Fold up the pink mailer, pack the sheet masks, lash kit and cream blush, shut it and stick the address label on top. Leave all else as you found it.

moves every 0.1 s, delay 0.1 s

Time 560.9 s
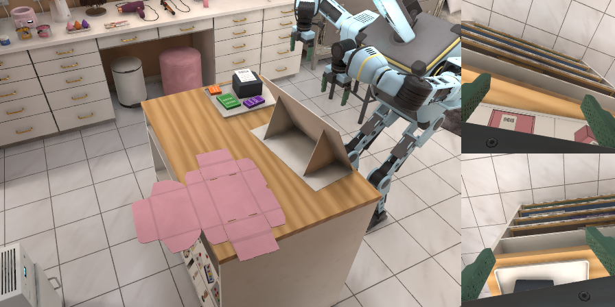C541 R580702659499600500551501414110e604656732 L606710577501600500551500414110e650664515

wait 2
B501498499
B501495498
B502492497
B503490496
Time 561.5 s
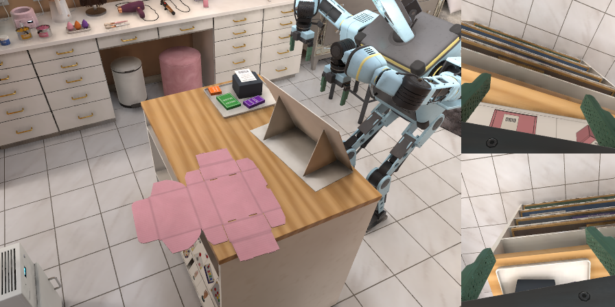C541 R579702661499600500551501414110e603656734 L604710579501600500550500414110e648664517

B503488495
B504486494
B504484493
B505482492
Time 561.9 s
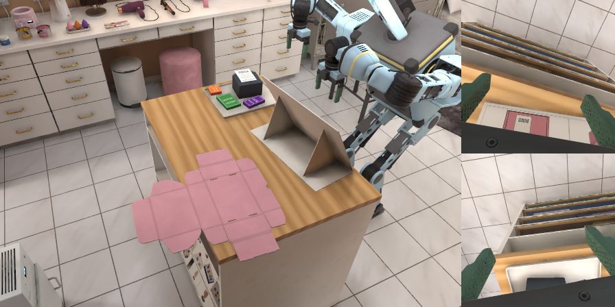C541 R575702667499600501549501413110e600656740 L599710585501600500549500413110e642664522

B506480491
B506478490
B506476490
B507474489
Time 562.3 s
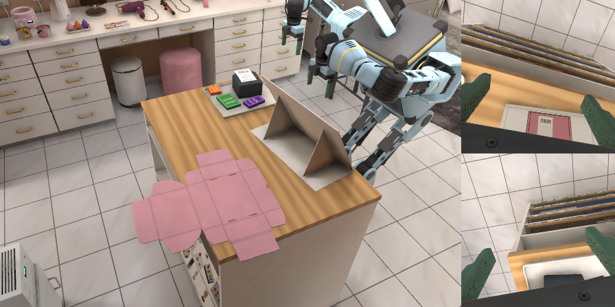C541 R569702678499600501547501412110e597656750 L591710595501600500546500411110e632664531

B508472488
B508471487
B508469487
B508468487
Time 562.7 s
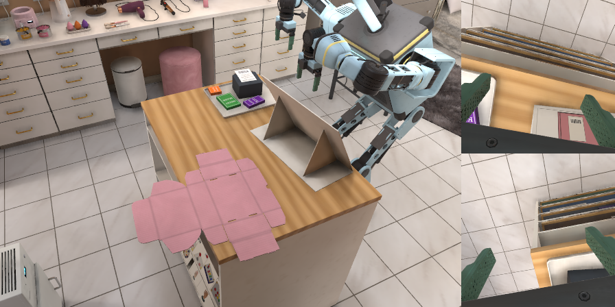C541 R562702692499600501543501410110e592656763 L580710609501600500543500410110e619664543

B509466486
B509465485
B510464484
B510463484
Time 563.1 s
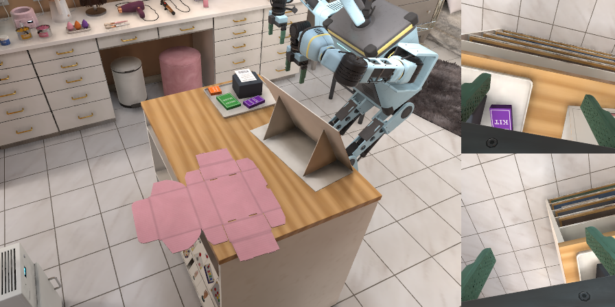C541 R554702710499600501539501408110e587656779 L568710626501600500539500408110e604664558

B510462484
B510462484
B510461483
B510461483
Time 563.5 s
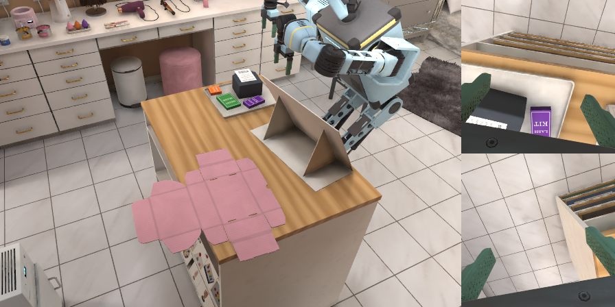C541 R546702730499600501534501406110e583656797 L556710645501600500534500406110e588664576

B510461483
B511460483
B511460483
B511460483
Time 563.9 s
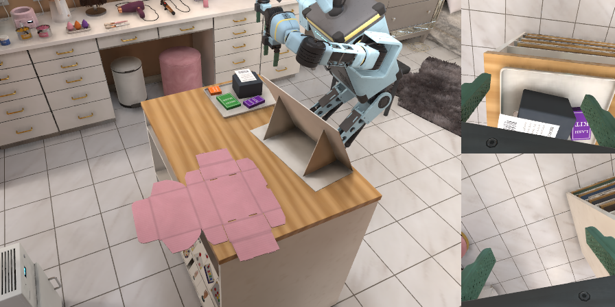C541 R539702751499600501529501404110e579656816 L544710665501600500529500404110e573664595

B510460483
B510461483
B510461483
B510462484
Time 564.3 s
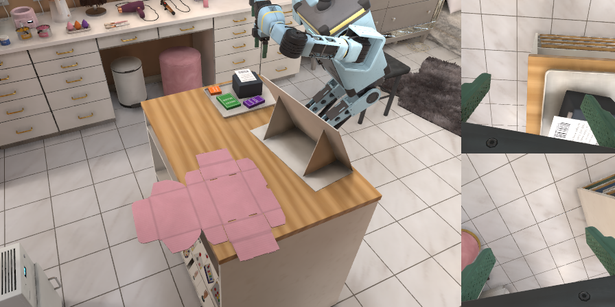C541 R533702772499600501524501403110e577656835 L534710686501600500524500403110e559664614

B510463484
B510464485
B509465485
B509466485
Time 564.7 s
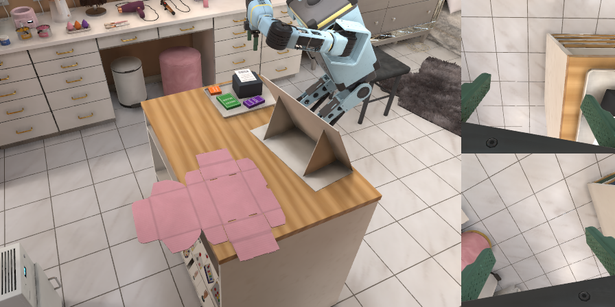C541 R528702794499600501519501402110e575656853 L524710708501600500519500402110e547664633

B509467486
B508469487
B508470487
B508472488
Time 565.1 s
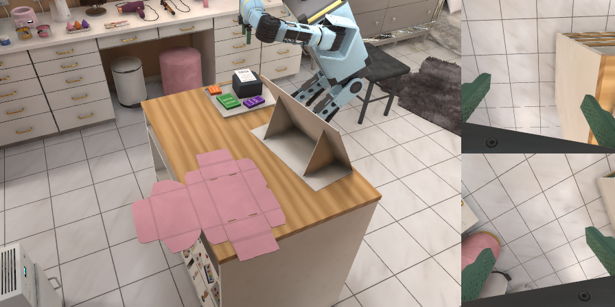C541 R525702811499600501515501401110e575656868 L518710726501600500515500401110e537664650

B507474489
B506475489
B506477490
B506479491
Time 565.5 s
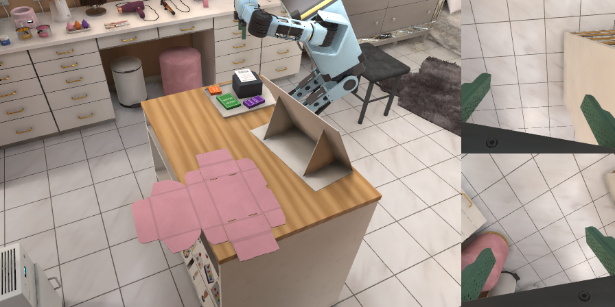C541 R524702823499600501512501401110e575656880 L514710738501600500512500401110e530664663

B505482492
B505484493
B504485494
B503487495
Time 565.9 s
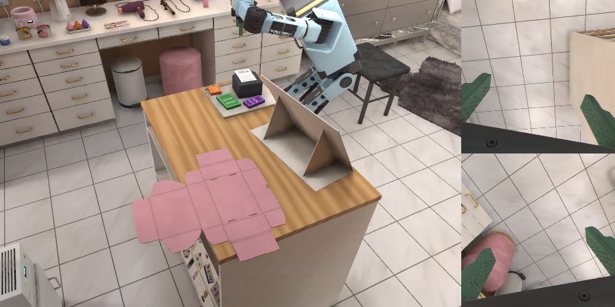C541 R522702832499600501510501400110e575656888 L511710747501600500510500400110e525664672

B503490496
B502493497
B501495498
B501497498
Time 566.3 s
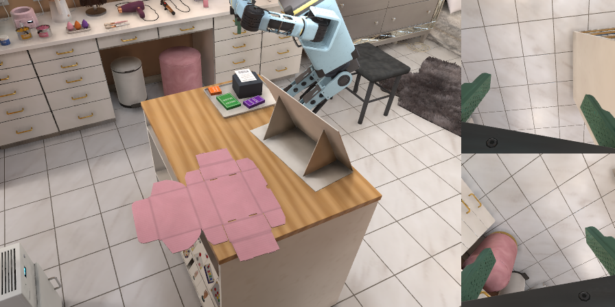C541 R522702836500600501509501400110e575656892 L510710752501600500509500400110e523664677

B501499499
B502498502
B504496505
B507494508
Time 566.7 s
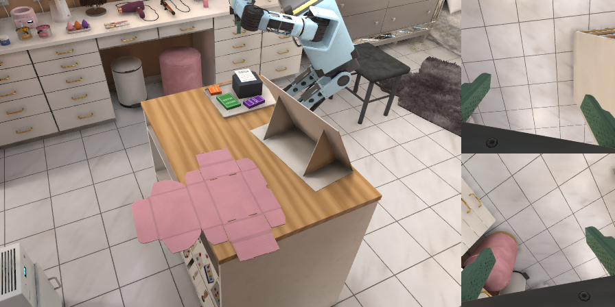C541 R521702837499600501509501400110e573656893 L509710752501600500509500400110e522664677

B509493510
B512491513
B514488515
B517486518
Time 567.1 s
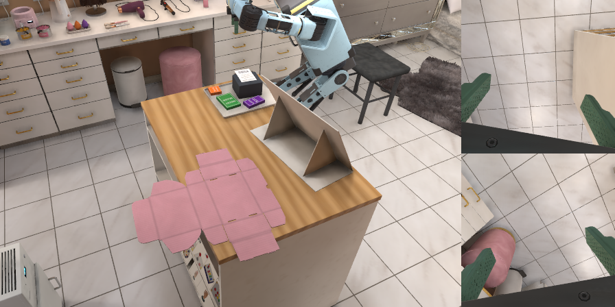C541 R512702836499600501513501401110e562656895 L504710751501600500513500401110e520664677

B519485521
B521483523
B524481525
B526479528
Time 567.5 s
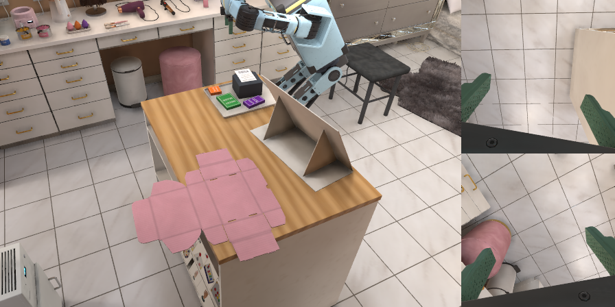C541 R494702835499600501521501402110e543656897 L493710750501600500521500402110e516664677

B528478531
B530477533
B532475534
B534473536
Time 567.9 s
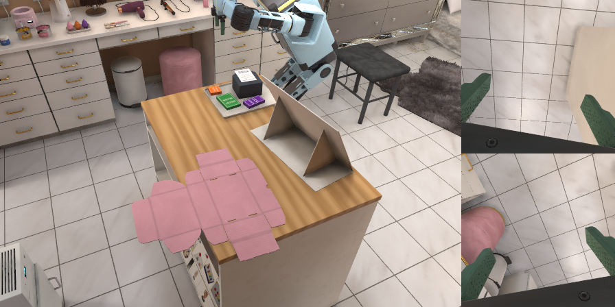C541 R475702832499600501530501405110e515656898 L481710747501600500529500404110e510664676

B536472539
B538471541
B539470542
B541469543
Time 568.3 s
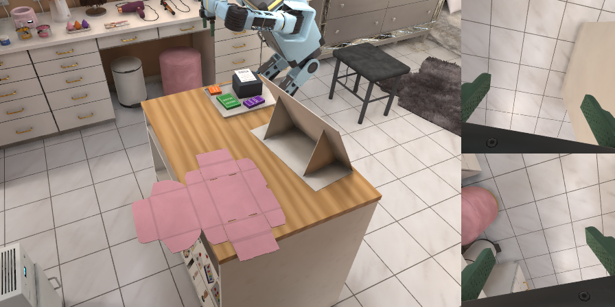C541 R448702825499600501541501409110e480656895 L465710741501600500541500409110e502664675

B542468545
B544466547
B545465548
B546465549
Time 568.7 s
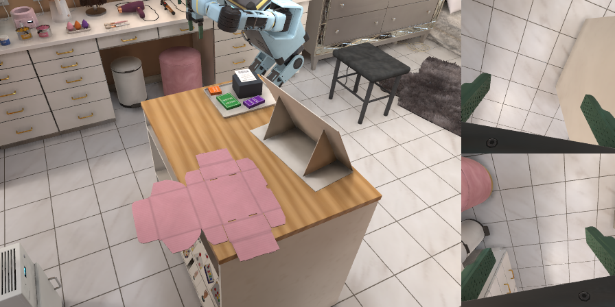C541 R419702813499600501554501416110e440656886 L448710732501600500554500416110e494664672

B547465550
B548464551
B548463551
B549463552
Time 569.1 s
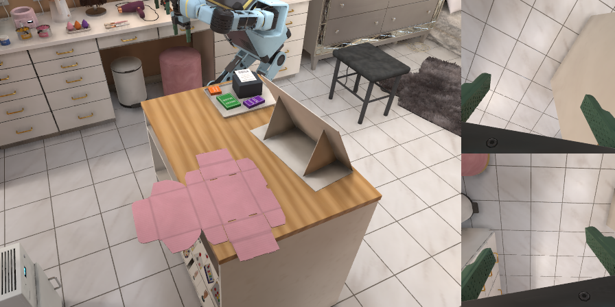C541 R386702792499600500568501427110e399656871 L428710718501600500568500426110e486664667

B550462553
B550462553
B550463553
B550463553
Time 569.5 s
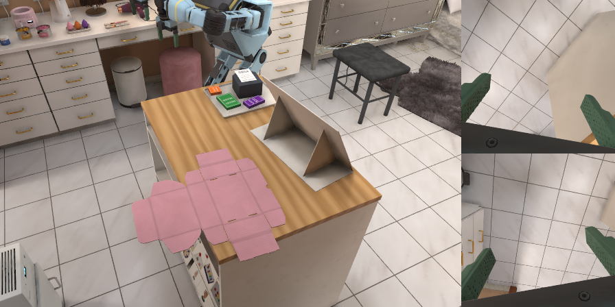C541 R362702771499600500578501437110e359656848 L414710703501600500577500437110e478664661

B550462553
B549462552
B549463552
B549463552
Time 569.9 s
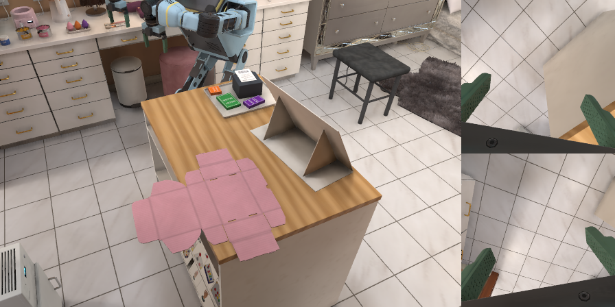C541 R339702744499600500587501450110e324656819 L401710685501600500587500450110e471664653

B548464551
B547464550
B546465550
B545466549
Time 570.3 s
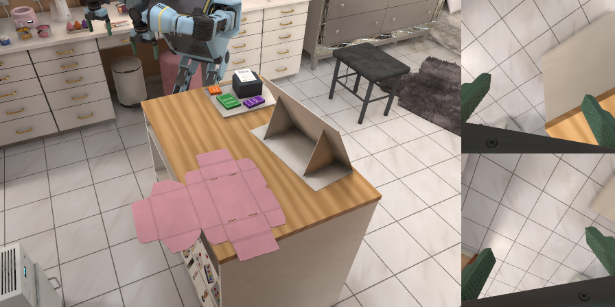C541 R321702714499600500594501465110e294656786 L392710666501600501593500464110e466664645

B544467547
B543467545
B541468544
B540469543
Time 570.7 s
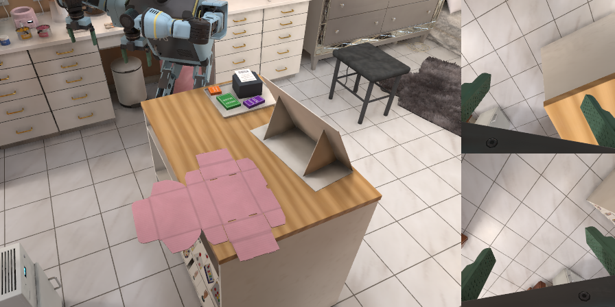C541 R309702685499600500598501478110e273656752 L386710648501600501597500478110e462664637

B538470541
B536472539
B534473537
B533475535
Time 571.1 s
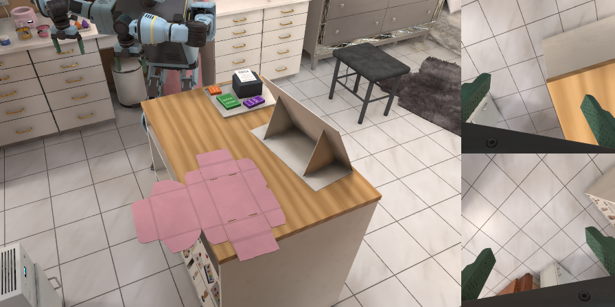C541 R302702656499600500600501491110e258656721 L383710629500600501600500491110e460664630

B531476533
B528477531
B526479529
B524481526
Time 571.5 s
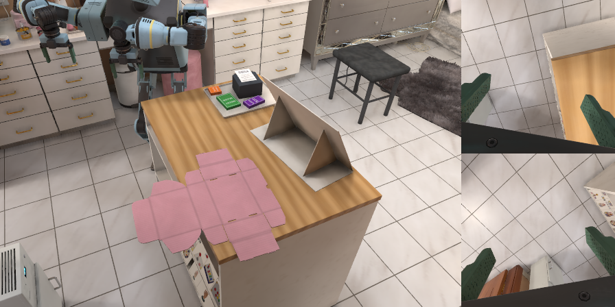C541 R299702636499600500600501501110e249656696 L383710617500600501600500500110e459664624

B522482523
B520484521
B518486519
B515488517
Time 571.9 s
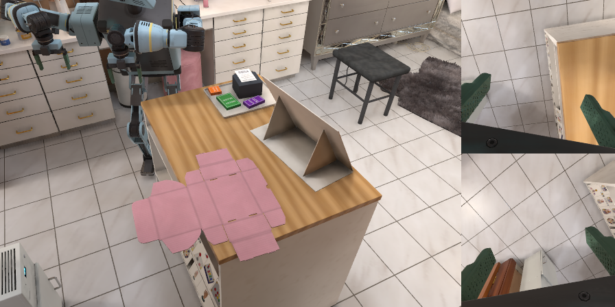C541 R298702623499600500600501506110e244656677 L383710609500600501600500506110e458664620

B512490514
B510492511
B508494508
B505496505
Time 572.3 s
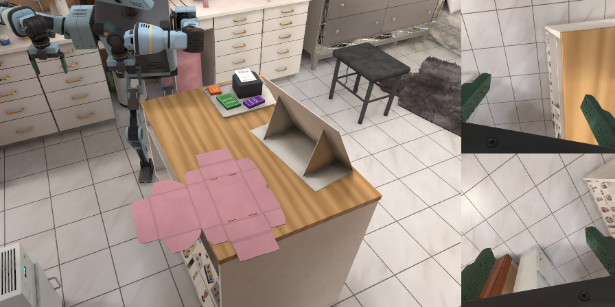C541 R298702615499600500599501510110e242656667 L383710603500600501600500510110e458664618

hold
hold
hold
B500499501
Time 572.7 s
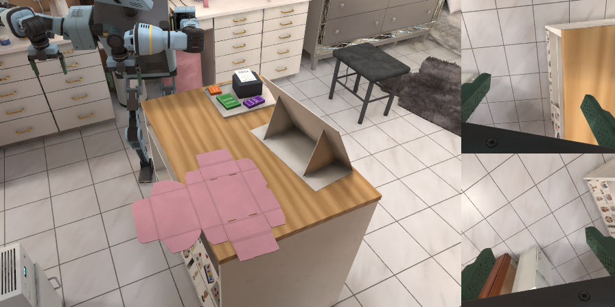C541 R298702615499600499599501510110e242656667 L383710604500600501600500510110e458664618

B501497504
B502495507
B503492510
B503489514
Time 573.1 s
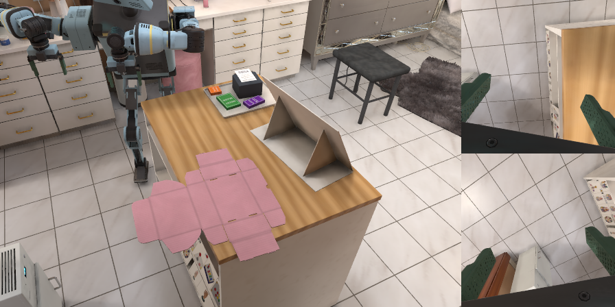C541 R298702612499600499599501512110e241656663 L383710603500600501599500512110e458664618

B504487518
B504485521
B505483523
B506480526
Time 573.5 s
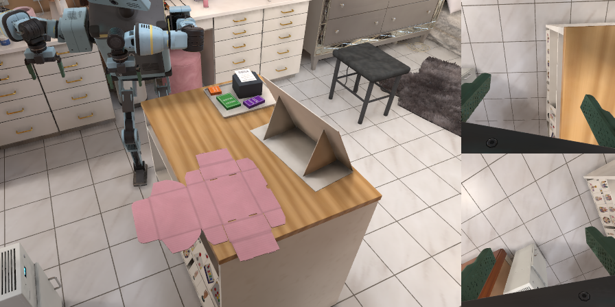C541 R298702603499600499598501519110e238656652 L384710600500600501598500519110e457664621

B507478530
B507476533
B508474535
B509472537
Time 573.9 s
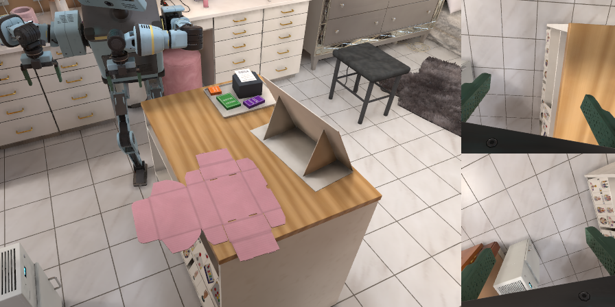C541 R299702593499600499596501528110e234656634 L385710597500600501596500528110e456664624

B509470540
B510469543
B510468544
B511466546
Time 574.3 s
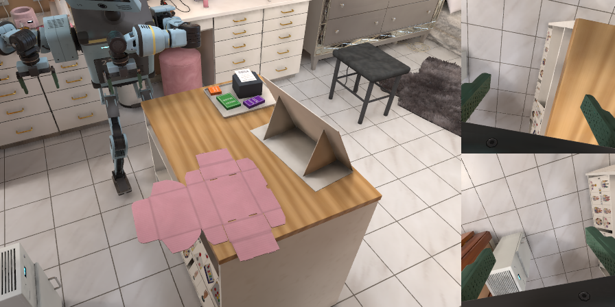C541 R302702577499600499592501540110e232656609 L386710593500600501592500540110e453664629

B511465547
B512464549
B512463550
B512462551
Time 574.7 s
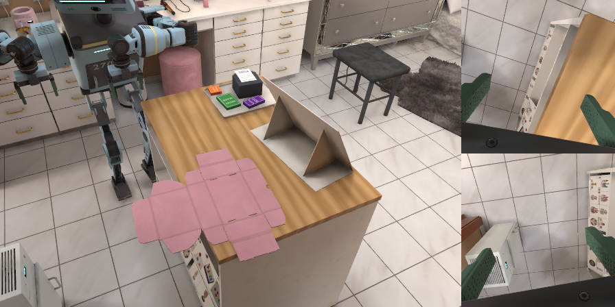C541 R308702558499600499583501555110e234656581 L389710587500600501584500555110e449664634

B512462552
B513461553
B513461553
B513461553
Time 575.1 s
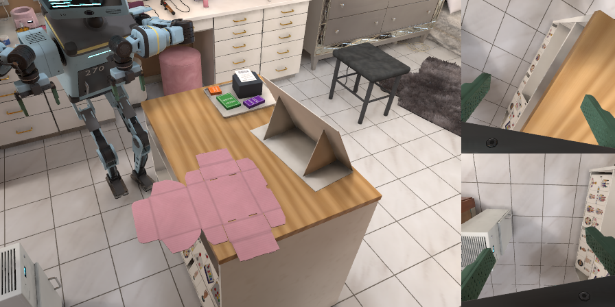C541 R318702540500600499573501568110e240656552 L392710582500600501574500568110e444664638

B512461553
B512462552
B512462552
B512463551
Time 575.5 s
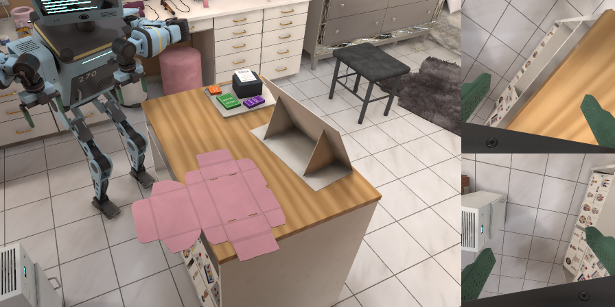C541 R328702527500600499563501578110e252656524 L396710579500600501563500577110e439664642

B512463550
B512464549
B511465547
B511466546
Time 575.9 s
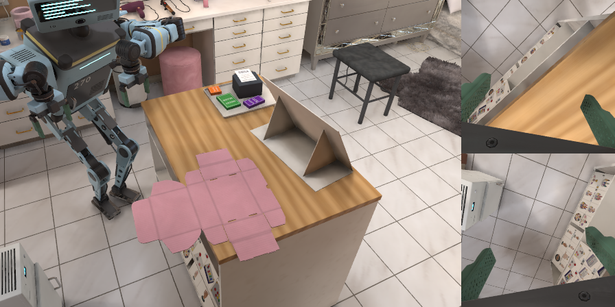C541 R341702514500600499551501586110e266656499 L401710576499600501551500586110e434664644

B510468544
B510470542
B509471539
B508473536
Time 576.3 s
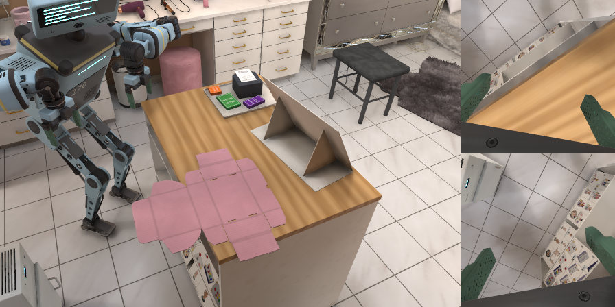C541 R356702504500600499538501593110e282656480 L405710573499600501538500592110e429664646

B507475534
B507477532
B507479529
B506481525
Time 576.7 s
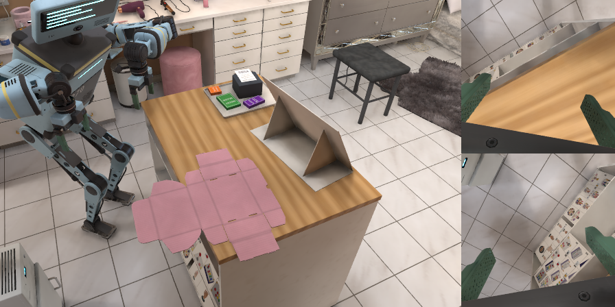C541 R365702499500600499530501595110e295656467 L408710572499600501530500595110e425664647

B505483522
B504485519
B503488516
B503491513
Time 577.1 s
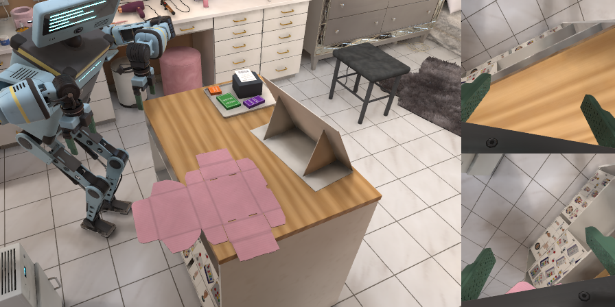C541 R371702495500600499524501597110e303656460 L410710571499600501524500597110e422664647

B502493510
B501495506
hold
B501498501
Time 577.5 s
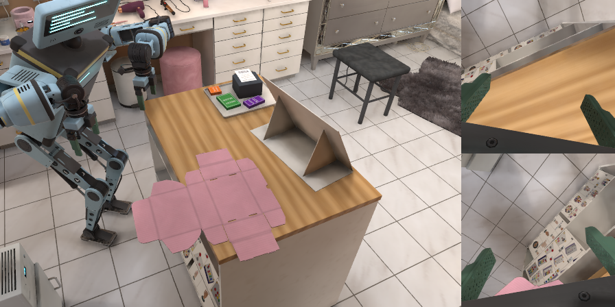C541 R373702494500600499522501598110e306656458 L411710571499600501522500597110e421664647

B504495501
B508491502
B511486503
B514482504
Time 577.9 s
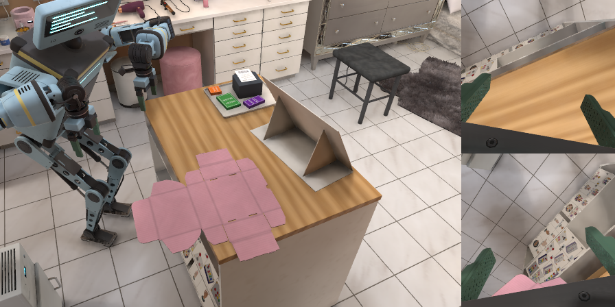C541 R376702491500600499521501598110e309656453 L413710568499600500522500598110e423664643

B517479504
B519476505
B521473506
B524470507
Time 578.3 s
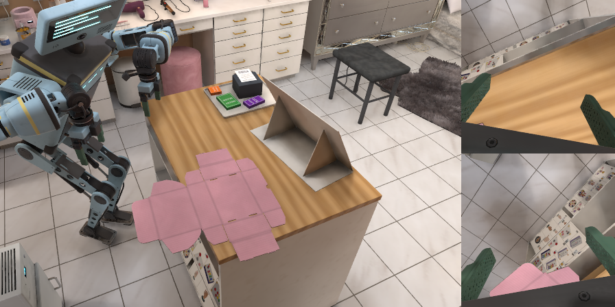C541 R384702480500600499520501598110e317656441 L420710558499600500520500598110e428664633

B525468507
B527466507
B528464508
B529463508
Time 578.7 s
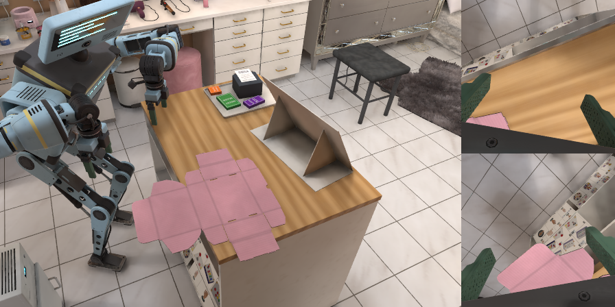C541 R396702462500600499517501598110e329656424 L430710541499600500518500598110e436664619

B530463508
B530462508
B529463508
B528464508
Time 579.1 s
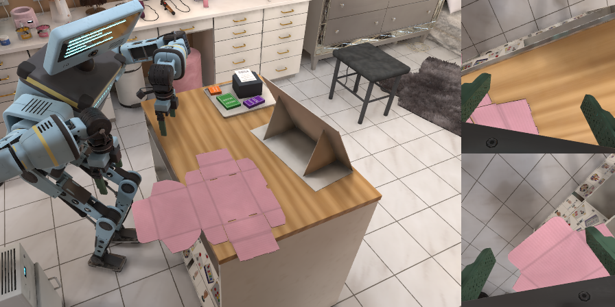C541 R407702447500600499515501599110e343656406 L440710527499600501516500599110e445664603

B528465507
B527466507
B525468507
B523471506
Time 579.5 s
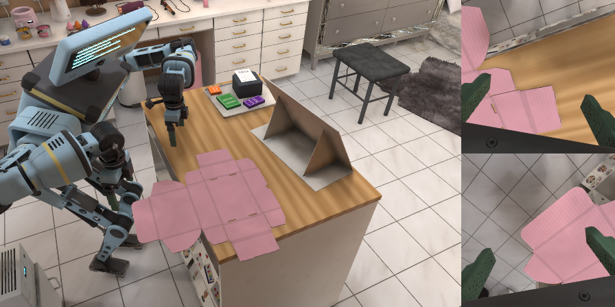C541 R419702432500600499513501599110e355656389 L450710512499600501513500599110e453664588

B521474506
B518477505
B515480504
B513484503
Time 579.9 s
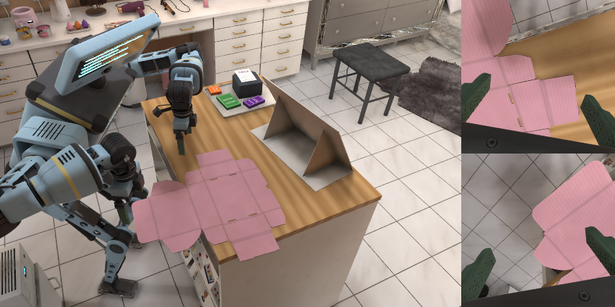C541 R428702421500600499511501599110e364656378 L457710501499600501512500599110e459664579

B510487503
B507491502
B503496501
hold
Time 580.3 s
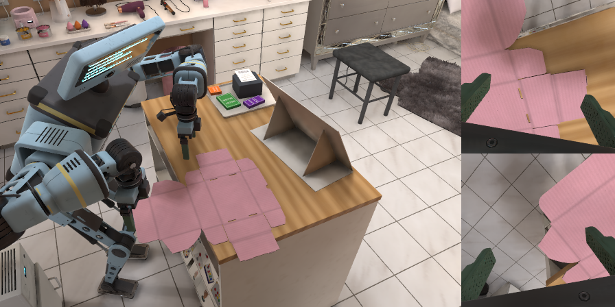C541 R431702418500600499511501599110e368656374 L460710498499600501511499599110e461664575

hold
hold
hold
hold
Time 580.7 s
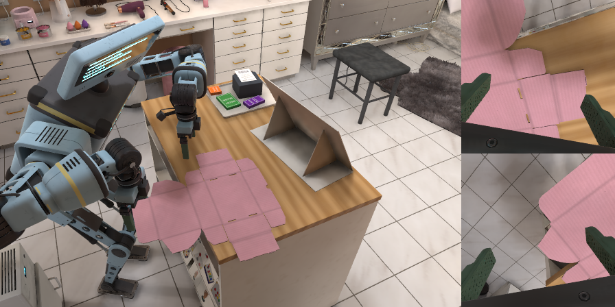C541 R431702418500600499511501599110e368656374 L459710499499600500511500599110e461664575

hold
hold
L512506507500500500485
L524512514500500500465
L532516519
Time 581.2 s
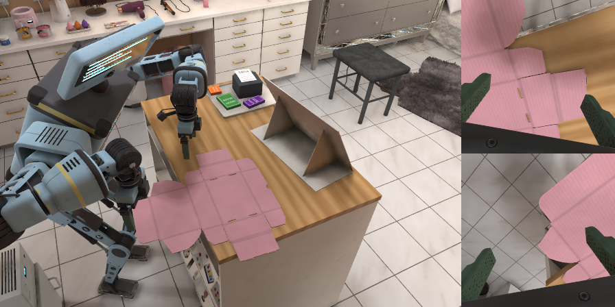C541 R431702418500600499511501599110e368656374 L463711501499600501511500599101e462666578

L535517521500500500462
L536517521
L537518521500500499471
L537518522
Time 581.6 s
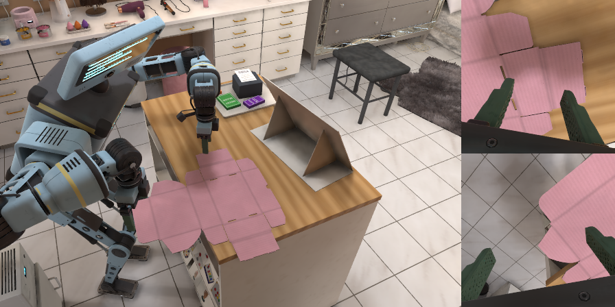C541 R431702418500600499511501599110e368656374 L480720510499600500511500599041e462672585

L537518522500500499474
L536517521
L535517521500500500479
L533516519500500499500
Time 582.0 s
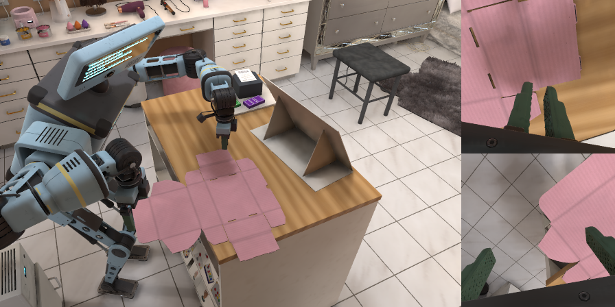C541 R431702418500600499511501599110e368656374 L494727519499600500511500599009e462677589

L527513516
L515507509
L505502503
hold
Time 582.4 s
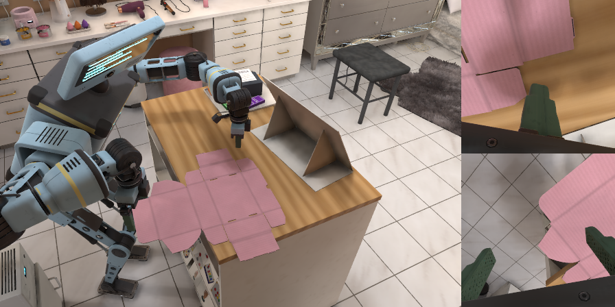C541 R431702418500600499511501599110e368656374 L504731524500600500511500599000e463679589

hold
hold
R501500500
R503501499500499498500
R507501498501498497500
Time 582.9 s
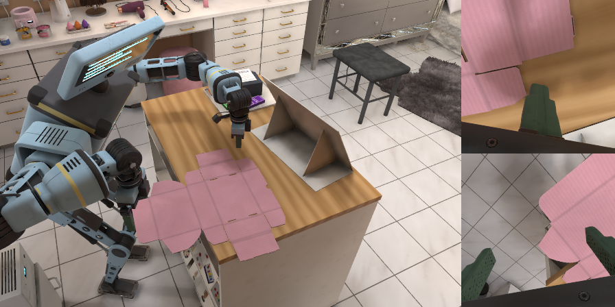C541 R431702418501600499510501599110e368657374 L504731524500600500511500599000e463679589

R510502496501497495500e498502500
R514503495501496493500e496503499
R517502493501495491500e495506498
R521502491500494490500e497506498
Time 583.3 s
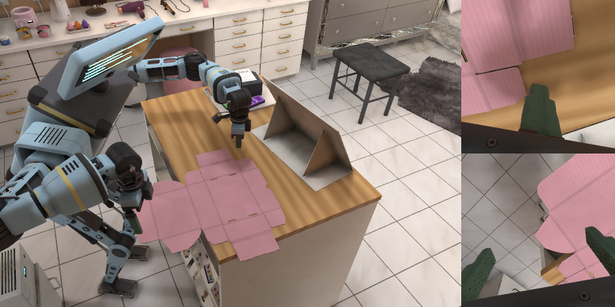C541 R438703415513599501503499600110e366658373 L504731524500600500511500599000e463679589

R524502489499493488500e496506498
R527502488499492487500e496507498
R530501486498491485500e495510497
R532500483496489483500e495512497
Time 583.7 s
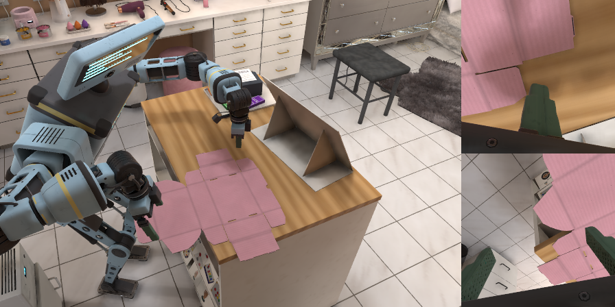C541 R451704409533594501490502599110e365661372 L504731524500600500511500599000e463679589

R533499481494488482500e494512497
R535498480492487481500e495513497
R536496479489485480500e496514497
R536494478486484479500e496515497
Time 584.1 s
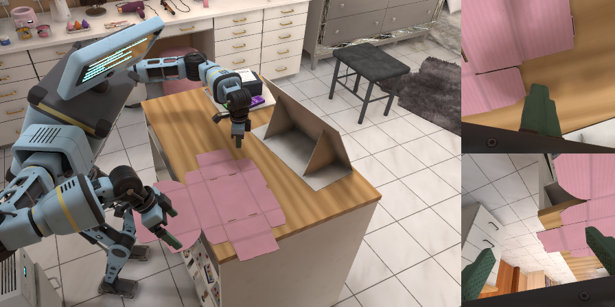C541 R464703401555584499474519595110e363666371 L504731524500600500511500599000e463679589

R535493478484484479500e498518497
R534492478481483479500e498519497
R533491480478482478500e499518498
R532490484474481478500e501519498
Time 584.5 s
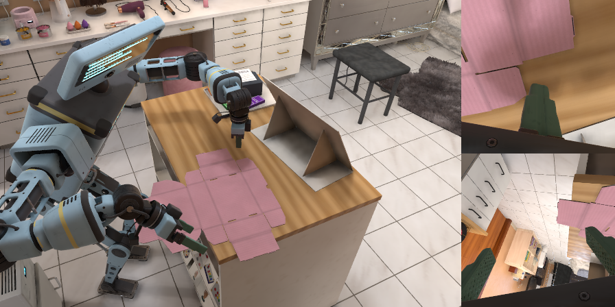C541 R478700391578562495462554575110e362674370 L504731524500600500511500599000e463679589

R530490488471480479500e503520498
R527491493468480479500e504517498
R524492499465480479500
R522492506463479478500
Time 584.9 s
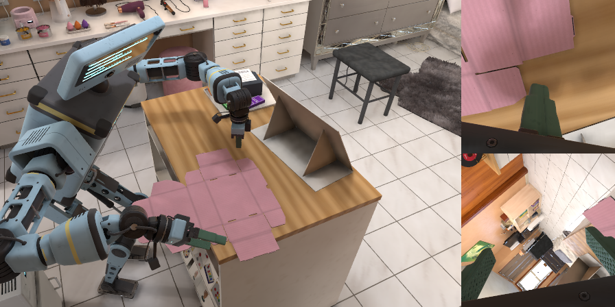C541 R490696387594534499467591527110e364682370 L504731524500600500511500599000e463679589

R520491514461479477500e510520500
R518488521460479476500e511518500
R515484527460480475500
R511484532461481474500
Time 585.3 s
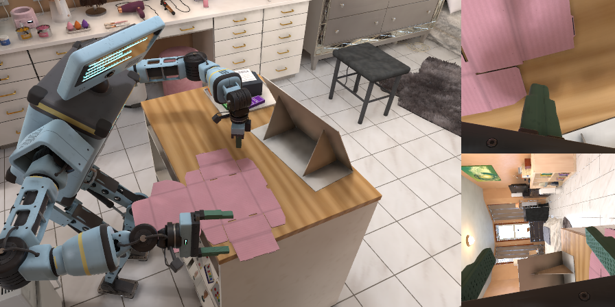C541 R498691396598506519502592462110e369690370 L504732524500600500511500599000e463679589

R507484536462481473500
R504486540463481473500
R501492543463481474500
R497499546462481474500
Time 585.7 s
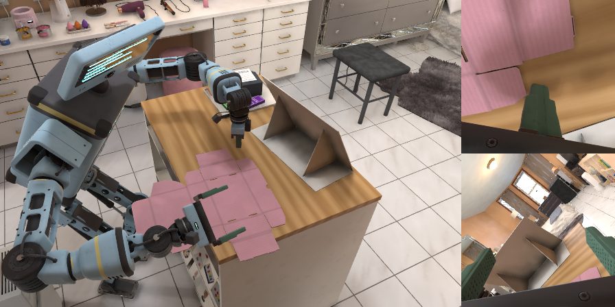C541 R500686413586489550548547426110e378696371 L504731524500600500511500599000e463679589

R495507546462481474500
R493515544463480475500e525506507
R491521541463479476500e525500507
R490526537463479477500e525498507
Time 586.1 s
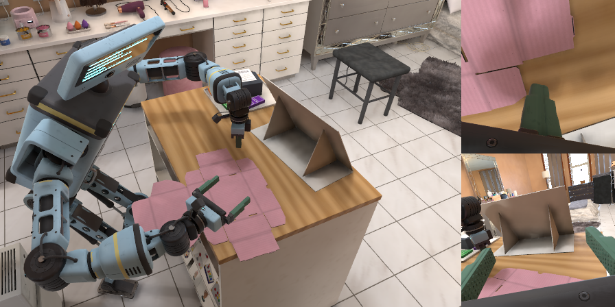C541 R497694435560502580578473443110e388698374 L504731524500600500511500599000e463678589

R490531532463478478500e525498508
R491534525464478480500e526497509
R492535517465478482500e524495509
R493536509466478484500e523493509
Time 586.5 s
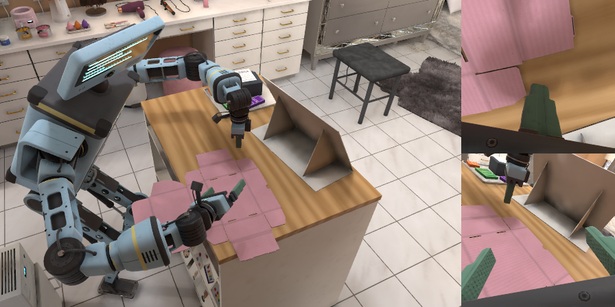C541 R494707444538531587576436490110e399697378 L504731524500600500511500599000e463679589

R494535502467478486500e522490509
R496533496468478488500
R498529490470479490500
R499525485471480492500
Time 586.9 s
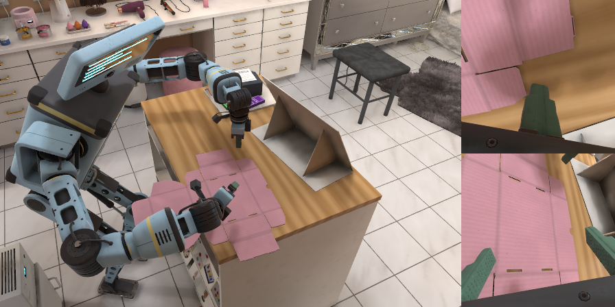C541 R492721443519566573557432546110e408694382 L504731524500600500511500599000e463679589

R500520481472482493500
R501516479474483495500
R501511477476484497500
R502507476477486498500
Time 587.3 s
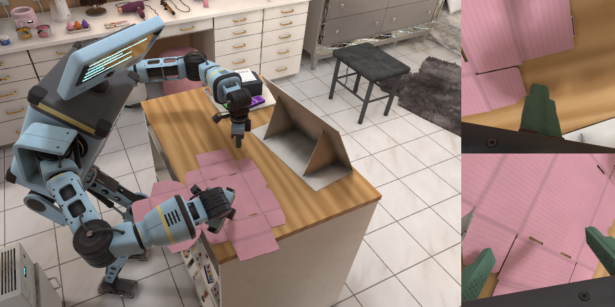C541 R492728433508589545535455582110e415689386 L504731524500600500511500599000e463679589

R502503476479488498500
R502500478481490499500
R503498479483491500500
R502497481486492501500
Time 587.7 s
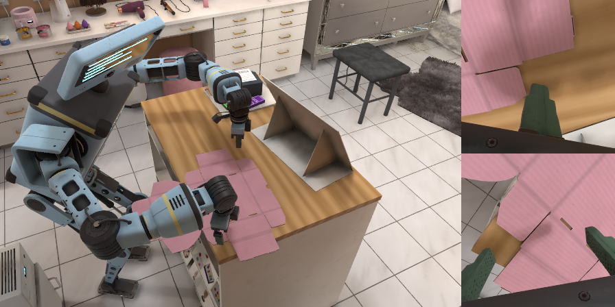C541 R493728422503599516518484597110e419685389 L504731524500600500511500599000e463679589

R502496483488494501500
R501496487489495501500
R501496490492496501500
R501497492495498501500
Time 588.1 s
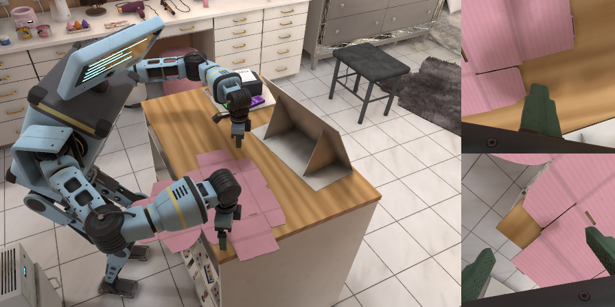C541 R493727417500600503512497599110e421682390 L504731524500600500511500599000e463679589

R501498495497499500500
hold
R500500500499500500500
hold
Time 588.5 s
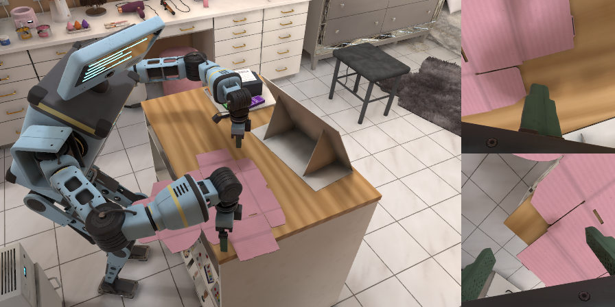C541 R493726416500600500511500599110e421682391 L504731524500600500511500599000e463679589

hold
R499506500500500500479 L499505500
R499512499500500500460 L499510499
R499514498500500500461 L500514498
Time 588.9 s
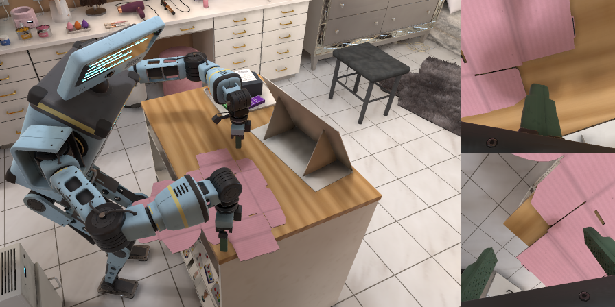C541 R493729415500600500511500599092e421683390 L503733524500600500511500599000e463680589

R499513498500500500460 L500516498
R499514498501500500468 L499516499
R499514498501500500462 L499514499
R499514498 L500511499e500502499
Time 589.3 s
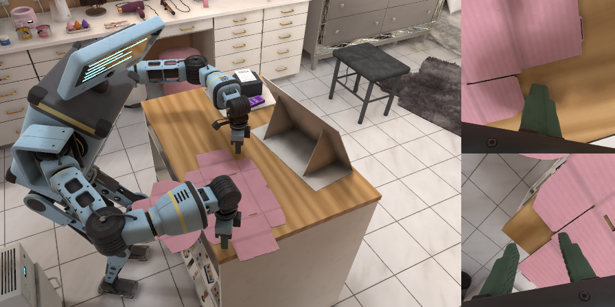C541 R492735414500600500511500599027e420685390 L503741523500600500511500599000e463683589

R499515498500500500473 L500508499
R499515498 L500507499
R500515499500500500489 L500507499
R500515499 L500506500
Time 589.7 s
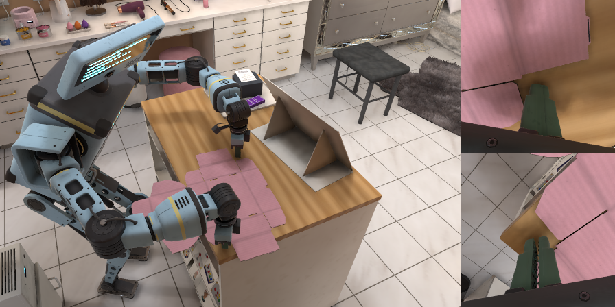C541 R492741414500600500511500599000e420688389 L503743523500600500511500599000e463684588

R500514500 L500507500
R500509500
hold
hold
R502504504 L497504496
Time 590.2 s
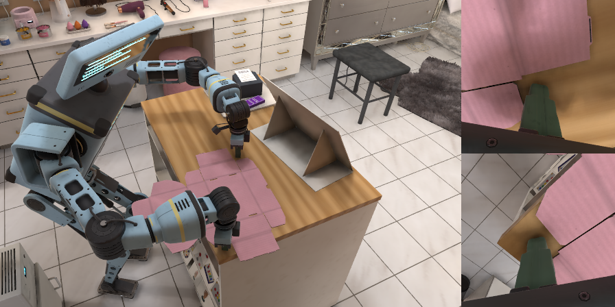C541 R492743414500600500511500599000e419689389 L503743523501600499511500599000e463684588

R503501509 L493501493
R500500513 L490501497
R495500513e499498499 L490501507
R491500512e497497497 L489501514
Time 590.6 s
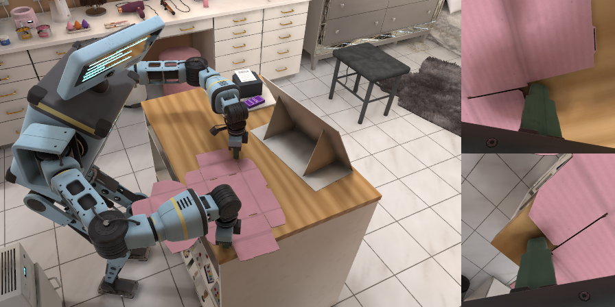C541 R492743417500600500511500599000e420688390 L501743522500600500511500599000e463684590

R490500513 L488501516
R490500513 L486501515
R491500512 L485501513
R496500512 L484501511
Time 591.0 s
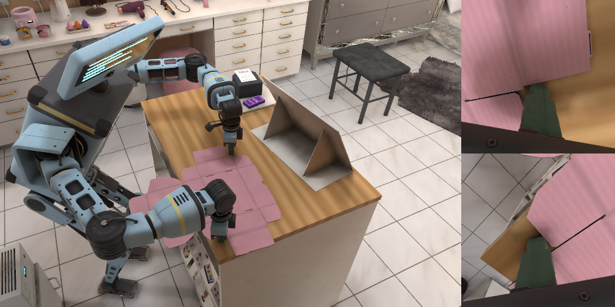C541 R488743423500600500511500599000e419688389 L494743529501600500511500599000e461684599

R502500513 L483501509
R509500512 L481501507
R513500509 L481501505500500501500
R514500507 L480501504
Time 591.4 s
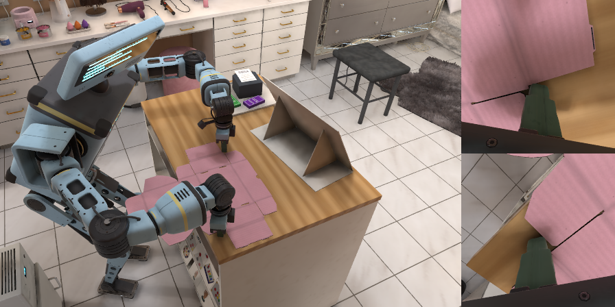C541 R490743427500600500511500599000e423688392 L487743532501600500511500599000e459684604

R514500507 L480501503
R514500508 L481501503
R514500508 L480501502
R513500508 L480501502e498497505
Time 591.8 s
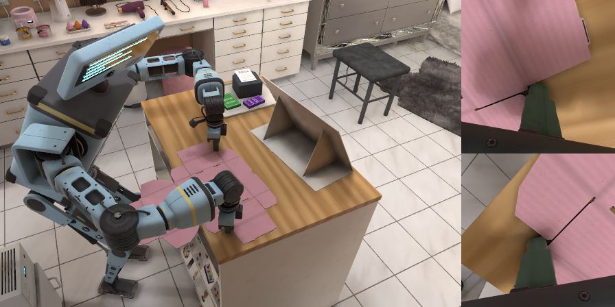C541 R496743430500600500511500599000e428689398 L479743533500600500511500599000e458684608

R512500509 L480501501
R512501510 L480501500
R512501510 L480502499
R512501511 L481502498
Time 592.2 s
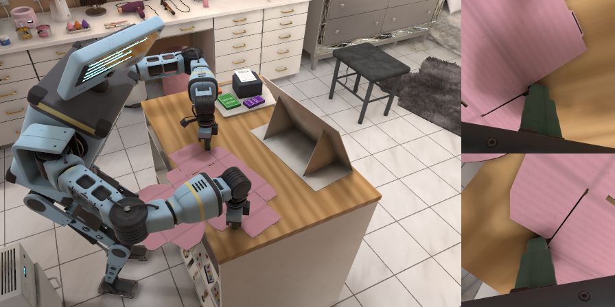C541 R502743435500600500511500599000e433689403 L469743534500600500511500599000e457683610

R512501511 L480502498
R511501512 L479502497
R510501512 L478502496
R510501513 L481502495
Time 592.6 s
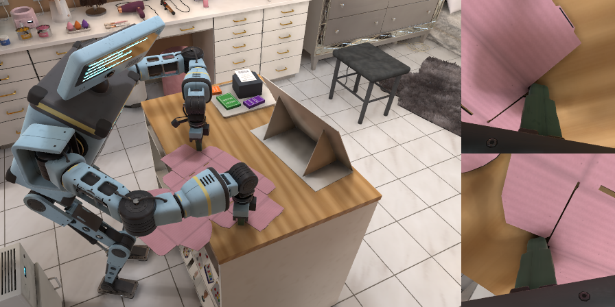C541 R507743440500600500511500599000e437689409 L460743533500600500511500599000e457684610

R511501512 L481502495
R510501513 L481502494
R509501513 L482502493
R509501514 L481502491e504499491
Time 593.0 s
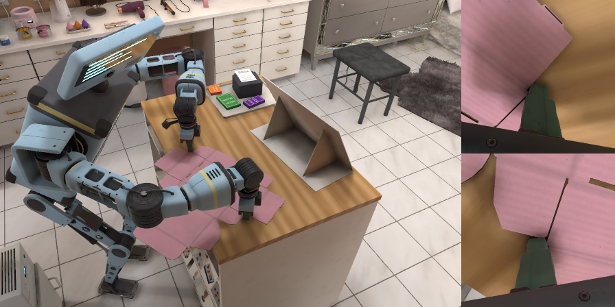C541 R511743445500600500511500599000e440688416 L453743531501600500511500599000e458684607

R509501514 L481502491e504498490
R508501514 L482502491
R508501514 L484502490
R507501514 L483502489
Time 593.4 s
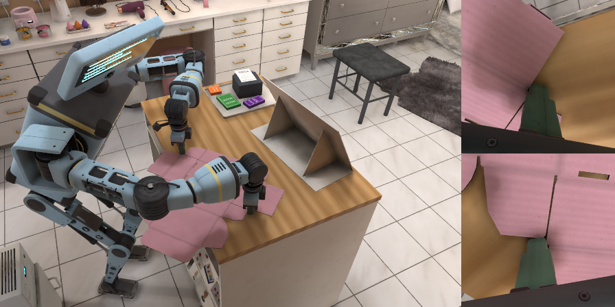C541 R515743450500600500511500599000e444688423 L446743528500600500511500599000e460683602

R507501515 L483502488
R507501515 L483502487
R506502515 L485502486
R505502516 L485502486
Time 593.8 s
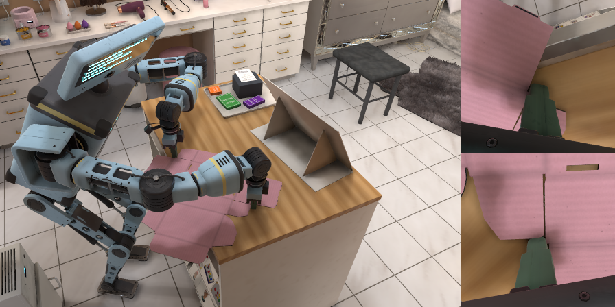C541 R518743456500600500511500599000e446688430 L439743523500600500511500599000e462684595

R505502516501500500500 L487502486
R505502516 L487502486
R505501515 L487501487
R505498507 L489498493
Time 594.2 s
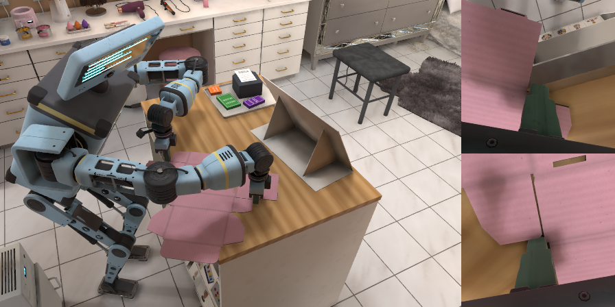C541 R520743463500600500511500599000e448688437 L432743516500600501511499599000e463685586

R505493499 L495492501499500500510
R502485497501500500500 L504483503499500500507
R497482500502500500500 L514478502499500500518
R486486504507500499500 L527484502
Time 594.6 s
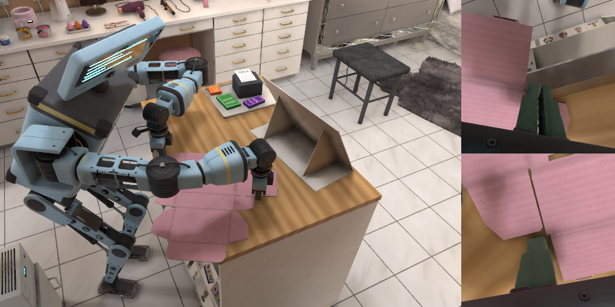C541 R521737463500600501511498599000e448685438 L433737517500600499511501599004e463681588

R475492508511500499500 L537494502499499501500e497495517
R469496509514500499500 L544498502499499500515
R465497512516500499500 L549498503499499500500
R462498513517500499500 L552499504499499500515
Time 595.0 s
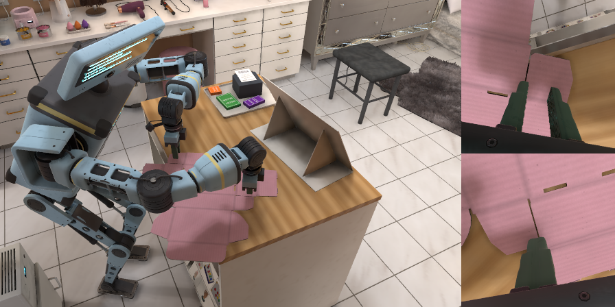C541 R510735467503598518511482598000e441689417 L449735517500600498510502599033e462680595

R461498513518500499500e476515459 L552499503498499500500
R461498513518500499500 L552498503498499499514
R461498513518500499500 L552498503498499499500
R465498512516500500500 L548499503499499500510
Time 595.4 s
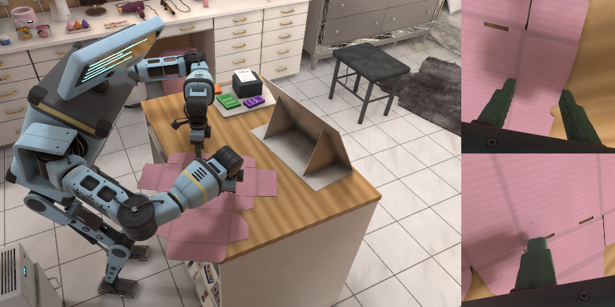C541 R494735473506590542510457590000e430696401 L472734518499600495509505600060e461682597

R472498509513500500500 L541500503499499500500
R482499506509500500500 L528500502
R492500503 L512500500
L503500499500500499500
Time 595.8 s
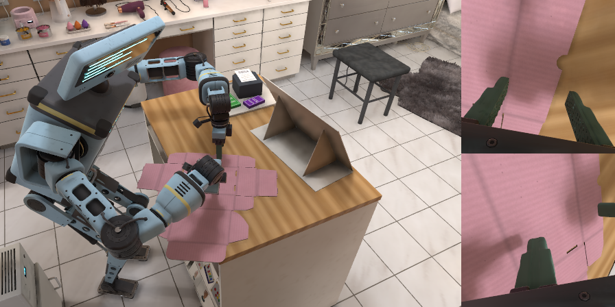C541 R483734477507582557509443582000e424700395 L487734519499600494508506600070e462682595

L500500500
hold
hold
R499508500 L499508500e500500500
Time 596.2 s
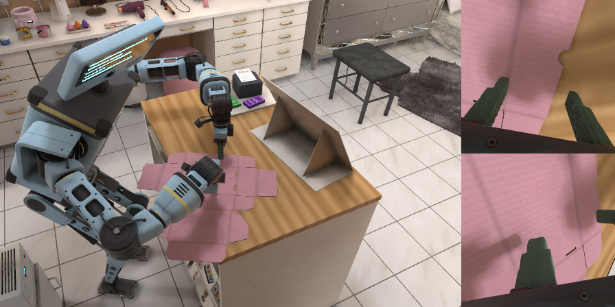C541 R483734477506582557509443582000e424700395 L487734519499600494508506600070e462682595

R498515500 L499517500
R499515500 L499518500
R499512500 L499515500
R499511500 L499513500
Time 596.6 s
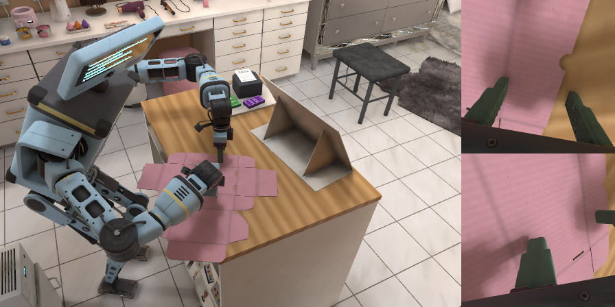C541 R483739477506582557509443582000e423703395 L487740519499600494508506600070e462685595

R500509500 L500511500
R501505500 L501506500
hold
R501503500500500500500
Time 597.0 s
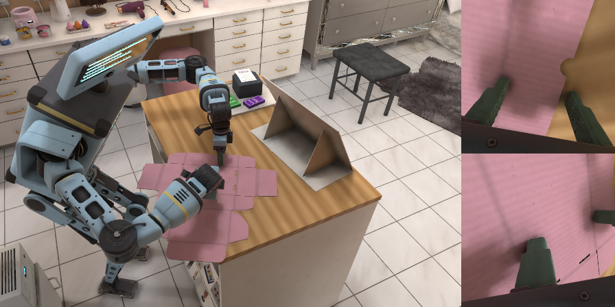C541 R483742477506582557509443581000e422704395 L487743519499600495508505600070e462686595

hold
R501504500 L500505499
R501506500 L500503493
R501509500 L499502487
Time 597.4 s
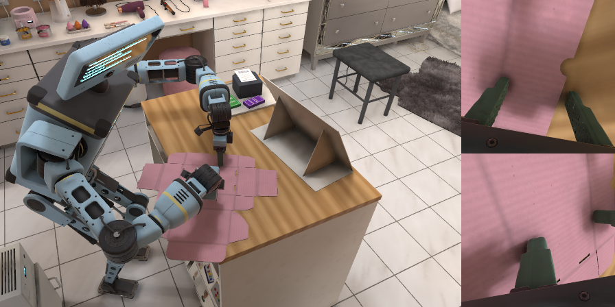C541 R483742477507582557509442581000e422704395 L487743519499600495508505600071e462685594

R501509500 L499501486
L500501491
L500499493
L500495493
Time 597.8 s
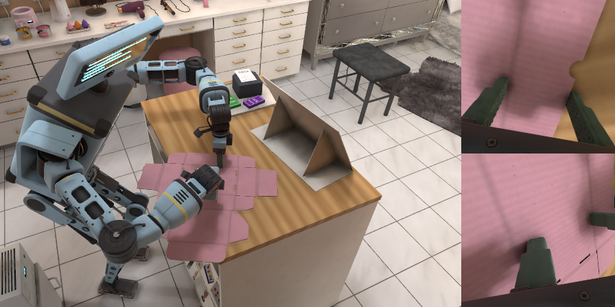C541 R483742477507582557509442581000e422704395 L486743516499600496507504600072e462686591

L500490493496501500500
L499486493493501500500
L499484492491500501500
L499483491489500501500
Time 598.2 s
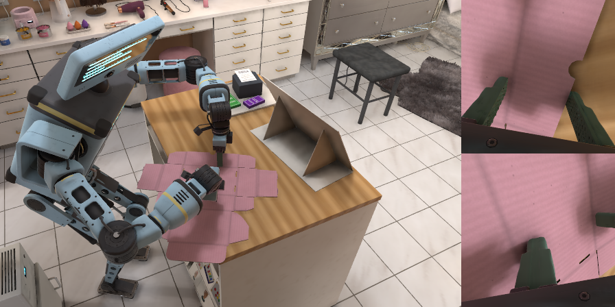C541 R483742477507582557509442581000e422704395 L486739516499600491508509599072e462685594

L499483489488500501500
L499483487487500501500
L499484485487501501500
L499486487487501501500
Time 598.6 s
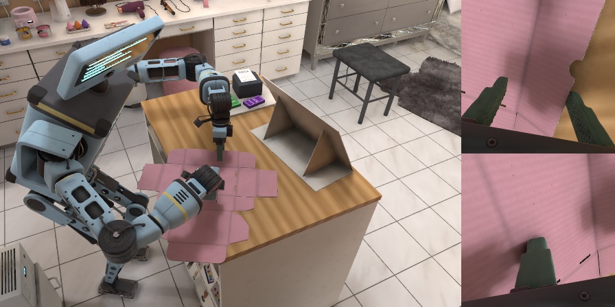C541 R483742477507582557509443581000e422704395 L486732513498597476507524597072e461685599

L500489495488500501500
L500494505491500501500
L501506515493500500500
L503518521494500500500
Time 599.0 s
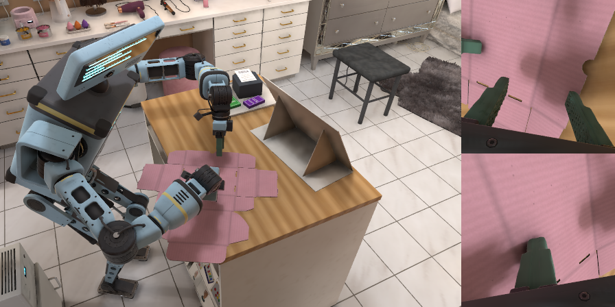C541 R483742477507582557509442581000e422704395 L486728514497593463508537593070e458688606

L503526517
L502527509
L500518500
L500506495
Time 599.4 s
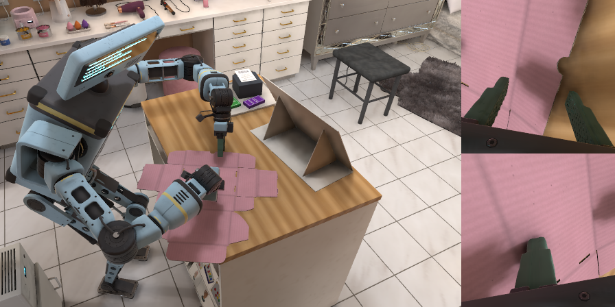C541 R483742477507582557509442581000e422704395 L486738519497591460507541591070e456694611

L500499490499500500500e503496494
L500496487498500500500
L501488488496500501500
L501481489494500501500
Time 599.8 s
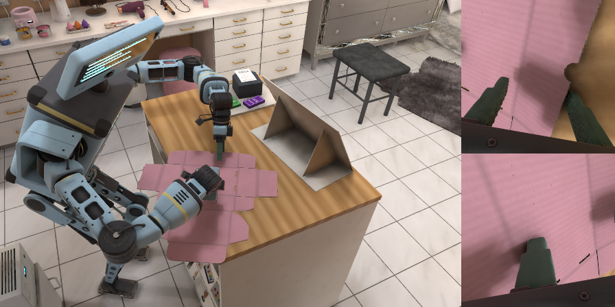C541 R483742477507582557509442581000e422704395 L486736515496590457507543590071e457693609

L500479486493500500500
L499481483494500500500
L499486482
L499491483498500500485
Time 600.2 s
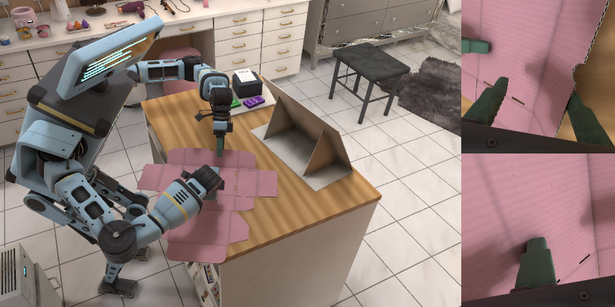C541 R483742477507582557509442581000e422704395 L486729510496587451507549587071e458691606

L499496482499500500500
L499499481499500500478
L499502479
L499506479500500500493
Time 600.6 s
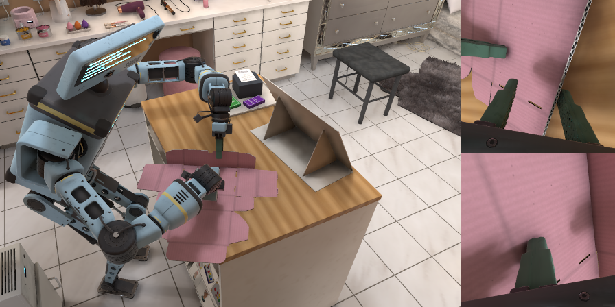C541 R483742477507582557509442581000e422704395 L485727503496587450507550587047e460690600

L499510481
L500513483499500501496
L500514486
L500513489
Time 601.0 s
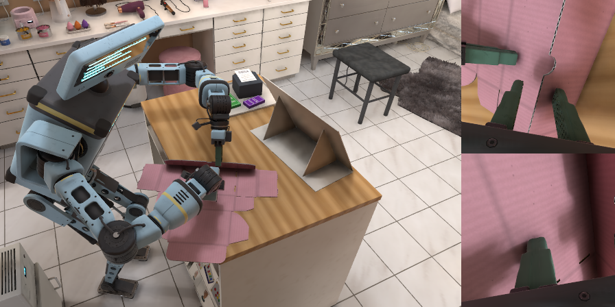C541 R483742477507582557509442581000e422704395 L484731495496587450507550586037e461692594

L500509494500500500500
hold
hold
L501506498
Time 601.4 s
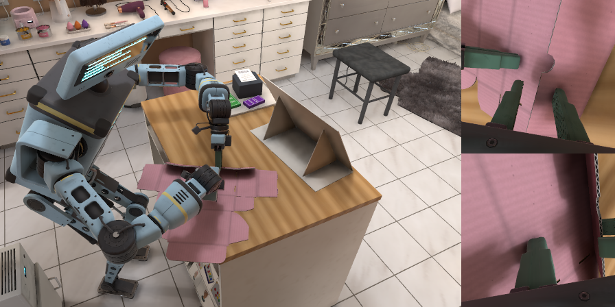C541 R483742477507582557509442581000e422704395 L484732494496587451507550587037e461693593

hold
hold
hold
hold
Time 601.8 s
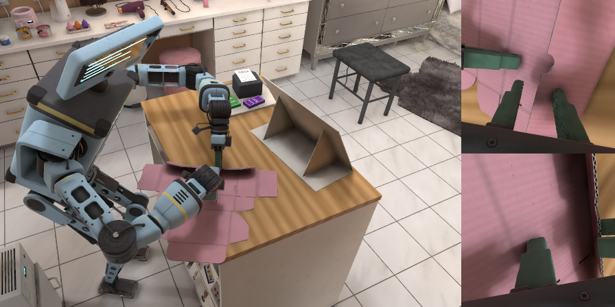C541 R483742477507582557509442581000e422704395 L484732494496587450507550587037e461693593

hold
hold
hold
hold
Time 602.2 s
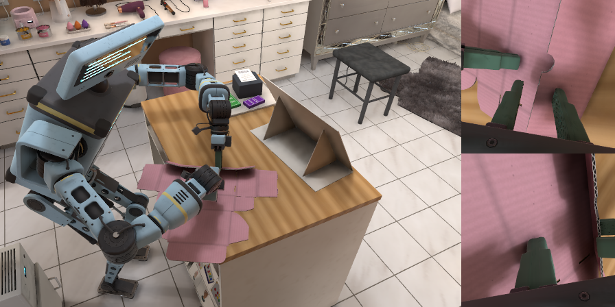C541 R483742477507582557509442581000e422704395 L484732494496587450507550586037e461693593

hold
L508500507509500500500
L515496516518500500500
L518497522523501501500
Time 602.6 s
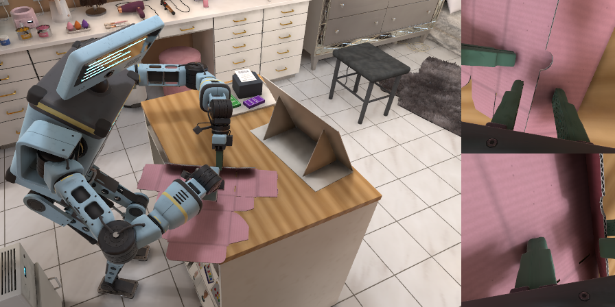C541 R483742477507582557509442581000e422704395 L487731497496593462507538592037e463688589

L518501525525501503500
L516503524525501504500
R499507501 L514503521522501504464
R499498499 L508502510513500503500
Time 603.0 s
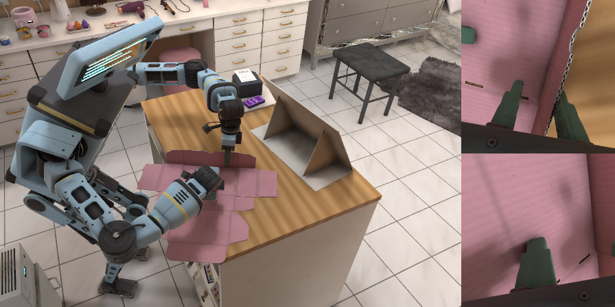C541 R483742477507582557509442581000e422704395 L494732507491600497508504600031e463681576

R499486494 L503501500
R499473485
R498466476 L500501499
R497466471e489481485
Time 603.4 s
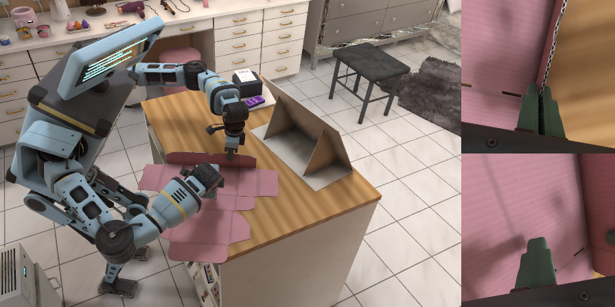C541 R482732471507582557509442581000e420700391 L495732507489599501508500600003e463680574

R497468471 L499501500500499500500
R498472475 L492501505500493500500e500498512
R497478481499500500500 L485500509500486500500e500495520
R487488486495499500500 L482500512500483500500e500499523
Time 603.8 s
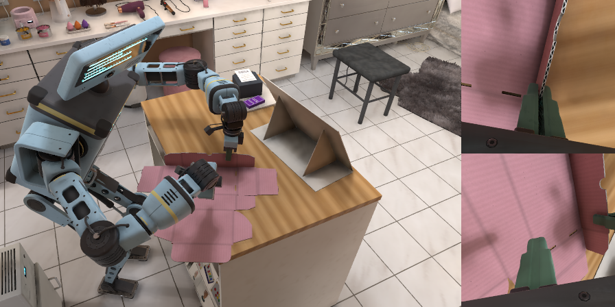C541 R481720460507582557509443582000e415693387 L491732509489599500497500600003e463679578

R476497488490498500500 L481500511500482500500e499500523
R466501487485498499500 L480500509500482500500
R459502484482497498500 L480500507500482500500
R456502483481497499500 L479500507500482501500
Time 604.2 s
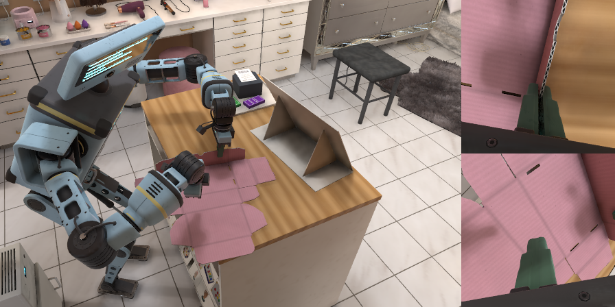C541 R464719453507593536505464593000e409689382 L482732513491599496466500594003e463679587

R457501483481497499500 L479500506500482501500
R457500483481497499500 L480500504500482500500
R458500483481497499500 L479500501500482501500
R464500485484498500500e492488496 L479500500500482501500
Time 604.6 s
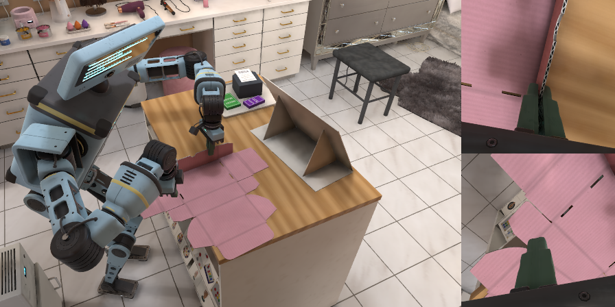C541 R445719446507599509501491600000e403684378 L472732515492599494442500581003e462679593

R471500488487498500500e494492496 L479500499500482501500
R484500493e497496499 L479500497500482501500
R495501498 L479501495500482501500
R500500500499500501500 L480500494499483501500
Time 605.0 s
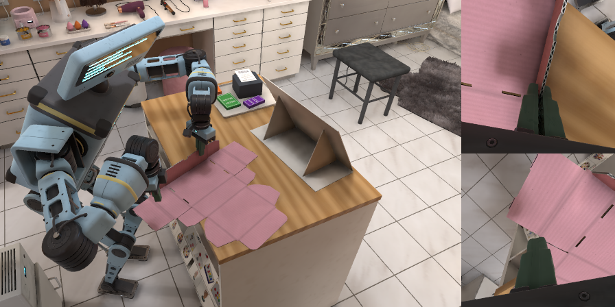C541 R439719444507600501500499600000e401682377 L464732514494599492424500564003e462678595

R500500500 L480500493499483500500
R500500500500500500500 L480500491500482500500
L480500488500482501500e502495490
L481500487500482501500e502495489
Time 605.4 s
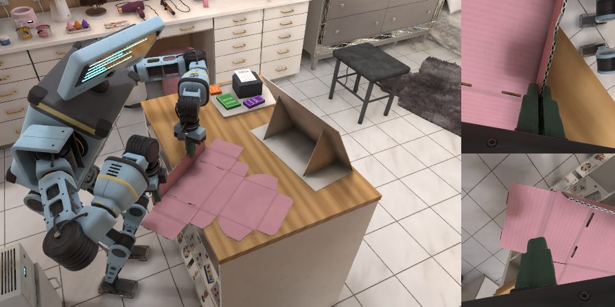C541 R439719444507600500500500600000e401682377 L456732510496599491409501541003e462677592

L482500487499482501500e501495486
L483500484499482501500
L484501483500482501500
L484501482499483501500
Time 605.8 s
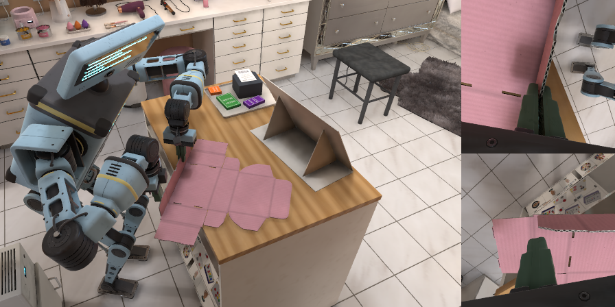C541 R439719444507600500500500600000e401682377 L448732504499600490401500514003e463675585

R500501500 L486500484499485500500
R501511500 L491500490499491500500
R502523500
R503534499
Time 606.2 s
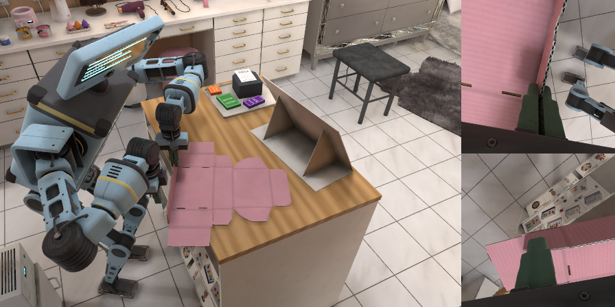C541 R440726444507600500500500600000e401684377 L444732499500599490400500500003e463674579

R503539499
R502536499
R501528499
R500516500
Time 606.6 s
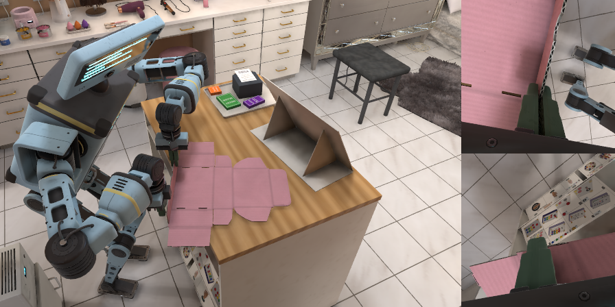C541 R441739443507600500499500600000e399690377 L444732499500599490400500500003e463674580

R500505500
hold
hold
R508500496
R516500493501500500500
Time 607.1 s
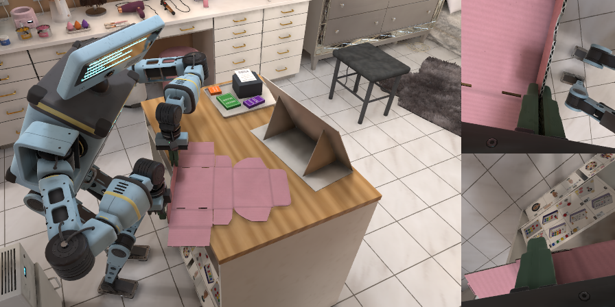C541 R442741442507600500500500600000e399691377 L444732499500599489400500500003e463674580

R521500497505500501500
R525499503508500501500
R525498510510500501500
R523497517511500502500
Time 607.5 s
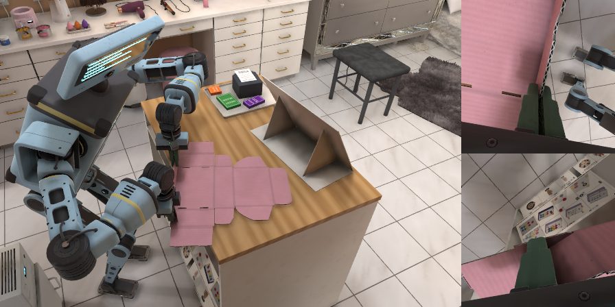C541 R452740443505599510500490599000e401692378 L444732499501599489400501499003e463674580

R517497523511500504500e517502509
R511497526509499505500
R503497527507498507500
R496497527507497510500
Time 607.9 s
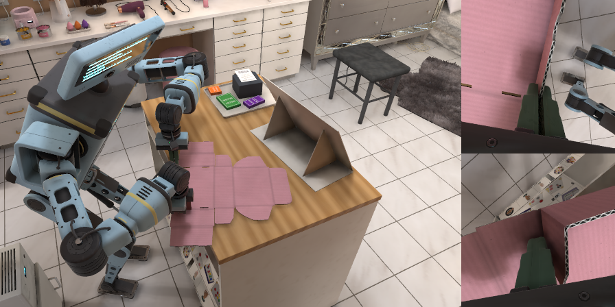C541 R457739452499597523500477597000e409694383 L444732499501599489400501499003e463674580

R490497524506497511500
R487497519505498509500
R486497513504498507500
R487498509503498505500
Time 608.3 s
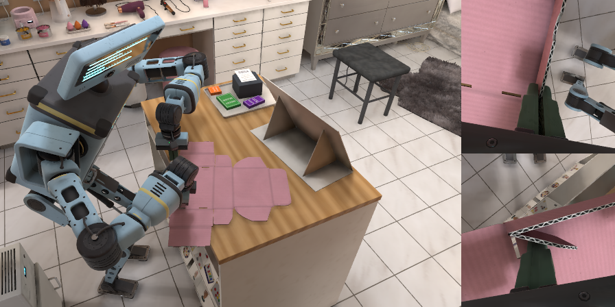C541 R453738462484594531500469595000e414696386 L444732499500599490400500500003e463674580

R490499506502499503500
R493499503502500501500 L500500500500499500500
hold
R498500500
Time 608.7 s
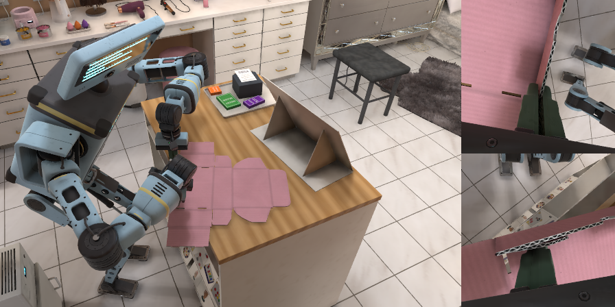C541 R450737464481592534500466594000e413696386 L444732499500599490400500501003e463674579

hold
R500501499
R507501495498500498500 L502500499
R515501490496501495500
R519501481494503491500
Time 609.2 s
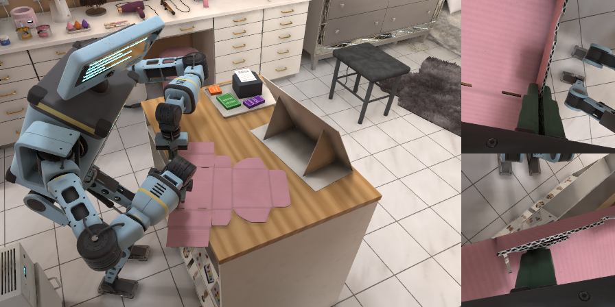C541 R453738462484594531499468595000e413696386 L444732499500599490400500500003e463674579

R518501473493504487500e486491489 L500500501500500500533
R509500469492504487500e480489485
R501499469492502490500 L499498500
R500497476494501495500 L498486503498500500500
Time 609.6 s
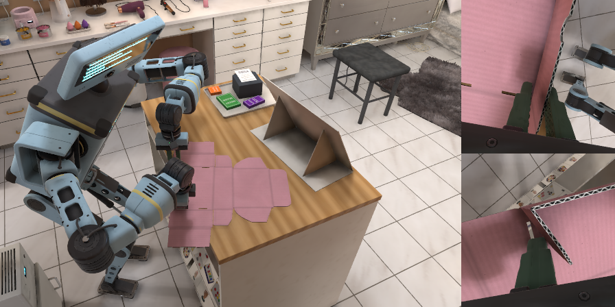C541 R457738449502598520499480598000e406692380 L444732499500599490400500500036e463674579

R503496483496501498510 L498473507497501500507
R509497485496500499508 L505473512498509499500
R514496484497500500510 L513479514498517497504
R519496485497500501500 L518489513498522497500
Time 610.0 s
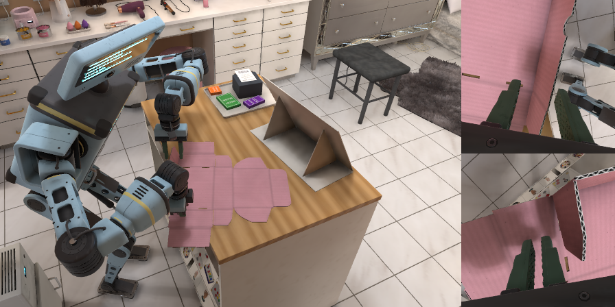C541 R460736442504599515500485599010e404691379 L446721504501599486401503513047e462671587

R521497487497500502518 L520497513499525496503e498501518
R522498490497500502500 L521501512500525496500
R523498493498500501511 L521501512500525496504
R523499497498500501500 L521502512500525496500
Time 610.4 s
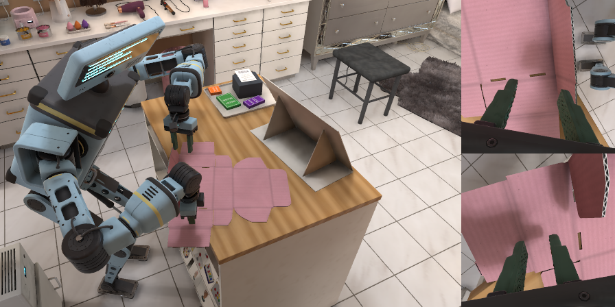C541 R468735437501599511500489599035e410690383 L454720508500599484411507544054e461672594

R523500501498500501511 L522503512500525496504
R524501505 L524505511500525496500
R524502508498500500510 L525507509501525496504
R523503510 L527511508502525497500
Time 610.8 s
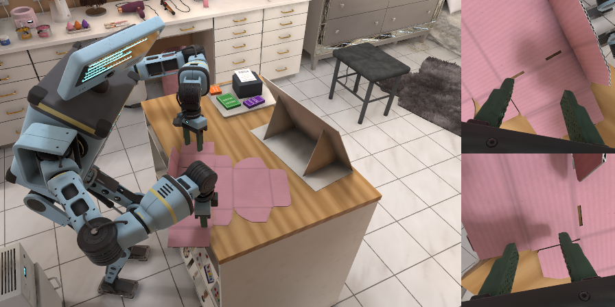C541 R479735438500600509500491600057e419691389 L464722513500599484434512574062e461676599

R523503511499500499510 L528514507503525497503
R522504510499500499500 L530516506504525497500
R519506508498500500500e514499515 L531517505504525496505
R512510505e509500510 L531519505504525496500
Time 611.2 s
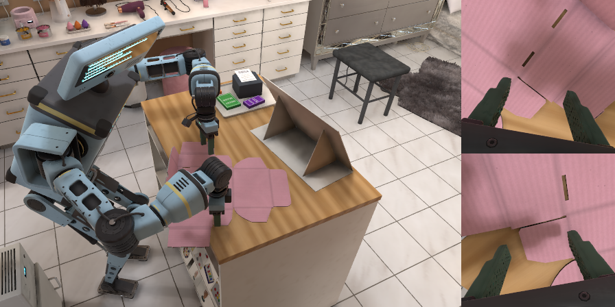C541 R489737442499600507500493600070e426691396 L479729516499599489472510595070e461680596

R505512503e503503504 L529520505504524497500
R501512501 L521523503503518498500
R501509500 L512525502502510498500
R500508500 L505522501501504498500
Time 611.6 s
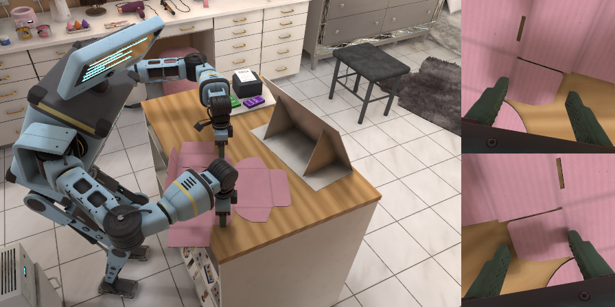C541 R491741443499600506500494600070e427692397 L488738517499600493498507600070e462684593

R500506500 L501516500
R499504500 L500508500
L500505500500500500500
hold
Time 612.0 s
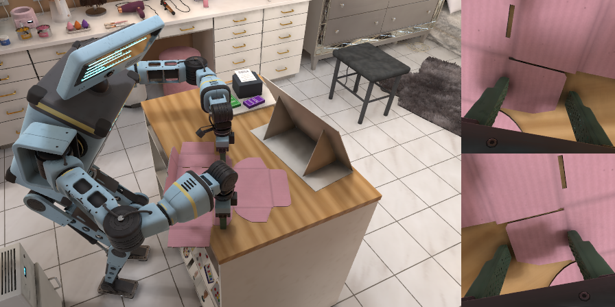C541 R491742443500600506500494600070e427693397 L488743517500600494500506600070e462686593

hold
R498503505 L501503493
R496502509 L501502488
R496501510 L501502488
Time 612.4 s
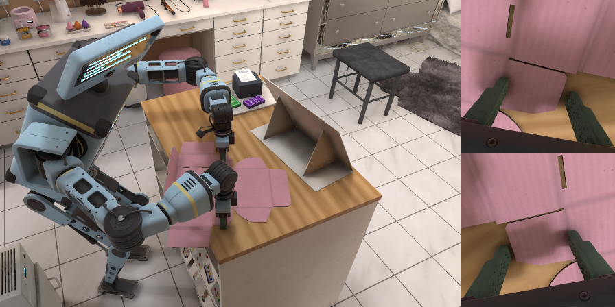C541 R490743444500600505500495600071e428693398 L489743516500600495500505600071e462686590

R498501506 L500501492
R499499505 L500499493
R500495505 L500496493
R500490506504500500500 L499490493495501500500
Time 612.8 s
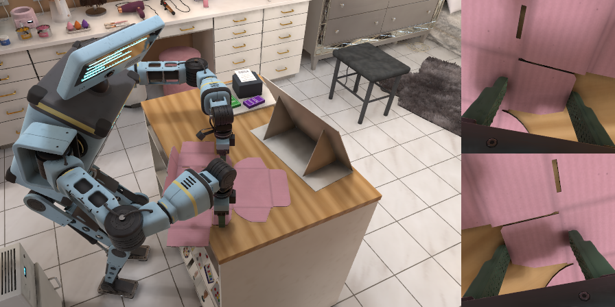C541 R490742445500600504500496600072e428692398 L489743515500600496500504600072e463686589

R499487507507499500500 L499486493493500500500
R499485509510499500500 L499484492490500500500
R500484510511499500500 L499483490488500500500
R500485511512499500500 L499484489487500500500
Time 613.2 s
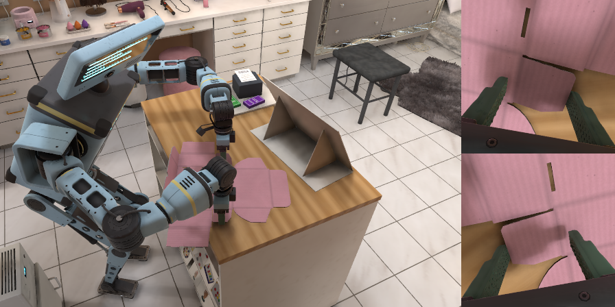C541 R490737445500599512501488599073e426691396 L489737514500599488500512599073e462685593

R500486512513499500500 L499485488487500500500
R500488513514499500500 L499487487487500500500
R500488509513500500500 L500488491487500500500
R500488498510501500500 L500489501490500500500e495502518
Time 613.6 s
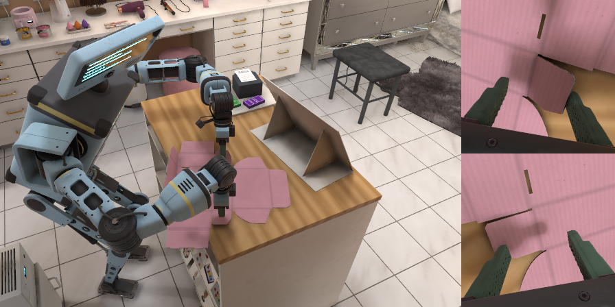C541 R490731450500596529500471596070e425692395 L489731510500596471500529596070e461686598

R499493490507500501500 L499493511493500500500e494500521
R500505483506500501500 L500504517494500500500
R501517480505500500500 L500517520495500500500
R501524485 L500524515
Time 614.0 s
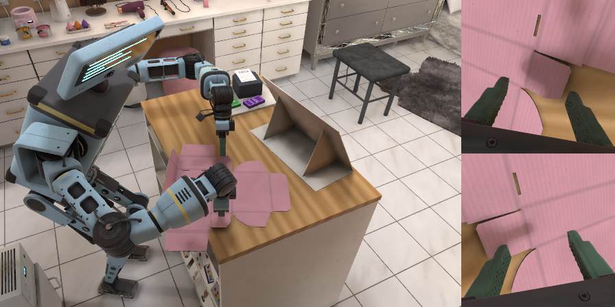C541 R490730445500592540500460592070e421694391 L489731515500592461500539592070e458689608

R500525493 L500525508
R500516500 L500516500
R500506505 L500506495
R500500510501500500500 L500500490499500500500
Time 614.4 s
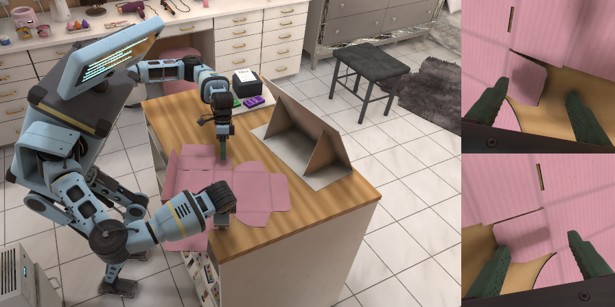C541 R490738442500591540500460591070e419697391 L488739517500592460500540592070e457693609

R500498513503500500500 L501497487497500500500
R500490513505501499500 L501489487495499499500
R500482511506501498500e498494497 L500482489494499497500
R499479512506501497500 L500480488494499496500
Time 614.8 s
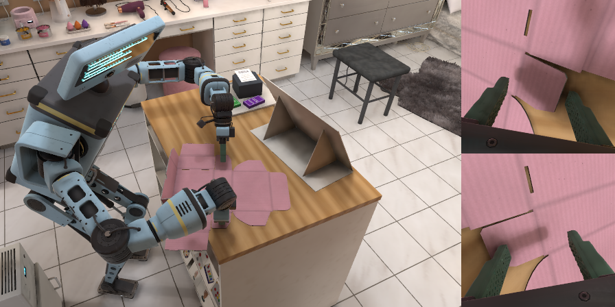C541 R490735447501589545500455589070e420697391 L489736512501589455500545589070e458692608

R499482514505501497500 L500483486495498497500
R500488513 L500487486
R501492512501501499486 L501492487499500500486
R501496513 L501496487
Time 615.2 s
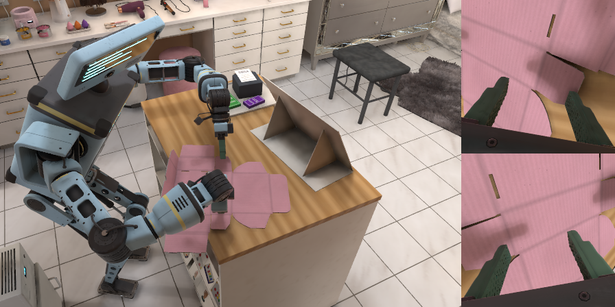C541 R490729453505587550500450587070e420695391 L489729507505587450500550587070e459691605

R500499515500500500478 L501499486500500500480
R499502517 L500502484
R500505517500500500494 L500506483500500499494
R500508515 L500509484
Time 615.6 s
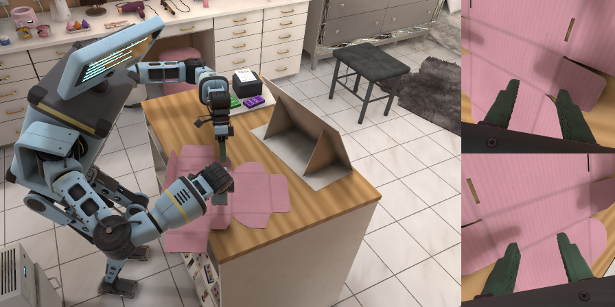C541 R490728460506587550500450587040e423696394 L489729500505587450500550587040e461691598

R500510513500500500496 L500510486500500500496
R499509511 L500509490
R499508508 L500507493
R500505504 L500504496
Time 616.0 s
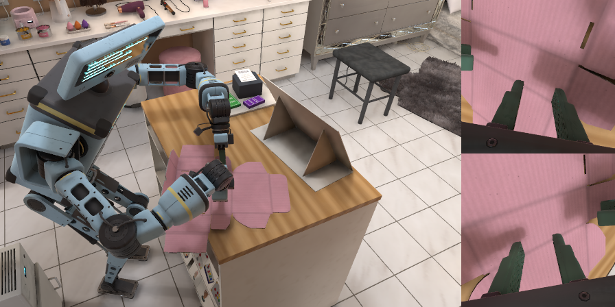C541 R490732465506587550500450587036e424698395 L489733494505587450500550587036e461693594

L500502499
hold
hold
R499494488495500501507 L500494507505500501508
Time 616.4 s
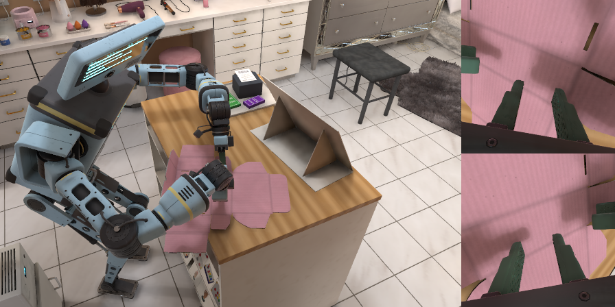C541 R490733466506587550500450587036e425698396 L489734494505587450500550587036e461693594

R499490475489500501521 L500489515512501501521
R498494462483500502500 L499493523518501502500
R497502452478500503514 L498501528522502503515e503477489
R498507449476501502500 L499507531523502503500e502480489
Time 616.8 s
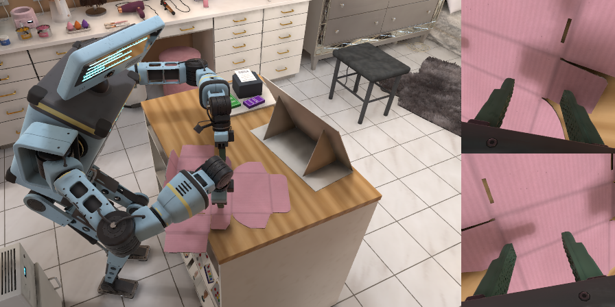C541 R489731450502596528501472596070e424692394 L489732503502596473501527596070e462685591

R498512453478501502500 L499512528521501502500
R499519470486500501500 L500520518514501501500
R500526489494500501500 L500525507
R500524499 L500522501
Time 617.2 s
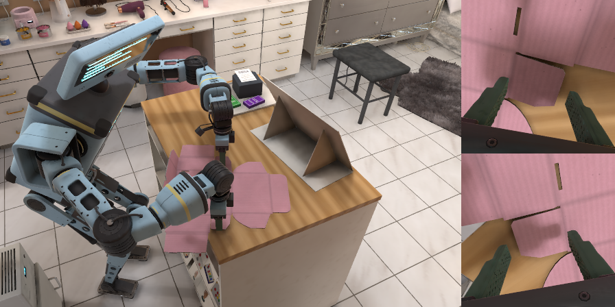C541 R488739436500600506503494600070e423691393 L488739511500600494502506600071e463684588

R500517501 L500516500
R499509500 L500509500
hold
hold
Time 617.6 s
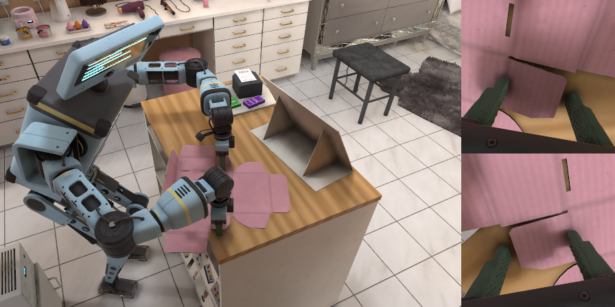C541 R488743436501600506502494600070e423693393 L488743512500600494503506600070e463685587

hold
hold
hold
R501502508 L500502492
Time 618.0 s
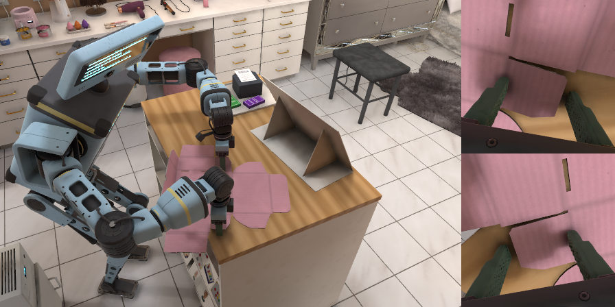C541 R488743436501600505502495600070e423693393 L488743512500600494503506600070e463685587

R501500514 L499501486
R501500513 L499500486499500500500
R501499507 L499500492
R501497506 L499497493
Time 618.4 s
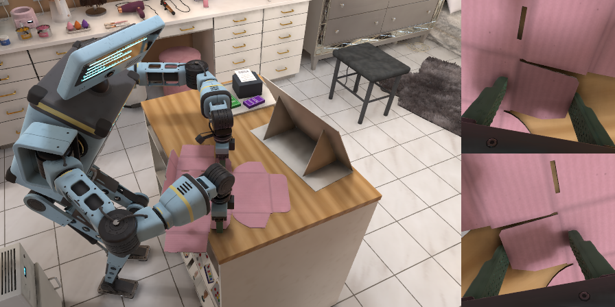C541 R488742439500600504503496600072e425693395 L488743509500600496502504600073e463685583

R500495506 L499495493
R500491507505499500500 L499492492495500500500
R500489508508499500500 L499490491491500500500
R500487509511499499500 L499489491489501500500
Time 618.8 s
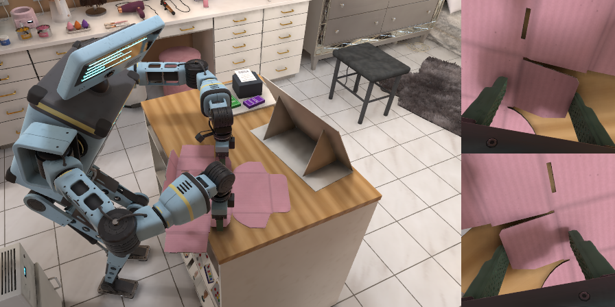C541 R488739440500600509503491600072e424692394 L488739508500600491502509600073e463684585

R500486509513500499500e494496493 L499490490487501500500
R500487510513500500500e494499494 L499490489486500500500
R501487509513500500500e496501496 L500489491487500500500
R500486509514500498500 L500488492487500499500
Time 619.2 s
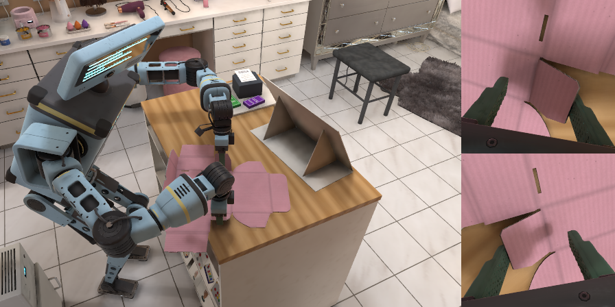C541 R489732444501596529502471596070e422692392 L488734504500596472502528596071e462686591

R500486508513501497500 L500487491487499497500
R500487509512501498500 L500487490487499498500
R500488510512501499500 L500488490488500499500
R500494509510501499500 L501491493490500499500
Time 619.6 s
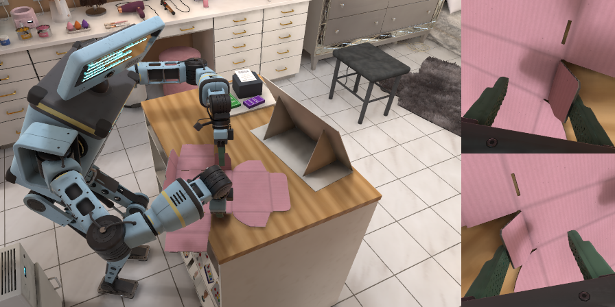C541 R489727448505589545503455589070e419693389 L488729500503589455502545589071e461689596

R501499508508501498484 L501494494493499499483
R501502510 L500498491496499499500
R500503513501500500480 L500502487498500500475
R500505515 L500505485
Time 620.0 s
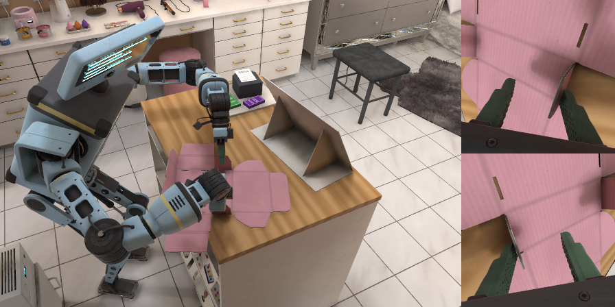C541 R489728452507587550502450587045e419695390 L488728496504586450502550587045e461690596

R500507515501500500495 L500507485500500500495
R500508513 L500509487
R500509512500500500496 L499509488500500500496
R500509510 L500509491
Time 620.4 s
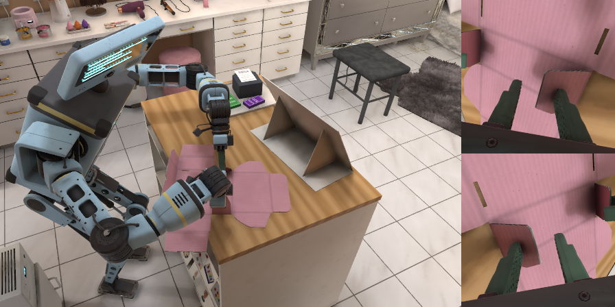C541 R489731458507586550502450586036e421697392 L488731490503587450502550587037e462692590

R500508508 L500508493
R500505504 L500505496
hold
R500501500
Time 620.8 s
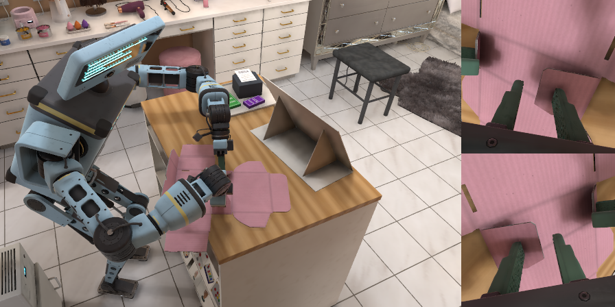C541 R489733460507586550502450587036e421698393 L488733488504587450502550587037e462693589

hold
hold
hold
R500505504500498503500 L501505497500501502500
R501510507500497505500 L501509495500502504500
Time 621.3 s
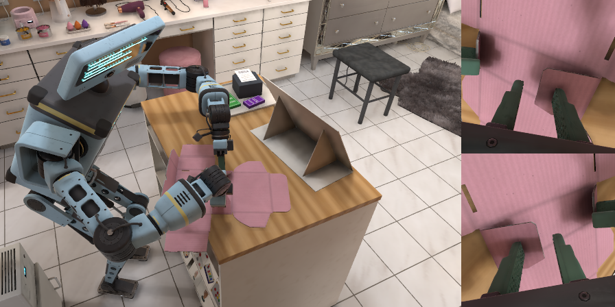C541 R489733460506586550502450587036e422698393 L488734488503586450502550587036e462693588

R501513506 L501512495500502503500
R500511503 L501512497
R500507501500500500500 L500508498
hold
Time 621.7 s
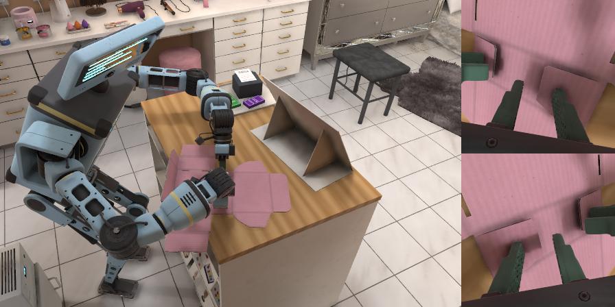C541 R489738462501587550502450587036e424700395 L488738486499587450502550586036e462696586

hold
R500501500 L500502500
R500497499 L500498500e501495500
R500492498 L500493502
R500488496 L501488505
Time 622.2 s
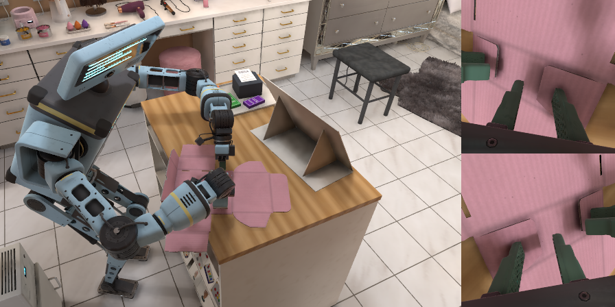C541 R489737462501587550502450587036e424699395 L488737486499587450502550587036e462694586

R500488493499500500500 L501486508501500500500
R501491488490500500500 L501490514510500501500
R501495484481500501500 L501496519519500501500
R501501482477499502500 L500503521523500502500
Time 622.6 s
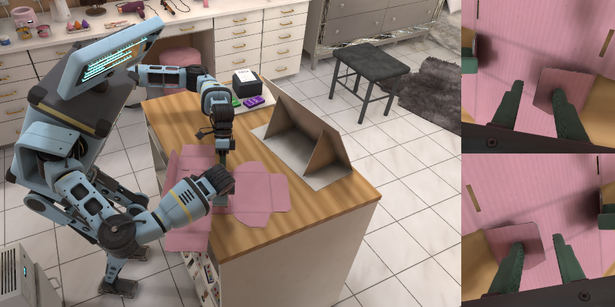C541 R489733458501591541502459591036e426694396 L489733491498591459502541591036e463688585

R501508480476499503500 L500508521524500503500
R501511481476499504500 L501510520523501504500
R500510483479499504464e513487514 L501509517521501504500
R500506490488499503500e507491508 L500506510512500502500
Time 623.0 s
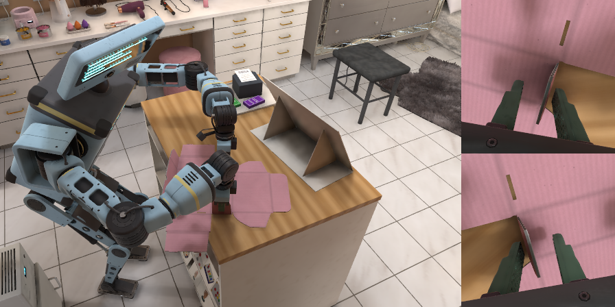C541 R489736450495600507502493600036e431689402 L489736500494600493502507600036e463682574

R500502497496500501500e502498503 L500502503504500500500
hold
hold
hold
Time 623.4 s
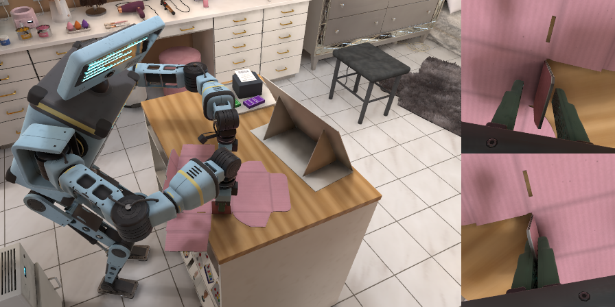C541 R489737448493600500502500600002e432688402 L489737502493600500502500600036e463682573

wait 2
R500500501 L500500501
R502500507 L501500506
R503501514 L503500513
R504501520 L505500520
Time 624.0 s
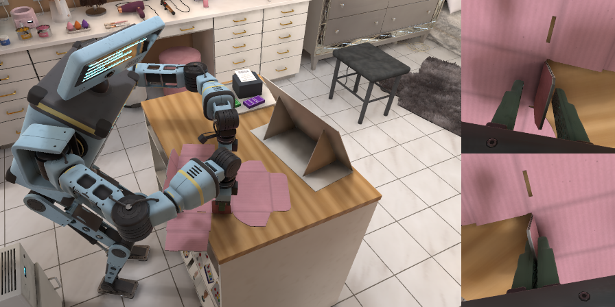C541 R490737450493600500502500600002e434688404 L489737504493600500502500600036e463682576

R505500523 L505500523500500501500
R504499520500500496500 L503499519
R502498514500500492500 L501497514500500502500
R500496509501500487500 L500495510500500503500
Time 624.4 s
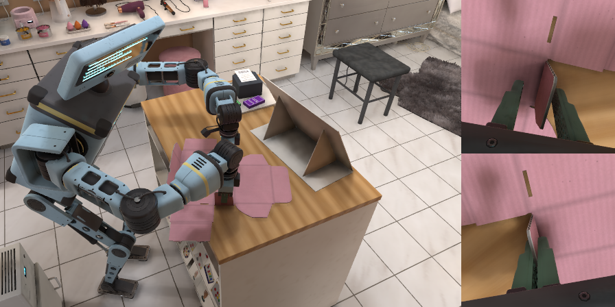C541 R492736459497600500502501600002e436688408 L491737512492600500502500600036e463682583

R500495507501500483500 L501495508500500504500
R504495506500500482500 L504495507500500504500
R510495506500500481500 L509495505500499504500
R516496504501500481500 L515495503501499505500
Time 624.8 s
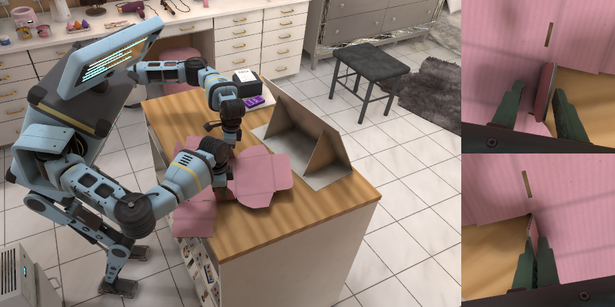C541 R493734462521598499502500600002e433688403 L493734516487599500502501600036e463682583

R521496501501499481500 L519495501501500505500
R525496500500499480500 L523496500500500504500
R526497500500500480500 L524497500500499503500
R525498500501500481500 L523497500500499503500
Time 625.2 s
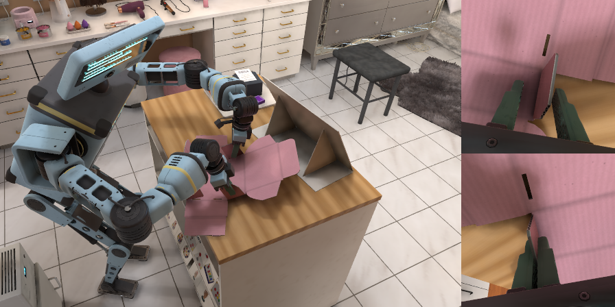C541 R502732463547588500501500600002e431690401 L502732516479598500501500600036e463681574

R521498500501499484500 L519498500500499503464
R512499500500499490500 L511499500
L504500501501500500500
R501500500
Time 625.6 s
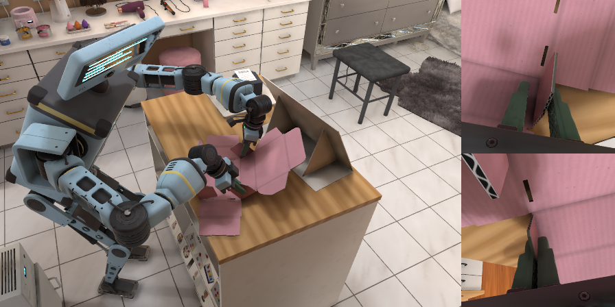C541 R510731462562578500500500600002e430692400 L508732516476597500500500600004e462681566

L500500499
hold
hold
L500500499499500500500
R500500501500500499532
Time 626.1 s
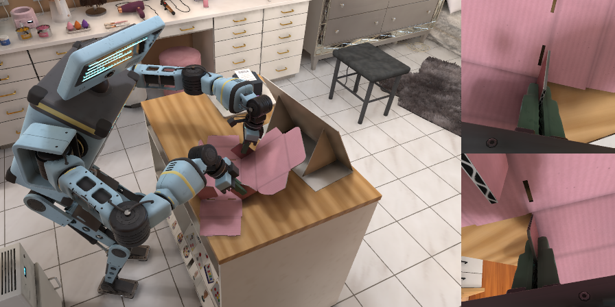C541 R510731462562578500500500600002e430692401 L508732517476597501500499600003e462681565

hold
hold
hold
R499498499
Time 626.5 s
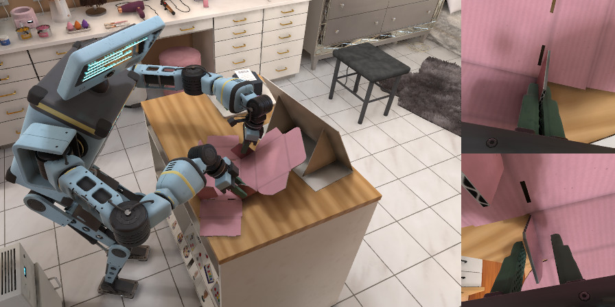C541 R510731462563578500500500600034e430692401 L508732516475597500500500600003e462681565

R492486499
R483474499500500500508
R470472498500500501500
R460478497500500503511 L500500499500500498500
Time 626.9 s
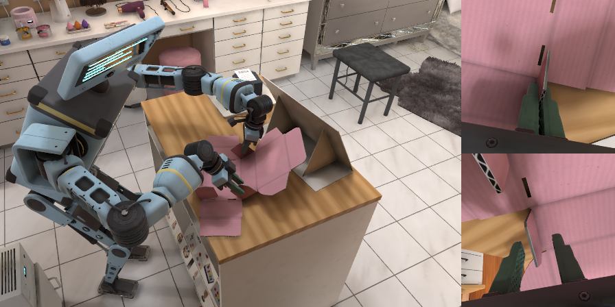C541 R502723462562578500500500600042e428688397 L508732516475597500500500600003e462681565

R461488497500500505500 L498500499500500492500
R465498497500500505500e489492488 L496499500500499486500
R476501498499500503500e493495493 L495499501500499483500
R490501499 L493499500499500482500
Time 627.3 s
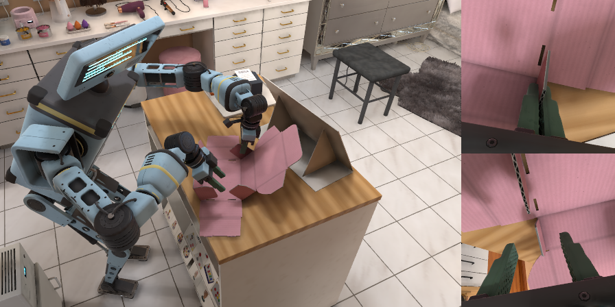C541 R487719461558581500500500600052e423685392 L506731516492600501500499600003e463679577

R498501500500500501500 L492500499500501481500
L492501499500501481500
L492501499500500481500
L492501499500500481500
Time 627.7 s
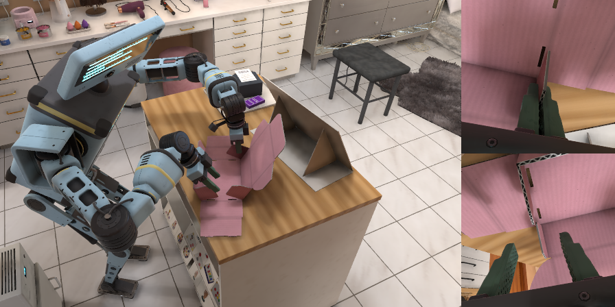C541 R487720461558582500500500600052e423685392 L503731516517598500500500600003e463677588

L493502499500500481500
L493503500500500481500e498494509
L493503500501500481500
L493504500501500481500
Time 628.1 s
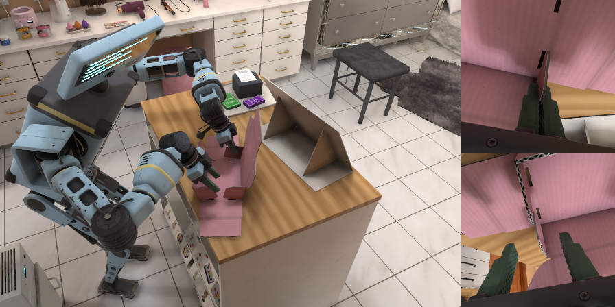C541 R487720461558582500500500600052e423685392 L500732516545589500500500600003e462674592

L495506500500501486500
L498507500
L500507500
hold
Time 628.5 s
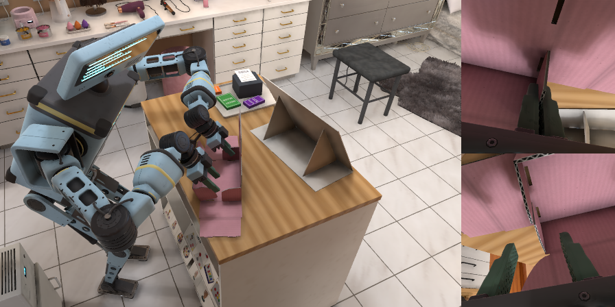C541 R487720461558582500500500600052e423685392 L498735516558581499501500600003e462676592

hold
R504513500
R508526499500501501492
R509531499
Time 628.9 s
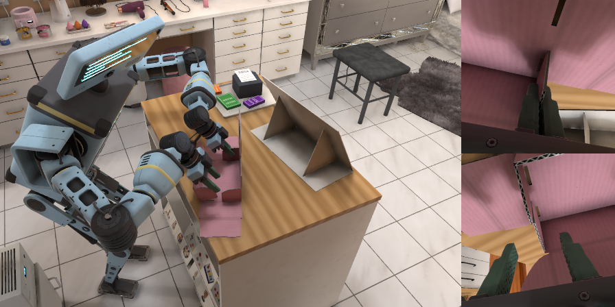C541 R488725461557582499501500600051e423687393 L498735516559581499500501600003e462676592

R508529501501501500475
R505521502
R502512502
R500508501
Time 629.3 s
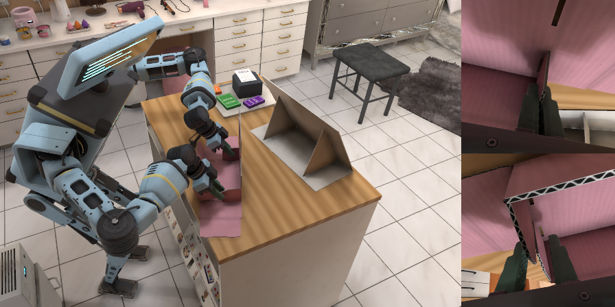C541 R491734461557582500501500600026e424692394 L498735516559581499500500600003e462676592

R499508501500500500484
R498509501
R497510500
R502509500
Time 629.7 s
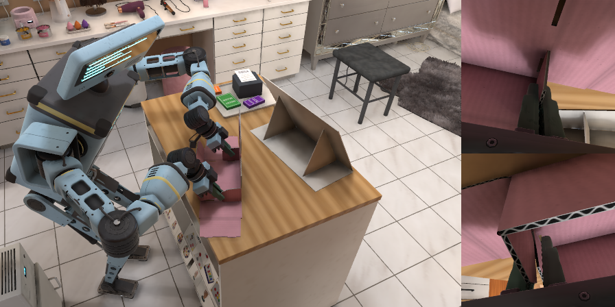C541 R490738462557582500501500600010e424694394 L498735516559581499500500600003e462676592

R509506500
R512506500
R512507500
R509505500
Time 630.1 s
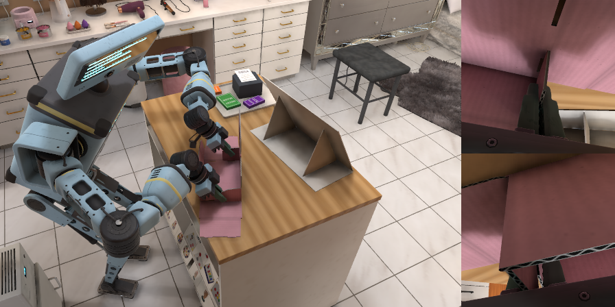C541 R493740462557582499501500600010e425695396 L498735516559581499501500600003e462676592

R504504500
hold
hold
R501502500500500499490
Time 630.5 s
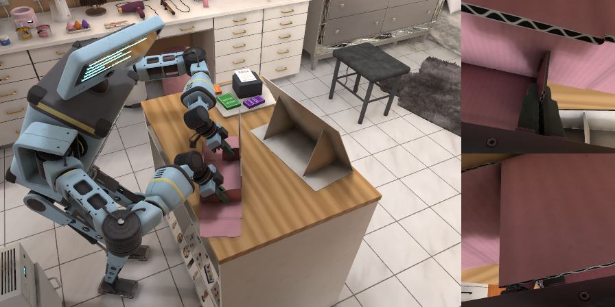C541 R495740462557582500501500600010e425695396 L498735516559581499501500600003e462676592

hold
hold
hold
L501502500500500500532
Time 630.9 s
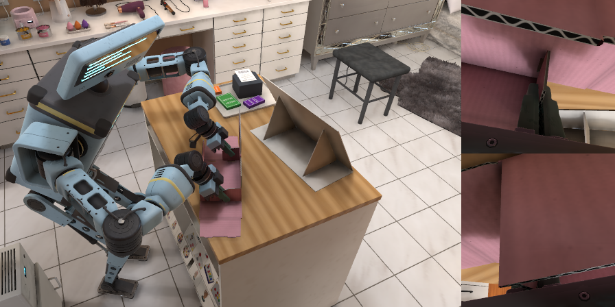C541 R495740462557582499501501600003e426695396 L498735516559581499501500600003e462676592

hold
hold
L500500500
hold
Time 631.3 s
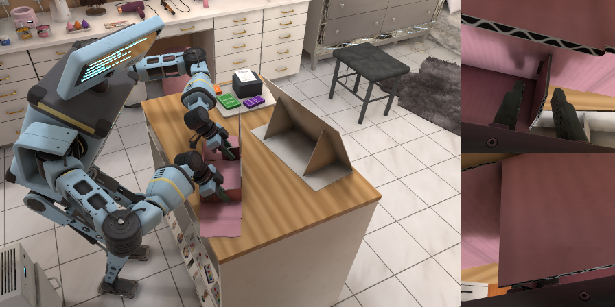C541 R495740462557582499501500600003e425695396 L498735516559581499501500600035e462676592

hold
L497494500
L491483500
L483473501500499502496
L476467503500500504500
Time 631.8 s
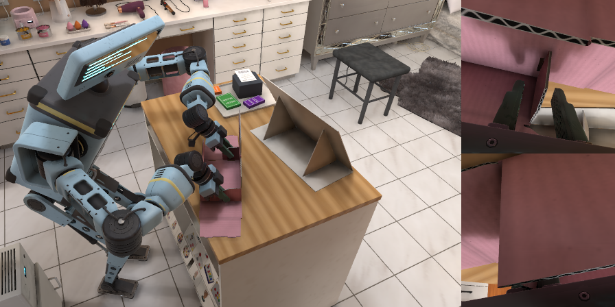C541 R495740462557582499501500600003e425695396 L495730516559581499500501600033e461672593

L468471509500500508486
L461480516500500515500
L457490518500501519491
L453497515500501519500
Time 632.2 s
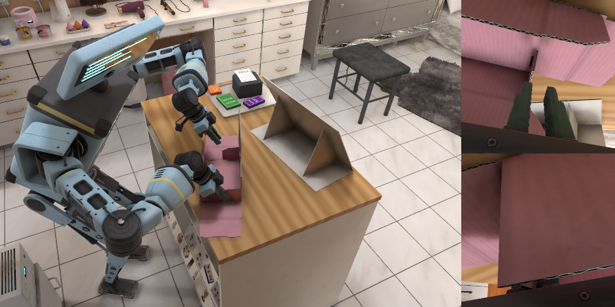C541 R495740462557582499501500600003e425695396 L480719522545589499501501600010e459667600

L453506508500500517494e498501507
L456517501501500515500e502506499
L470529500501500511500e503513496
L491540503
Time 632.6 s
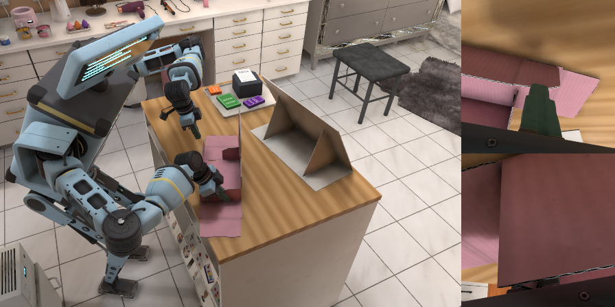C541 R495740462557582499501500600003e425695396 L460725525522597500501500600000e459669601

L504542505
L509535505
L507525504
L503511501
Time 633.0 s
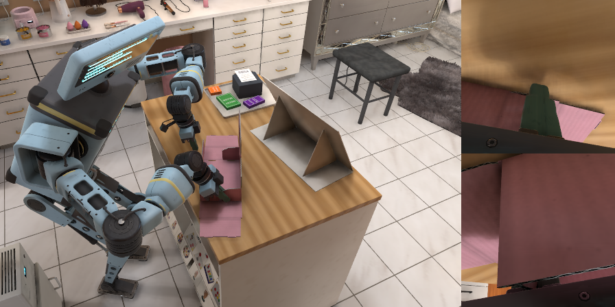C541 R495740462557582499501500600003e426695396 L462740527521598500501500600000e460679603

hold
hold
hold
L511500504
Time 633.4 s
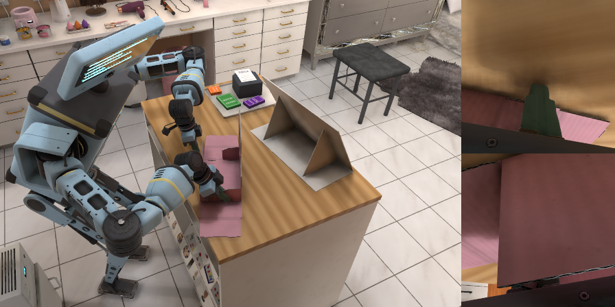C541 R495740462557582499501500600003e426695396 L463741527521598500501500600000e460679603

L521500507
L526500503496500501500
L527500497492500503500
L526499490489501505500
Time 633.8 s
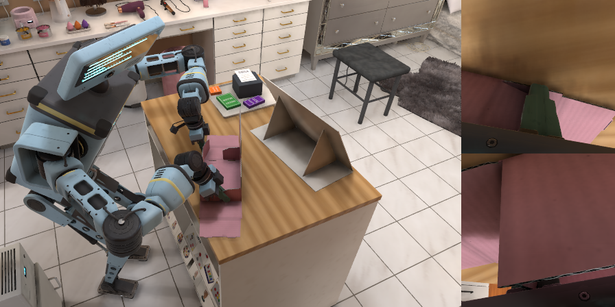C541 R495740462557582498503500600003e426695396 L473741527518598494501506600000e458681607

L523498484489501507500
L518497478489501510500
L512498474490502512500
L504498472492503513500
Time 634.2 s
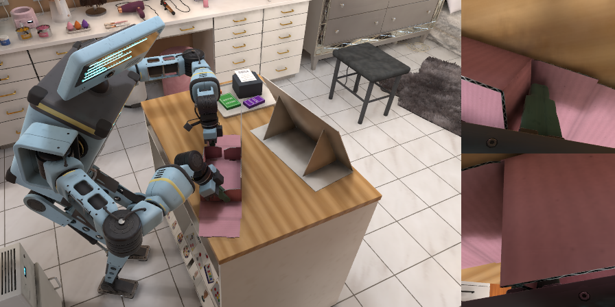C541 R495740462557582499502500600003e426695396 L480740518503598478501522598000e459685605

L497497472493503513500e506504480
L491497476494503511500e505504482
L488498481495503509500
L487499486496502506500
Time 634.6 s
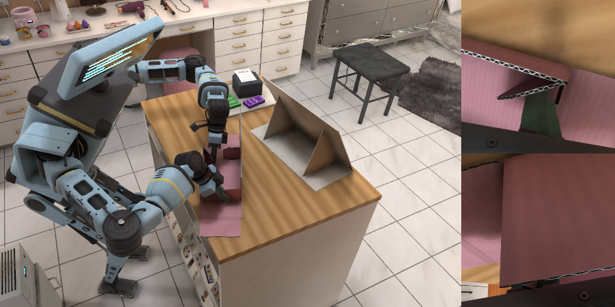C541 R495740462557582499501500600003e426695396 L477739508485594470501530595000e461688597

L488498490497501504500
L490498494498501503500
L493499497498501502500
L496500499
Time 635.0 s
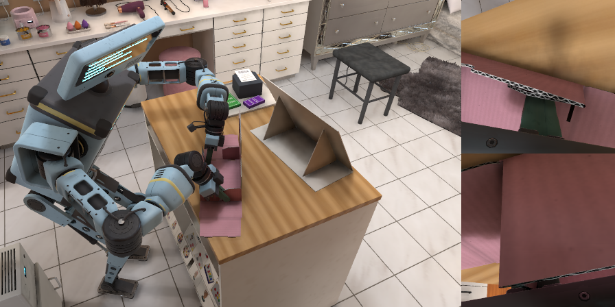C541 R495740462557582500500500600003e425695396 L473738505480592467501534594000e461689597

hold
hold
L501500502501500499500
L511501511504498495500
L521501522507497490500
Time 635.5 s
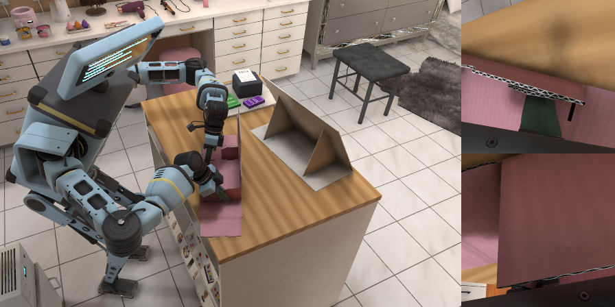C541 R495740462557582500501500600003e425695396 L473738506481593468501533594000e461688598

L519500532508496485500
L512497539509495483500
L506494546511496486500
L504491549511498491500e488483529
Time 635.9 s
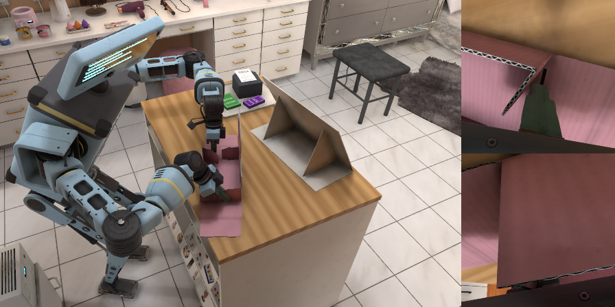C541 R495740462557582500501500600003e425695396 L480737521505598479501521598000e458682608

L508495550508500499500e486488530
L513500551506502507500
L514505551505508508500
L511508548505513506500
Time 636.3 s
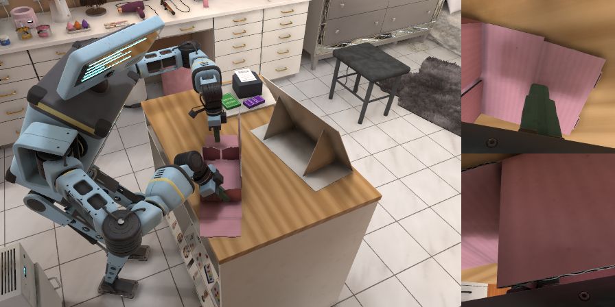C541 R495740462557582499501500600003e425695396 L485736543503599491503509600000e452680620

L507511537504513503500
L504514524503511501500
L503516512502507500500
L501516504
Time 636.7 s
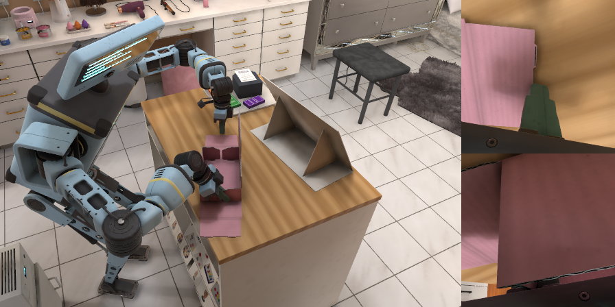C541 R495740462557582499501500600003e425695396 L488742557498600495522505597000e449683626

L500510501
L500505500
hold
hold
L501504495
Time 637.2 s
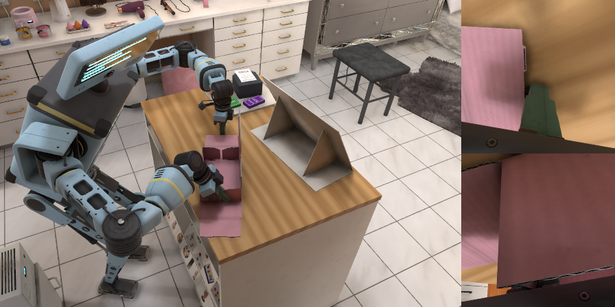C541 R495740462557582499501500600003e426695396 L488743558499600496522504597000e449683626

L502502490
L502502488
L501502492
L501501493498501498500
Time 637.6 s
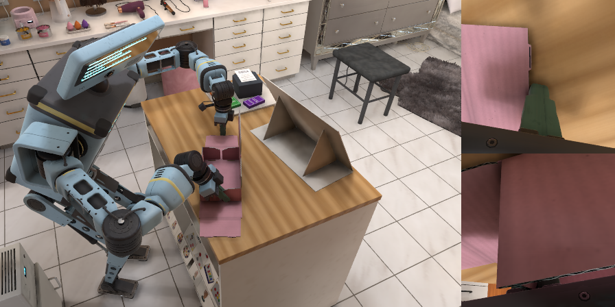C541 R495740462557582499501500600003e425695396 L488743556498600497522503598000e450683624

L500501493498501496500
L500500494498500494500
L500500494498500492500
L500499494497501491500
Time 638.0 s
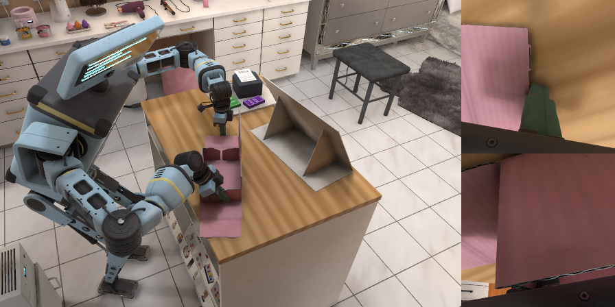C541 R495740461557582499502501600003e425695396 L488743556507600497522502598000e449683625

L500498495496501490500
L501498495495501488500e491498512
L500497495495501488500
L500497496495502488500
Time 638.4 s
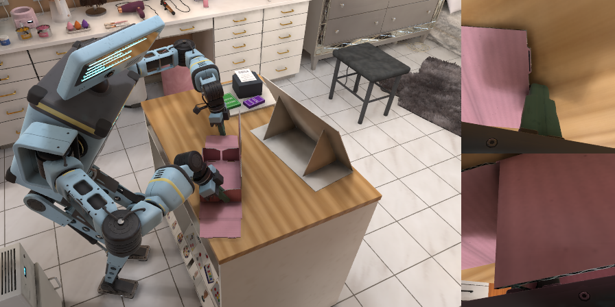C541 R495740461557582499502501600003e425695396 L488742555523597492523503597000e445683630

L500498496494500489500
L499498496486489495500
L499497496477480502500
L499497497475488504500
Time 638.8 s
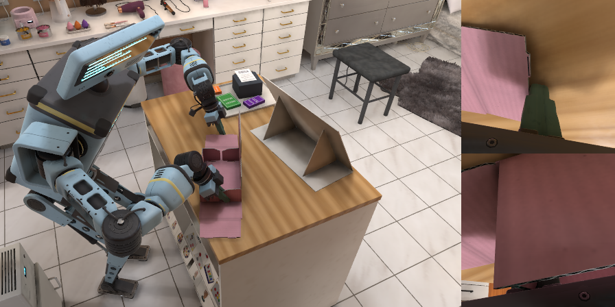C541 R495740461557582499502500600003e425695396 L488742554532592478509520598000e439686637

L500495498478500502500
L500492498482505500500
L501490497485506500500
L501490496488505504500
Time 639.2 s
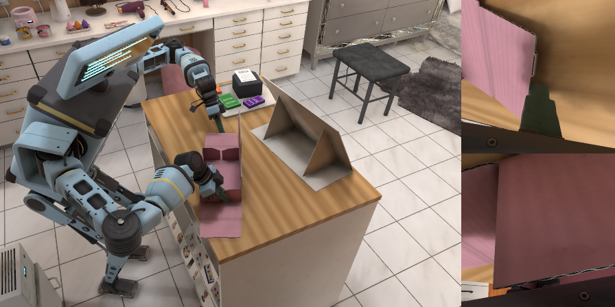C541 R495740461557582499501500600003e425695396 L488739554529584454510545589000e430688645

L501490495491504508500
L501489492494504511500
L500489489497503512500
L499490481498503512500e519495485
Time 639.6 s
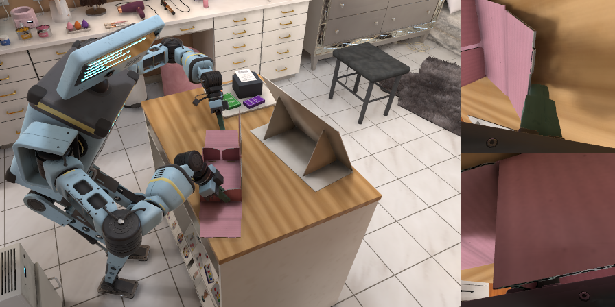C541 R495740461557582498502501600003e426695396 L488733551514581443508557582000e433688643

L499492474498503511522
L499496474498502510500
L499500478498501508500
L499499480494501504500
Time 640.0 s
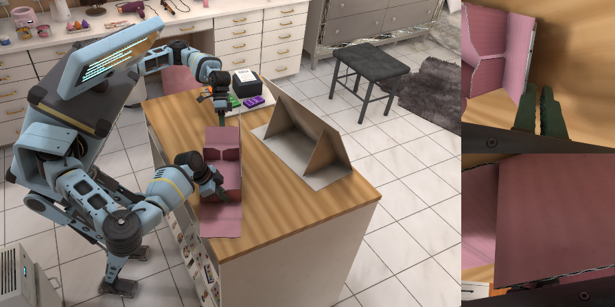C541 R495740461557582498502501600003e425695396 L487731541500580440502560580022e441688635

L500496482491501501520
L500494480491500500500
L500494475493500500516
L500496473496500500500
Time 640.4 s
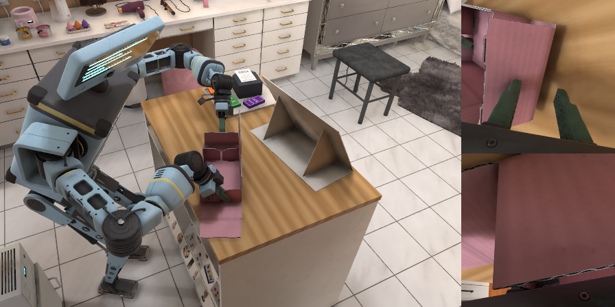C541 R495740461557582499502501600003e425695396 L487729533499572431501569572048e443691633

L500498472500500500504e515497482
L500498470507500500500e521487474
L500498469513500500500e526480464
L500498472519500500500e526474458
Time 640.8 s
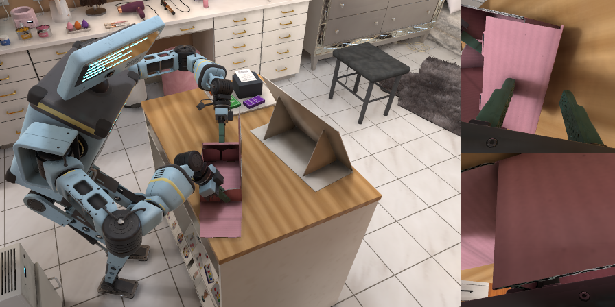C541 R495740461557582499501501600003e426695396 L487727521499575434501566575056e451686622

L500498478522500500500
L500500486522500500500
L501502492521499499500
L502505496521498496500
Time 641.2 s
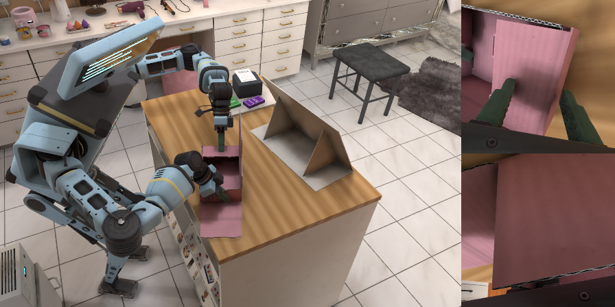C541 R495740461557582499501501600003e426695396 L487726512500593464502536593056e459675604

L503507499521498493500
L504508501520498489500
L504508502518498488500
L503505501511499492500
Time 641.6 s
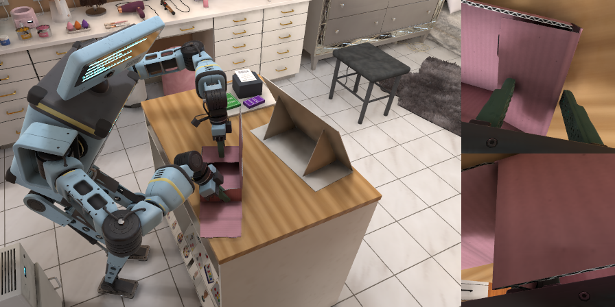C541 R495740461557582499501501600003e426695396 L488729512513599490502510599056e461667590

L502503501
hold
hold
hold
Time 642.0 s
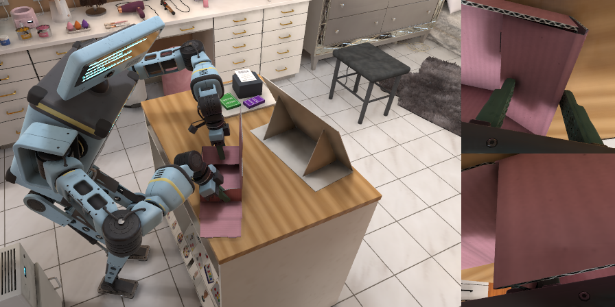C541 R495740461557582499501501600003e426695396 L488730512518598496502504600056e461667589

hold
L504505501502500493495e499494498
L507509502504501485500
L507511504504501483500
L506511504503500484495
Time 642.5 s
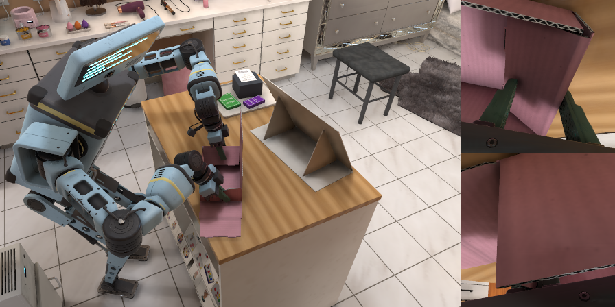C541 R495740462557582499502501600003e426695396 L490732513531595499503500600051e461664588

L505511504503500485500
L504511504504501486495
L504510503504501488500
L504508502503500491481
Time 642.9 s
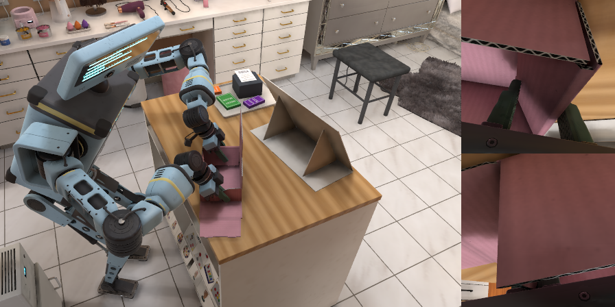C541 R495740462557582499502501600003e426695396 L492736514552585503503495600042e461665585

L502504503501500495500
L501501504500500498490
L501501505501500500490
L502501505502500500490
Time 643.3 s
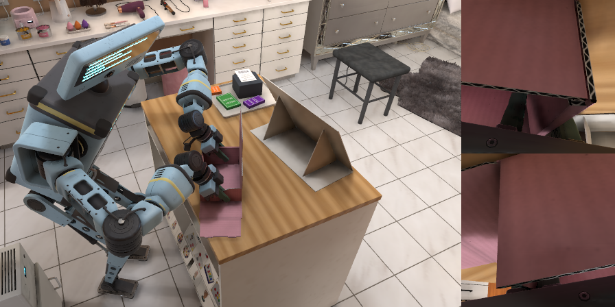C541 R495740462557582499501501600003e426695396 L493737515558582502503495600023e461665586

L501501504500499500490
L501501503499499500491
L501501502498500501493
L501500501497500501494
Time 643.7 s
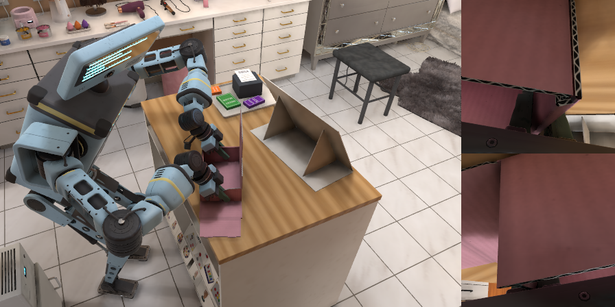C541 R495740462557582498502501600003e426695396 L493737516557582499503499600010e461665589

L500500500499500500495
L499500500500501500495
L500500499500501500495
hold
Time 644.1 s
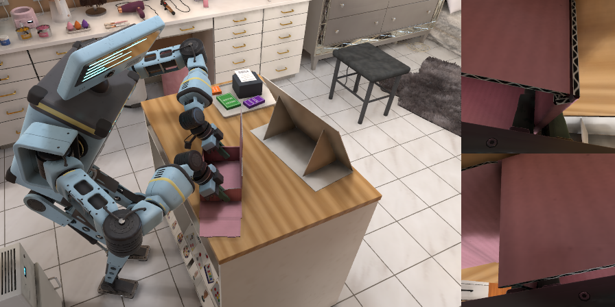C541 R495740462557582498502501600003e426695396 L493737516558582499502500600009e461665589

L500500499500501500508
L500502499
L500504499
L500508499
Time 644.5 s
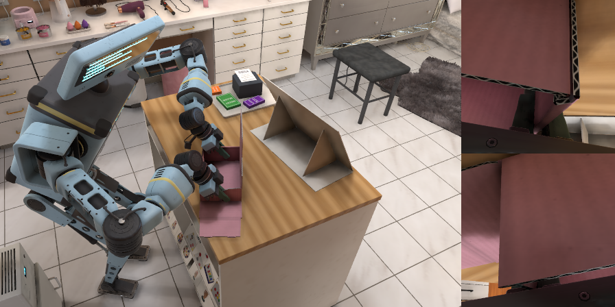C541 R495740462557582498502501600003e426695396 L493737516558582499502499600010e461666589

L500512499
L500514499
L500515499499501501510
L500514499500501501500
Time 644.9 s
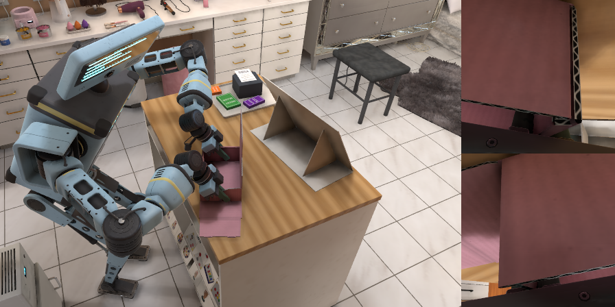C541 R495740462557582498502501600003e426695396 L493739516557582499502500600018e461667589

L500513500502501500500
L501515501
L501516501
L501517501
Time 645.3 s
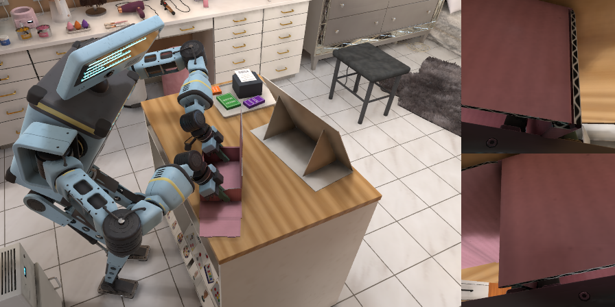C541 R495740462557582498502501600003e426695396 L493740516555583499503499600020e461668589

L502518501
hold
hold
L502510501501500496480
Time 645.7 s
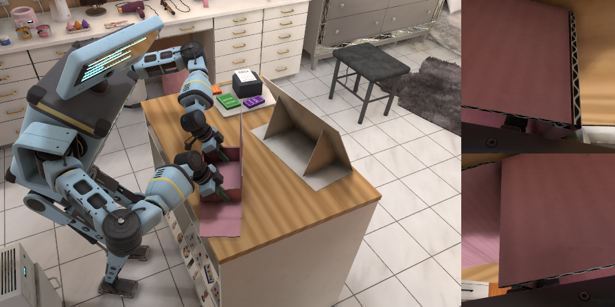C541 R495740462557582498502501600003e426695396 L492740516554584498503500600020e461668589

R500503500501499500510 L502504501500500496500
R499501499501500500500 L503502501
R498497497501501500526
R494488497
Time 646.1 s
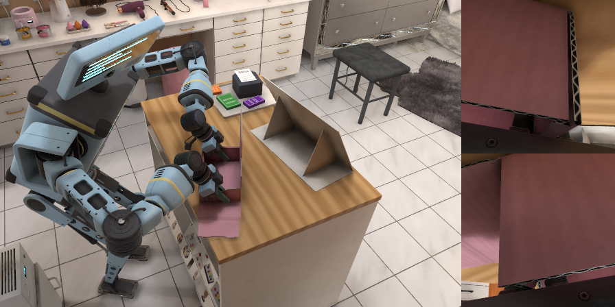C541 R494740461557582498502500600027e425695396 L492740516555584498503500600009e461668589

R490479498500501499513
R489472498
R490468497500500501500e496482493
R491469487501499505500e491479489
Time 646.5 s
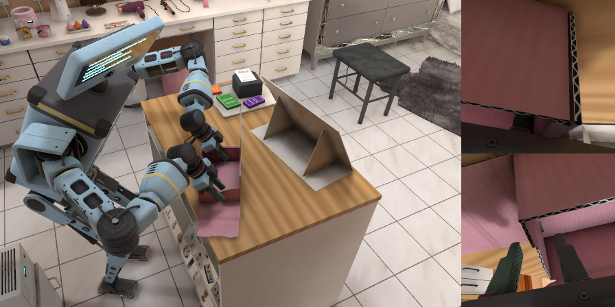C541 R490728460557582498503500600040e424689393 L492740516555583498504500600009e461667589

R493473475501499509489
R497486463502499514500 L502504501500499497500
R501498456503499517485
R502507454502498518500
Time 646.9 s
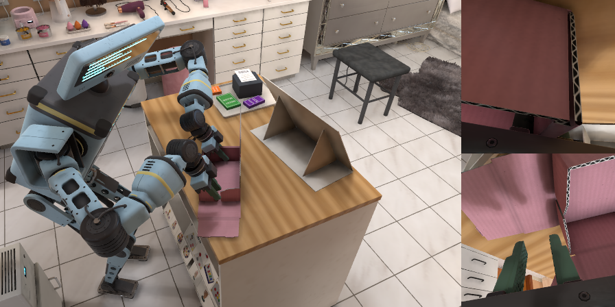C541 R488721443537593503502496600019e417684387 L492740516555583498503500600009e461668589

R502512457501496518491
R502518463500494517500
R502524467499491516490
R501528471498489515500
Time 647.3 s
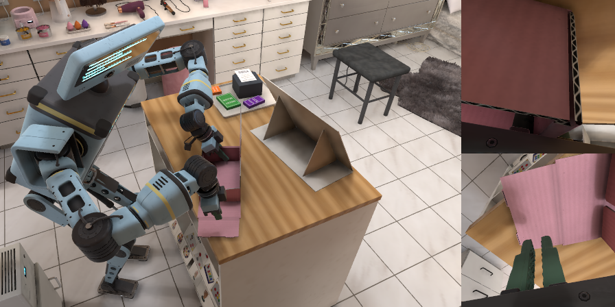C541 R488729428515599506494495600000e415685386 L492740516555583498503500600009e461668589

R501528475498489514500
R501526483498492510500
R501522491499496505500
R501519497
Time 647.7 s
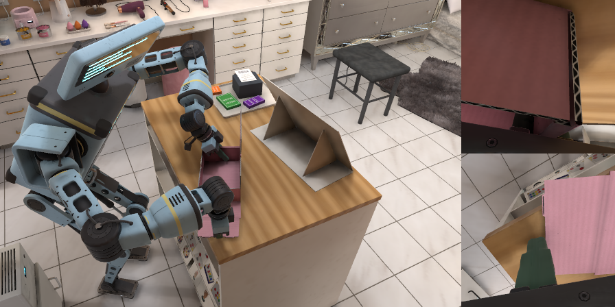C541 R487739420499600505483495598000e418689388 L492740516555583498503500600009e461667589

R501517499
R501511499499500500500
hold
hold
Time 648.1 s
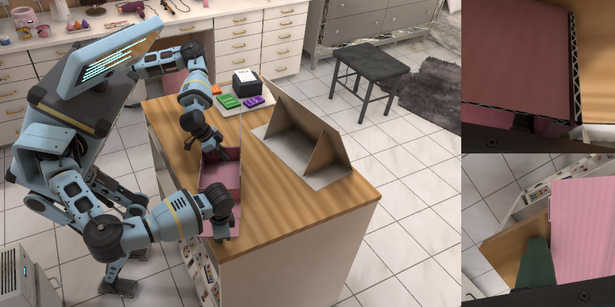C541 R488743420499600504482496598000e418690388 L492740516556583498503500600009e461668589

R498503505
R496502509
R496502509
R498502507
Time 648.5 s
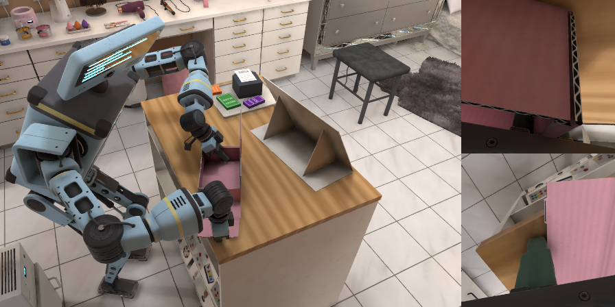C541 R487743421499600503483497598000e418690388 L492740516555583498503500600009e461667589

R499501507502499499500
R499500507502499497500e495497496
R499500506502499495500
R499500506502499493500
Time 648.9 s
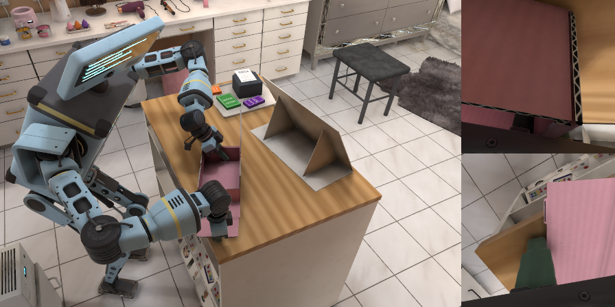C541 R487743422504600503482497598000e416689387 L492740516555583499503499600009e461667590

R500499506503499491500
R500498506504499489500
R500497506505499488500
R500497506505499488500
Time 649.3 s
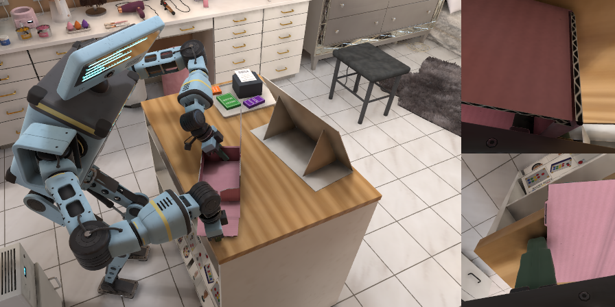C541 R487742422521597507481497598000e409690382 L492740516555583498504500600009e461667590

R500497505504498488500
R500497505506500489500
R500498506515511495500
R499498506523519502500
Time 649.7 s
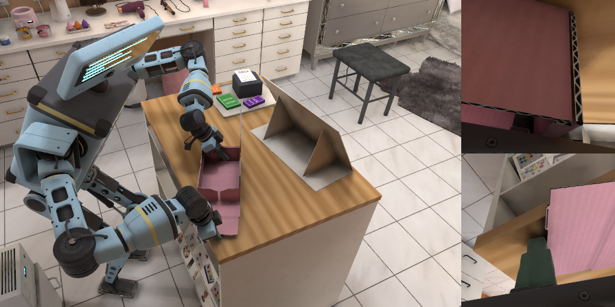C541 R486742422533593514487489599000e401691378 L492740516555583498504500600009e461667590

R499497505524511504500
R500495504522500502500
R501491504519495500500
R501489505517494500500
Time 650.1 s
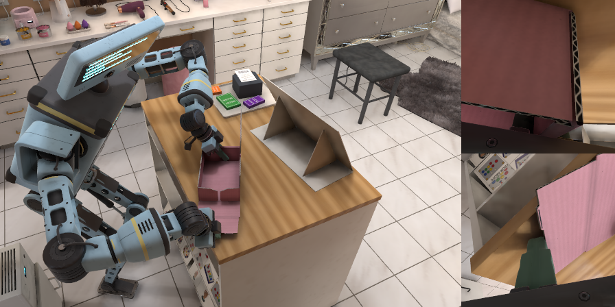C541 R486740423532585541495458591000e396693376 L492740516555583498503500600009e461667590

R501489506513494504500
R501489507510495508500
R501488509506496511500
R500489512503496512500
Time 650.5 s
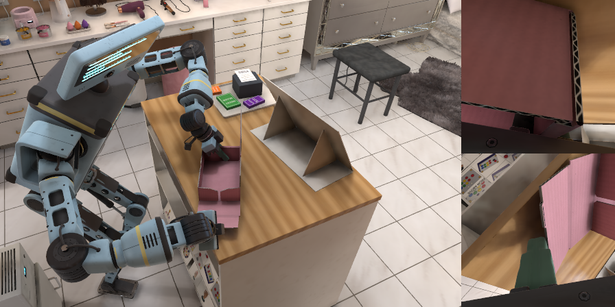C541 R486735425520580556494444583000e401694378 L492740516555583499503500600009e461667590

R500489520502496512500e522494511
R499491526502497512522
R500495526502498510500
R500499522503499507500
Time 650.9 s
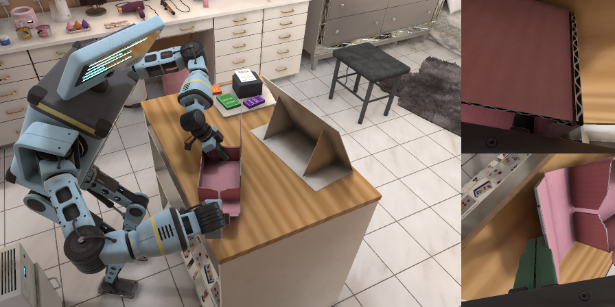C541 R486731434505581559500441581014e410693383 L492740517555584499503500600009e461667590

R500498520507499504500
R500496519510500502520
R501494520509500500500
R501493525507500500516
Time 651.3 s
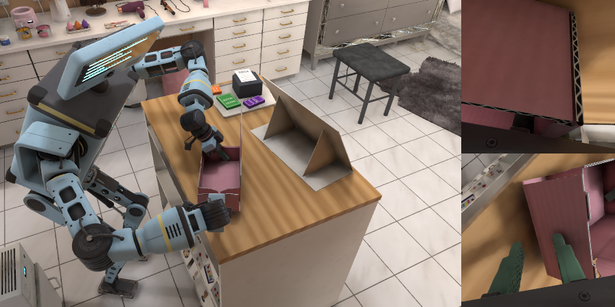C541 R486729442502573568502432573041e412695384 L492740516555583499503500600009e461667590

R501495528504500500500
R500498528500500500504
R500499529494500500500
R500498531487500500500e519486513
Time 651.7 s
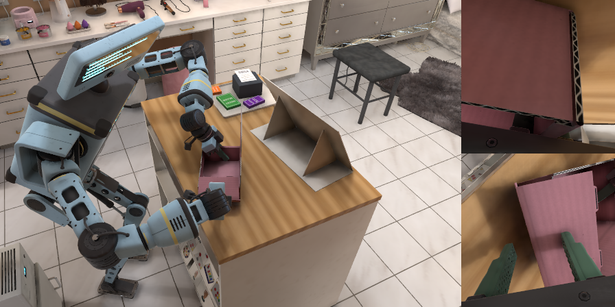C541 R487727457502575566502434575056e416695387 L492740516555583499503500600009e461667590

R500498527481500501500e524478517
R500499522478500501500
R500501514478500500500
R501503507479500499500
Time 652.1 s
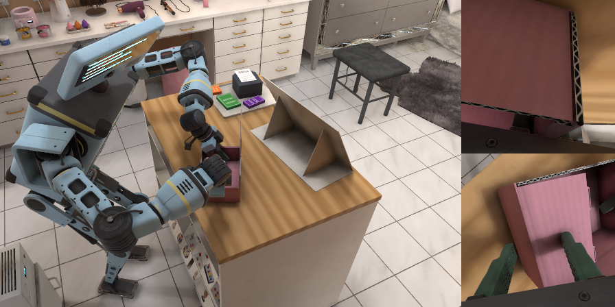C541 R487726465502590543503457590055e426686395 L492740516555583498503500600009e461667590

R502506503479501497500
R503508501479501493500
R504509499480502490500
R504509498483502489500
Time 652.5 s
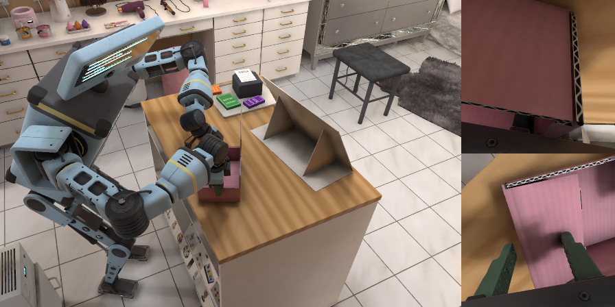C541 R488729465511599513503487599056e431680401 L492740516555583498503500600009e461668590

R503505499490501492500
R501502499496500497500
hold
hold
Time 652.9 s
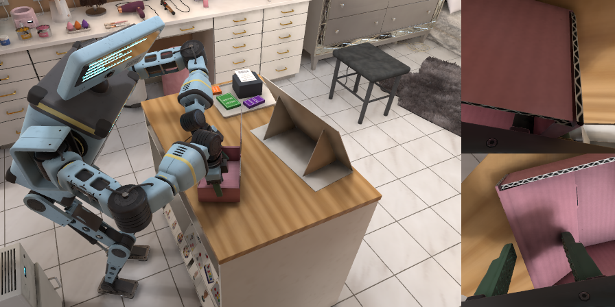C541 R489729465518598503503496600056e432679403 L492740516555583498503500600009e461668590

hold
R501506499498501493495
R502510498496501485500
R503511496496501483500
R504511495497500484495
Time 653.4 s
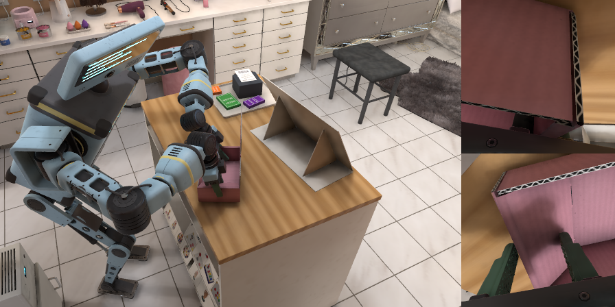C541 R489732465532595499503500600051e430680400 L492740516555583498503500600009e461668590

R504512496497500485500
R504512496496500487495 L502504500
R504510497497499489500
R504508497498499491481
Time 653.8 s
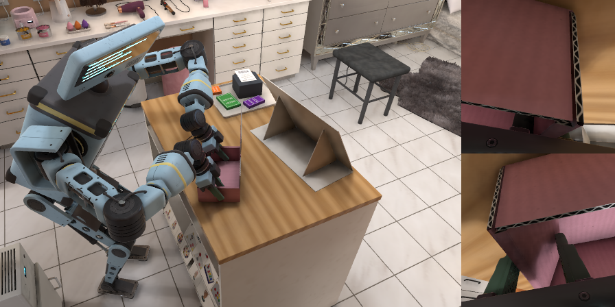C541 R491736463552585494503505600041e429683398 L492740516555583498503500600009e461668590

R502505496498500495500
R501502493499501499471
R502502493
R502502493497501500500
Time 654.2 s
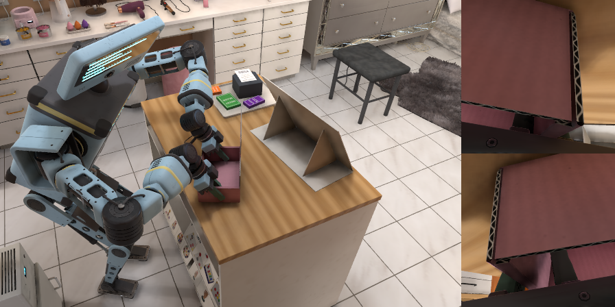C541 R491736462557582495503503600016e427684396 L492740516555584498503500600009e461668590

R501502495498500500500e499496499
R500502498500500500500
R500502498502501500500
R501501498503501501500
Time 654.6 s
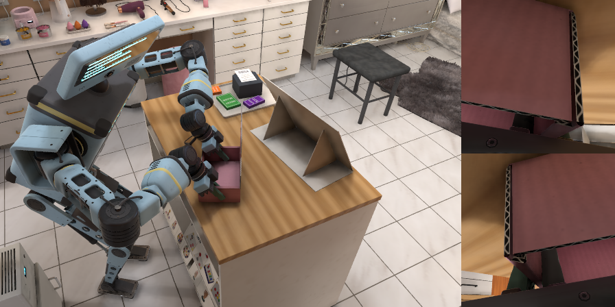C541 R491736461558581496503502600009e426684395 L492740516555583498503500600009e461667589

hold
hold
R501502498502500500508
R500504499
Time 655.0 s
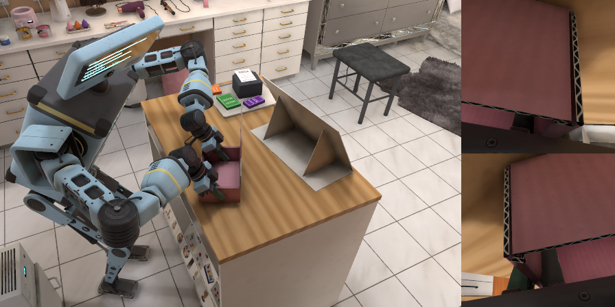C541 R491736461558581497504501600009e426684395 L492740516555583498503500600009e461667589

R500509499
R500513499
R500515498
R500515499501499502510
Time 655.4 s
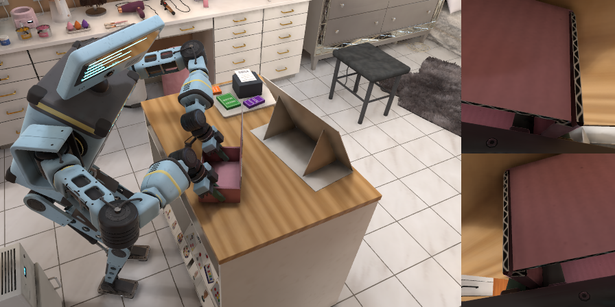C541 R491739461558581497504501600010e426685395 L492740516554584498503500600009e461668589

R500515499
R501514498499500500500
R502515498
R502517498
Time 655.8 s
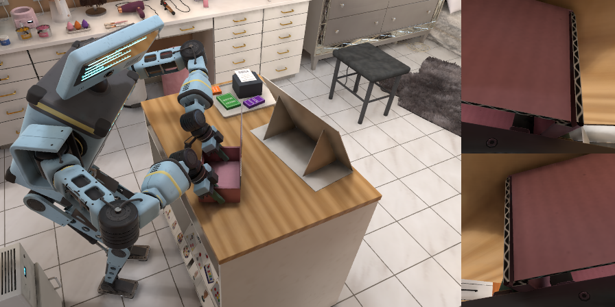C541 R491740461556583497504502600020e426685395 L492740516555584498503500600009e461668589

R502518498
R502519498
hold
hold
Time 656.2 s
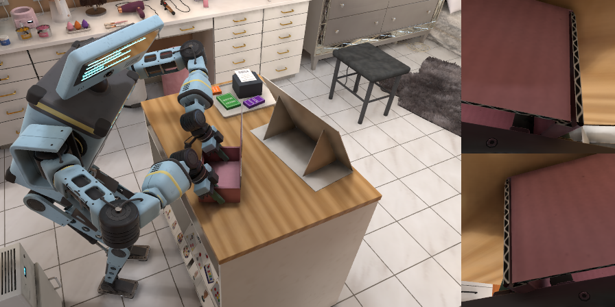C541 R491740462555583497503501600020e426685395 L492740516555584498503500600009e461668589

R503503498501500497508 L500496502500501496519
R503491497 L497490503
R503489498 L497491502
R501493500501500497500
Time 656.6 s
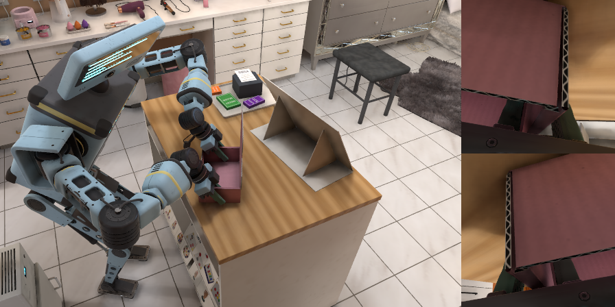C541 R491737461556583498503501600028e425684395 L491737517557582498504500600028e461666591

L500499500
hold
R500500501500500499500
hold
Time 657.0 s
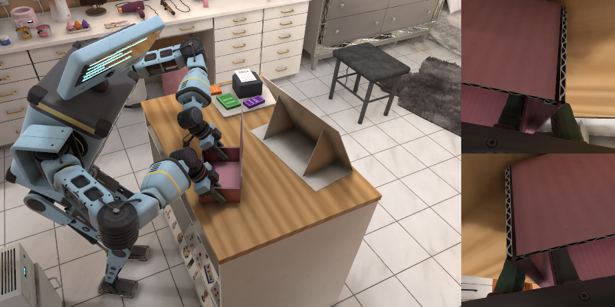C541 R491737461557582498504500600028e425684394 L491737517558582498504500600028e461666591

hold
hold
R500485500 L500485500e497488500
R500468499 L500469501500500501510
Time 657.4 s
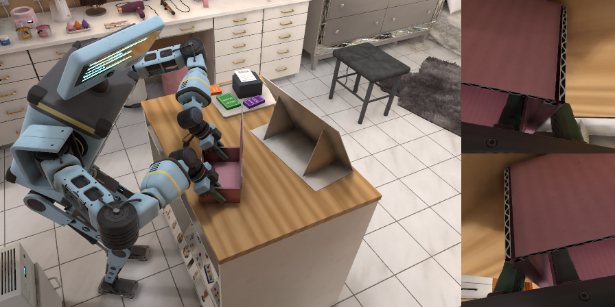C541 R491735461557582498504500600028e425683394 L491735517558582498504500600028e460664591

R499457495503502502500 L498461506500500505500
R498457491507506506505 L496463513500500510524
R499465485511510509500e489482491 L495475522501500516500
R498475481514512511500 L493490530501499521524
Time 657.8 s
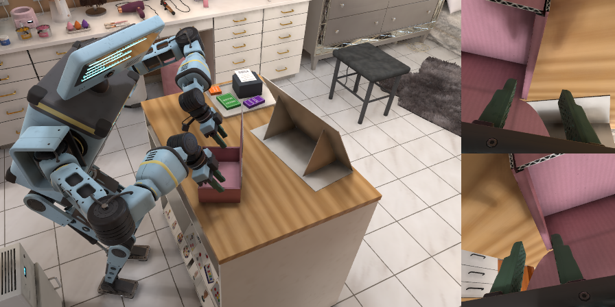C541 R491717457551586502512490599033e422675392 L490720523545589498504500600058e456656599

R498480479516513511500 L493497533500498524500
R498481480516513512504 L492498535500497524518
R498481480516513512500 L493497537499492521500
R498481480516514512500 L496497539498486517504
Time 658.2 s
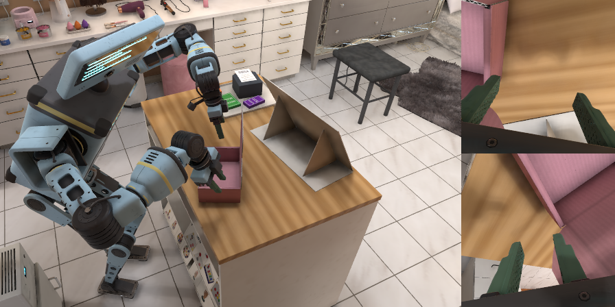C541 R489708448538591516535470589037e416674387 L487718538512599500497501600090e453659610

R500483483515515512500 L500498537499482512500
R502484486514515513500 L502499534500479507500e490502519
R504487489513515513500 L503500531500476503500e489499518
R506489492512516514500 L504500528500476501500e489499517
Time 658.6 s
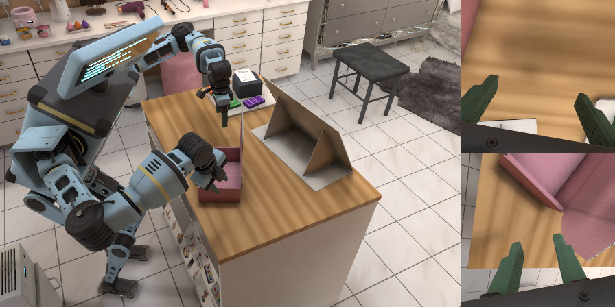C541 R490701442526592529560461570037e414673386 L487717553500600500466500594093e449660620

R508491496511517514500 L505500526500476500500e489499516
R510493498510517514500 L505500526500476500500
R511494499509516514500 L505500526500477500500
R512495501509516515500 L505500527500477500500
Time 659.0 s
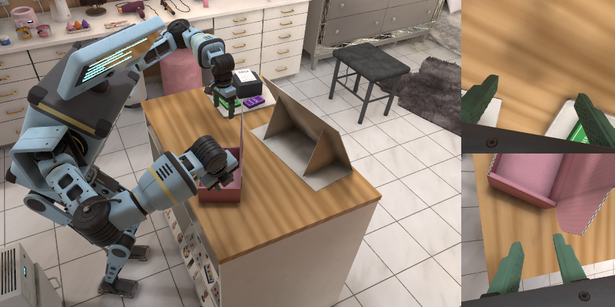C541 R494697440515591539583467545037e419672390 L490717565500600500435500576093e444661627

R512496502509517515500 L505500527500476500500
R512496502508517515500 L505500527500476500500
R513496502508517515500 L504500526500477500500
R513496503509517515500 L504500526500477500500
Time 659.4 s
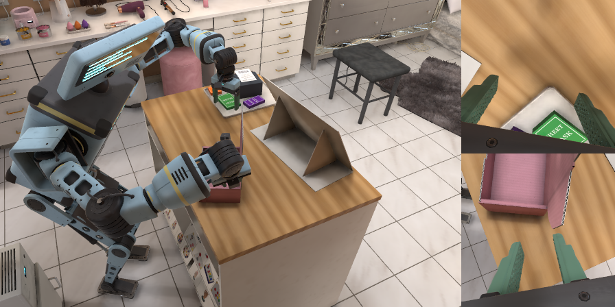C541 R499695441506587549597483517037e425672396 L492717576500600500412500548093e439662633

R512496503508516514500 L505500527500477500500e489500511
R511496502507514512500e509495512 L505500527500477500500e490500510
R507497501504508507500 L505500526500476500500e491501509
R502499500501503502500 L504500526500476500500e491502509
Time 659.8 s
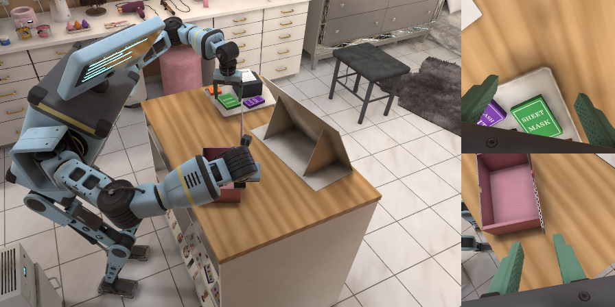C541 R504693442502582557600500496037e429670401 L494717589500600500400500508093e435663637

L504500526500477500500e490501509
L505500527500477500500e491502508
L505500526500477500500
L505501526500477500500
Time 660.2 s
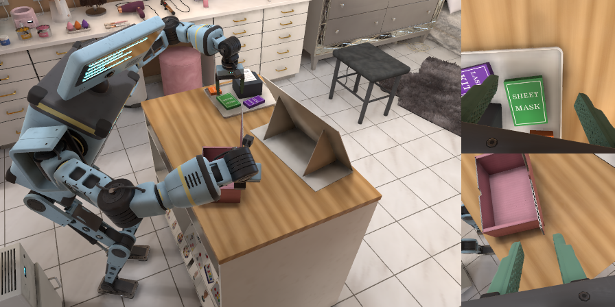C541 R504694442502582557600500496037e429671400 L497717601500600500404500473093e431664641

L504501525500478500500
L503502521500481500500
L502501512500489500500
hold
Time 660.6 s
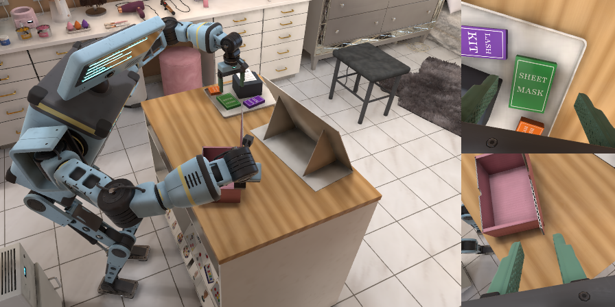C541 R504694442503582557600500496037e429670400 L498718608500600499412499452093e429665643

L500500500
hold
L500502501
L499512503
L498524505
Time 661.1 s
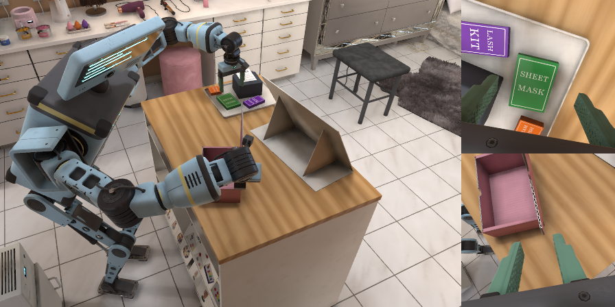C541 R504694442503582557600500496037e429670400 L498719608500600500412500452093e429666644

L496533508
L496537508e494509506
L497533506e496507504
L498524504501500499497
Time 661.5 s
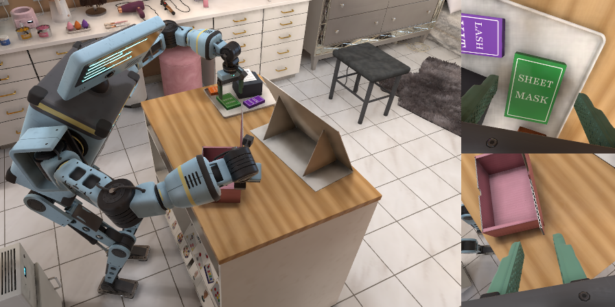C541 R504694442503582557600500496037e429670400 L496733611500600500412499452093e428670646

L499520502
L500516501500501500500
L500510500
hold
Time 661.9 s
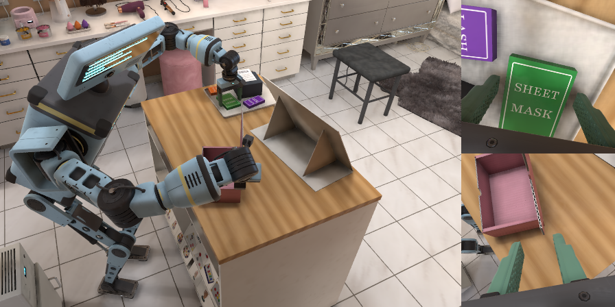C541 R504694442502582557600500496037e429670400 L496741612500600500412500453090e428673646

hold
L500499500500500500480
hold
L500500500
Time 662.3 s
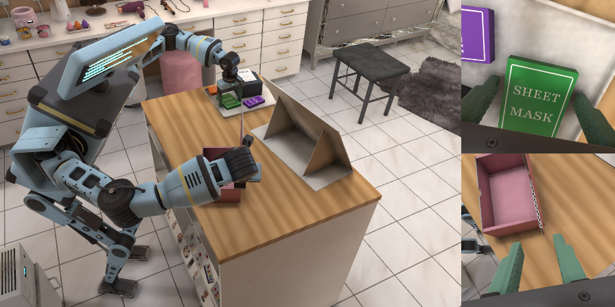C541 R504694442503582557600500496037e429670400 L496741612500600500412500453079e428673646

hold
hold
L500500500500500500493
L500500500500500500504
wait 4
L500485500
L500468499
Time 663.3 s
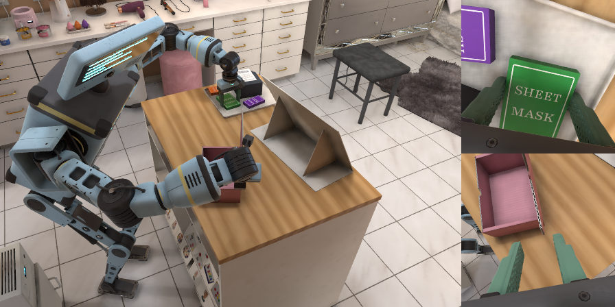C541 R504694442502582557600500496037e429670400 L496739612500600500412500453075e428672646

L500456497500501500500
L499453494500504500500
L498461485500512500500
L497474475500520500500e505486493
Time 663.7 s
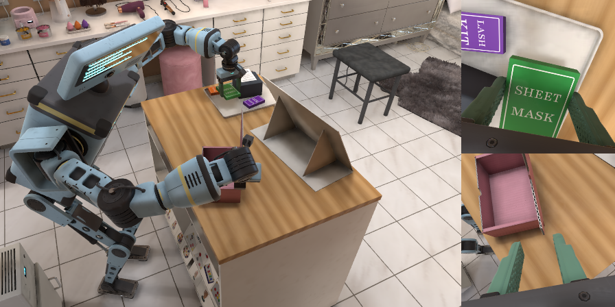C541 R503694442503582557600500496037e429670400 L496720609501600500408500461075e427667645

L496486471500524501500
L496494471500524501500
L496499471500524500500
L497500471500524500500
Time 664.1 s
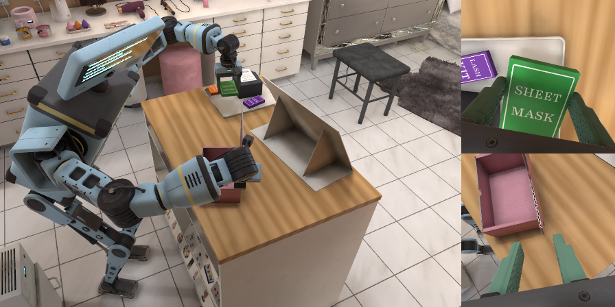C541 R504694442502582557600500496037e429670400 L494717598500600500400500492075e431664641

L497500471500524500500
L496500471500524500500
L496501471500524500500e511494488
L496500471500523500500
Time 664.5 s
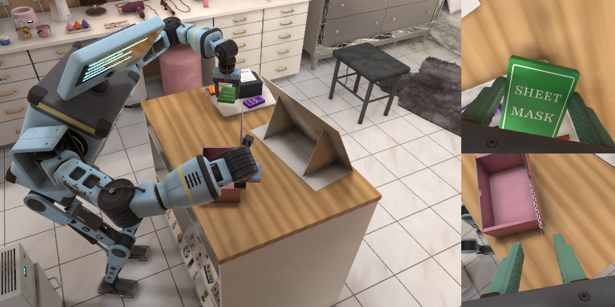C541 R504694442502582557600500496037e429670400 L492717585500600500404500529075e436663637

L496499470500524500500
L496500471500524500500
L497500471500524500500
L496501471500524500500
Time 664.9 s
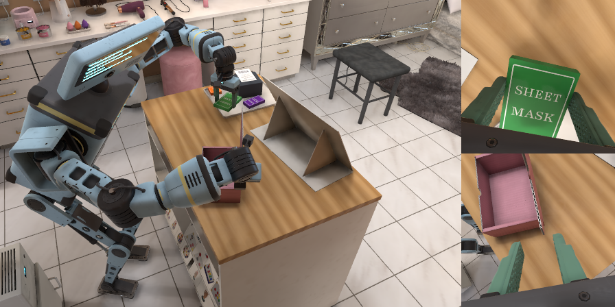C541 R504694442503582557600500496037e429670400 L490717572500600500421500561075e441661630

L496500471500523500500e512497484
L496500471500523500500e512495482
L496500471500524500500e512497482
L497500471500524500500e512498481
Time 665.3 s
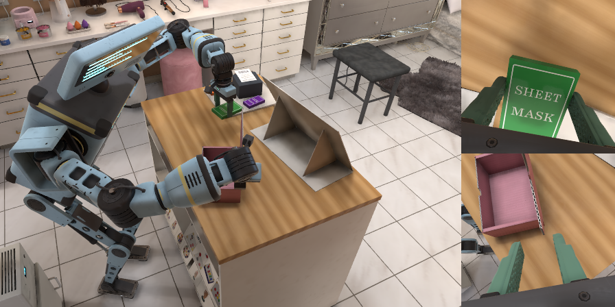C541 R504694442502582557600500496037e429670400 L488717560500600500448500586075e447660623

L497500471500524500500
L496500469500524499500
L496500463500523499500
L495500456500521500500
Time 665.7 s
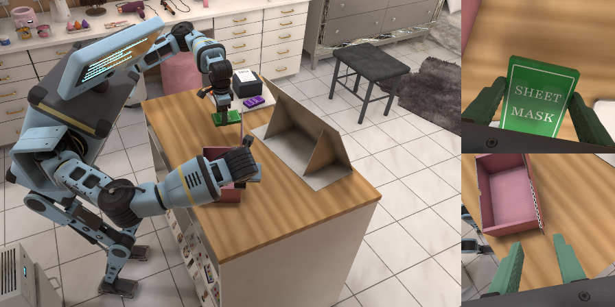C541 R504694442502582557600500496037e429670400 L487717546500600500483500599075e452660613

L495500452500515500500e515496461
L496500449500508500500e513494457
L496500448500503500500
L496501447
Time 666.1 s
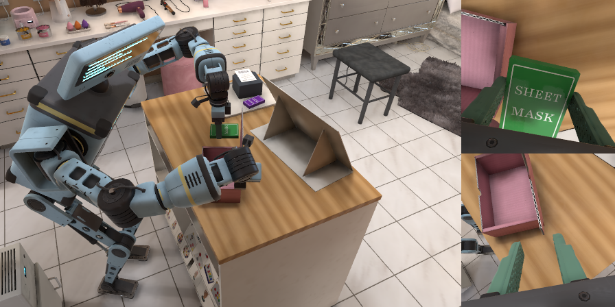C541 R504694442502582557600500496037e429670400 L484717522499600500503500600075e458659594

L497501448
L497504451
L497519463499500499500
L499536478e504516479
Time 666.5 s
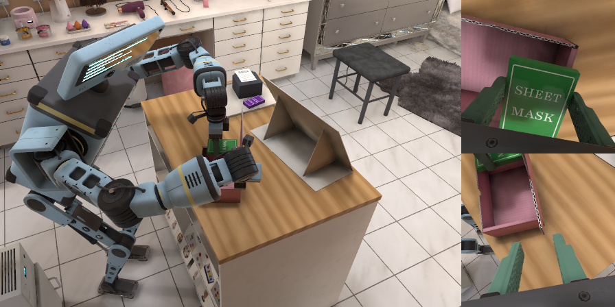C541 R503694442503582557600500496037e429670400 L482721501500600500503500600075e460661575

L500544491e504518490
L501542498
L500532500
L500521501
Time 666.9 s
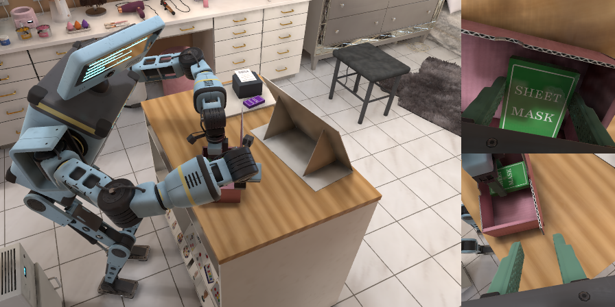C541 R504694442502582557600500496037e429670400 L482739499500600500502500600075e462670572

L500510501
hold
hold
L500499500501501500511
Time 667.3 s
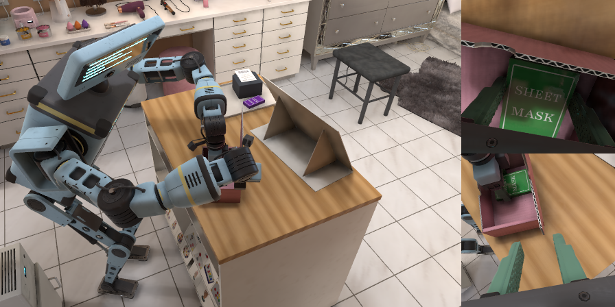C541 R504694442503582557600500496037e429670400 L482741499500600499502501600075e462671572

hold
L500500500500500500500
hold
L500498500
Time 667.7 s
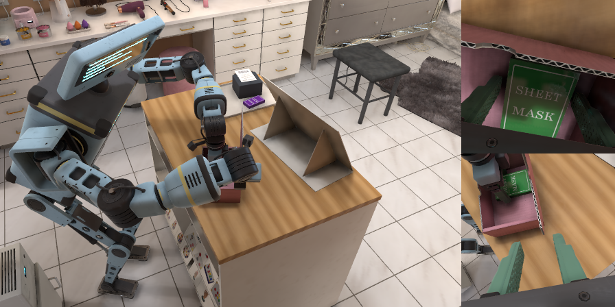C541 R504694442503582557600500496037e429670400 L482741499500600500503500600086e462671572

L500484500
L500467500
L500455501
L500452504500500500495
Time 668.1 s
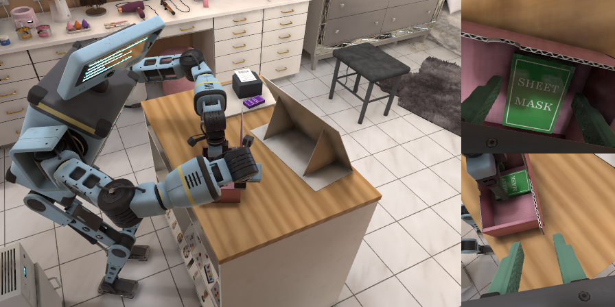C541 R504694442502582557600500496037e429670400 L482731499500600500503500600086e461665573

L501463522
L502480541500500500492e496487539
L504492552e494491547
L504497555500500501495
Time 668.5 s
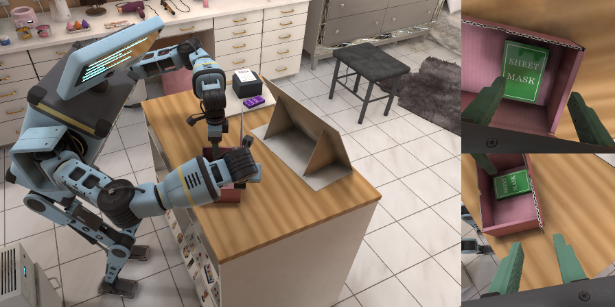C541 R504694442503582557600500496037e429670400 L483718511501600500503500600075e459658588

L504499555
L505499554501499500500
L508499554501496500500
R500500500 L512500554500493501500e484501539
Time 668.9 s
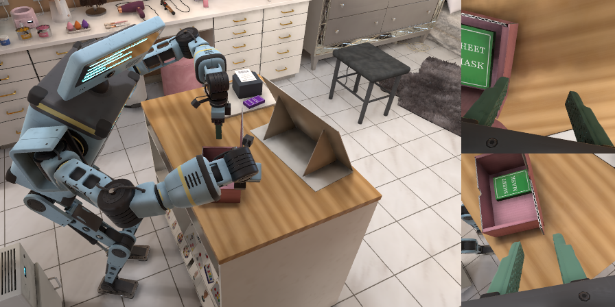C541 R504694442503582557600500496037e429671400 L486717535500600500502500600070e454660609

L516500552500490501500e484502534
L519499551500488500500e485505530
L520500551501487500500e486506526
L520500551501487500500e486505523
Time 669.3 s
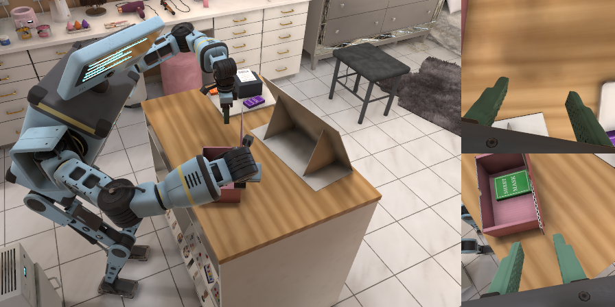C541 R504694442503582557600500496037e429670400 L493717558500600499486501599070e448662622

L520501551500487500500e487505520
L521500551500486500500
L521499551501486500500
L520500551501486500500
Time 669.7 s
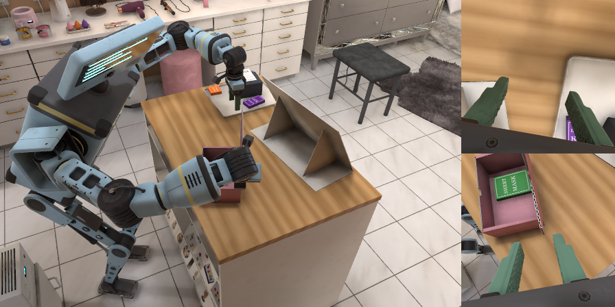C541 R504694442503582557600500496037e429670400 L503717581500600499466500594070e443664630

L520500551500487499500
L520500550500487499500
L517501543501488500500e499500501
L514502534501491500500
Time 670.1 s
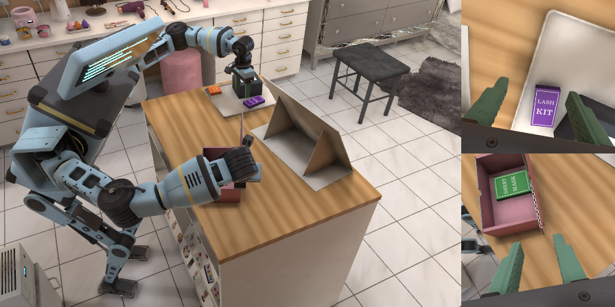C541 R504694442503582557600500496037e429670400 L512717602500600499447500585070e441666633

L508501519500495500500
hold
hold
L500499500501500499500
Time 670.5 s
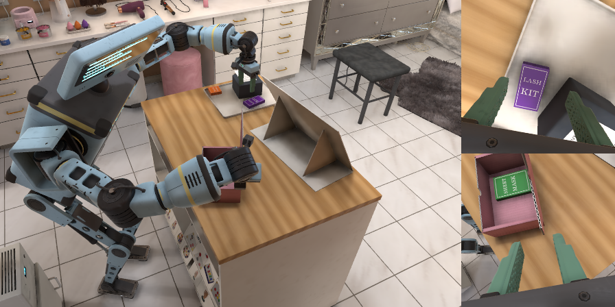C541 R504694442502582557600500496037e429670400 L515718609499600499442500581070e441667632

hold
hold
L505512502
L509525504500500500496
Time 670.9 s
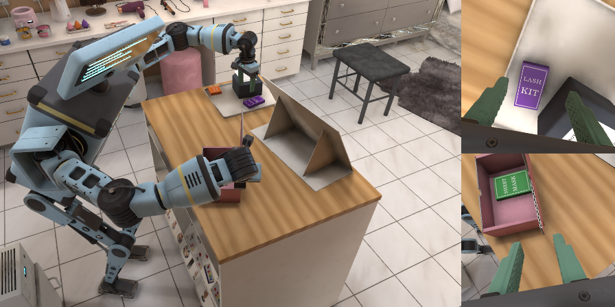C541 R503694442503582557600500496037e429670400 L515718610500600500442500581070e442667632

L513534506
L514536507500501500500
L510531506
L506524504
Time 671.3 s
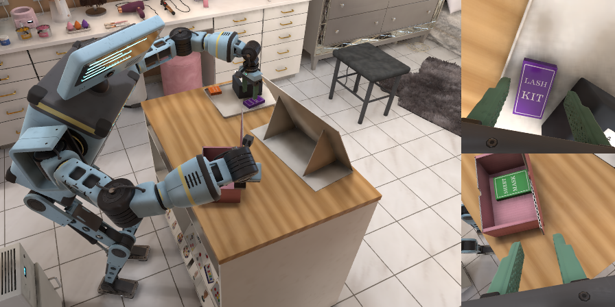C541 R504694442503582557600500496037e429670400 L521734612499600500442500582066e446674629

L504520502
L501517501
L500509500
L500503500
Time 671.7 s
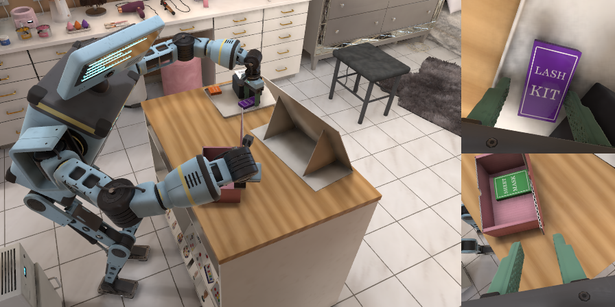C541 R504694442503582557600500496037e429670400 L521741613500600500443500582067e447677628

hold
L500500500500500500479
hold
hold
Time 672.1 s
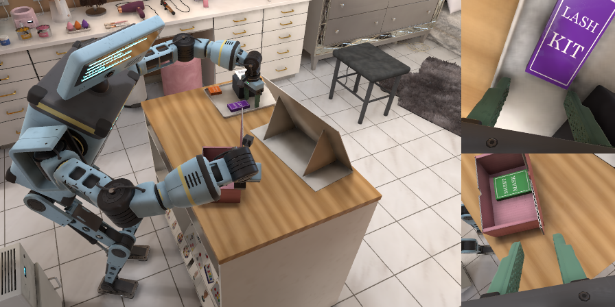C541 R504694442503582557600500496037e429670400 L522741613500600500443500582055e447677628

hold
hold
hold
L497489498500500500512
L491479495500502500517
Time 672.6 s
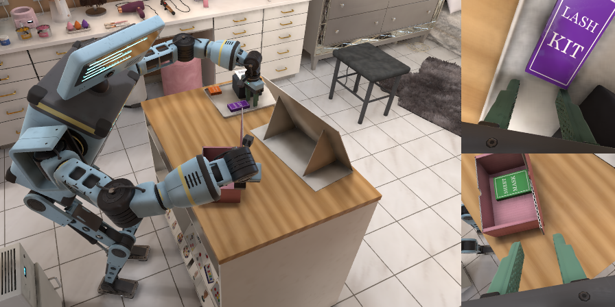C541 R504694442502582557600500496037e429670400 L521741613500600500442500582045e446676629

Re499500500 L479483490500508500500e485487516
L468494485500513500500
L467502485500514500500
L473507488500512501500
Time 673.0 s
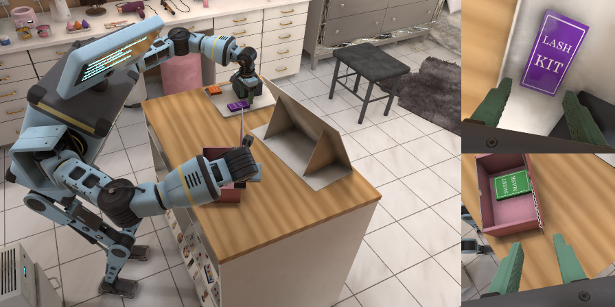C541 R503694442502582557600500496037e429670400 L509735607501600500456500590062e438673637

L485512493500507501500
L495516497
L499511500
L500504500
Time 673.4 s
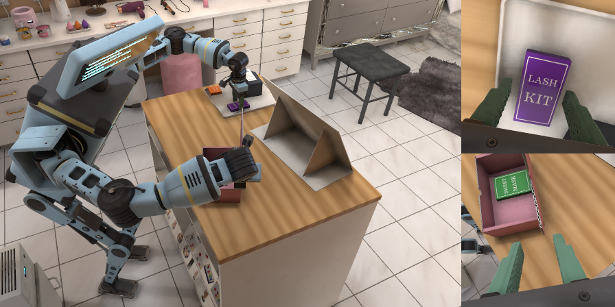C541 R504694442502582557600500496037e429670400 L505740606500600500462500593062e437675639

hold
L500500500500500500483
hold
hold
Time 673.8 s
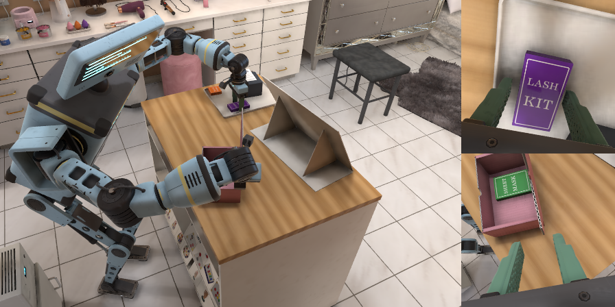C541 R504694442503582557600500496037e429670400 L505741606500600500462500593051e437675639

hold
hold
L500500500500500500493
L500500500500500500504
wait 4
L500484500
L500468499
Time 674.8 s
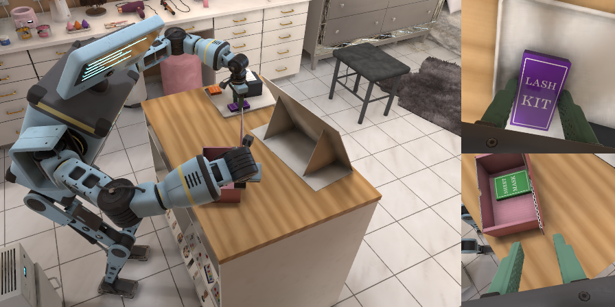C541 R504694442502582557600500496037e429670400 L505738606500600500462500593049e436674639

L499457497
L497454492500501500500e499481497
L493462477500504500500
L490475462500507501500
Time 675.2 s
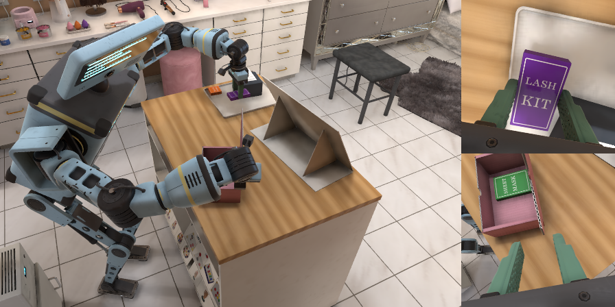C541 R503694442502582557600500496037e429671400 L504720601501600500464500593049e436667638

L488488454500509501500
L486497451499509500500
L485501449499509500500e512493485
L486501449500509500500e514491481
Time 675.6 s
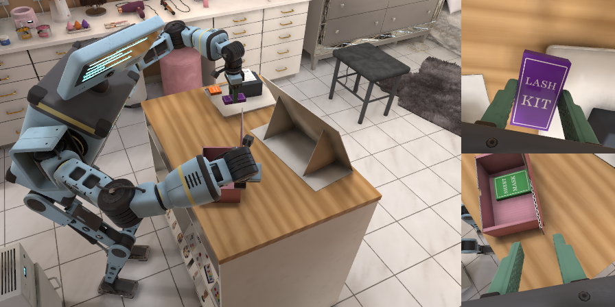C541 R504694442502582557600500496037e429670400 L497717580500600500478500597049e441664632

L486500449500509500500e516493478
L486500450499509500500e516495477
L486500450499509500500e516495475
L486501450500509500500e517495471
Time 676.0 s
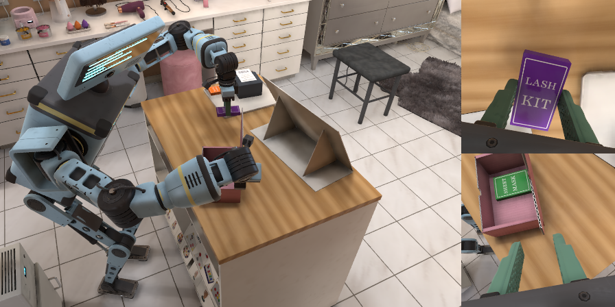C541 R504694442502582557600500496037e429671400 L491717558500600500491500600049e448661622

L488501449500508500500e517495468
L490501448500507500500e517496464
L493500448500505500500e516497461
L497500449499503500500e514497459
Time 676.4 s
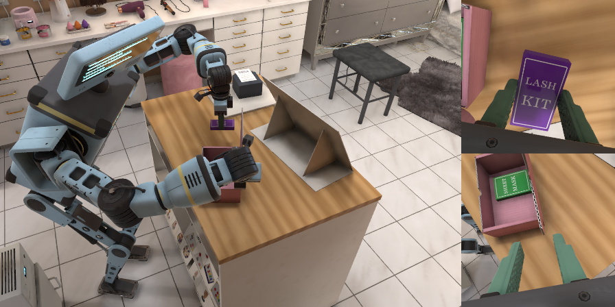C541 R504694442502582557600500496037e429671400 L486717535500600501502499600049e455659606

L499500448e512496455
L500500448
L501500448500500500500
L501501448
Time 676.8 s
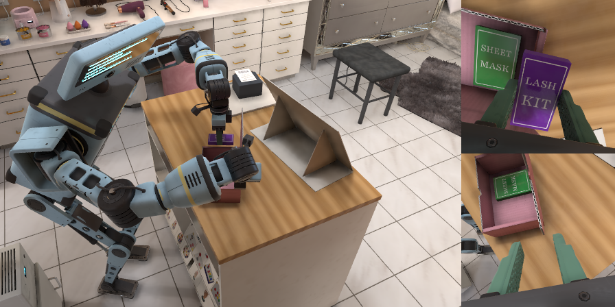C541 R504694442503582557600500496037e429671400 L486717512499600500503500600049e460659585

L501500448
L502500448
L502501449
L501504451
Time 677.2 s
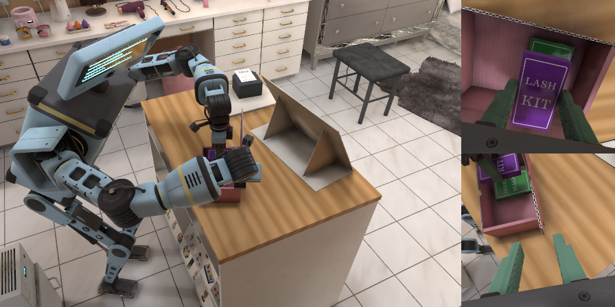C541 R504694442502582557600500496037e429671400 L486718490499600500503500600049e459662561

L501519463
L501536478e497519477
L502544492e501520492
L501542499
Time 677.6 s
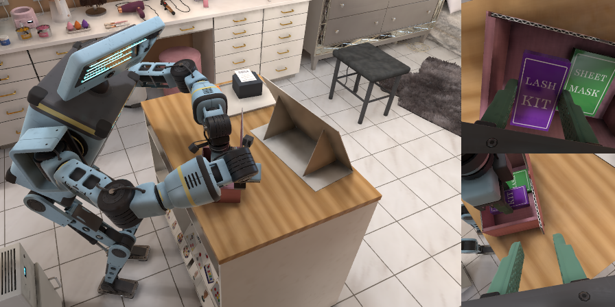C541 R504694442503582557600500496037e429671400 L486733478499600500503500600049e457670549

L501532500
L501521500
L500510500
hold
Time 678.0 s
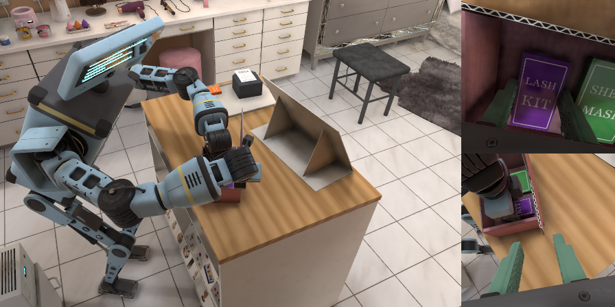C541 R504694442503582557600500496037e429671400 L486741478499600500503500600049e458675549

hold
L500501501500500499511
hold
hold
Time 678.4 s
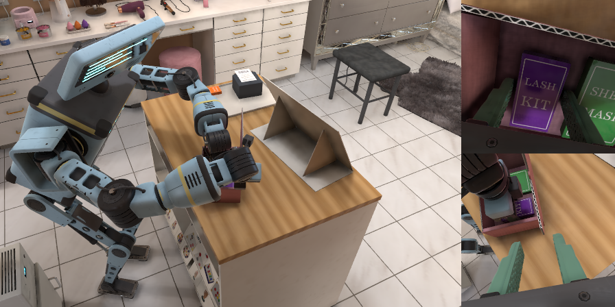C541 R504694442502582557600500496037e429671400 L486741478500600500503500600060e458675549

hold
L500491499
L500475500
L499461500
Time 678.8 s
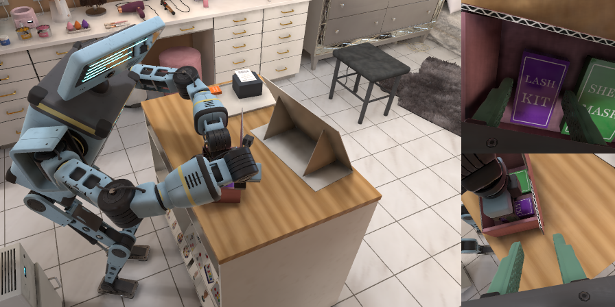C541 R504694442502582557600500496037e429671400 L486736478500600500503500600060e457672549

L499451501
L498457513
L497473533500498501500
L496488548500496501500e508484552
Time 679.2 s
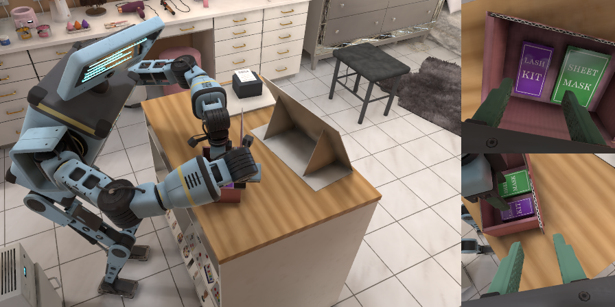C541 R503694442503582557600500496037e429671400 L485719485500600500502500600060e458663557

L496496554500496501500e506487556
L495500554500497501500
L495501554500497501500
L495500555500496500504
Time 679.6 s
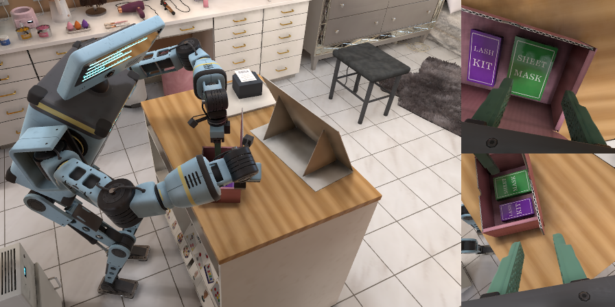C541 R504694442503582557600500496037e429671400 L484718511500600499496501600060e460659582

L495500556501496500500
L495501556501496501500e488498551
L495501555500496501500e485500550
L495500555500497501500e482502549
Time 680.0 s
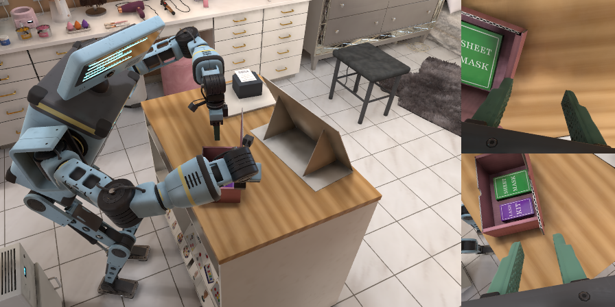C541 R504694442503582557600500496037e429671400 L482718533500600499490501600064e455658605

L495500555501497501500e480504546
L495500555501496500500e477506545
L495500554500496500500e474506543
L495500555500496501504e471506541
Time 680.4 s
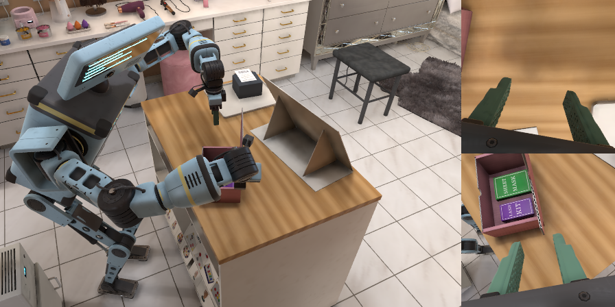C541 R504694442503582557600500496037e429671400 L480718557500600499485501599064e445661626

L495500555501497501500
L495500555501497500500
L495499554500496500500
L494500555500496500500
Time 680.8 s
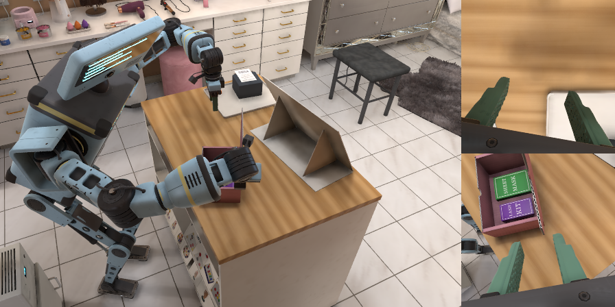C541 R504694442503582557600500496037e429671400 L478717584500600499479501598068e431666642

L494500555501496500500
L495500555501496500500e467512522
L495500554500496501500e469510518
L495500554500497500504
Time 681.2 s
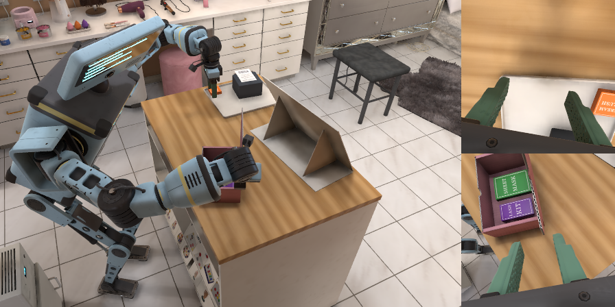C541 R504694442503582557600500496037e429671400 L476717605500600499474501597068e416672653

L495500555501497500500
L495501555501496500500
L495503554501496500500
L495510545501497500500
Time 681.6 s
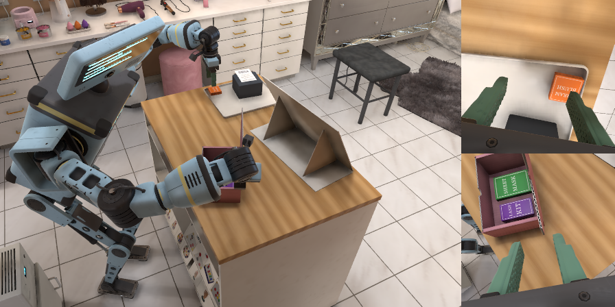C541 R504694442503582557600500496037e429671400 L474718629500600500469500595072e404678658

L497521528
L499522513
L500511504
L501502501500499500500
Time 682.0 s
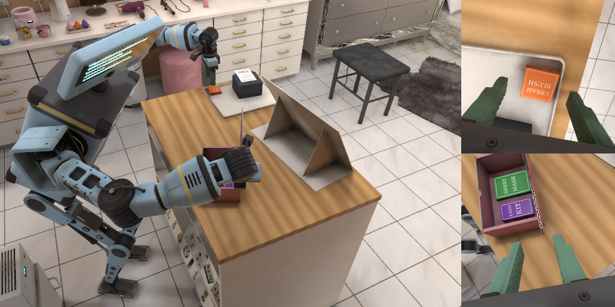C541 R504694442502582557600500496037e429671400 L473725637500600500468500595072e400680659

hold
hold
L501502500500490500500
L502504501500480500500
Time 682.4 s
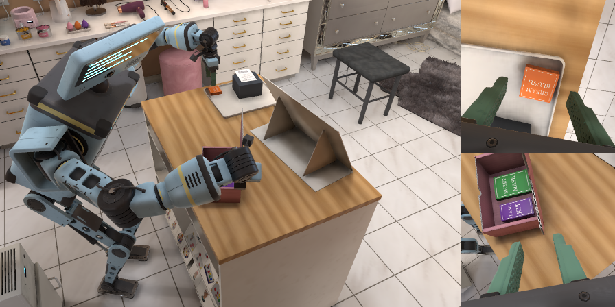C541 R504694442503582557600500496037e429671400 L474726637500600500457500590072e400680659

L502505502500473500500
L502506502500468500500
L503507502500466500500
L503507502500466500500
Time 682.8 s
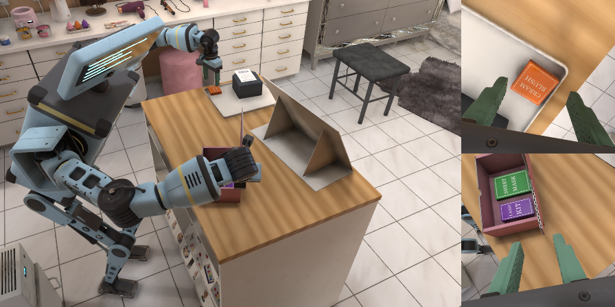C541 R504694442503582557600500496037e429671400 L475729638500600500420500560072e401681659

L503506502500466500500
L503507502499466500500
L503507502499466499500
L503507502500466499500
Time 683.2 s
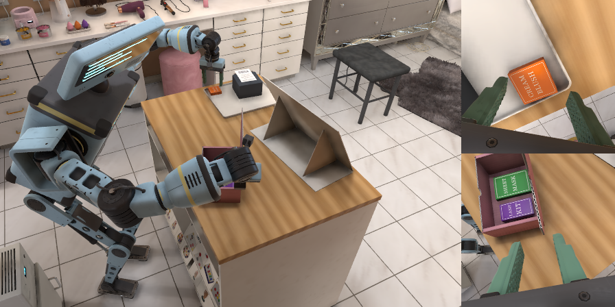C541 R504694442503582557600500496037e429671400 L476731639500600500401500512072e402681659

L502507503500466500500
Re500500501 L503507502500468500496e502497499
L502510502500476500500
L501513501500485500500
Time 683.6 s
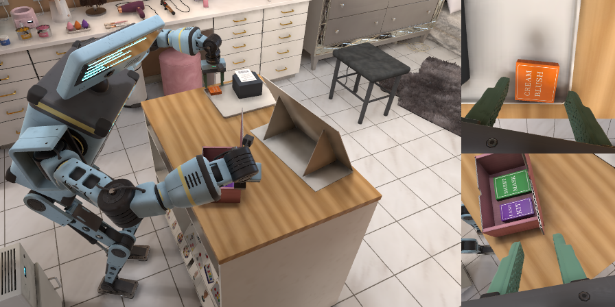C541 R504693442503582557600500496037e429670400 L477735640500600500404500473068e402680659

L500516501500493500500
L501515500500498500482
L500510500
hold
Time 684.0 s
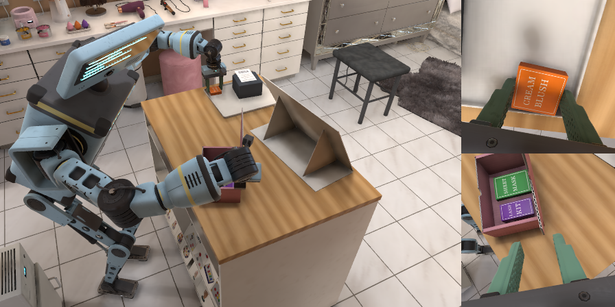C541 R503694442503582557600500496037e429671400 L477740640500600500406500467055e403681659

hold
L499504500500500500493
L499504500500500500504
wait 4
L500489500
L500473500
L500458497500501500500
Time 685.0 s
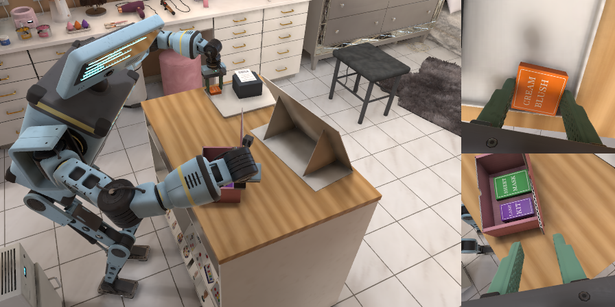C541 R504694442502582557600500496037e429671400 L477736640500600500406500467054e403681659

L500453492500503500500
L501461478500509500500
L503473464500515500500
L505486454500518501500
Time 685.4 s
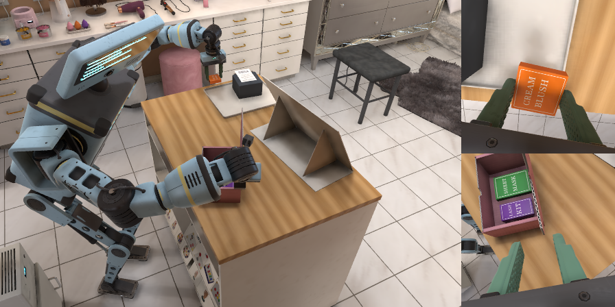C541 R503694442503582557600500496037e429671400 L478718631501600500402501479054e407678657

L505496449500519501500e523490490
L504500449500520500500
L504500449499520500500
L504501449499520500500
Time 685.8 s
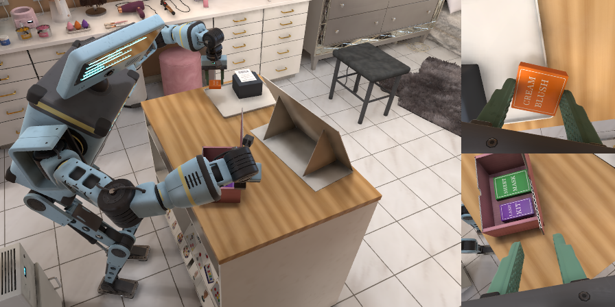C541 R503694442502582557600500496037e429671400 L479717609500600500400500509054e417674652

L505500448500520500500
L505500448500520500500e530490480
L504500449500520500500e529488478
L504500449499520500500
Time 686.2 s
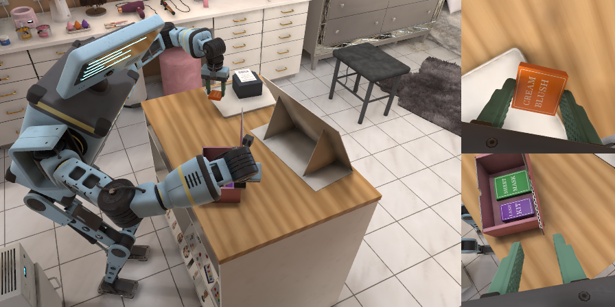C541 R504694442502582557600500496037e429671400 L481717586500600501408500539054e430670643

L504500449499520500500
L504501449500520500500
L504500449500520499500
L504500449500520500500e528493463
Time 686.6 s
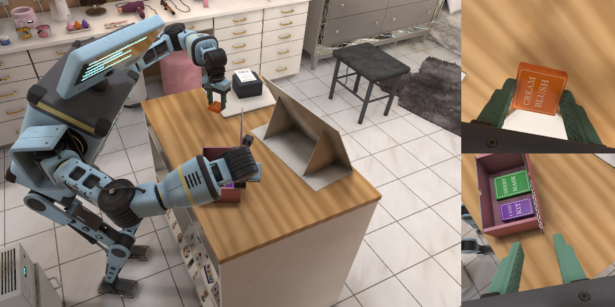C541 R504694442502582557600500496037e429671400 L482717566500600500422499562054e444668630

L505500448500520500500e526492461
L505500448500520500500
L504500449499520499500
L504501450499520499500
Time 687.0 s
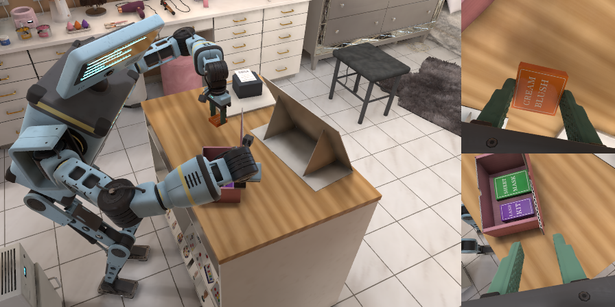C541 R504694442502582557600500496037e429670400 L484717544499600501445499583054e454666612

L504501450500520500500
L504500449500520500500
L504500448500520499500e511498451
L504500449500520499500e507497452
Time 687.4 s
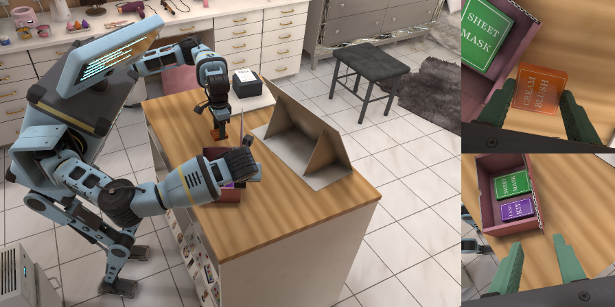C541 R504694442502582557600500496037e429670400 L485717521499600500473500596054e461666591

L503502451500519500500
L503514459500516500500
L503527469500512499500
L502536484499507499500
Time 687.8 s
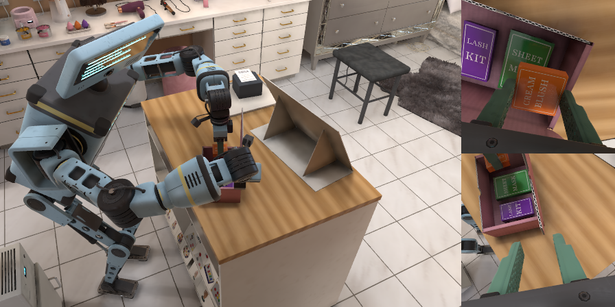C541 R503694442502582557600500496037e429670400 L487722501499600501499499600054e462669573

L501538495
L501531501
L500521501
L500510500
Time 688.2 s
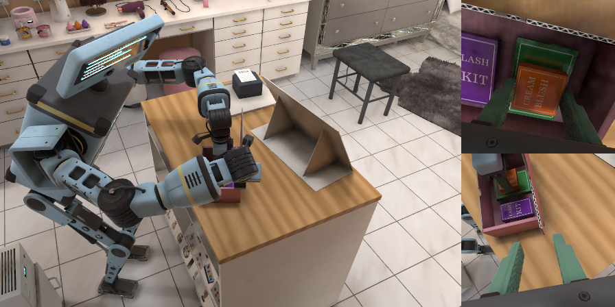C541 R504694442502582557600500496037e429670400 L487736499500600500503500600054e463677572

L500503500
hold
hold
L500503500501500500511
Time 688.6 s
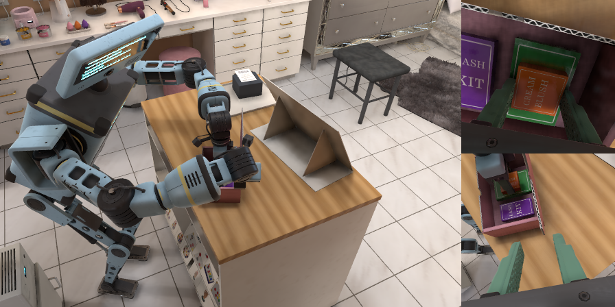C541 R503694442503582557600500496037e429670400 L487737499500600499503501600054e463677572

hold
L500502500500500500500
hold
L500491500
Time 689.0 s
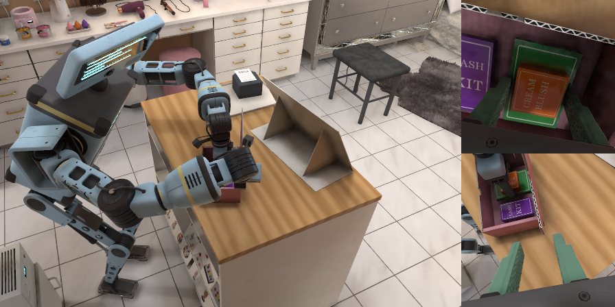C541 R504694442502582557600500496037e429670400 L487738499500600500503500600065e463677572

L500476500
L500463502499499500500
L499455507498497500500
L499457518496492500494
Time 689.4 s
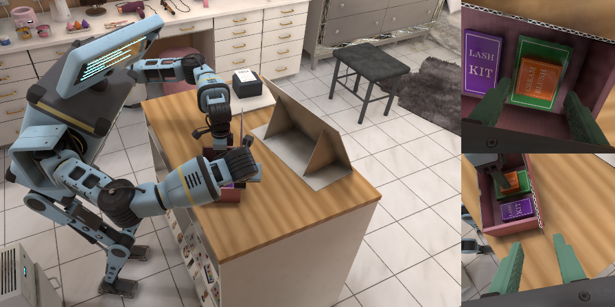C541 R504694442502582557600500496037e429670400 L487723500500600499501501600065e462670574

L499467532492486500500e496484545
L499476542490482499493
L499480547489480499500
L499481547488480500495
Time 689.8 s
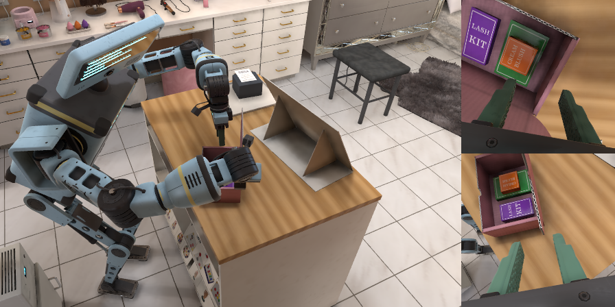C541 R504694442502582557600500496037e429670400 L487710520505598483472518594049e459665597

L499481547488480500500
L500482542489479501497
L504484534490478504500e480500538
L509487523490478507500e486500524
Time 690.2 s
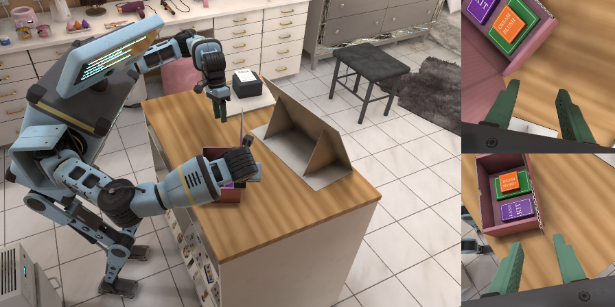C541 R503694442502582557600500496037e429671400 L488702536509595469443530576045e451666620

L512490512491479510500e494501510
L514491504491479512500
L515493499491479513500
L516493497492480514496
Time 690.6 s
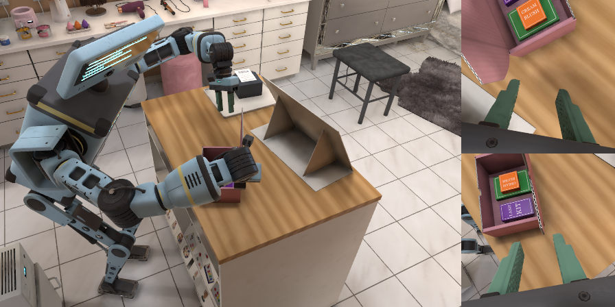C541 R504694442503582557600500496037e429671400 L493699538504592460420527553045e449667622

L517493496492480514500
L517493495491480513500
L517493495491480513500
L516493495492481513500
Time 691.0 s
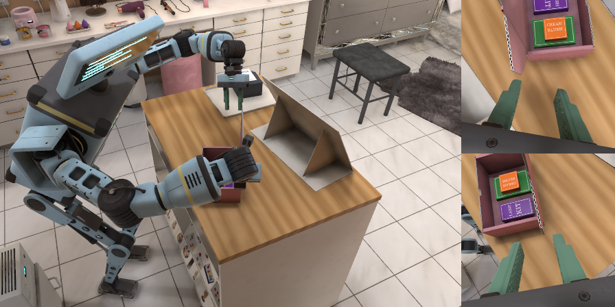C541 R504694442503582557600500496037e429671400 L501695536499585448402510519041e451668619

L515494495493482512500
L512495496494486509500
hold
hold
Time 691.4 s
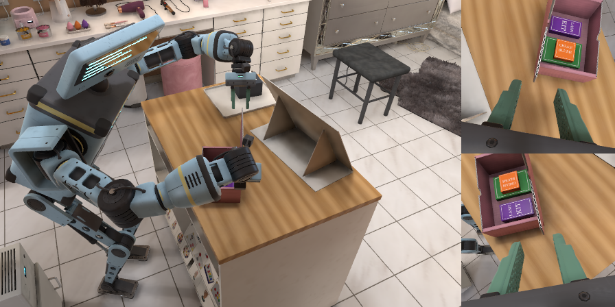C541 R504694442502582557600500496037e429671400 L505694534498582443400500503041e453669617

L500500500500500500500
hold
hold
R501508506 L500509494
R502517512 L501517488e503502495
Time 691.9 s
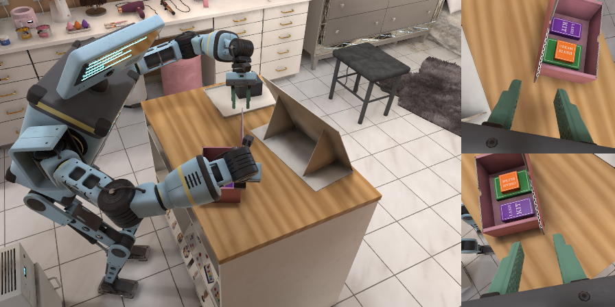C541 R504694442503582557600500496037e430671400 L505694534498582442400500503041e453670617

R503523515 L502522484e505505493
R503523516 L502522483500500500497
R502521516501499500500 L501523484
R501519513 L501520486
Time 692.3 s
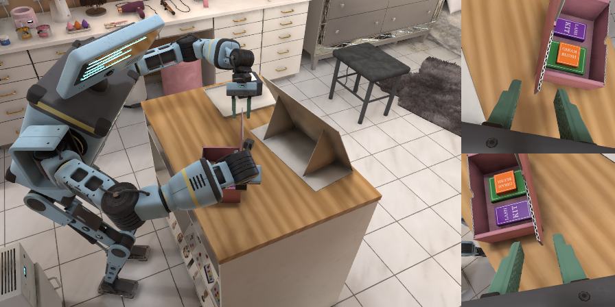C541 R505704449502582557600500496037e431676401 L506704527498582443400499503038e455673613

R501511508500500500500 L501511491500500499500
hold
hold
R500500499500500500463 L500499501500500500462
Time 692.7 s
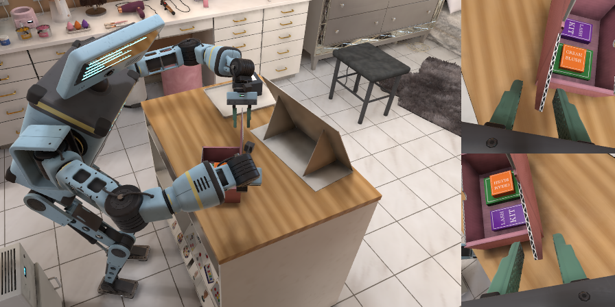C541 R505708452502582557600500497037e431677402 L506708524498582443400500503038e456674612

R500500499 L500500500
hold
hold
hold
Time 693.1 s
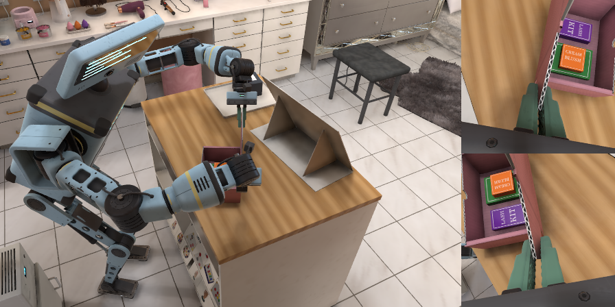C541 R505708451502582557600500497002e431677402 L506708524498582443400500503003e456674612

hold
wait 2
R497500500500508501500 L497500500500492500500
R494500501500516501500 L494500500499484500500
R490500502500521501500 L492500499500479499500
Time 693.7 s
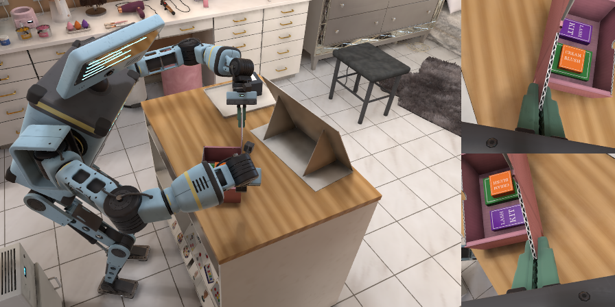C541 R505708451507582557599500488002e428678397 L505708524503582443400499495003e454673615

R490500502500523501500 L491499498500476499500
R490500503500524501500 L491499497500475500500
R491500504500525502500 L491499496500475500500e494483505
R491500505500525502500 L492499495500475500500e496481500
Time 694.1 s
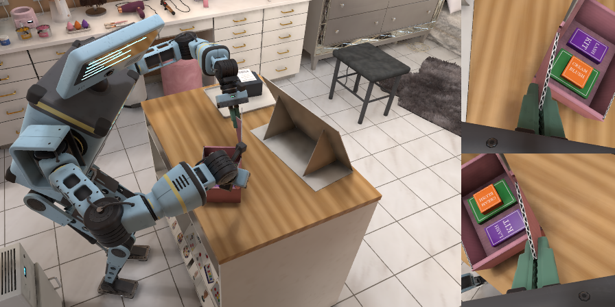C541 R501708453527582551589499455002e418676389 L501708523523582448409500460003e451668619

R491500506500525501500e489489492 L492499494500475500500e499483495
R492500507500525501500e493487496 L493499493500475500500e502484489
R493500507500525502500 L493499492500475500500
R494501508500525501500 L494500492500475499500
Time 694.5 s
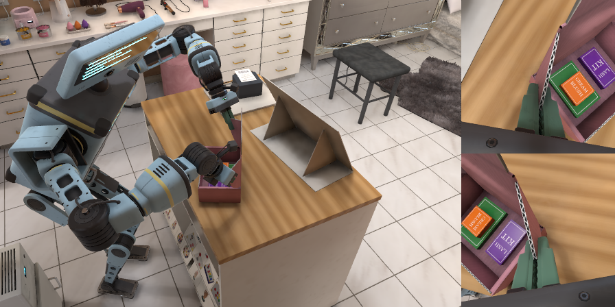C541 R497707455544581537565499424002e415672386 L498708521541582460431500428003e452661615

R494502509500525500500 L494500491500476498500
R494502509501524499500 L494501491500476497500
R494503509501523498500 L494501490499477496500e507487471
R493504509502523496500 L494502490499478494500
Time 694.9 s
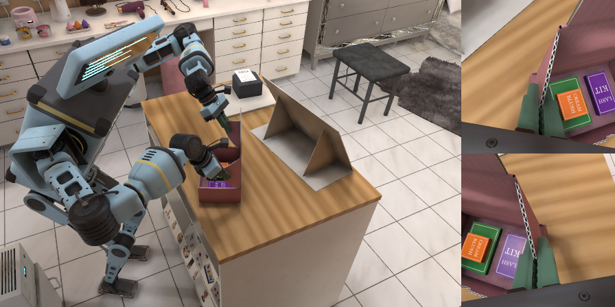C541 R495708459558580518533498406002e417669389 L495708517555580478462501408003e455655604

R493505508502521494500 L494503491498479492500
R494506507502517492500 L493504492498482491500
R494507506503515491500 L493505493498485489500
R493509505503512489500e508506506 L493507495498489487500
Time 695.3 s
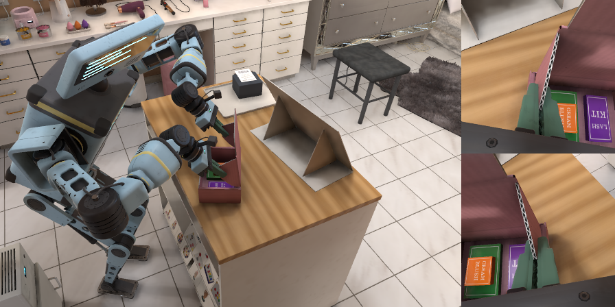C541 R492709462570571501503498400002e422670393 L492710514569572495492501400003e457654591

R493510504503509488500e507509505 L493508496498492486500
R493510503503506487500 L493509497498494486500
R493510502502503488528 L494508498499496487500
R495506501501501493500 L496505499500499492500e501501488
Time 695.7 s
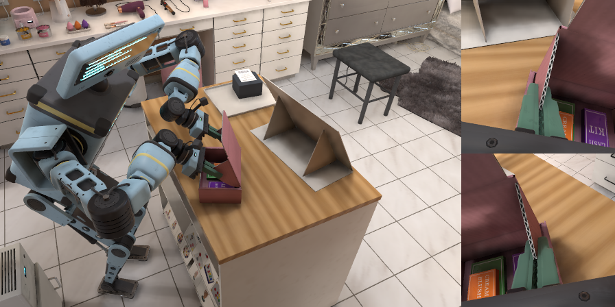C541 R489713464585552493490502401003e424675394 L489713513585553501504497400003e459656582

hold
L500501500500500500500
R499499500 L500501500
R490493501
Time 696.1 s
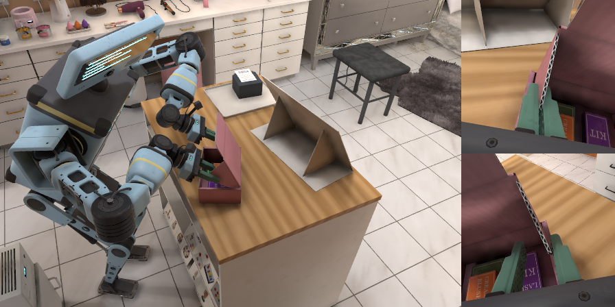C541 R488713464586551493490502401030e424676394 L488713513586551501503497400003e459656581

R481484501499499501505e495487497 Le500500500
R481475495494494505500e486477491 Le500500499
R486469488488489510511e477471485
R488467481484485513500
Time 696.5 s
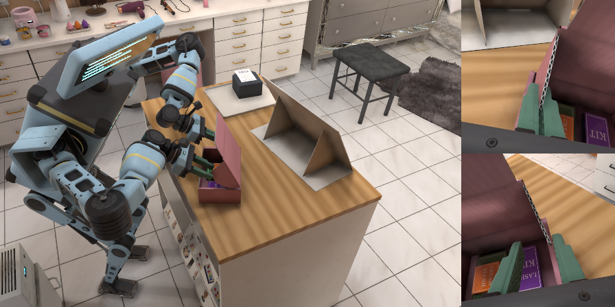C541 R481703462582557495499493400044e418667390 L488713513586551501503497400003e459656581

R489468479483482515500
R498473484484480516500
R508479491485479517503
R516484497486478517500
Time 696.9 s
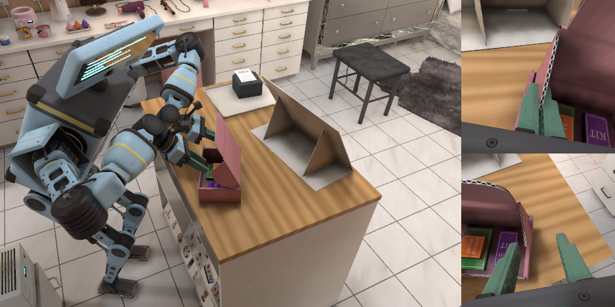C541 R479692455569573501527475407047e409659386 L488714513586551501503497400003e459656581

R520487501487477516500
R522489502487477516500
R522489502487477516500
R522489502488477516500
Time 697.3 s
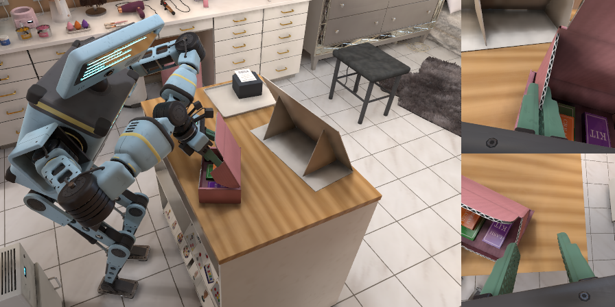C541 R489686455543590505567471431047e418654395 L488714513586551501503497400003e459656581

R522489503488477516500
R520491510489477516500
R516493520491476516500
R511498534494476515500
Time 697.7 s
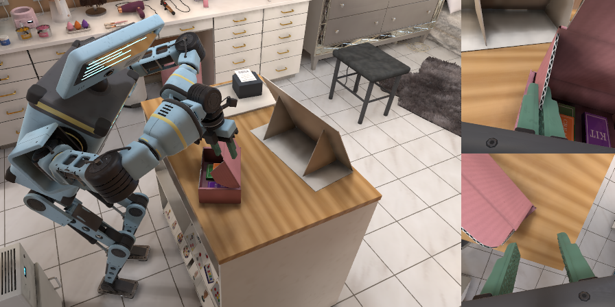C541 R496682458521598502590482459047e431650412 L488714513586551501503497400003e459656581

R507501545497477515500e526497558
R505503545498479514500e521500558
R502503536499483511500e515502549
R493505520500491507500
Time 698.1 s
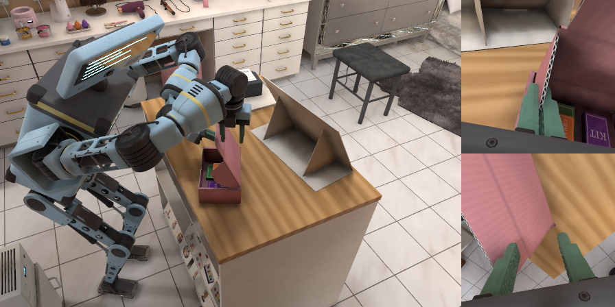C541 R499682476498600500600502492047e441650436 L488714513586551501503497400003e459656581

R484508505
R482512498500500501500
R484515499
R487519500
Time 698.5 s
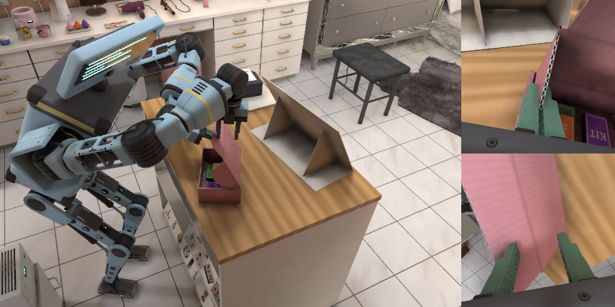C541 R492686480493600500600507497046e440651431 L488714513586550501503497400003e459656581

R490522499
R491523499
R493522499
R498520499
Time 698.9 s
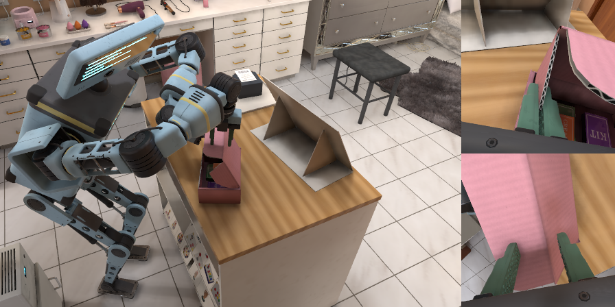C541 R489693480493600500600507497046e440655426 L488714513586551501503497400003e459656581

R503518500
R504512500
hold
R501503500
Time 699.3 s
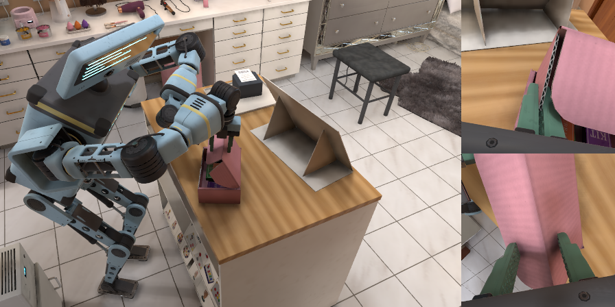C541 R489699480492600500600508497047e441657426 L488714513586551501503497400003e459656581

hold
hold
L500500500500499500526
hold
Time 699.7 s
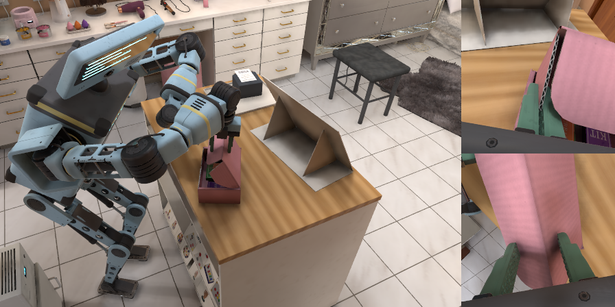C541 R489699480492600500600508497047e441657426 L488714513586551501503497400003e459656581

hold
hold
L498499499
L487492499
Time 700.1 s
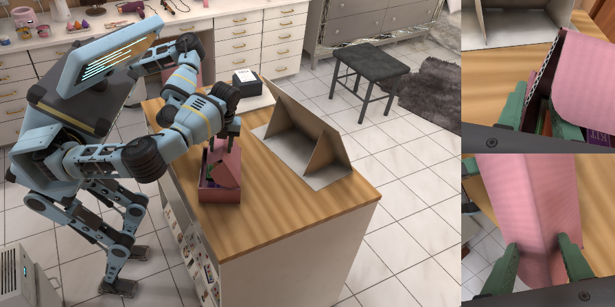C541 R489699480492600500600508497047e441657426 L488714513586551502504497400029e459656581

L475485501500501501500
L472484515500501507500
L477486533501501513504
L487490545503502516500e486489558
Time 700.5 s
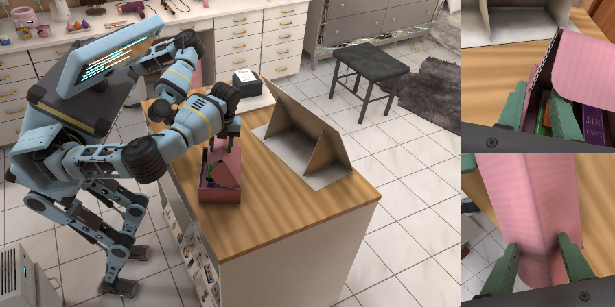C541 R489699480492600500600508497047e441657426 L478708517582557501503497400030e457652589

L497493550505506516500e479494566
L506494551510514513500
R500502499500500499500 L512495550514521509500
R496506496500501496500 L514496550516524506500
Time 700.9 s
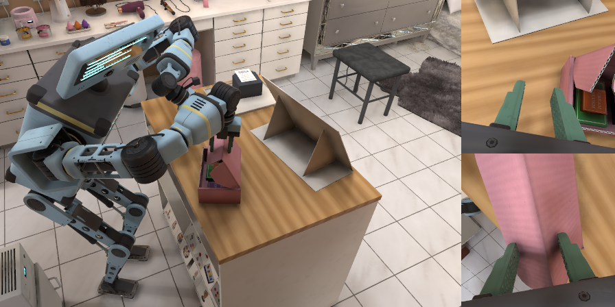C541 R489699480493600500600507497047e440657426 L478704539569573497487509401033e446652619

R492511492500501494500 L512496551516526505503e459515559
R491515492500501493500 L508496550515526504500e456517553
R490517495500501493500 L505496549515526503500e456519545
R490519498500500493500 L505498548514526503500e458520537
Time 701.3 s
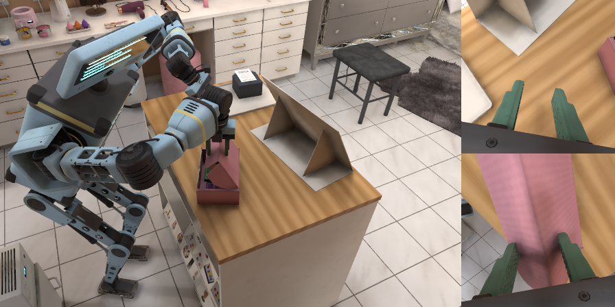C541 R486702478502600500600498496048e437658418 L483703560561579489450528418036e427660643

R492520499500500492500 L507498546513526502500e463525530
R493518499500500492500 L509498546512526501500e467526524
R494518499500501493500 L510499546512527501500e472521517
R495518499500501493500 L510499547512528501504e476518513
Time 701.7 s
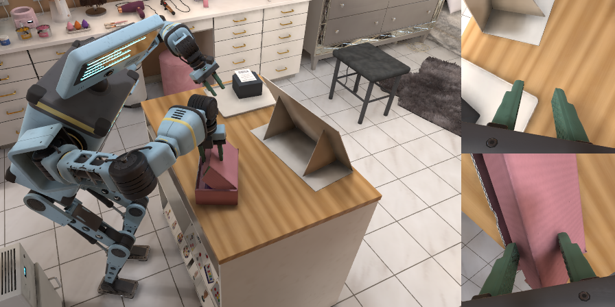C541 R482709478516599500599484497049e435660412 L487701583552583480420539455036e412670654

R495518499500500492500 L510500547511528500500
R495517500500500493500 L510501547511528499500
R495516500500501495500 L510501548511529499500
R496515499500501497500e499502498 L511501548510530499500
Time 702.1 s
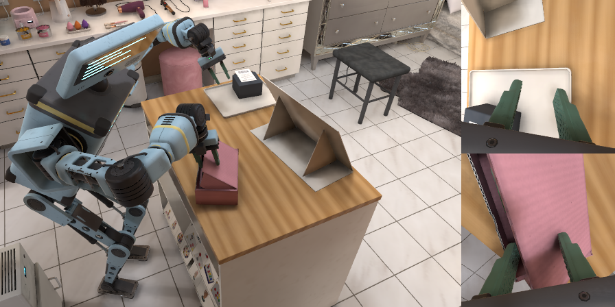C541 R479715478527596499596473497048e433662409 L491701604542587473410543499040e405675658

R498513499 L511502549509530498500
R498511499 L511502551508531497503
R495510499500500503500 L511502551507532496500
R493508500500500505515 L511503550507532496500
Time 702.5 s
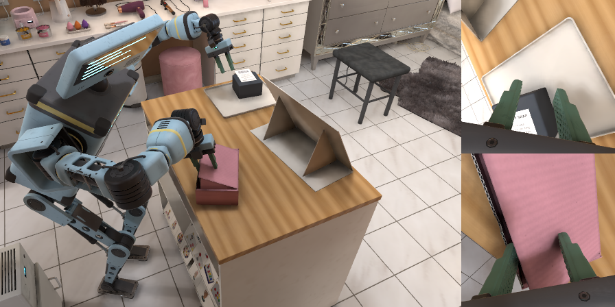C541 R478719478528596499596472497049e433662408 L495702624533588466419545539043e406676657

R492507500500500508500 L510503549506531495500
R494506500501500510512 L509503546505529495500e522490490
R496507499501500511500 L509503542504526495500
R498509500500500512500 L509502538504523496500
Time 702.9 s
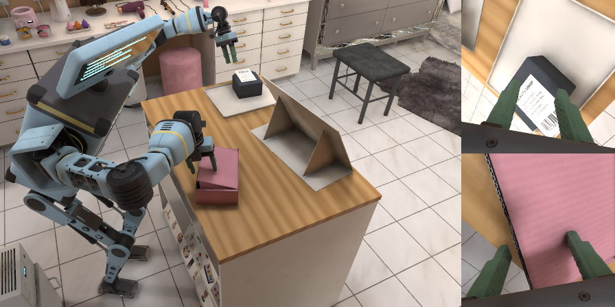C541 R475721478517599500598483497069e434664409 L500703644522589459449546573043e416672653

R499509500500501511500 L506503526503516497500
R499508500500501510500 L503501510502507499500
R499507500500500507500 L500501502
R500507499500500504500 L500500500501500500500
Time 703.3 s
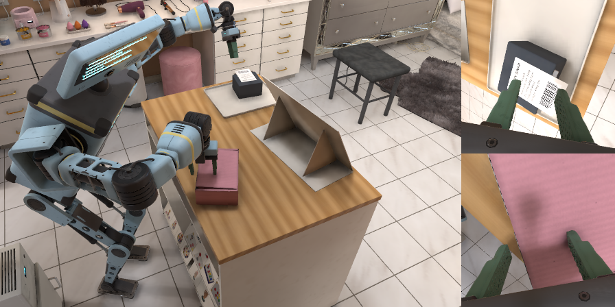C541 R474724478502600500600498496068e436667411 L502704653517589457466546582043e422671649

R500506500
R500504500500500500492
R502494498
R505479497500500501483
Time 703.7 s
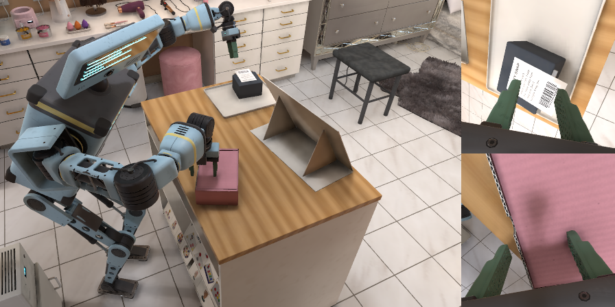C541 R474725478501600500600499497061e436667411 L502704653517589458466546582043e422671649

R516473489500499501500
R529480476500497500492e496491497
R538488466500497500500
R541492463500497500491
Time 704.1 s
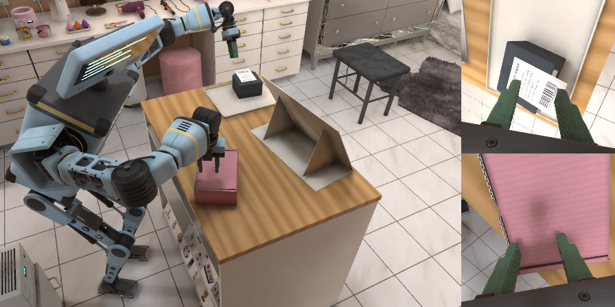C541 R483716470500600500600500499043e435664411 L502704653517589458466545582043e422671649

R540494464500496500500
R540493465500496499491
R540493464500496499500
R540494464500496499494
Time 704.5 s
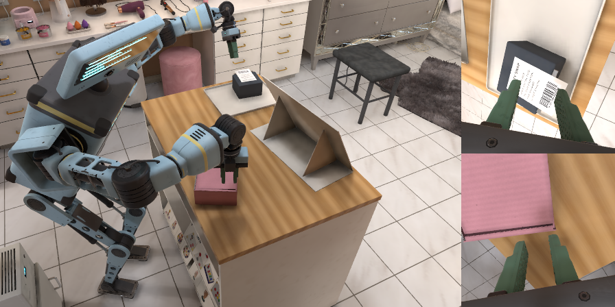C541 R500712454500600500600500505025e437665413 L502704653517589458466545582043e422671649

R538494467500497499500
R533495472499497499500
R522497481
R509499492
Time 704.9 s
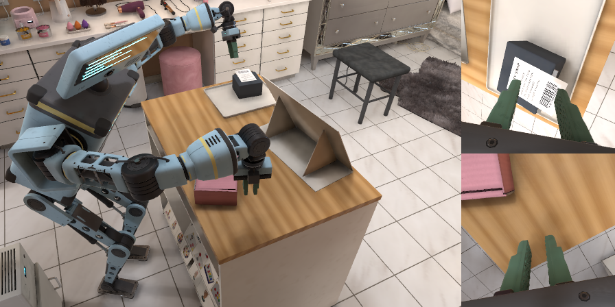C541 R515710440500600500600500510019e441666422 L502704653517589458466545582043e422671649

hold
R500500500500500500500
hold
hold
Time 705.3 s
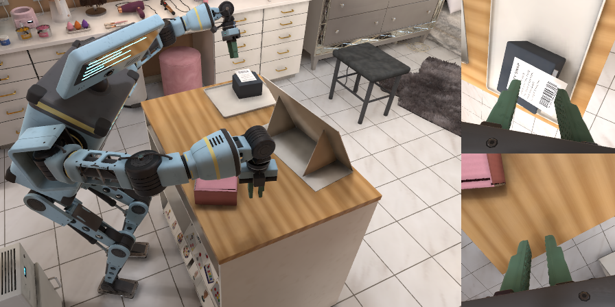C541 R516709439500600500600500510019e442666423 L502704653517589458466545582043e422671649

B499502498
B496508494
B492515489
B489522484
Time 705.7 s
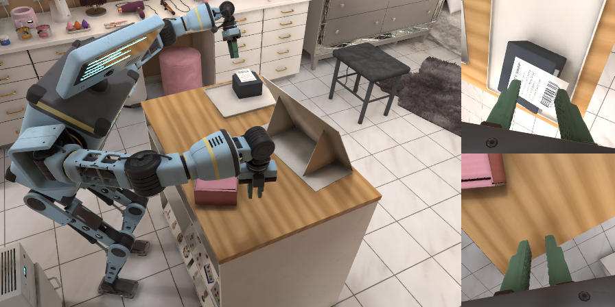C541 R514710439500600500600500509019e439666424 L503703653516589458467545583043e423671651

B486527480
B484531477
B483533475
B484532476
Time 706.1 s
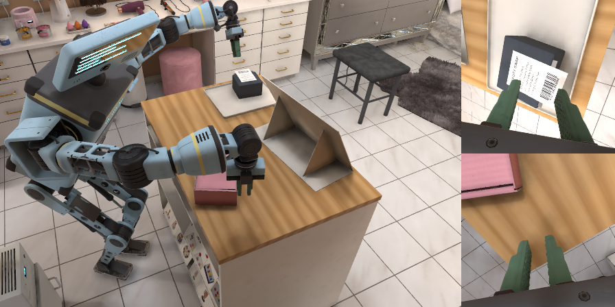C541 R504710442500600500600500502019e427666433 L506703657514589457472545585043e427671660

B485530478
B487525481
B490520484
B493513489
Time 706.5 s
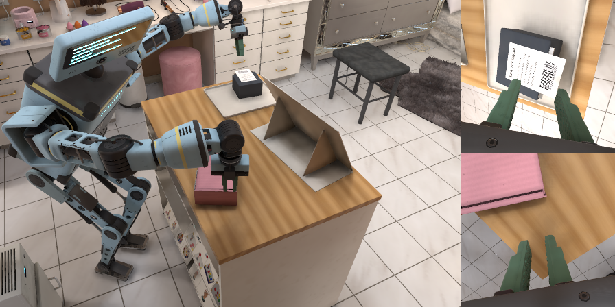C541 R494709446500600500600500496019e417666441 L510704660511589456478546586043e431671668

B497506495
hold
hold
hold
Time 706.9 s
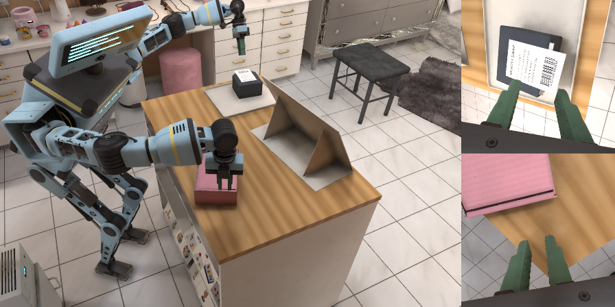C541 R492710446500600500600500494019e416666442 L512704660510589456479545587043e432671669

hold
hold
hold
hold
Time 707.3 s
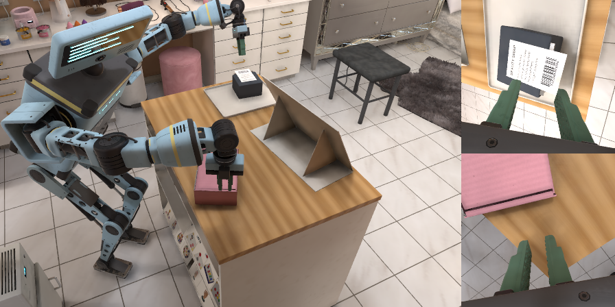C541 R492710446500600500600500494019e416666442 L511704660510589456479545587043e432671669

L500511500500499500500
L499523501500497500500
L499529502500497500500
L500530501500497500500
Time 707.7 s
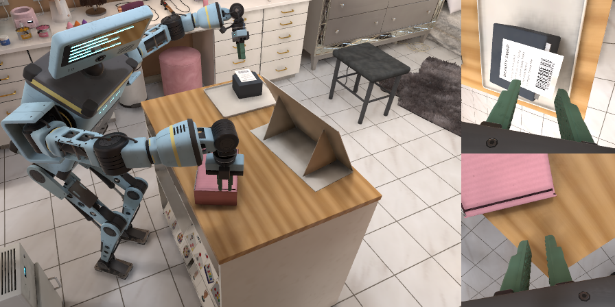C541 R492710446500600500600500494019e416666442 L511713661512589456476545586043e430674671

L501525499
L501519496500499499500
L502516495500499499500
L502514494
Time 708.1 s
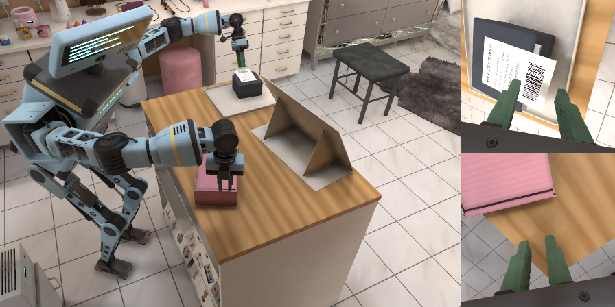C541 R492710446500600500600500494019e416666442 L512721659513589456474546585043e428677672

L501508495
hold
hold
L500500501500500500480
hold
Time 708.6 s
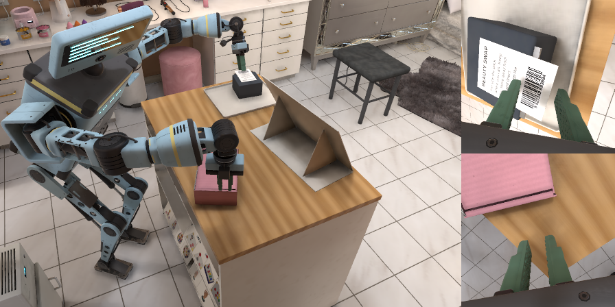C541 R492710446500600500600500494019e416666442 L512723658513589456474546585043e428678673

hold
hold
hold
hold
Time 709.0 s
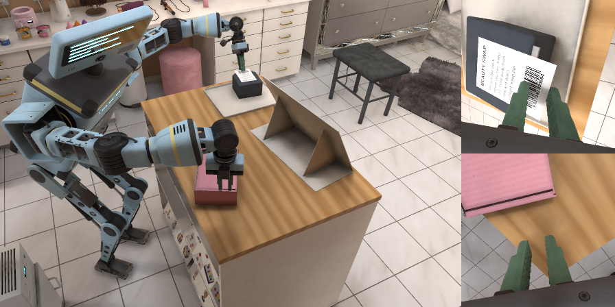C541 R492710446500600500600500494019e416666442 L512723658513589456474546585023e428678672

L500499499500500500478
L501495497
L502493494
L502500495
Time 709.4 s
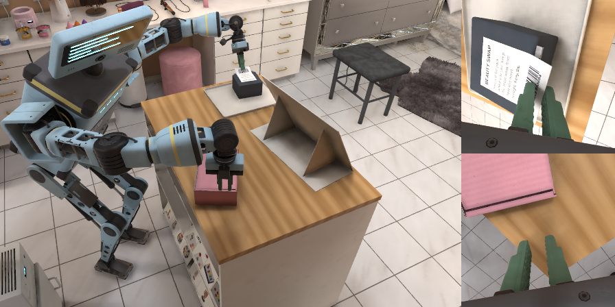C541 R492709446500600500600500494019e416666442 L512720657514589456474547585006e428677672

hold
L500508501
hold
hold
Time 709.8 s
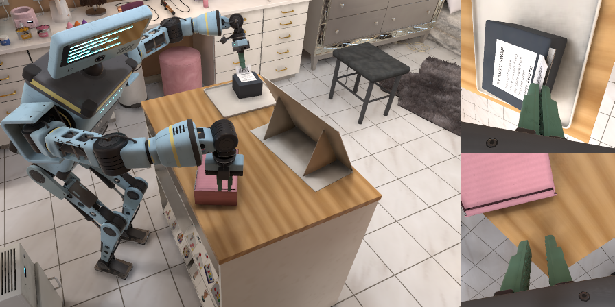C541 R492710446500600500600500494019e416666442 L513718656515588455475548584001e429677672

L500502501
L500494499
L501486498
L502479494
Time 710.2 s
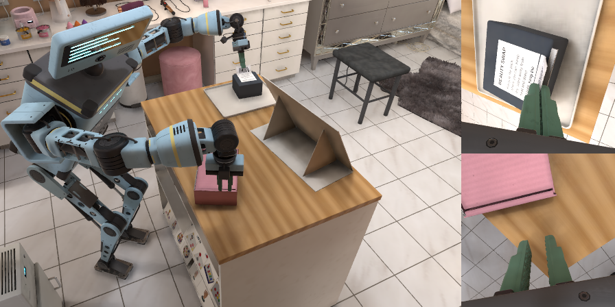C541 R492710446500600500600500494019e416666442 L513717655513589456474546585000e429676671

L503475490
L504473486499500500500
L505470485496500499500e505487494
L505469485494500498500
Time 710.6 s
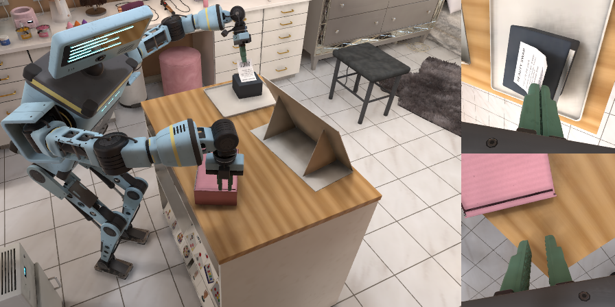C541 R492710446500600500600500494019e416666442 L515704650514588454474548584000e432671669

L504470486492500498500
L503475490492500498500
L502484495495500498500
hold
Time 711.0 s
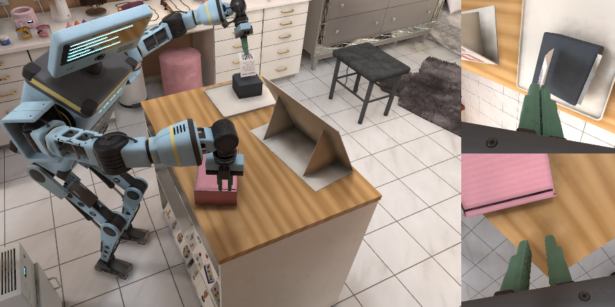C541 R492710446500600500600500494019e416666442 L516693645516583446476556579000e433669667

L500500500499500500500
hold
hold
Le501505499
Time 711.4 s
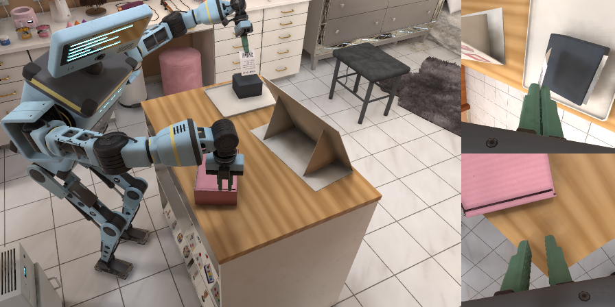C541 R492710446500600500600500494019e416666442 L516693645517582445476558578000e433669667

hold
Le502507499
hold
Le504508499
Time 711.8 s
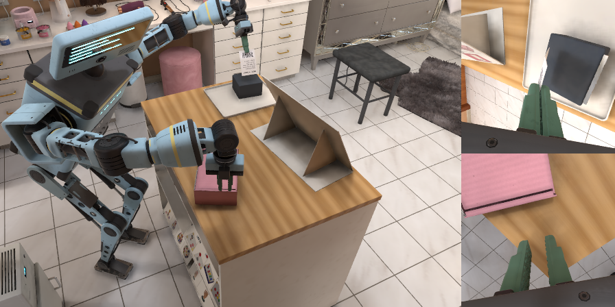C541 R492709446500600500600500494019e416667442 L516693645517582445476557578000e434671667

hold
L499501495500499500500
L497500482501496500500
L494499468501493500500
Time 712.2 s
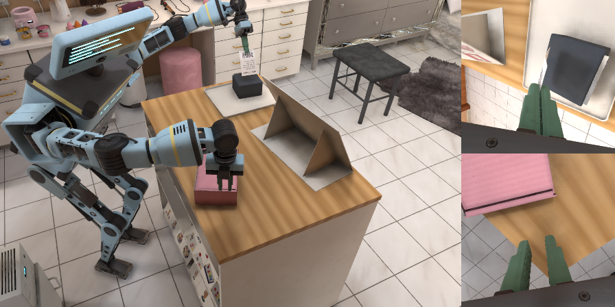C541 R492710446500600500600500494019e416666442 L515693642518582446474557578000e433674668

L492498457501491500500
L491498452501490499500
L490498450501489499500
L490498448500489500500
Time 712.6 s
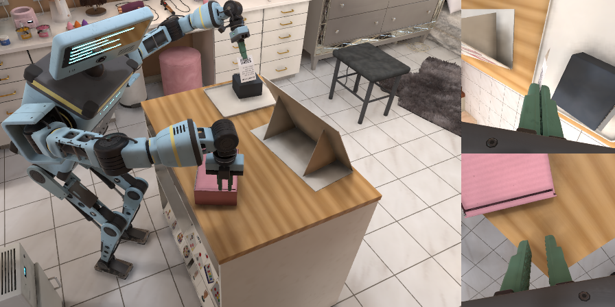C541 R492710446500600500600500494019e416666442 L511692621527583452463555575000e429675672

L490499449500489500500
L490499449500489499500
L490499449500489499500
L490499449499489499500
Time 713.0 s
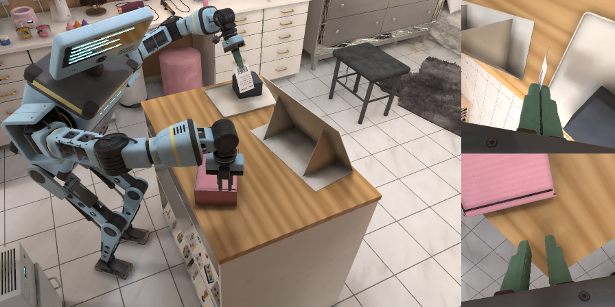C541 R492710446500600500600500494019e416666442 L507692602535583457453555569000e432674669

L490500449499489499500
L490500449499489499500
L490500449499489499500
L490500450500489498500e523487471
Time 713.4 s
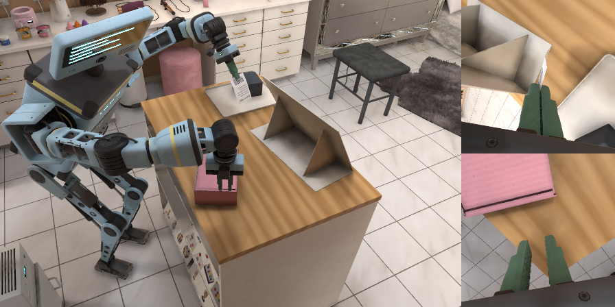C541 R492710446500600500600500494019e416666442 L502692577544582464441557558000e441672660

L490501449499489498500e523485467
L490501449499489498500
L490501449499489498500
L490501449498489498500
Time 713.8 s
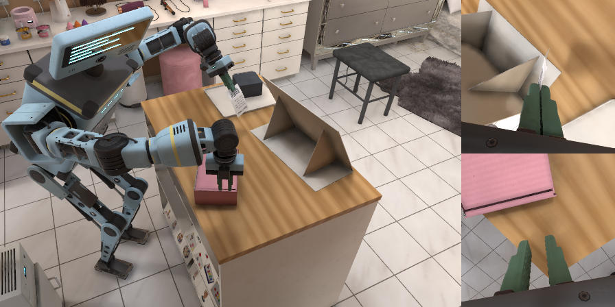C541 R492710446500600500600500494019e416666442 L497692554552581471434559547000e451666643

L490502450498489498500
L490502450498489497500e515487449
L489502450498490497500
L489502449498490497500
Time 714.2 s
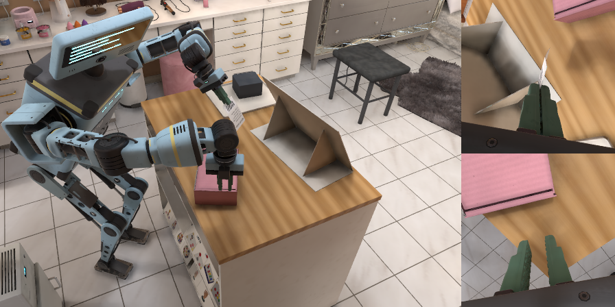C541 R492709446500600500600500494019e416666442 L492693532559578478430563534000e458661620

L490503450498489497500
L490502450498489496500
L490502450498490496500
L490503450498490496500
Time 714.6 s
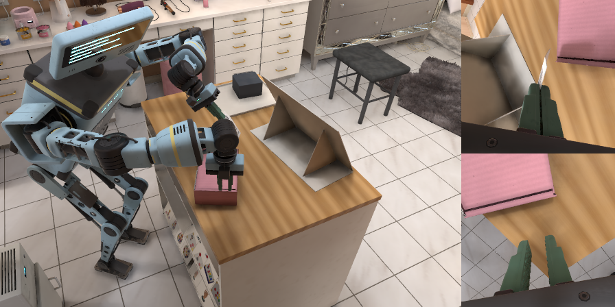C541 R492710446500600500600500494019e416666442 L488694513565575486429567522000e458659594

L490504450497490496500
L489504451497491495500
L490505454497491495500
L491509461498492496500e481515452
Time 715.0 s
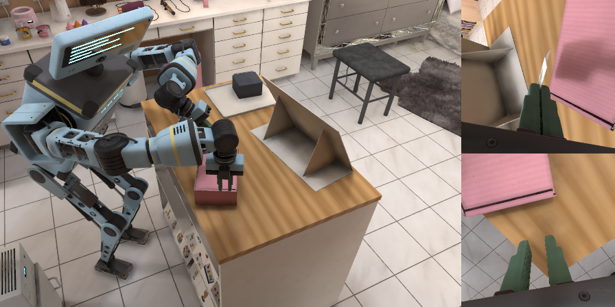C541 R492710446500600500600500494019e416666442 L483696489572569494431572507000e451660569

L491518477499496498500e491522473
L492526492e500521491
L492526499e502514498
R500500504 L490523501e501507498
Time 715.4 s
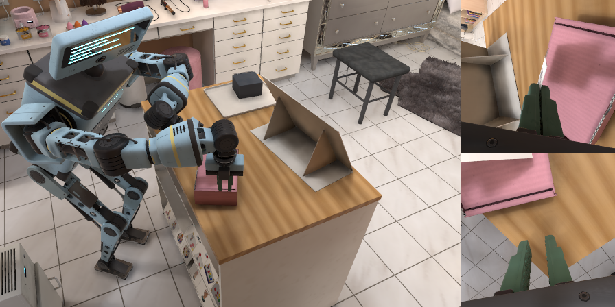C541 R492709446500600500600500494019e416666442 L479704483573568496432573504000e449668561

R500502514 L489522500500500500500e501508499
R501502526 L489520500
R502506537 L490521501
R503506542 L492519501
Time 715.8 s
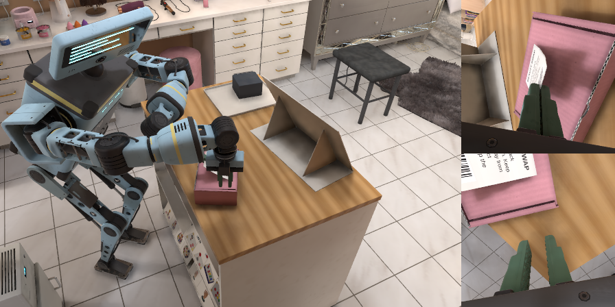C541 R493711457500600500600500494019e418667444 L474715483573568496432573504000e449672560

R502506544 L494518500
R501506542500499500500 L495515500
R501505536 L498508500
R501504527
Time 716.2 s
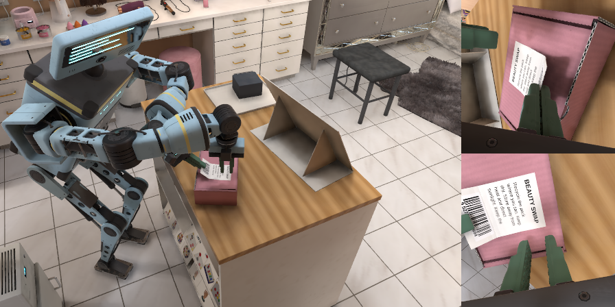C541 R494713473500600500600500495019e421668451 L472721483573568496432573504000e449675560

R501502513
R500500503
hold
hold
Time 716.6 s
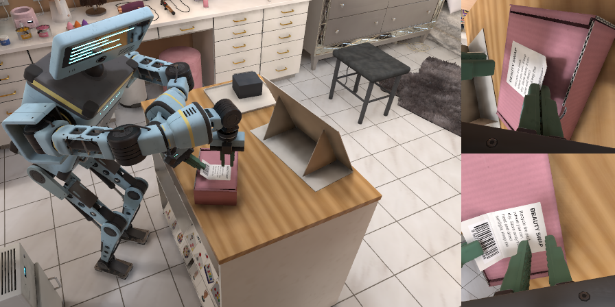C541 R494714478500600500600500495019e422668453 L472721483573568496432573504000e449675560

R500500500
hold
R498506501
R494515502
R492520502
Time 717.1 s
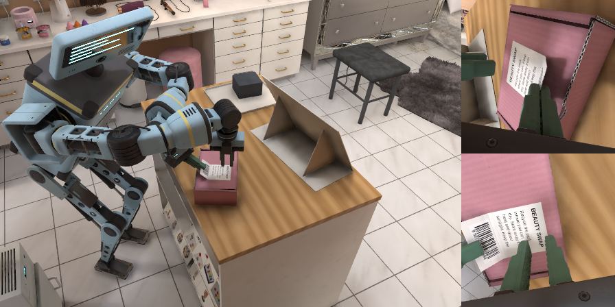C541 R493716478500600500600500495019e422669451 L472721483573568496432573504000e449675560

R492520502
R494517501
R498512501
R500509501
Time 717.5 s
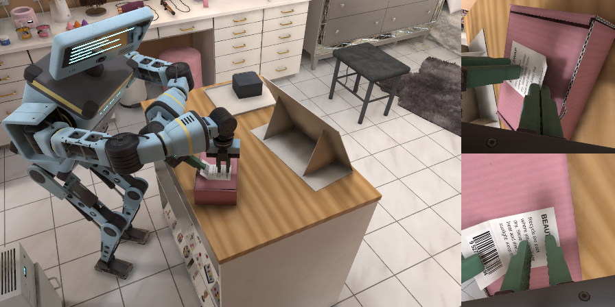C541 R491724479500600500600500495019e421672448 L472721483573568496432573504000e449675560

R500509500 L500500500500500500514
R500509500
hold
hold
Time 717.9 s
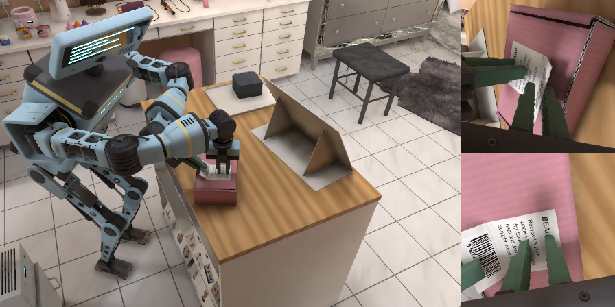C541 R491724479501600500600499495018e421673448 L473721483573568497432573504014e449675560

hold
Le501508500
L501501500e502521500
L501502500e502527502
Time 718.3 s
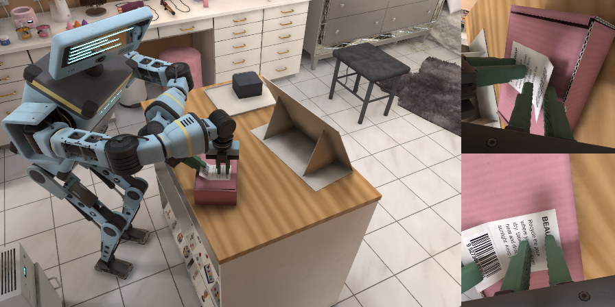C541 R491725479501600499600499495018e421673448 L472721483573568496432573504014e449680560

Le500527500
L501501500e498527498
Le497526498
L498498500
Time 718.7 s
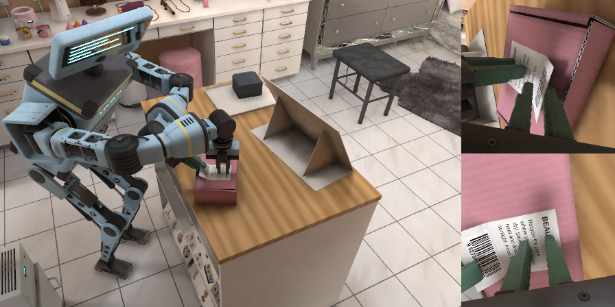C541 R491725479501600499600499495018e421673448 L472721483573568496432573503014e449691560

L495493500
L492491500e500488498
L489494499e500483498
L486493500e499481496
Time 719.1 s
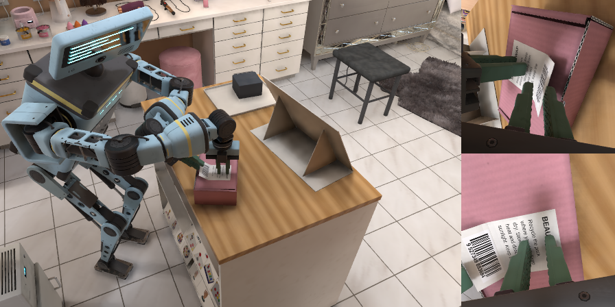C541 R491725479501600499600499495018e421673448 L469718483573568496432573503014e449688559

L483491500e498492497
L481490501e496498493
L481491501e495502492
L487494500e496504494
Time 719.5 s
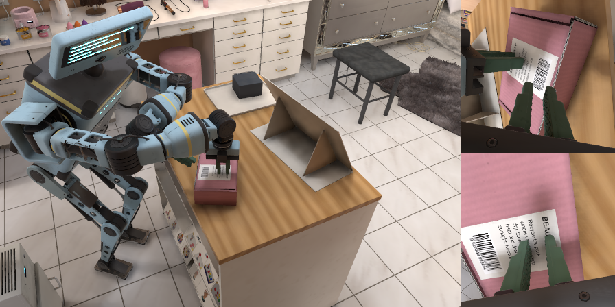C541 R491725479501600499600499495018e421673448 L460713484573568496432573503014e447686557

hold
hold
hold
hold
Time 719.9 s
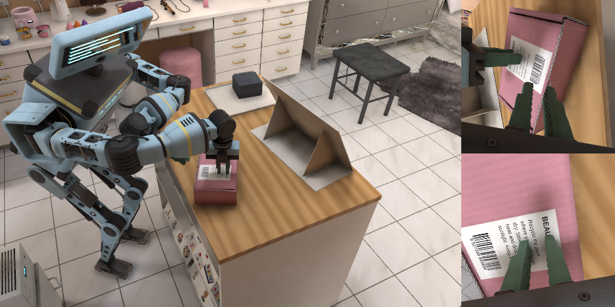C541 R491725479501600499600499495018e421673448 L458713484573568496432573503014e447686556

hold
hold
L502501499
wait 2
R495500500 L500497510500500500510e506494509
R488493500 L498493521500500500526e511486516
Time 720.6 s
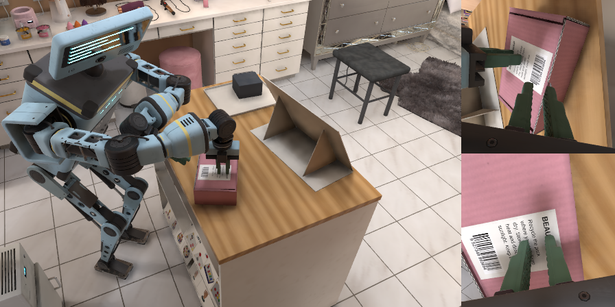C541 R491724479501600499600499495019e420672447 L459713484573568496432573503014e448685558

R478492501 L497490530e514479523
R470494501 L495489534500500500518e514476526
R471499500e486495478 L496489532e511477524
R477505500 L497492525e507483518
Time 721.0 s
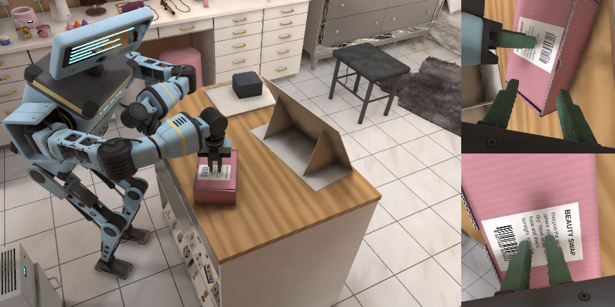C541 R480722480501600500600499495019e415670438 L457708497574567496433574504051e454676568

R488509500 L499496514e503488510
R496512500
R500508500
hold
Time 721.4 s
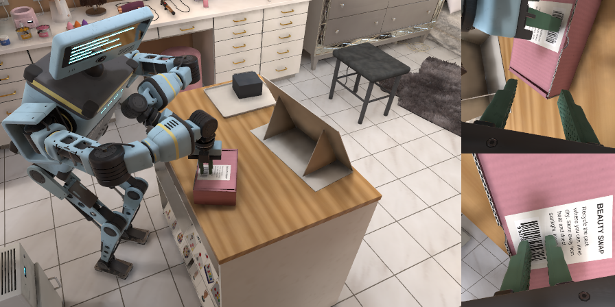C541 R476725480501600500600499495019e413671435 L457707503574568496433574504051e455673571

hold
hold
R500494500500500501507
R500481498500500501515
R501468490
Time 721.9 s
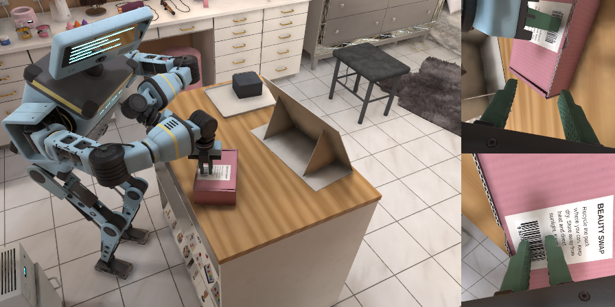C541 R476723480500600500600500495031e413669436 L457707502573568496432573504051e455673571

R501464480500500500507
R502468470
R503474464500499500506
R502476462
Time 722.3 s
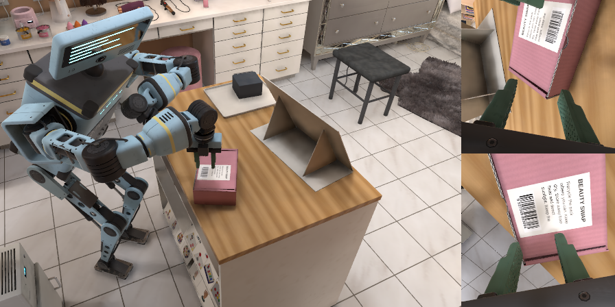C541 R476708468500600500600500496047e409664432 L457707502573568496432574504051e455673571

R502476463500500500504
R502480468
R502485475
R501491486 L500500500
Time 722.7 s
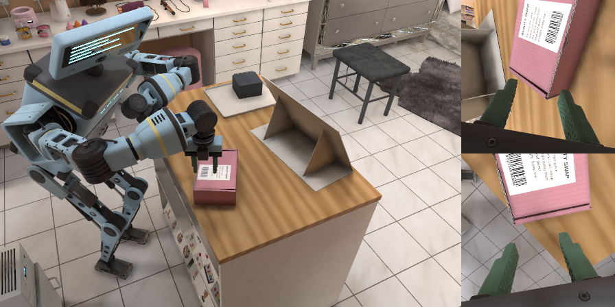C541 R477699455500600501600500496051e406661430 L457707502573568496432574504051e455673571

hold
hold
hold
hold
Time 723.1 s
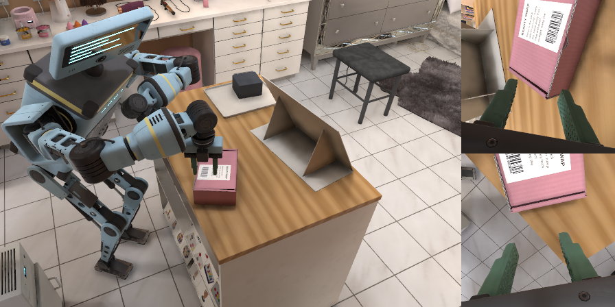C541 R477698452500600500600500496051e406661430 L457707502573568496432574504051e455673571

hold
hold
hold
hold
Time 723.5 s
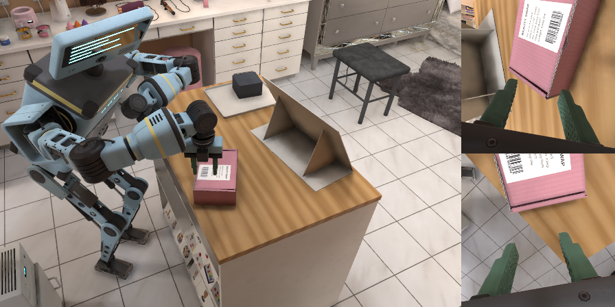C541 R477698452500600500600500496051e406661430 L457707502573568496432574504051e455673571

hold
hold
hold
hold
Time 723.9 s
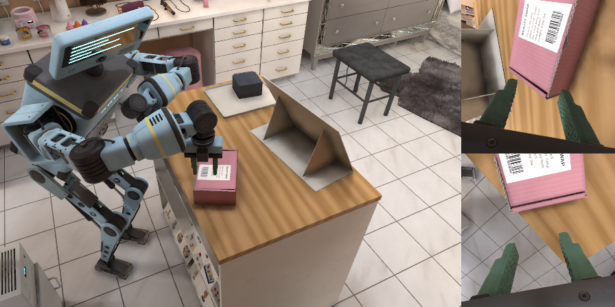C541 R477698452500600500600500496051e406661430 L457707502573568496432574504051e455673571

done
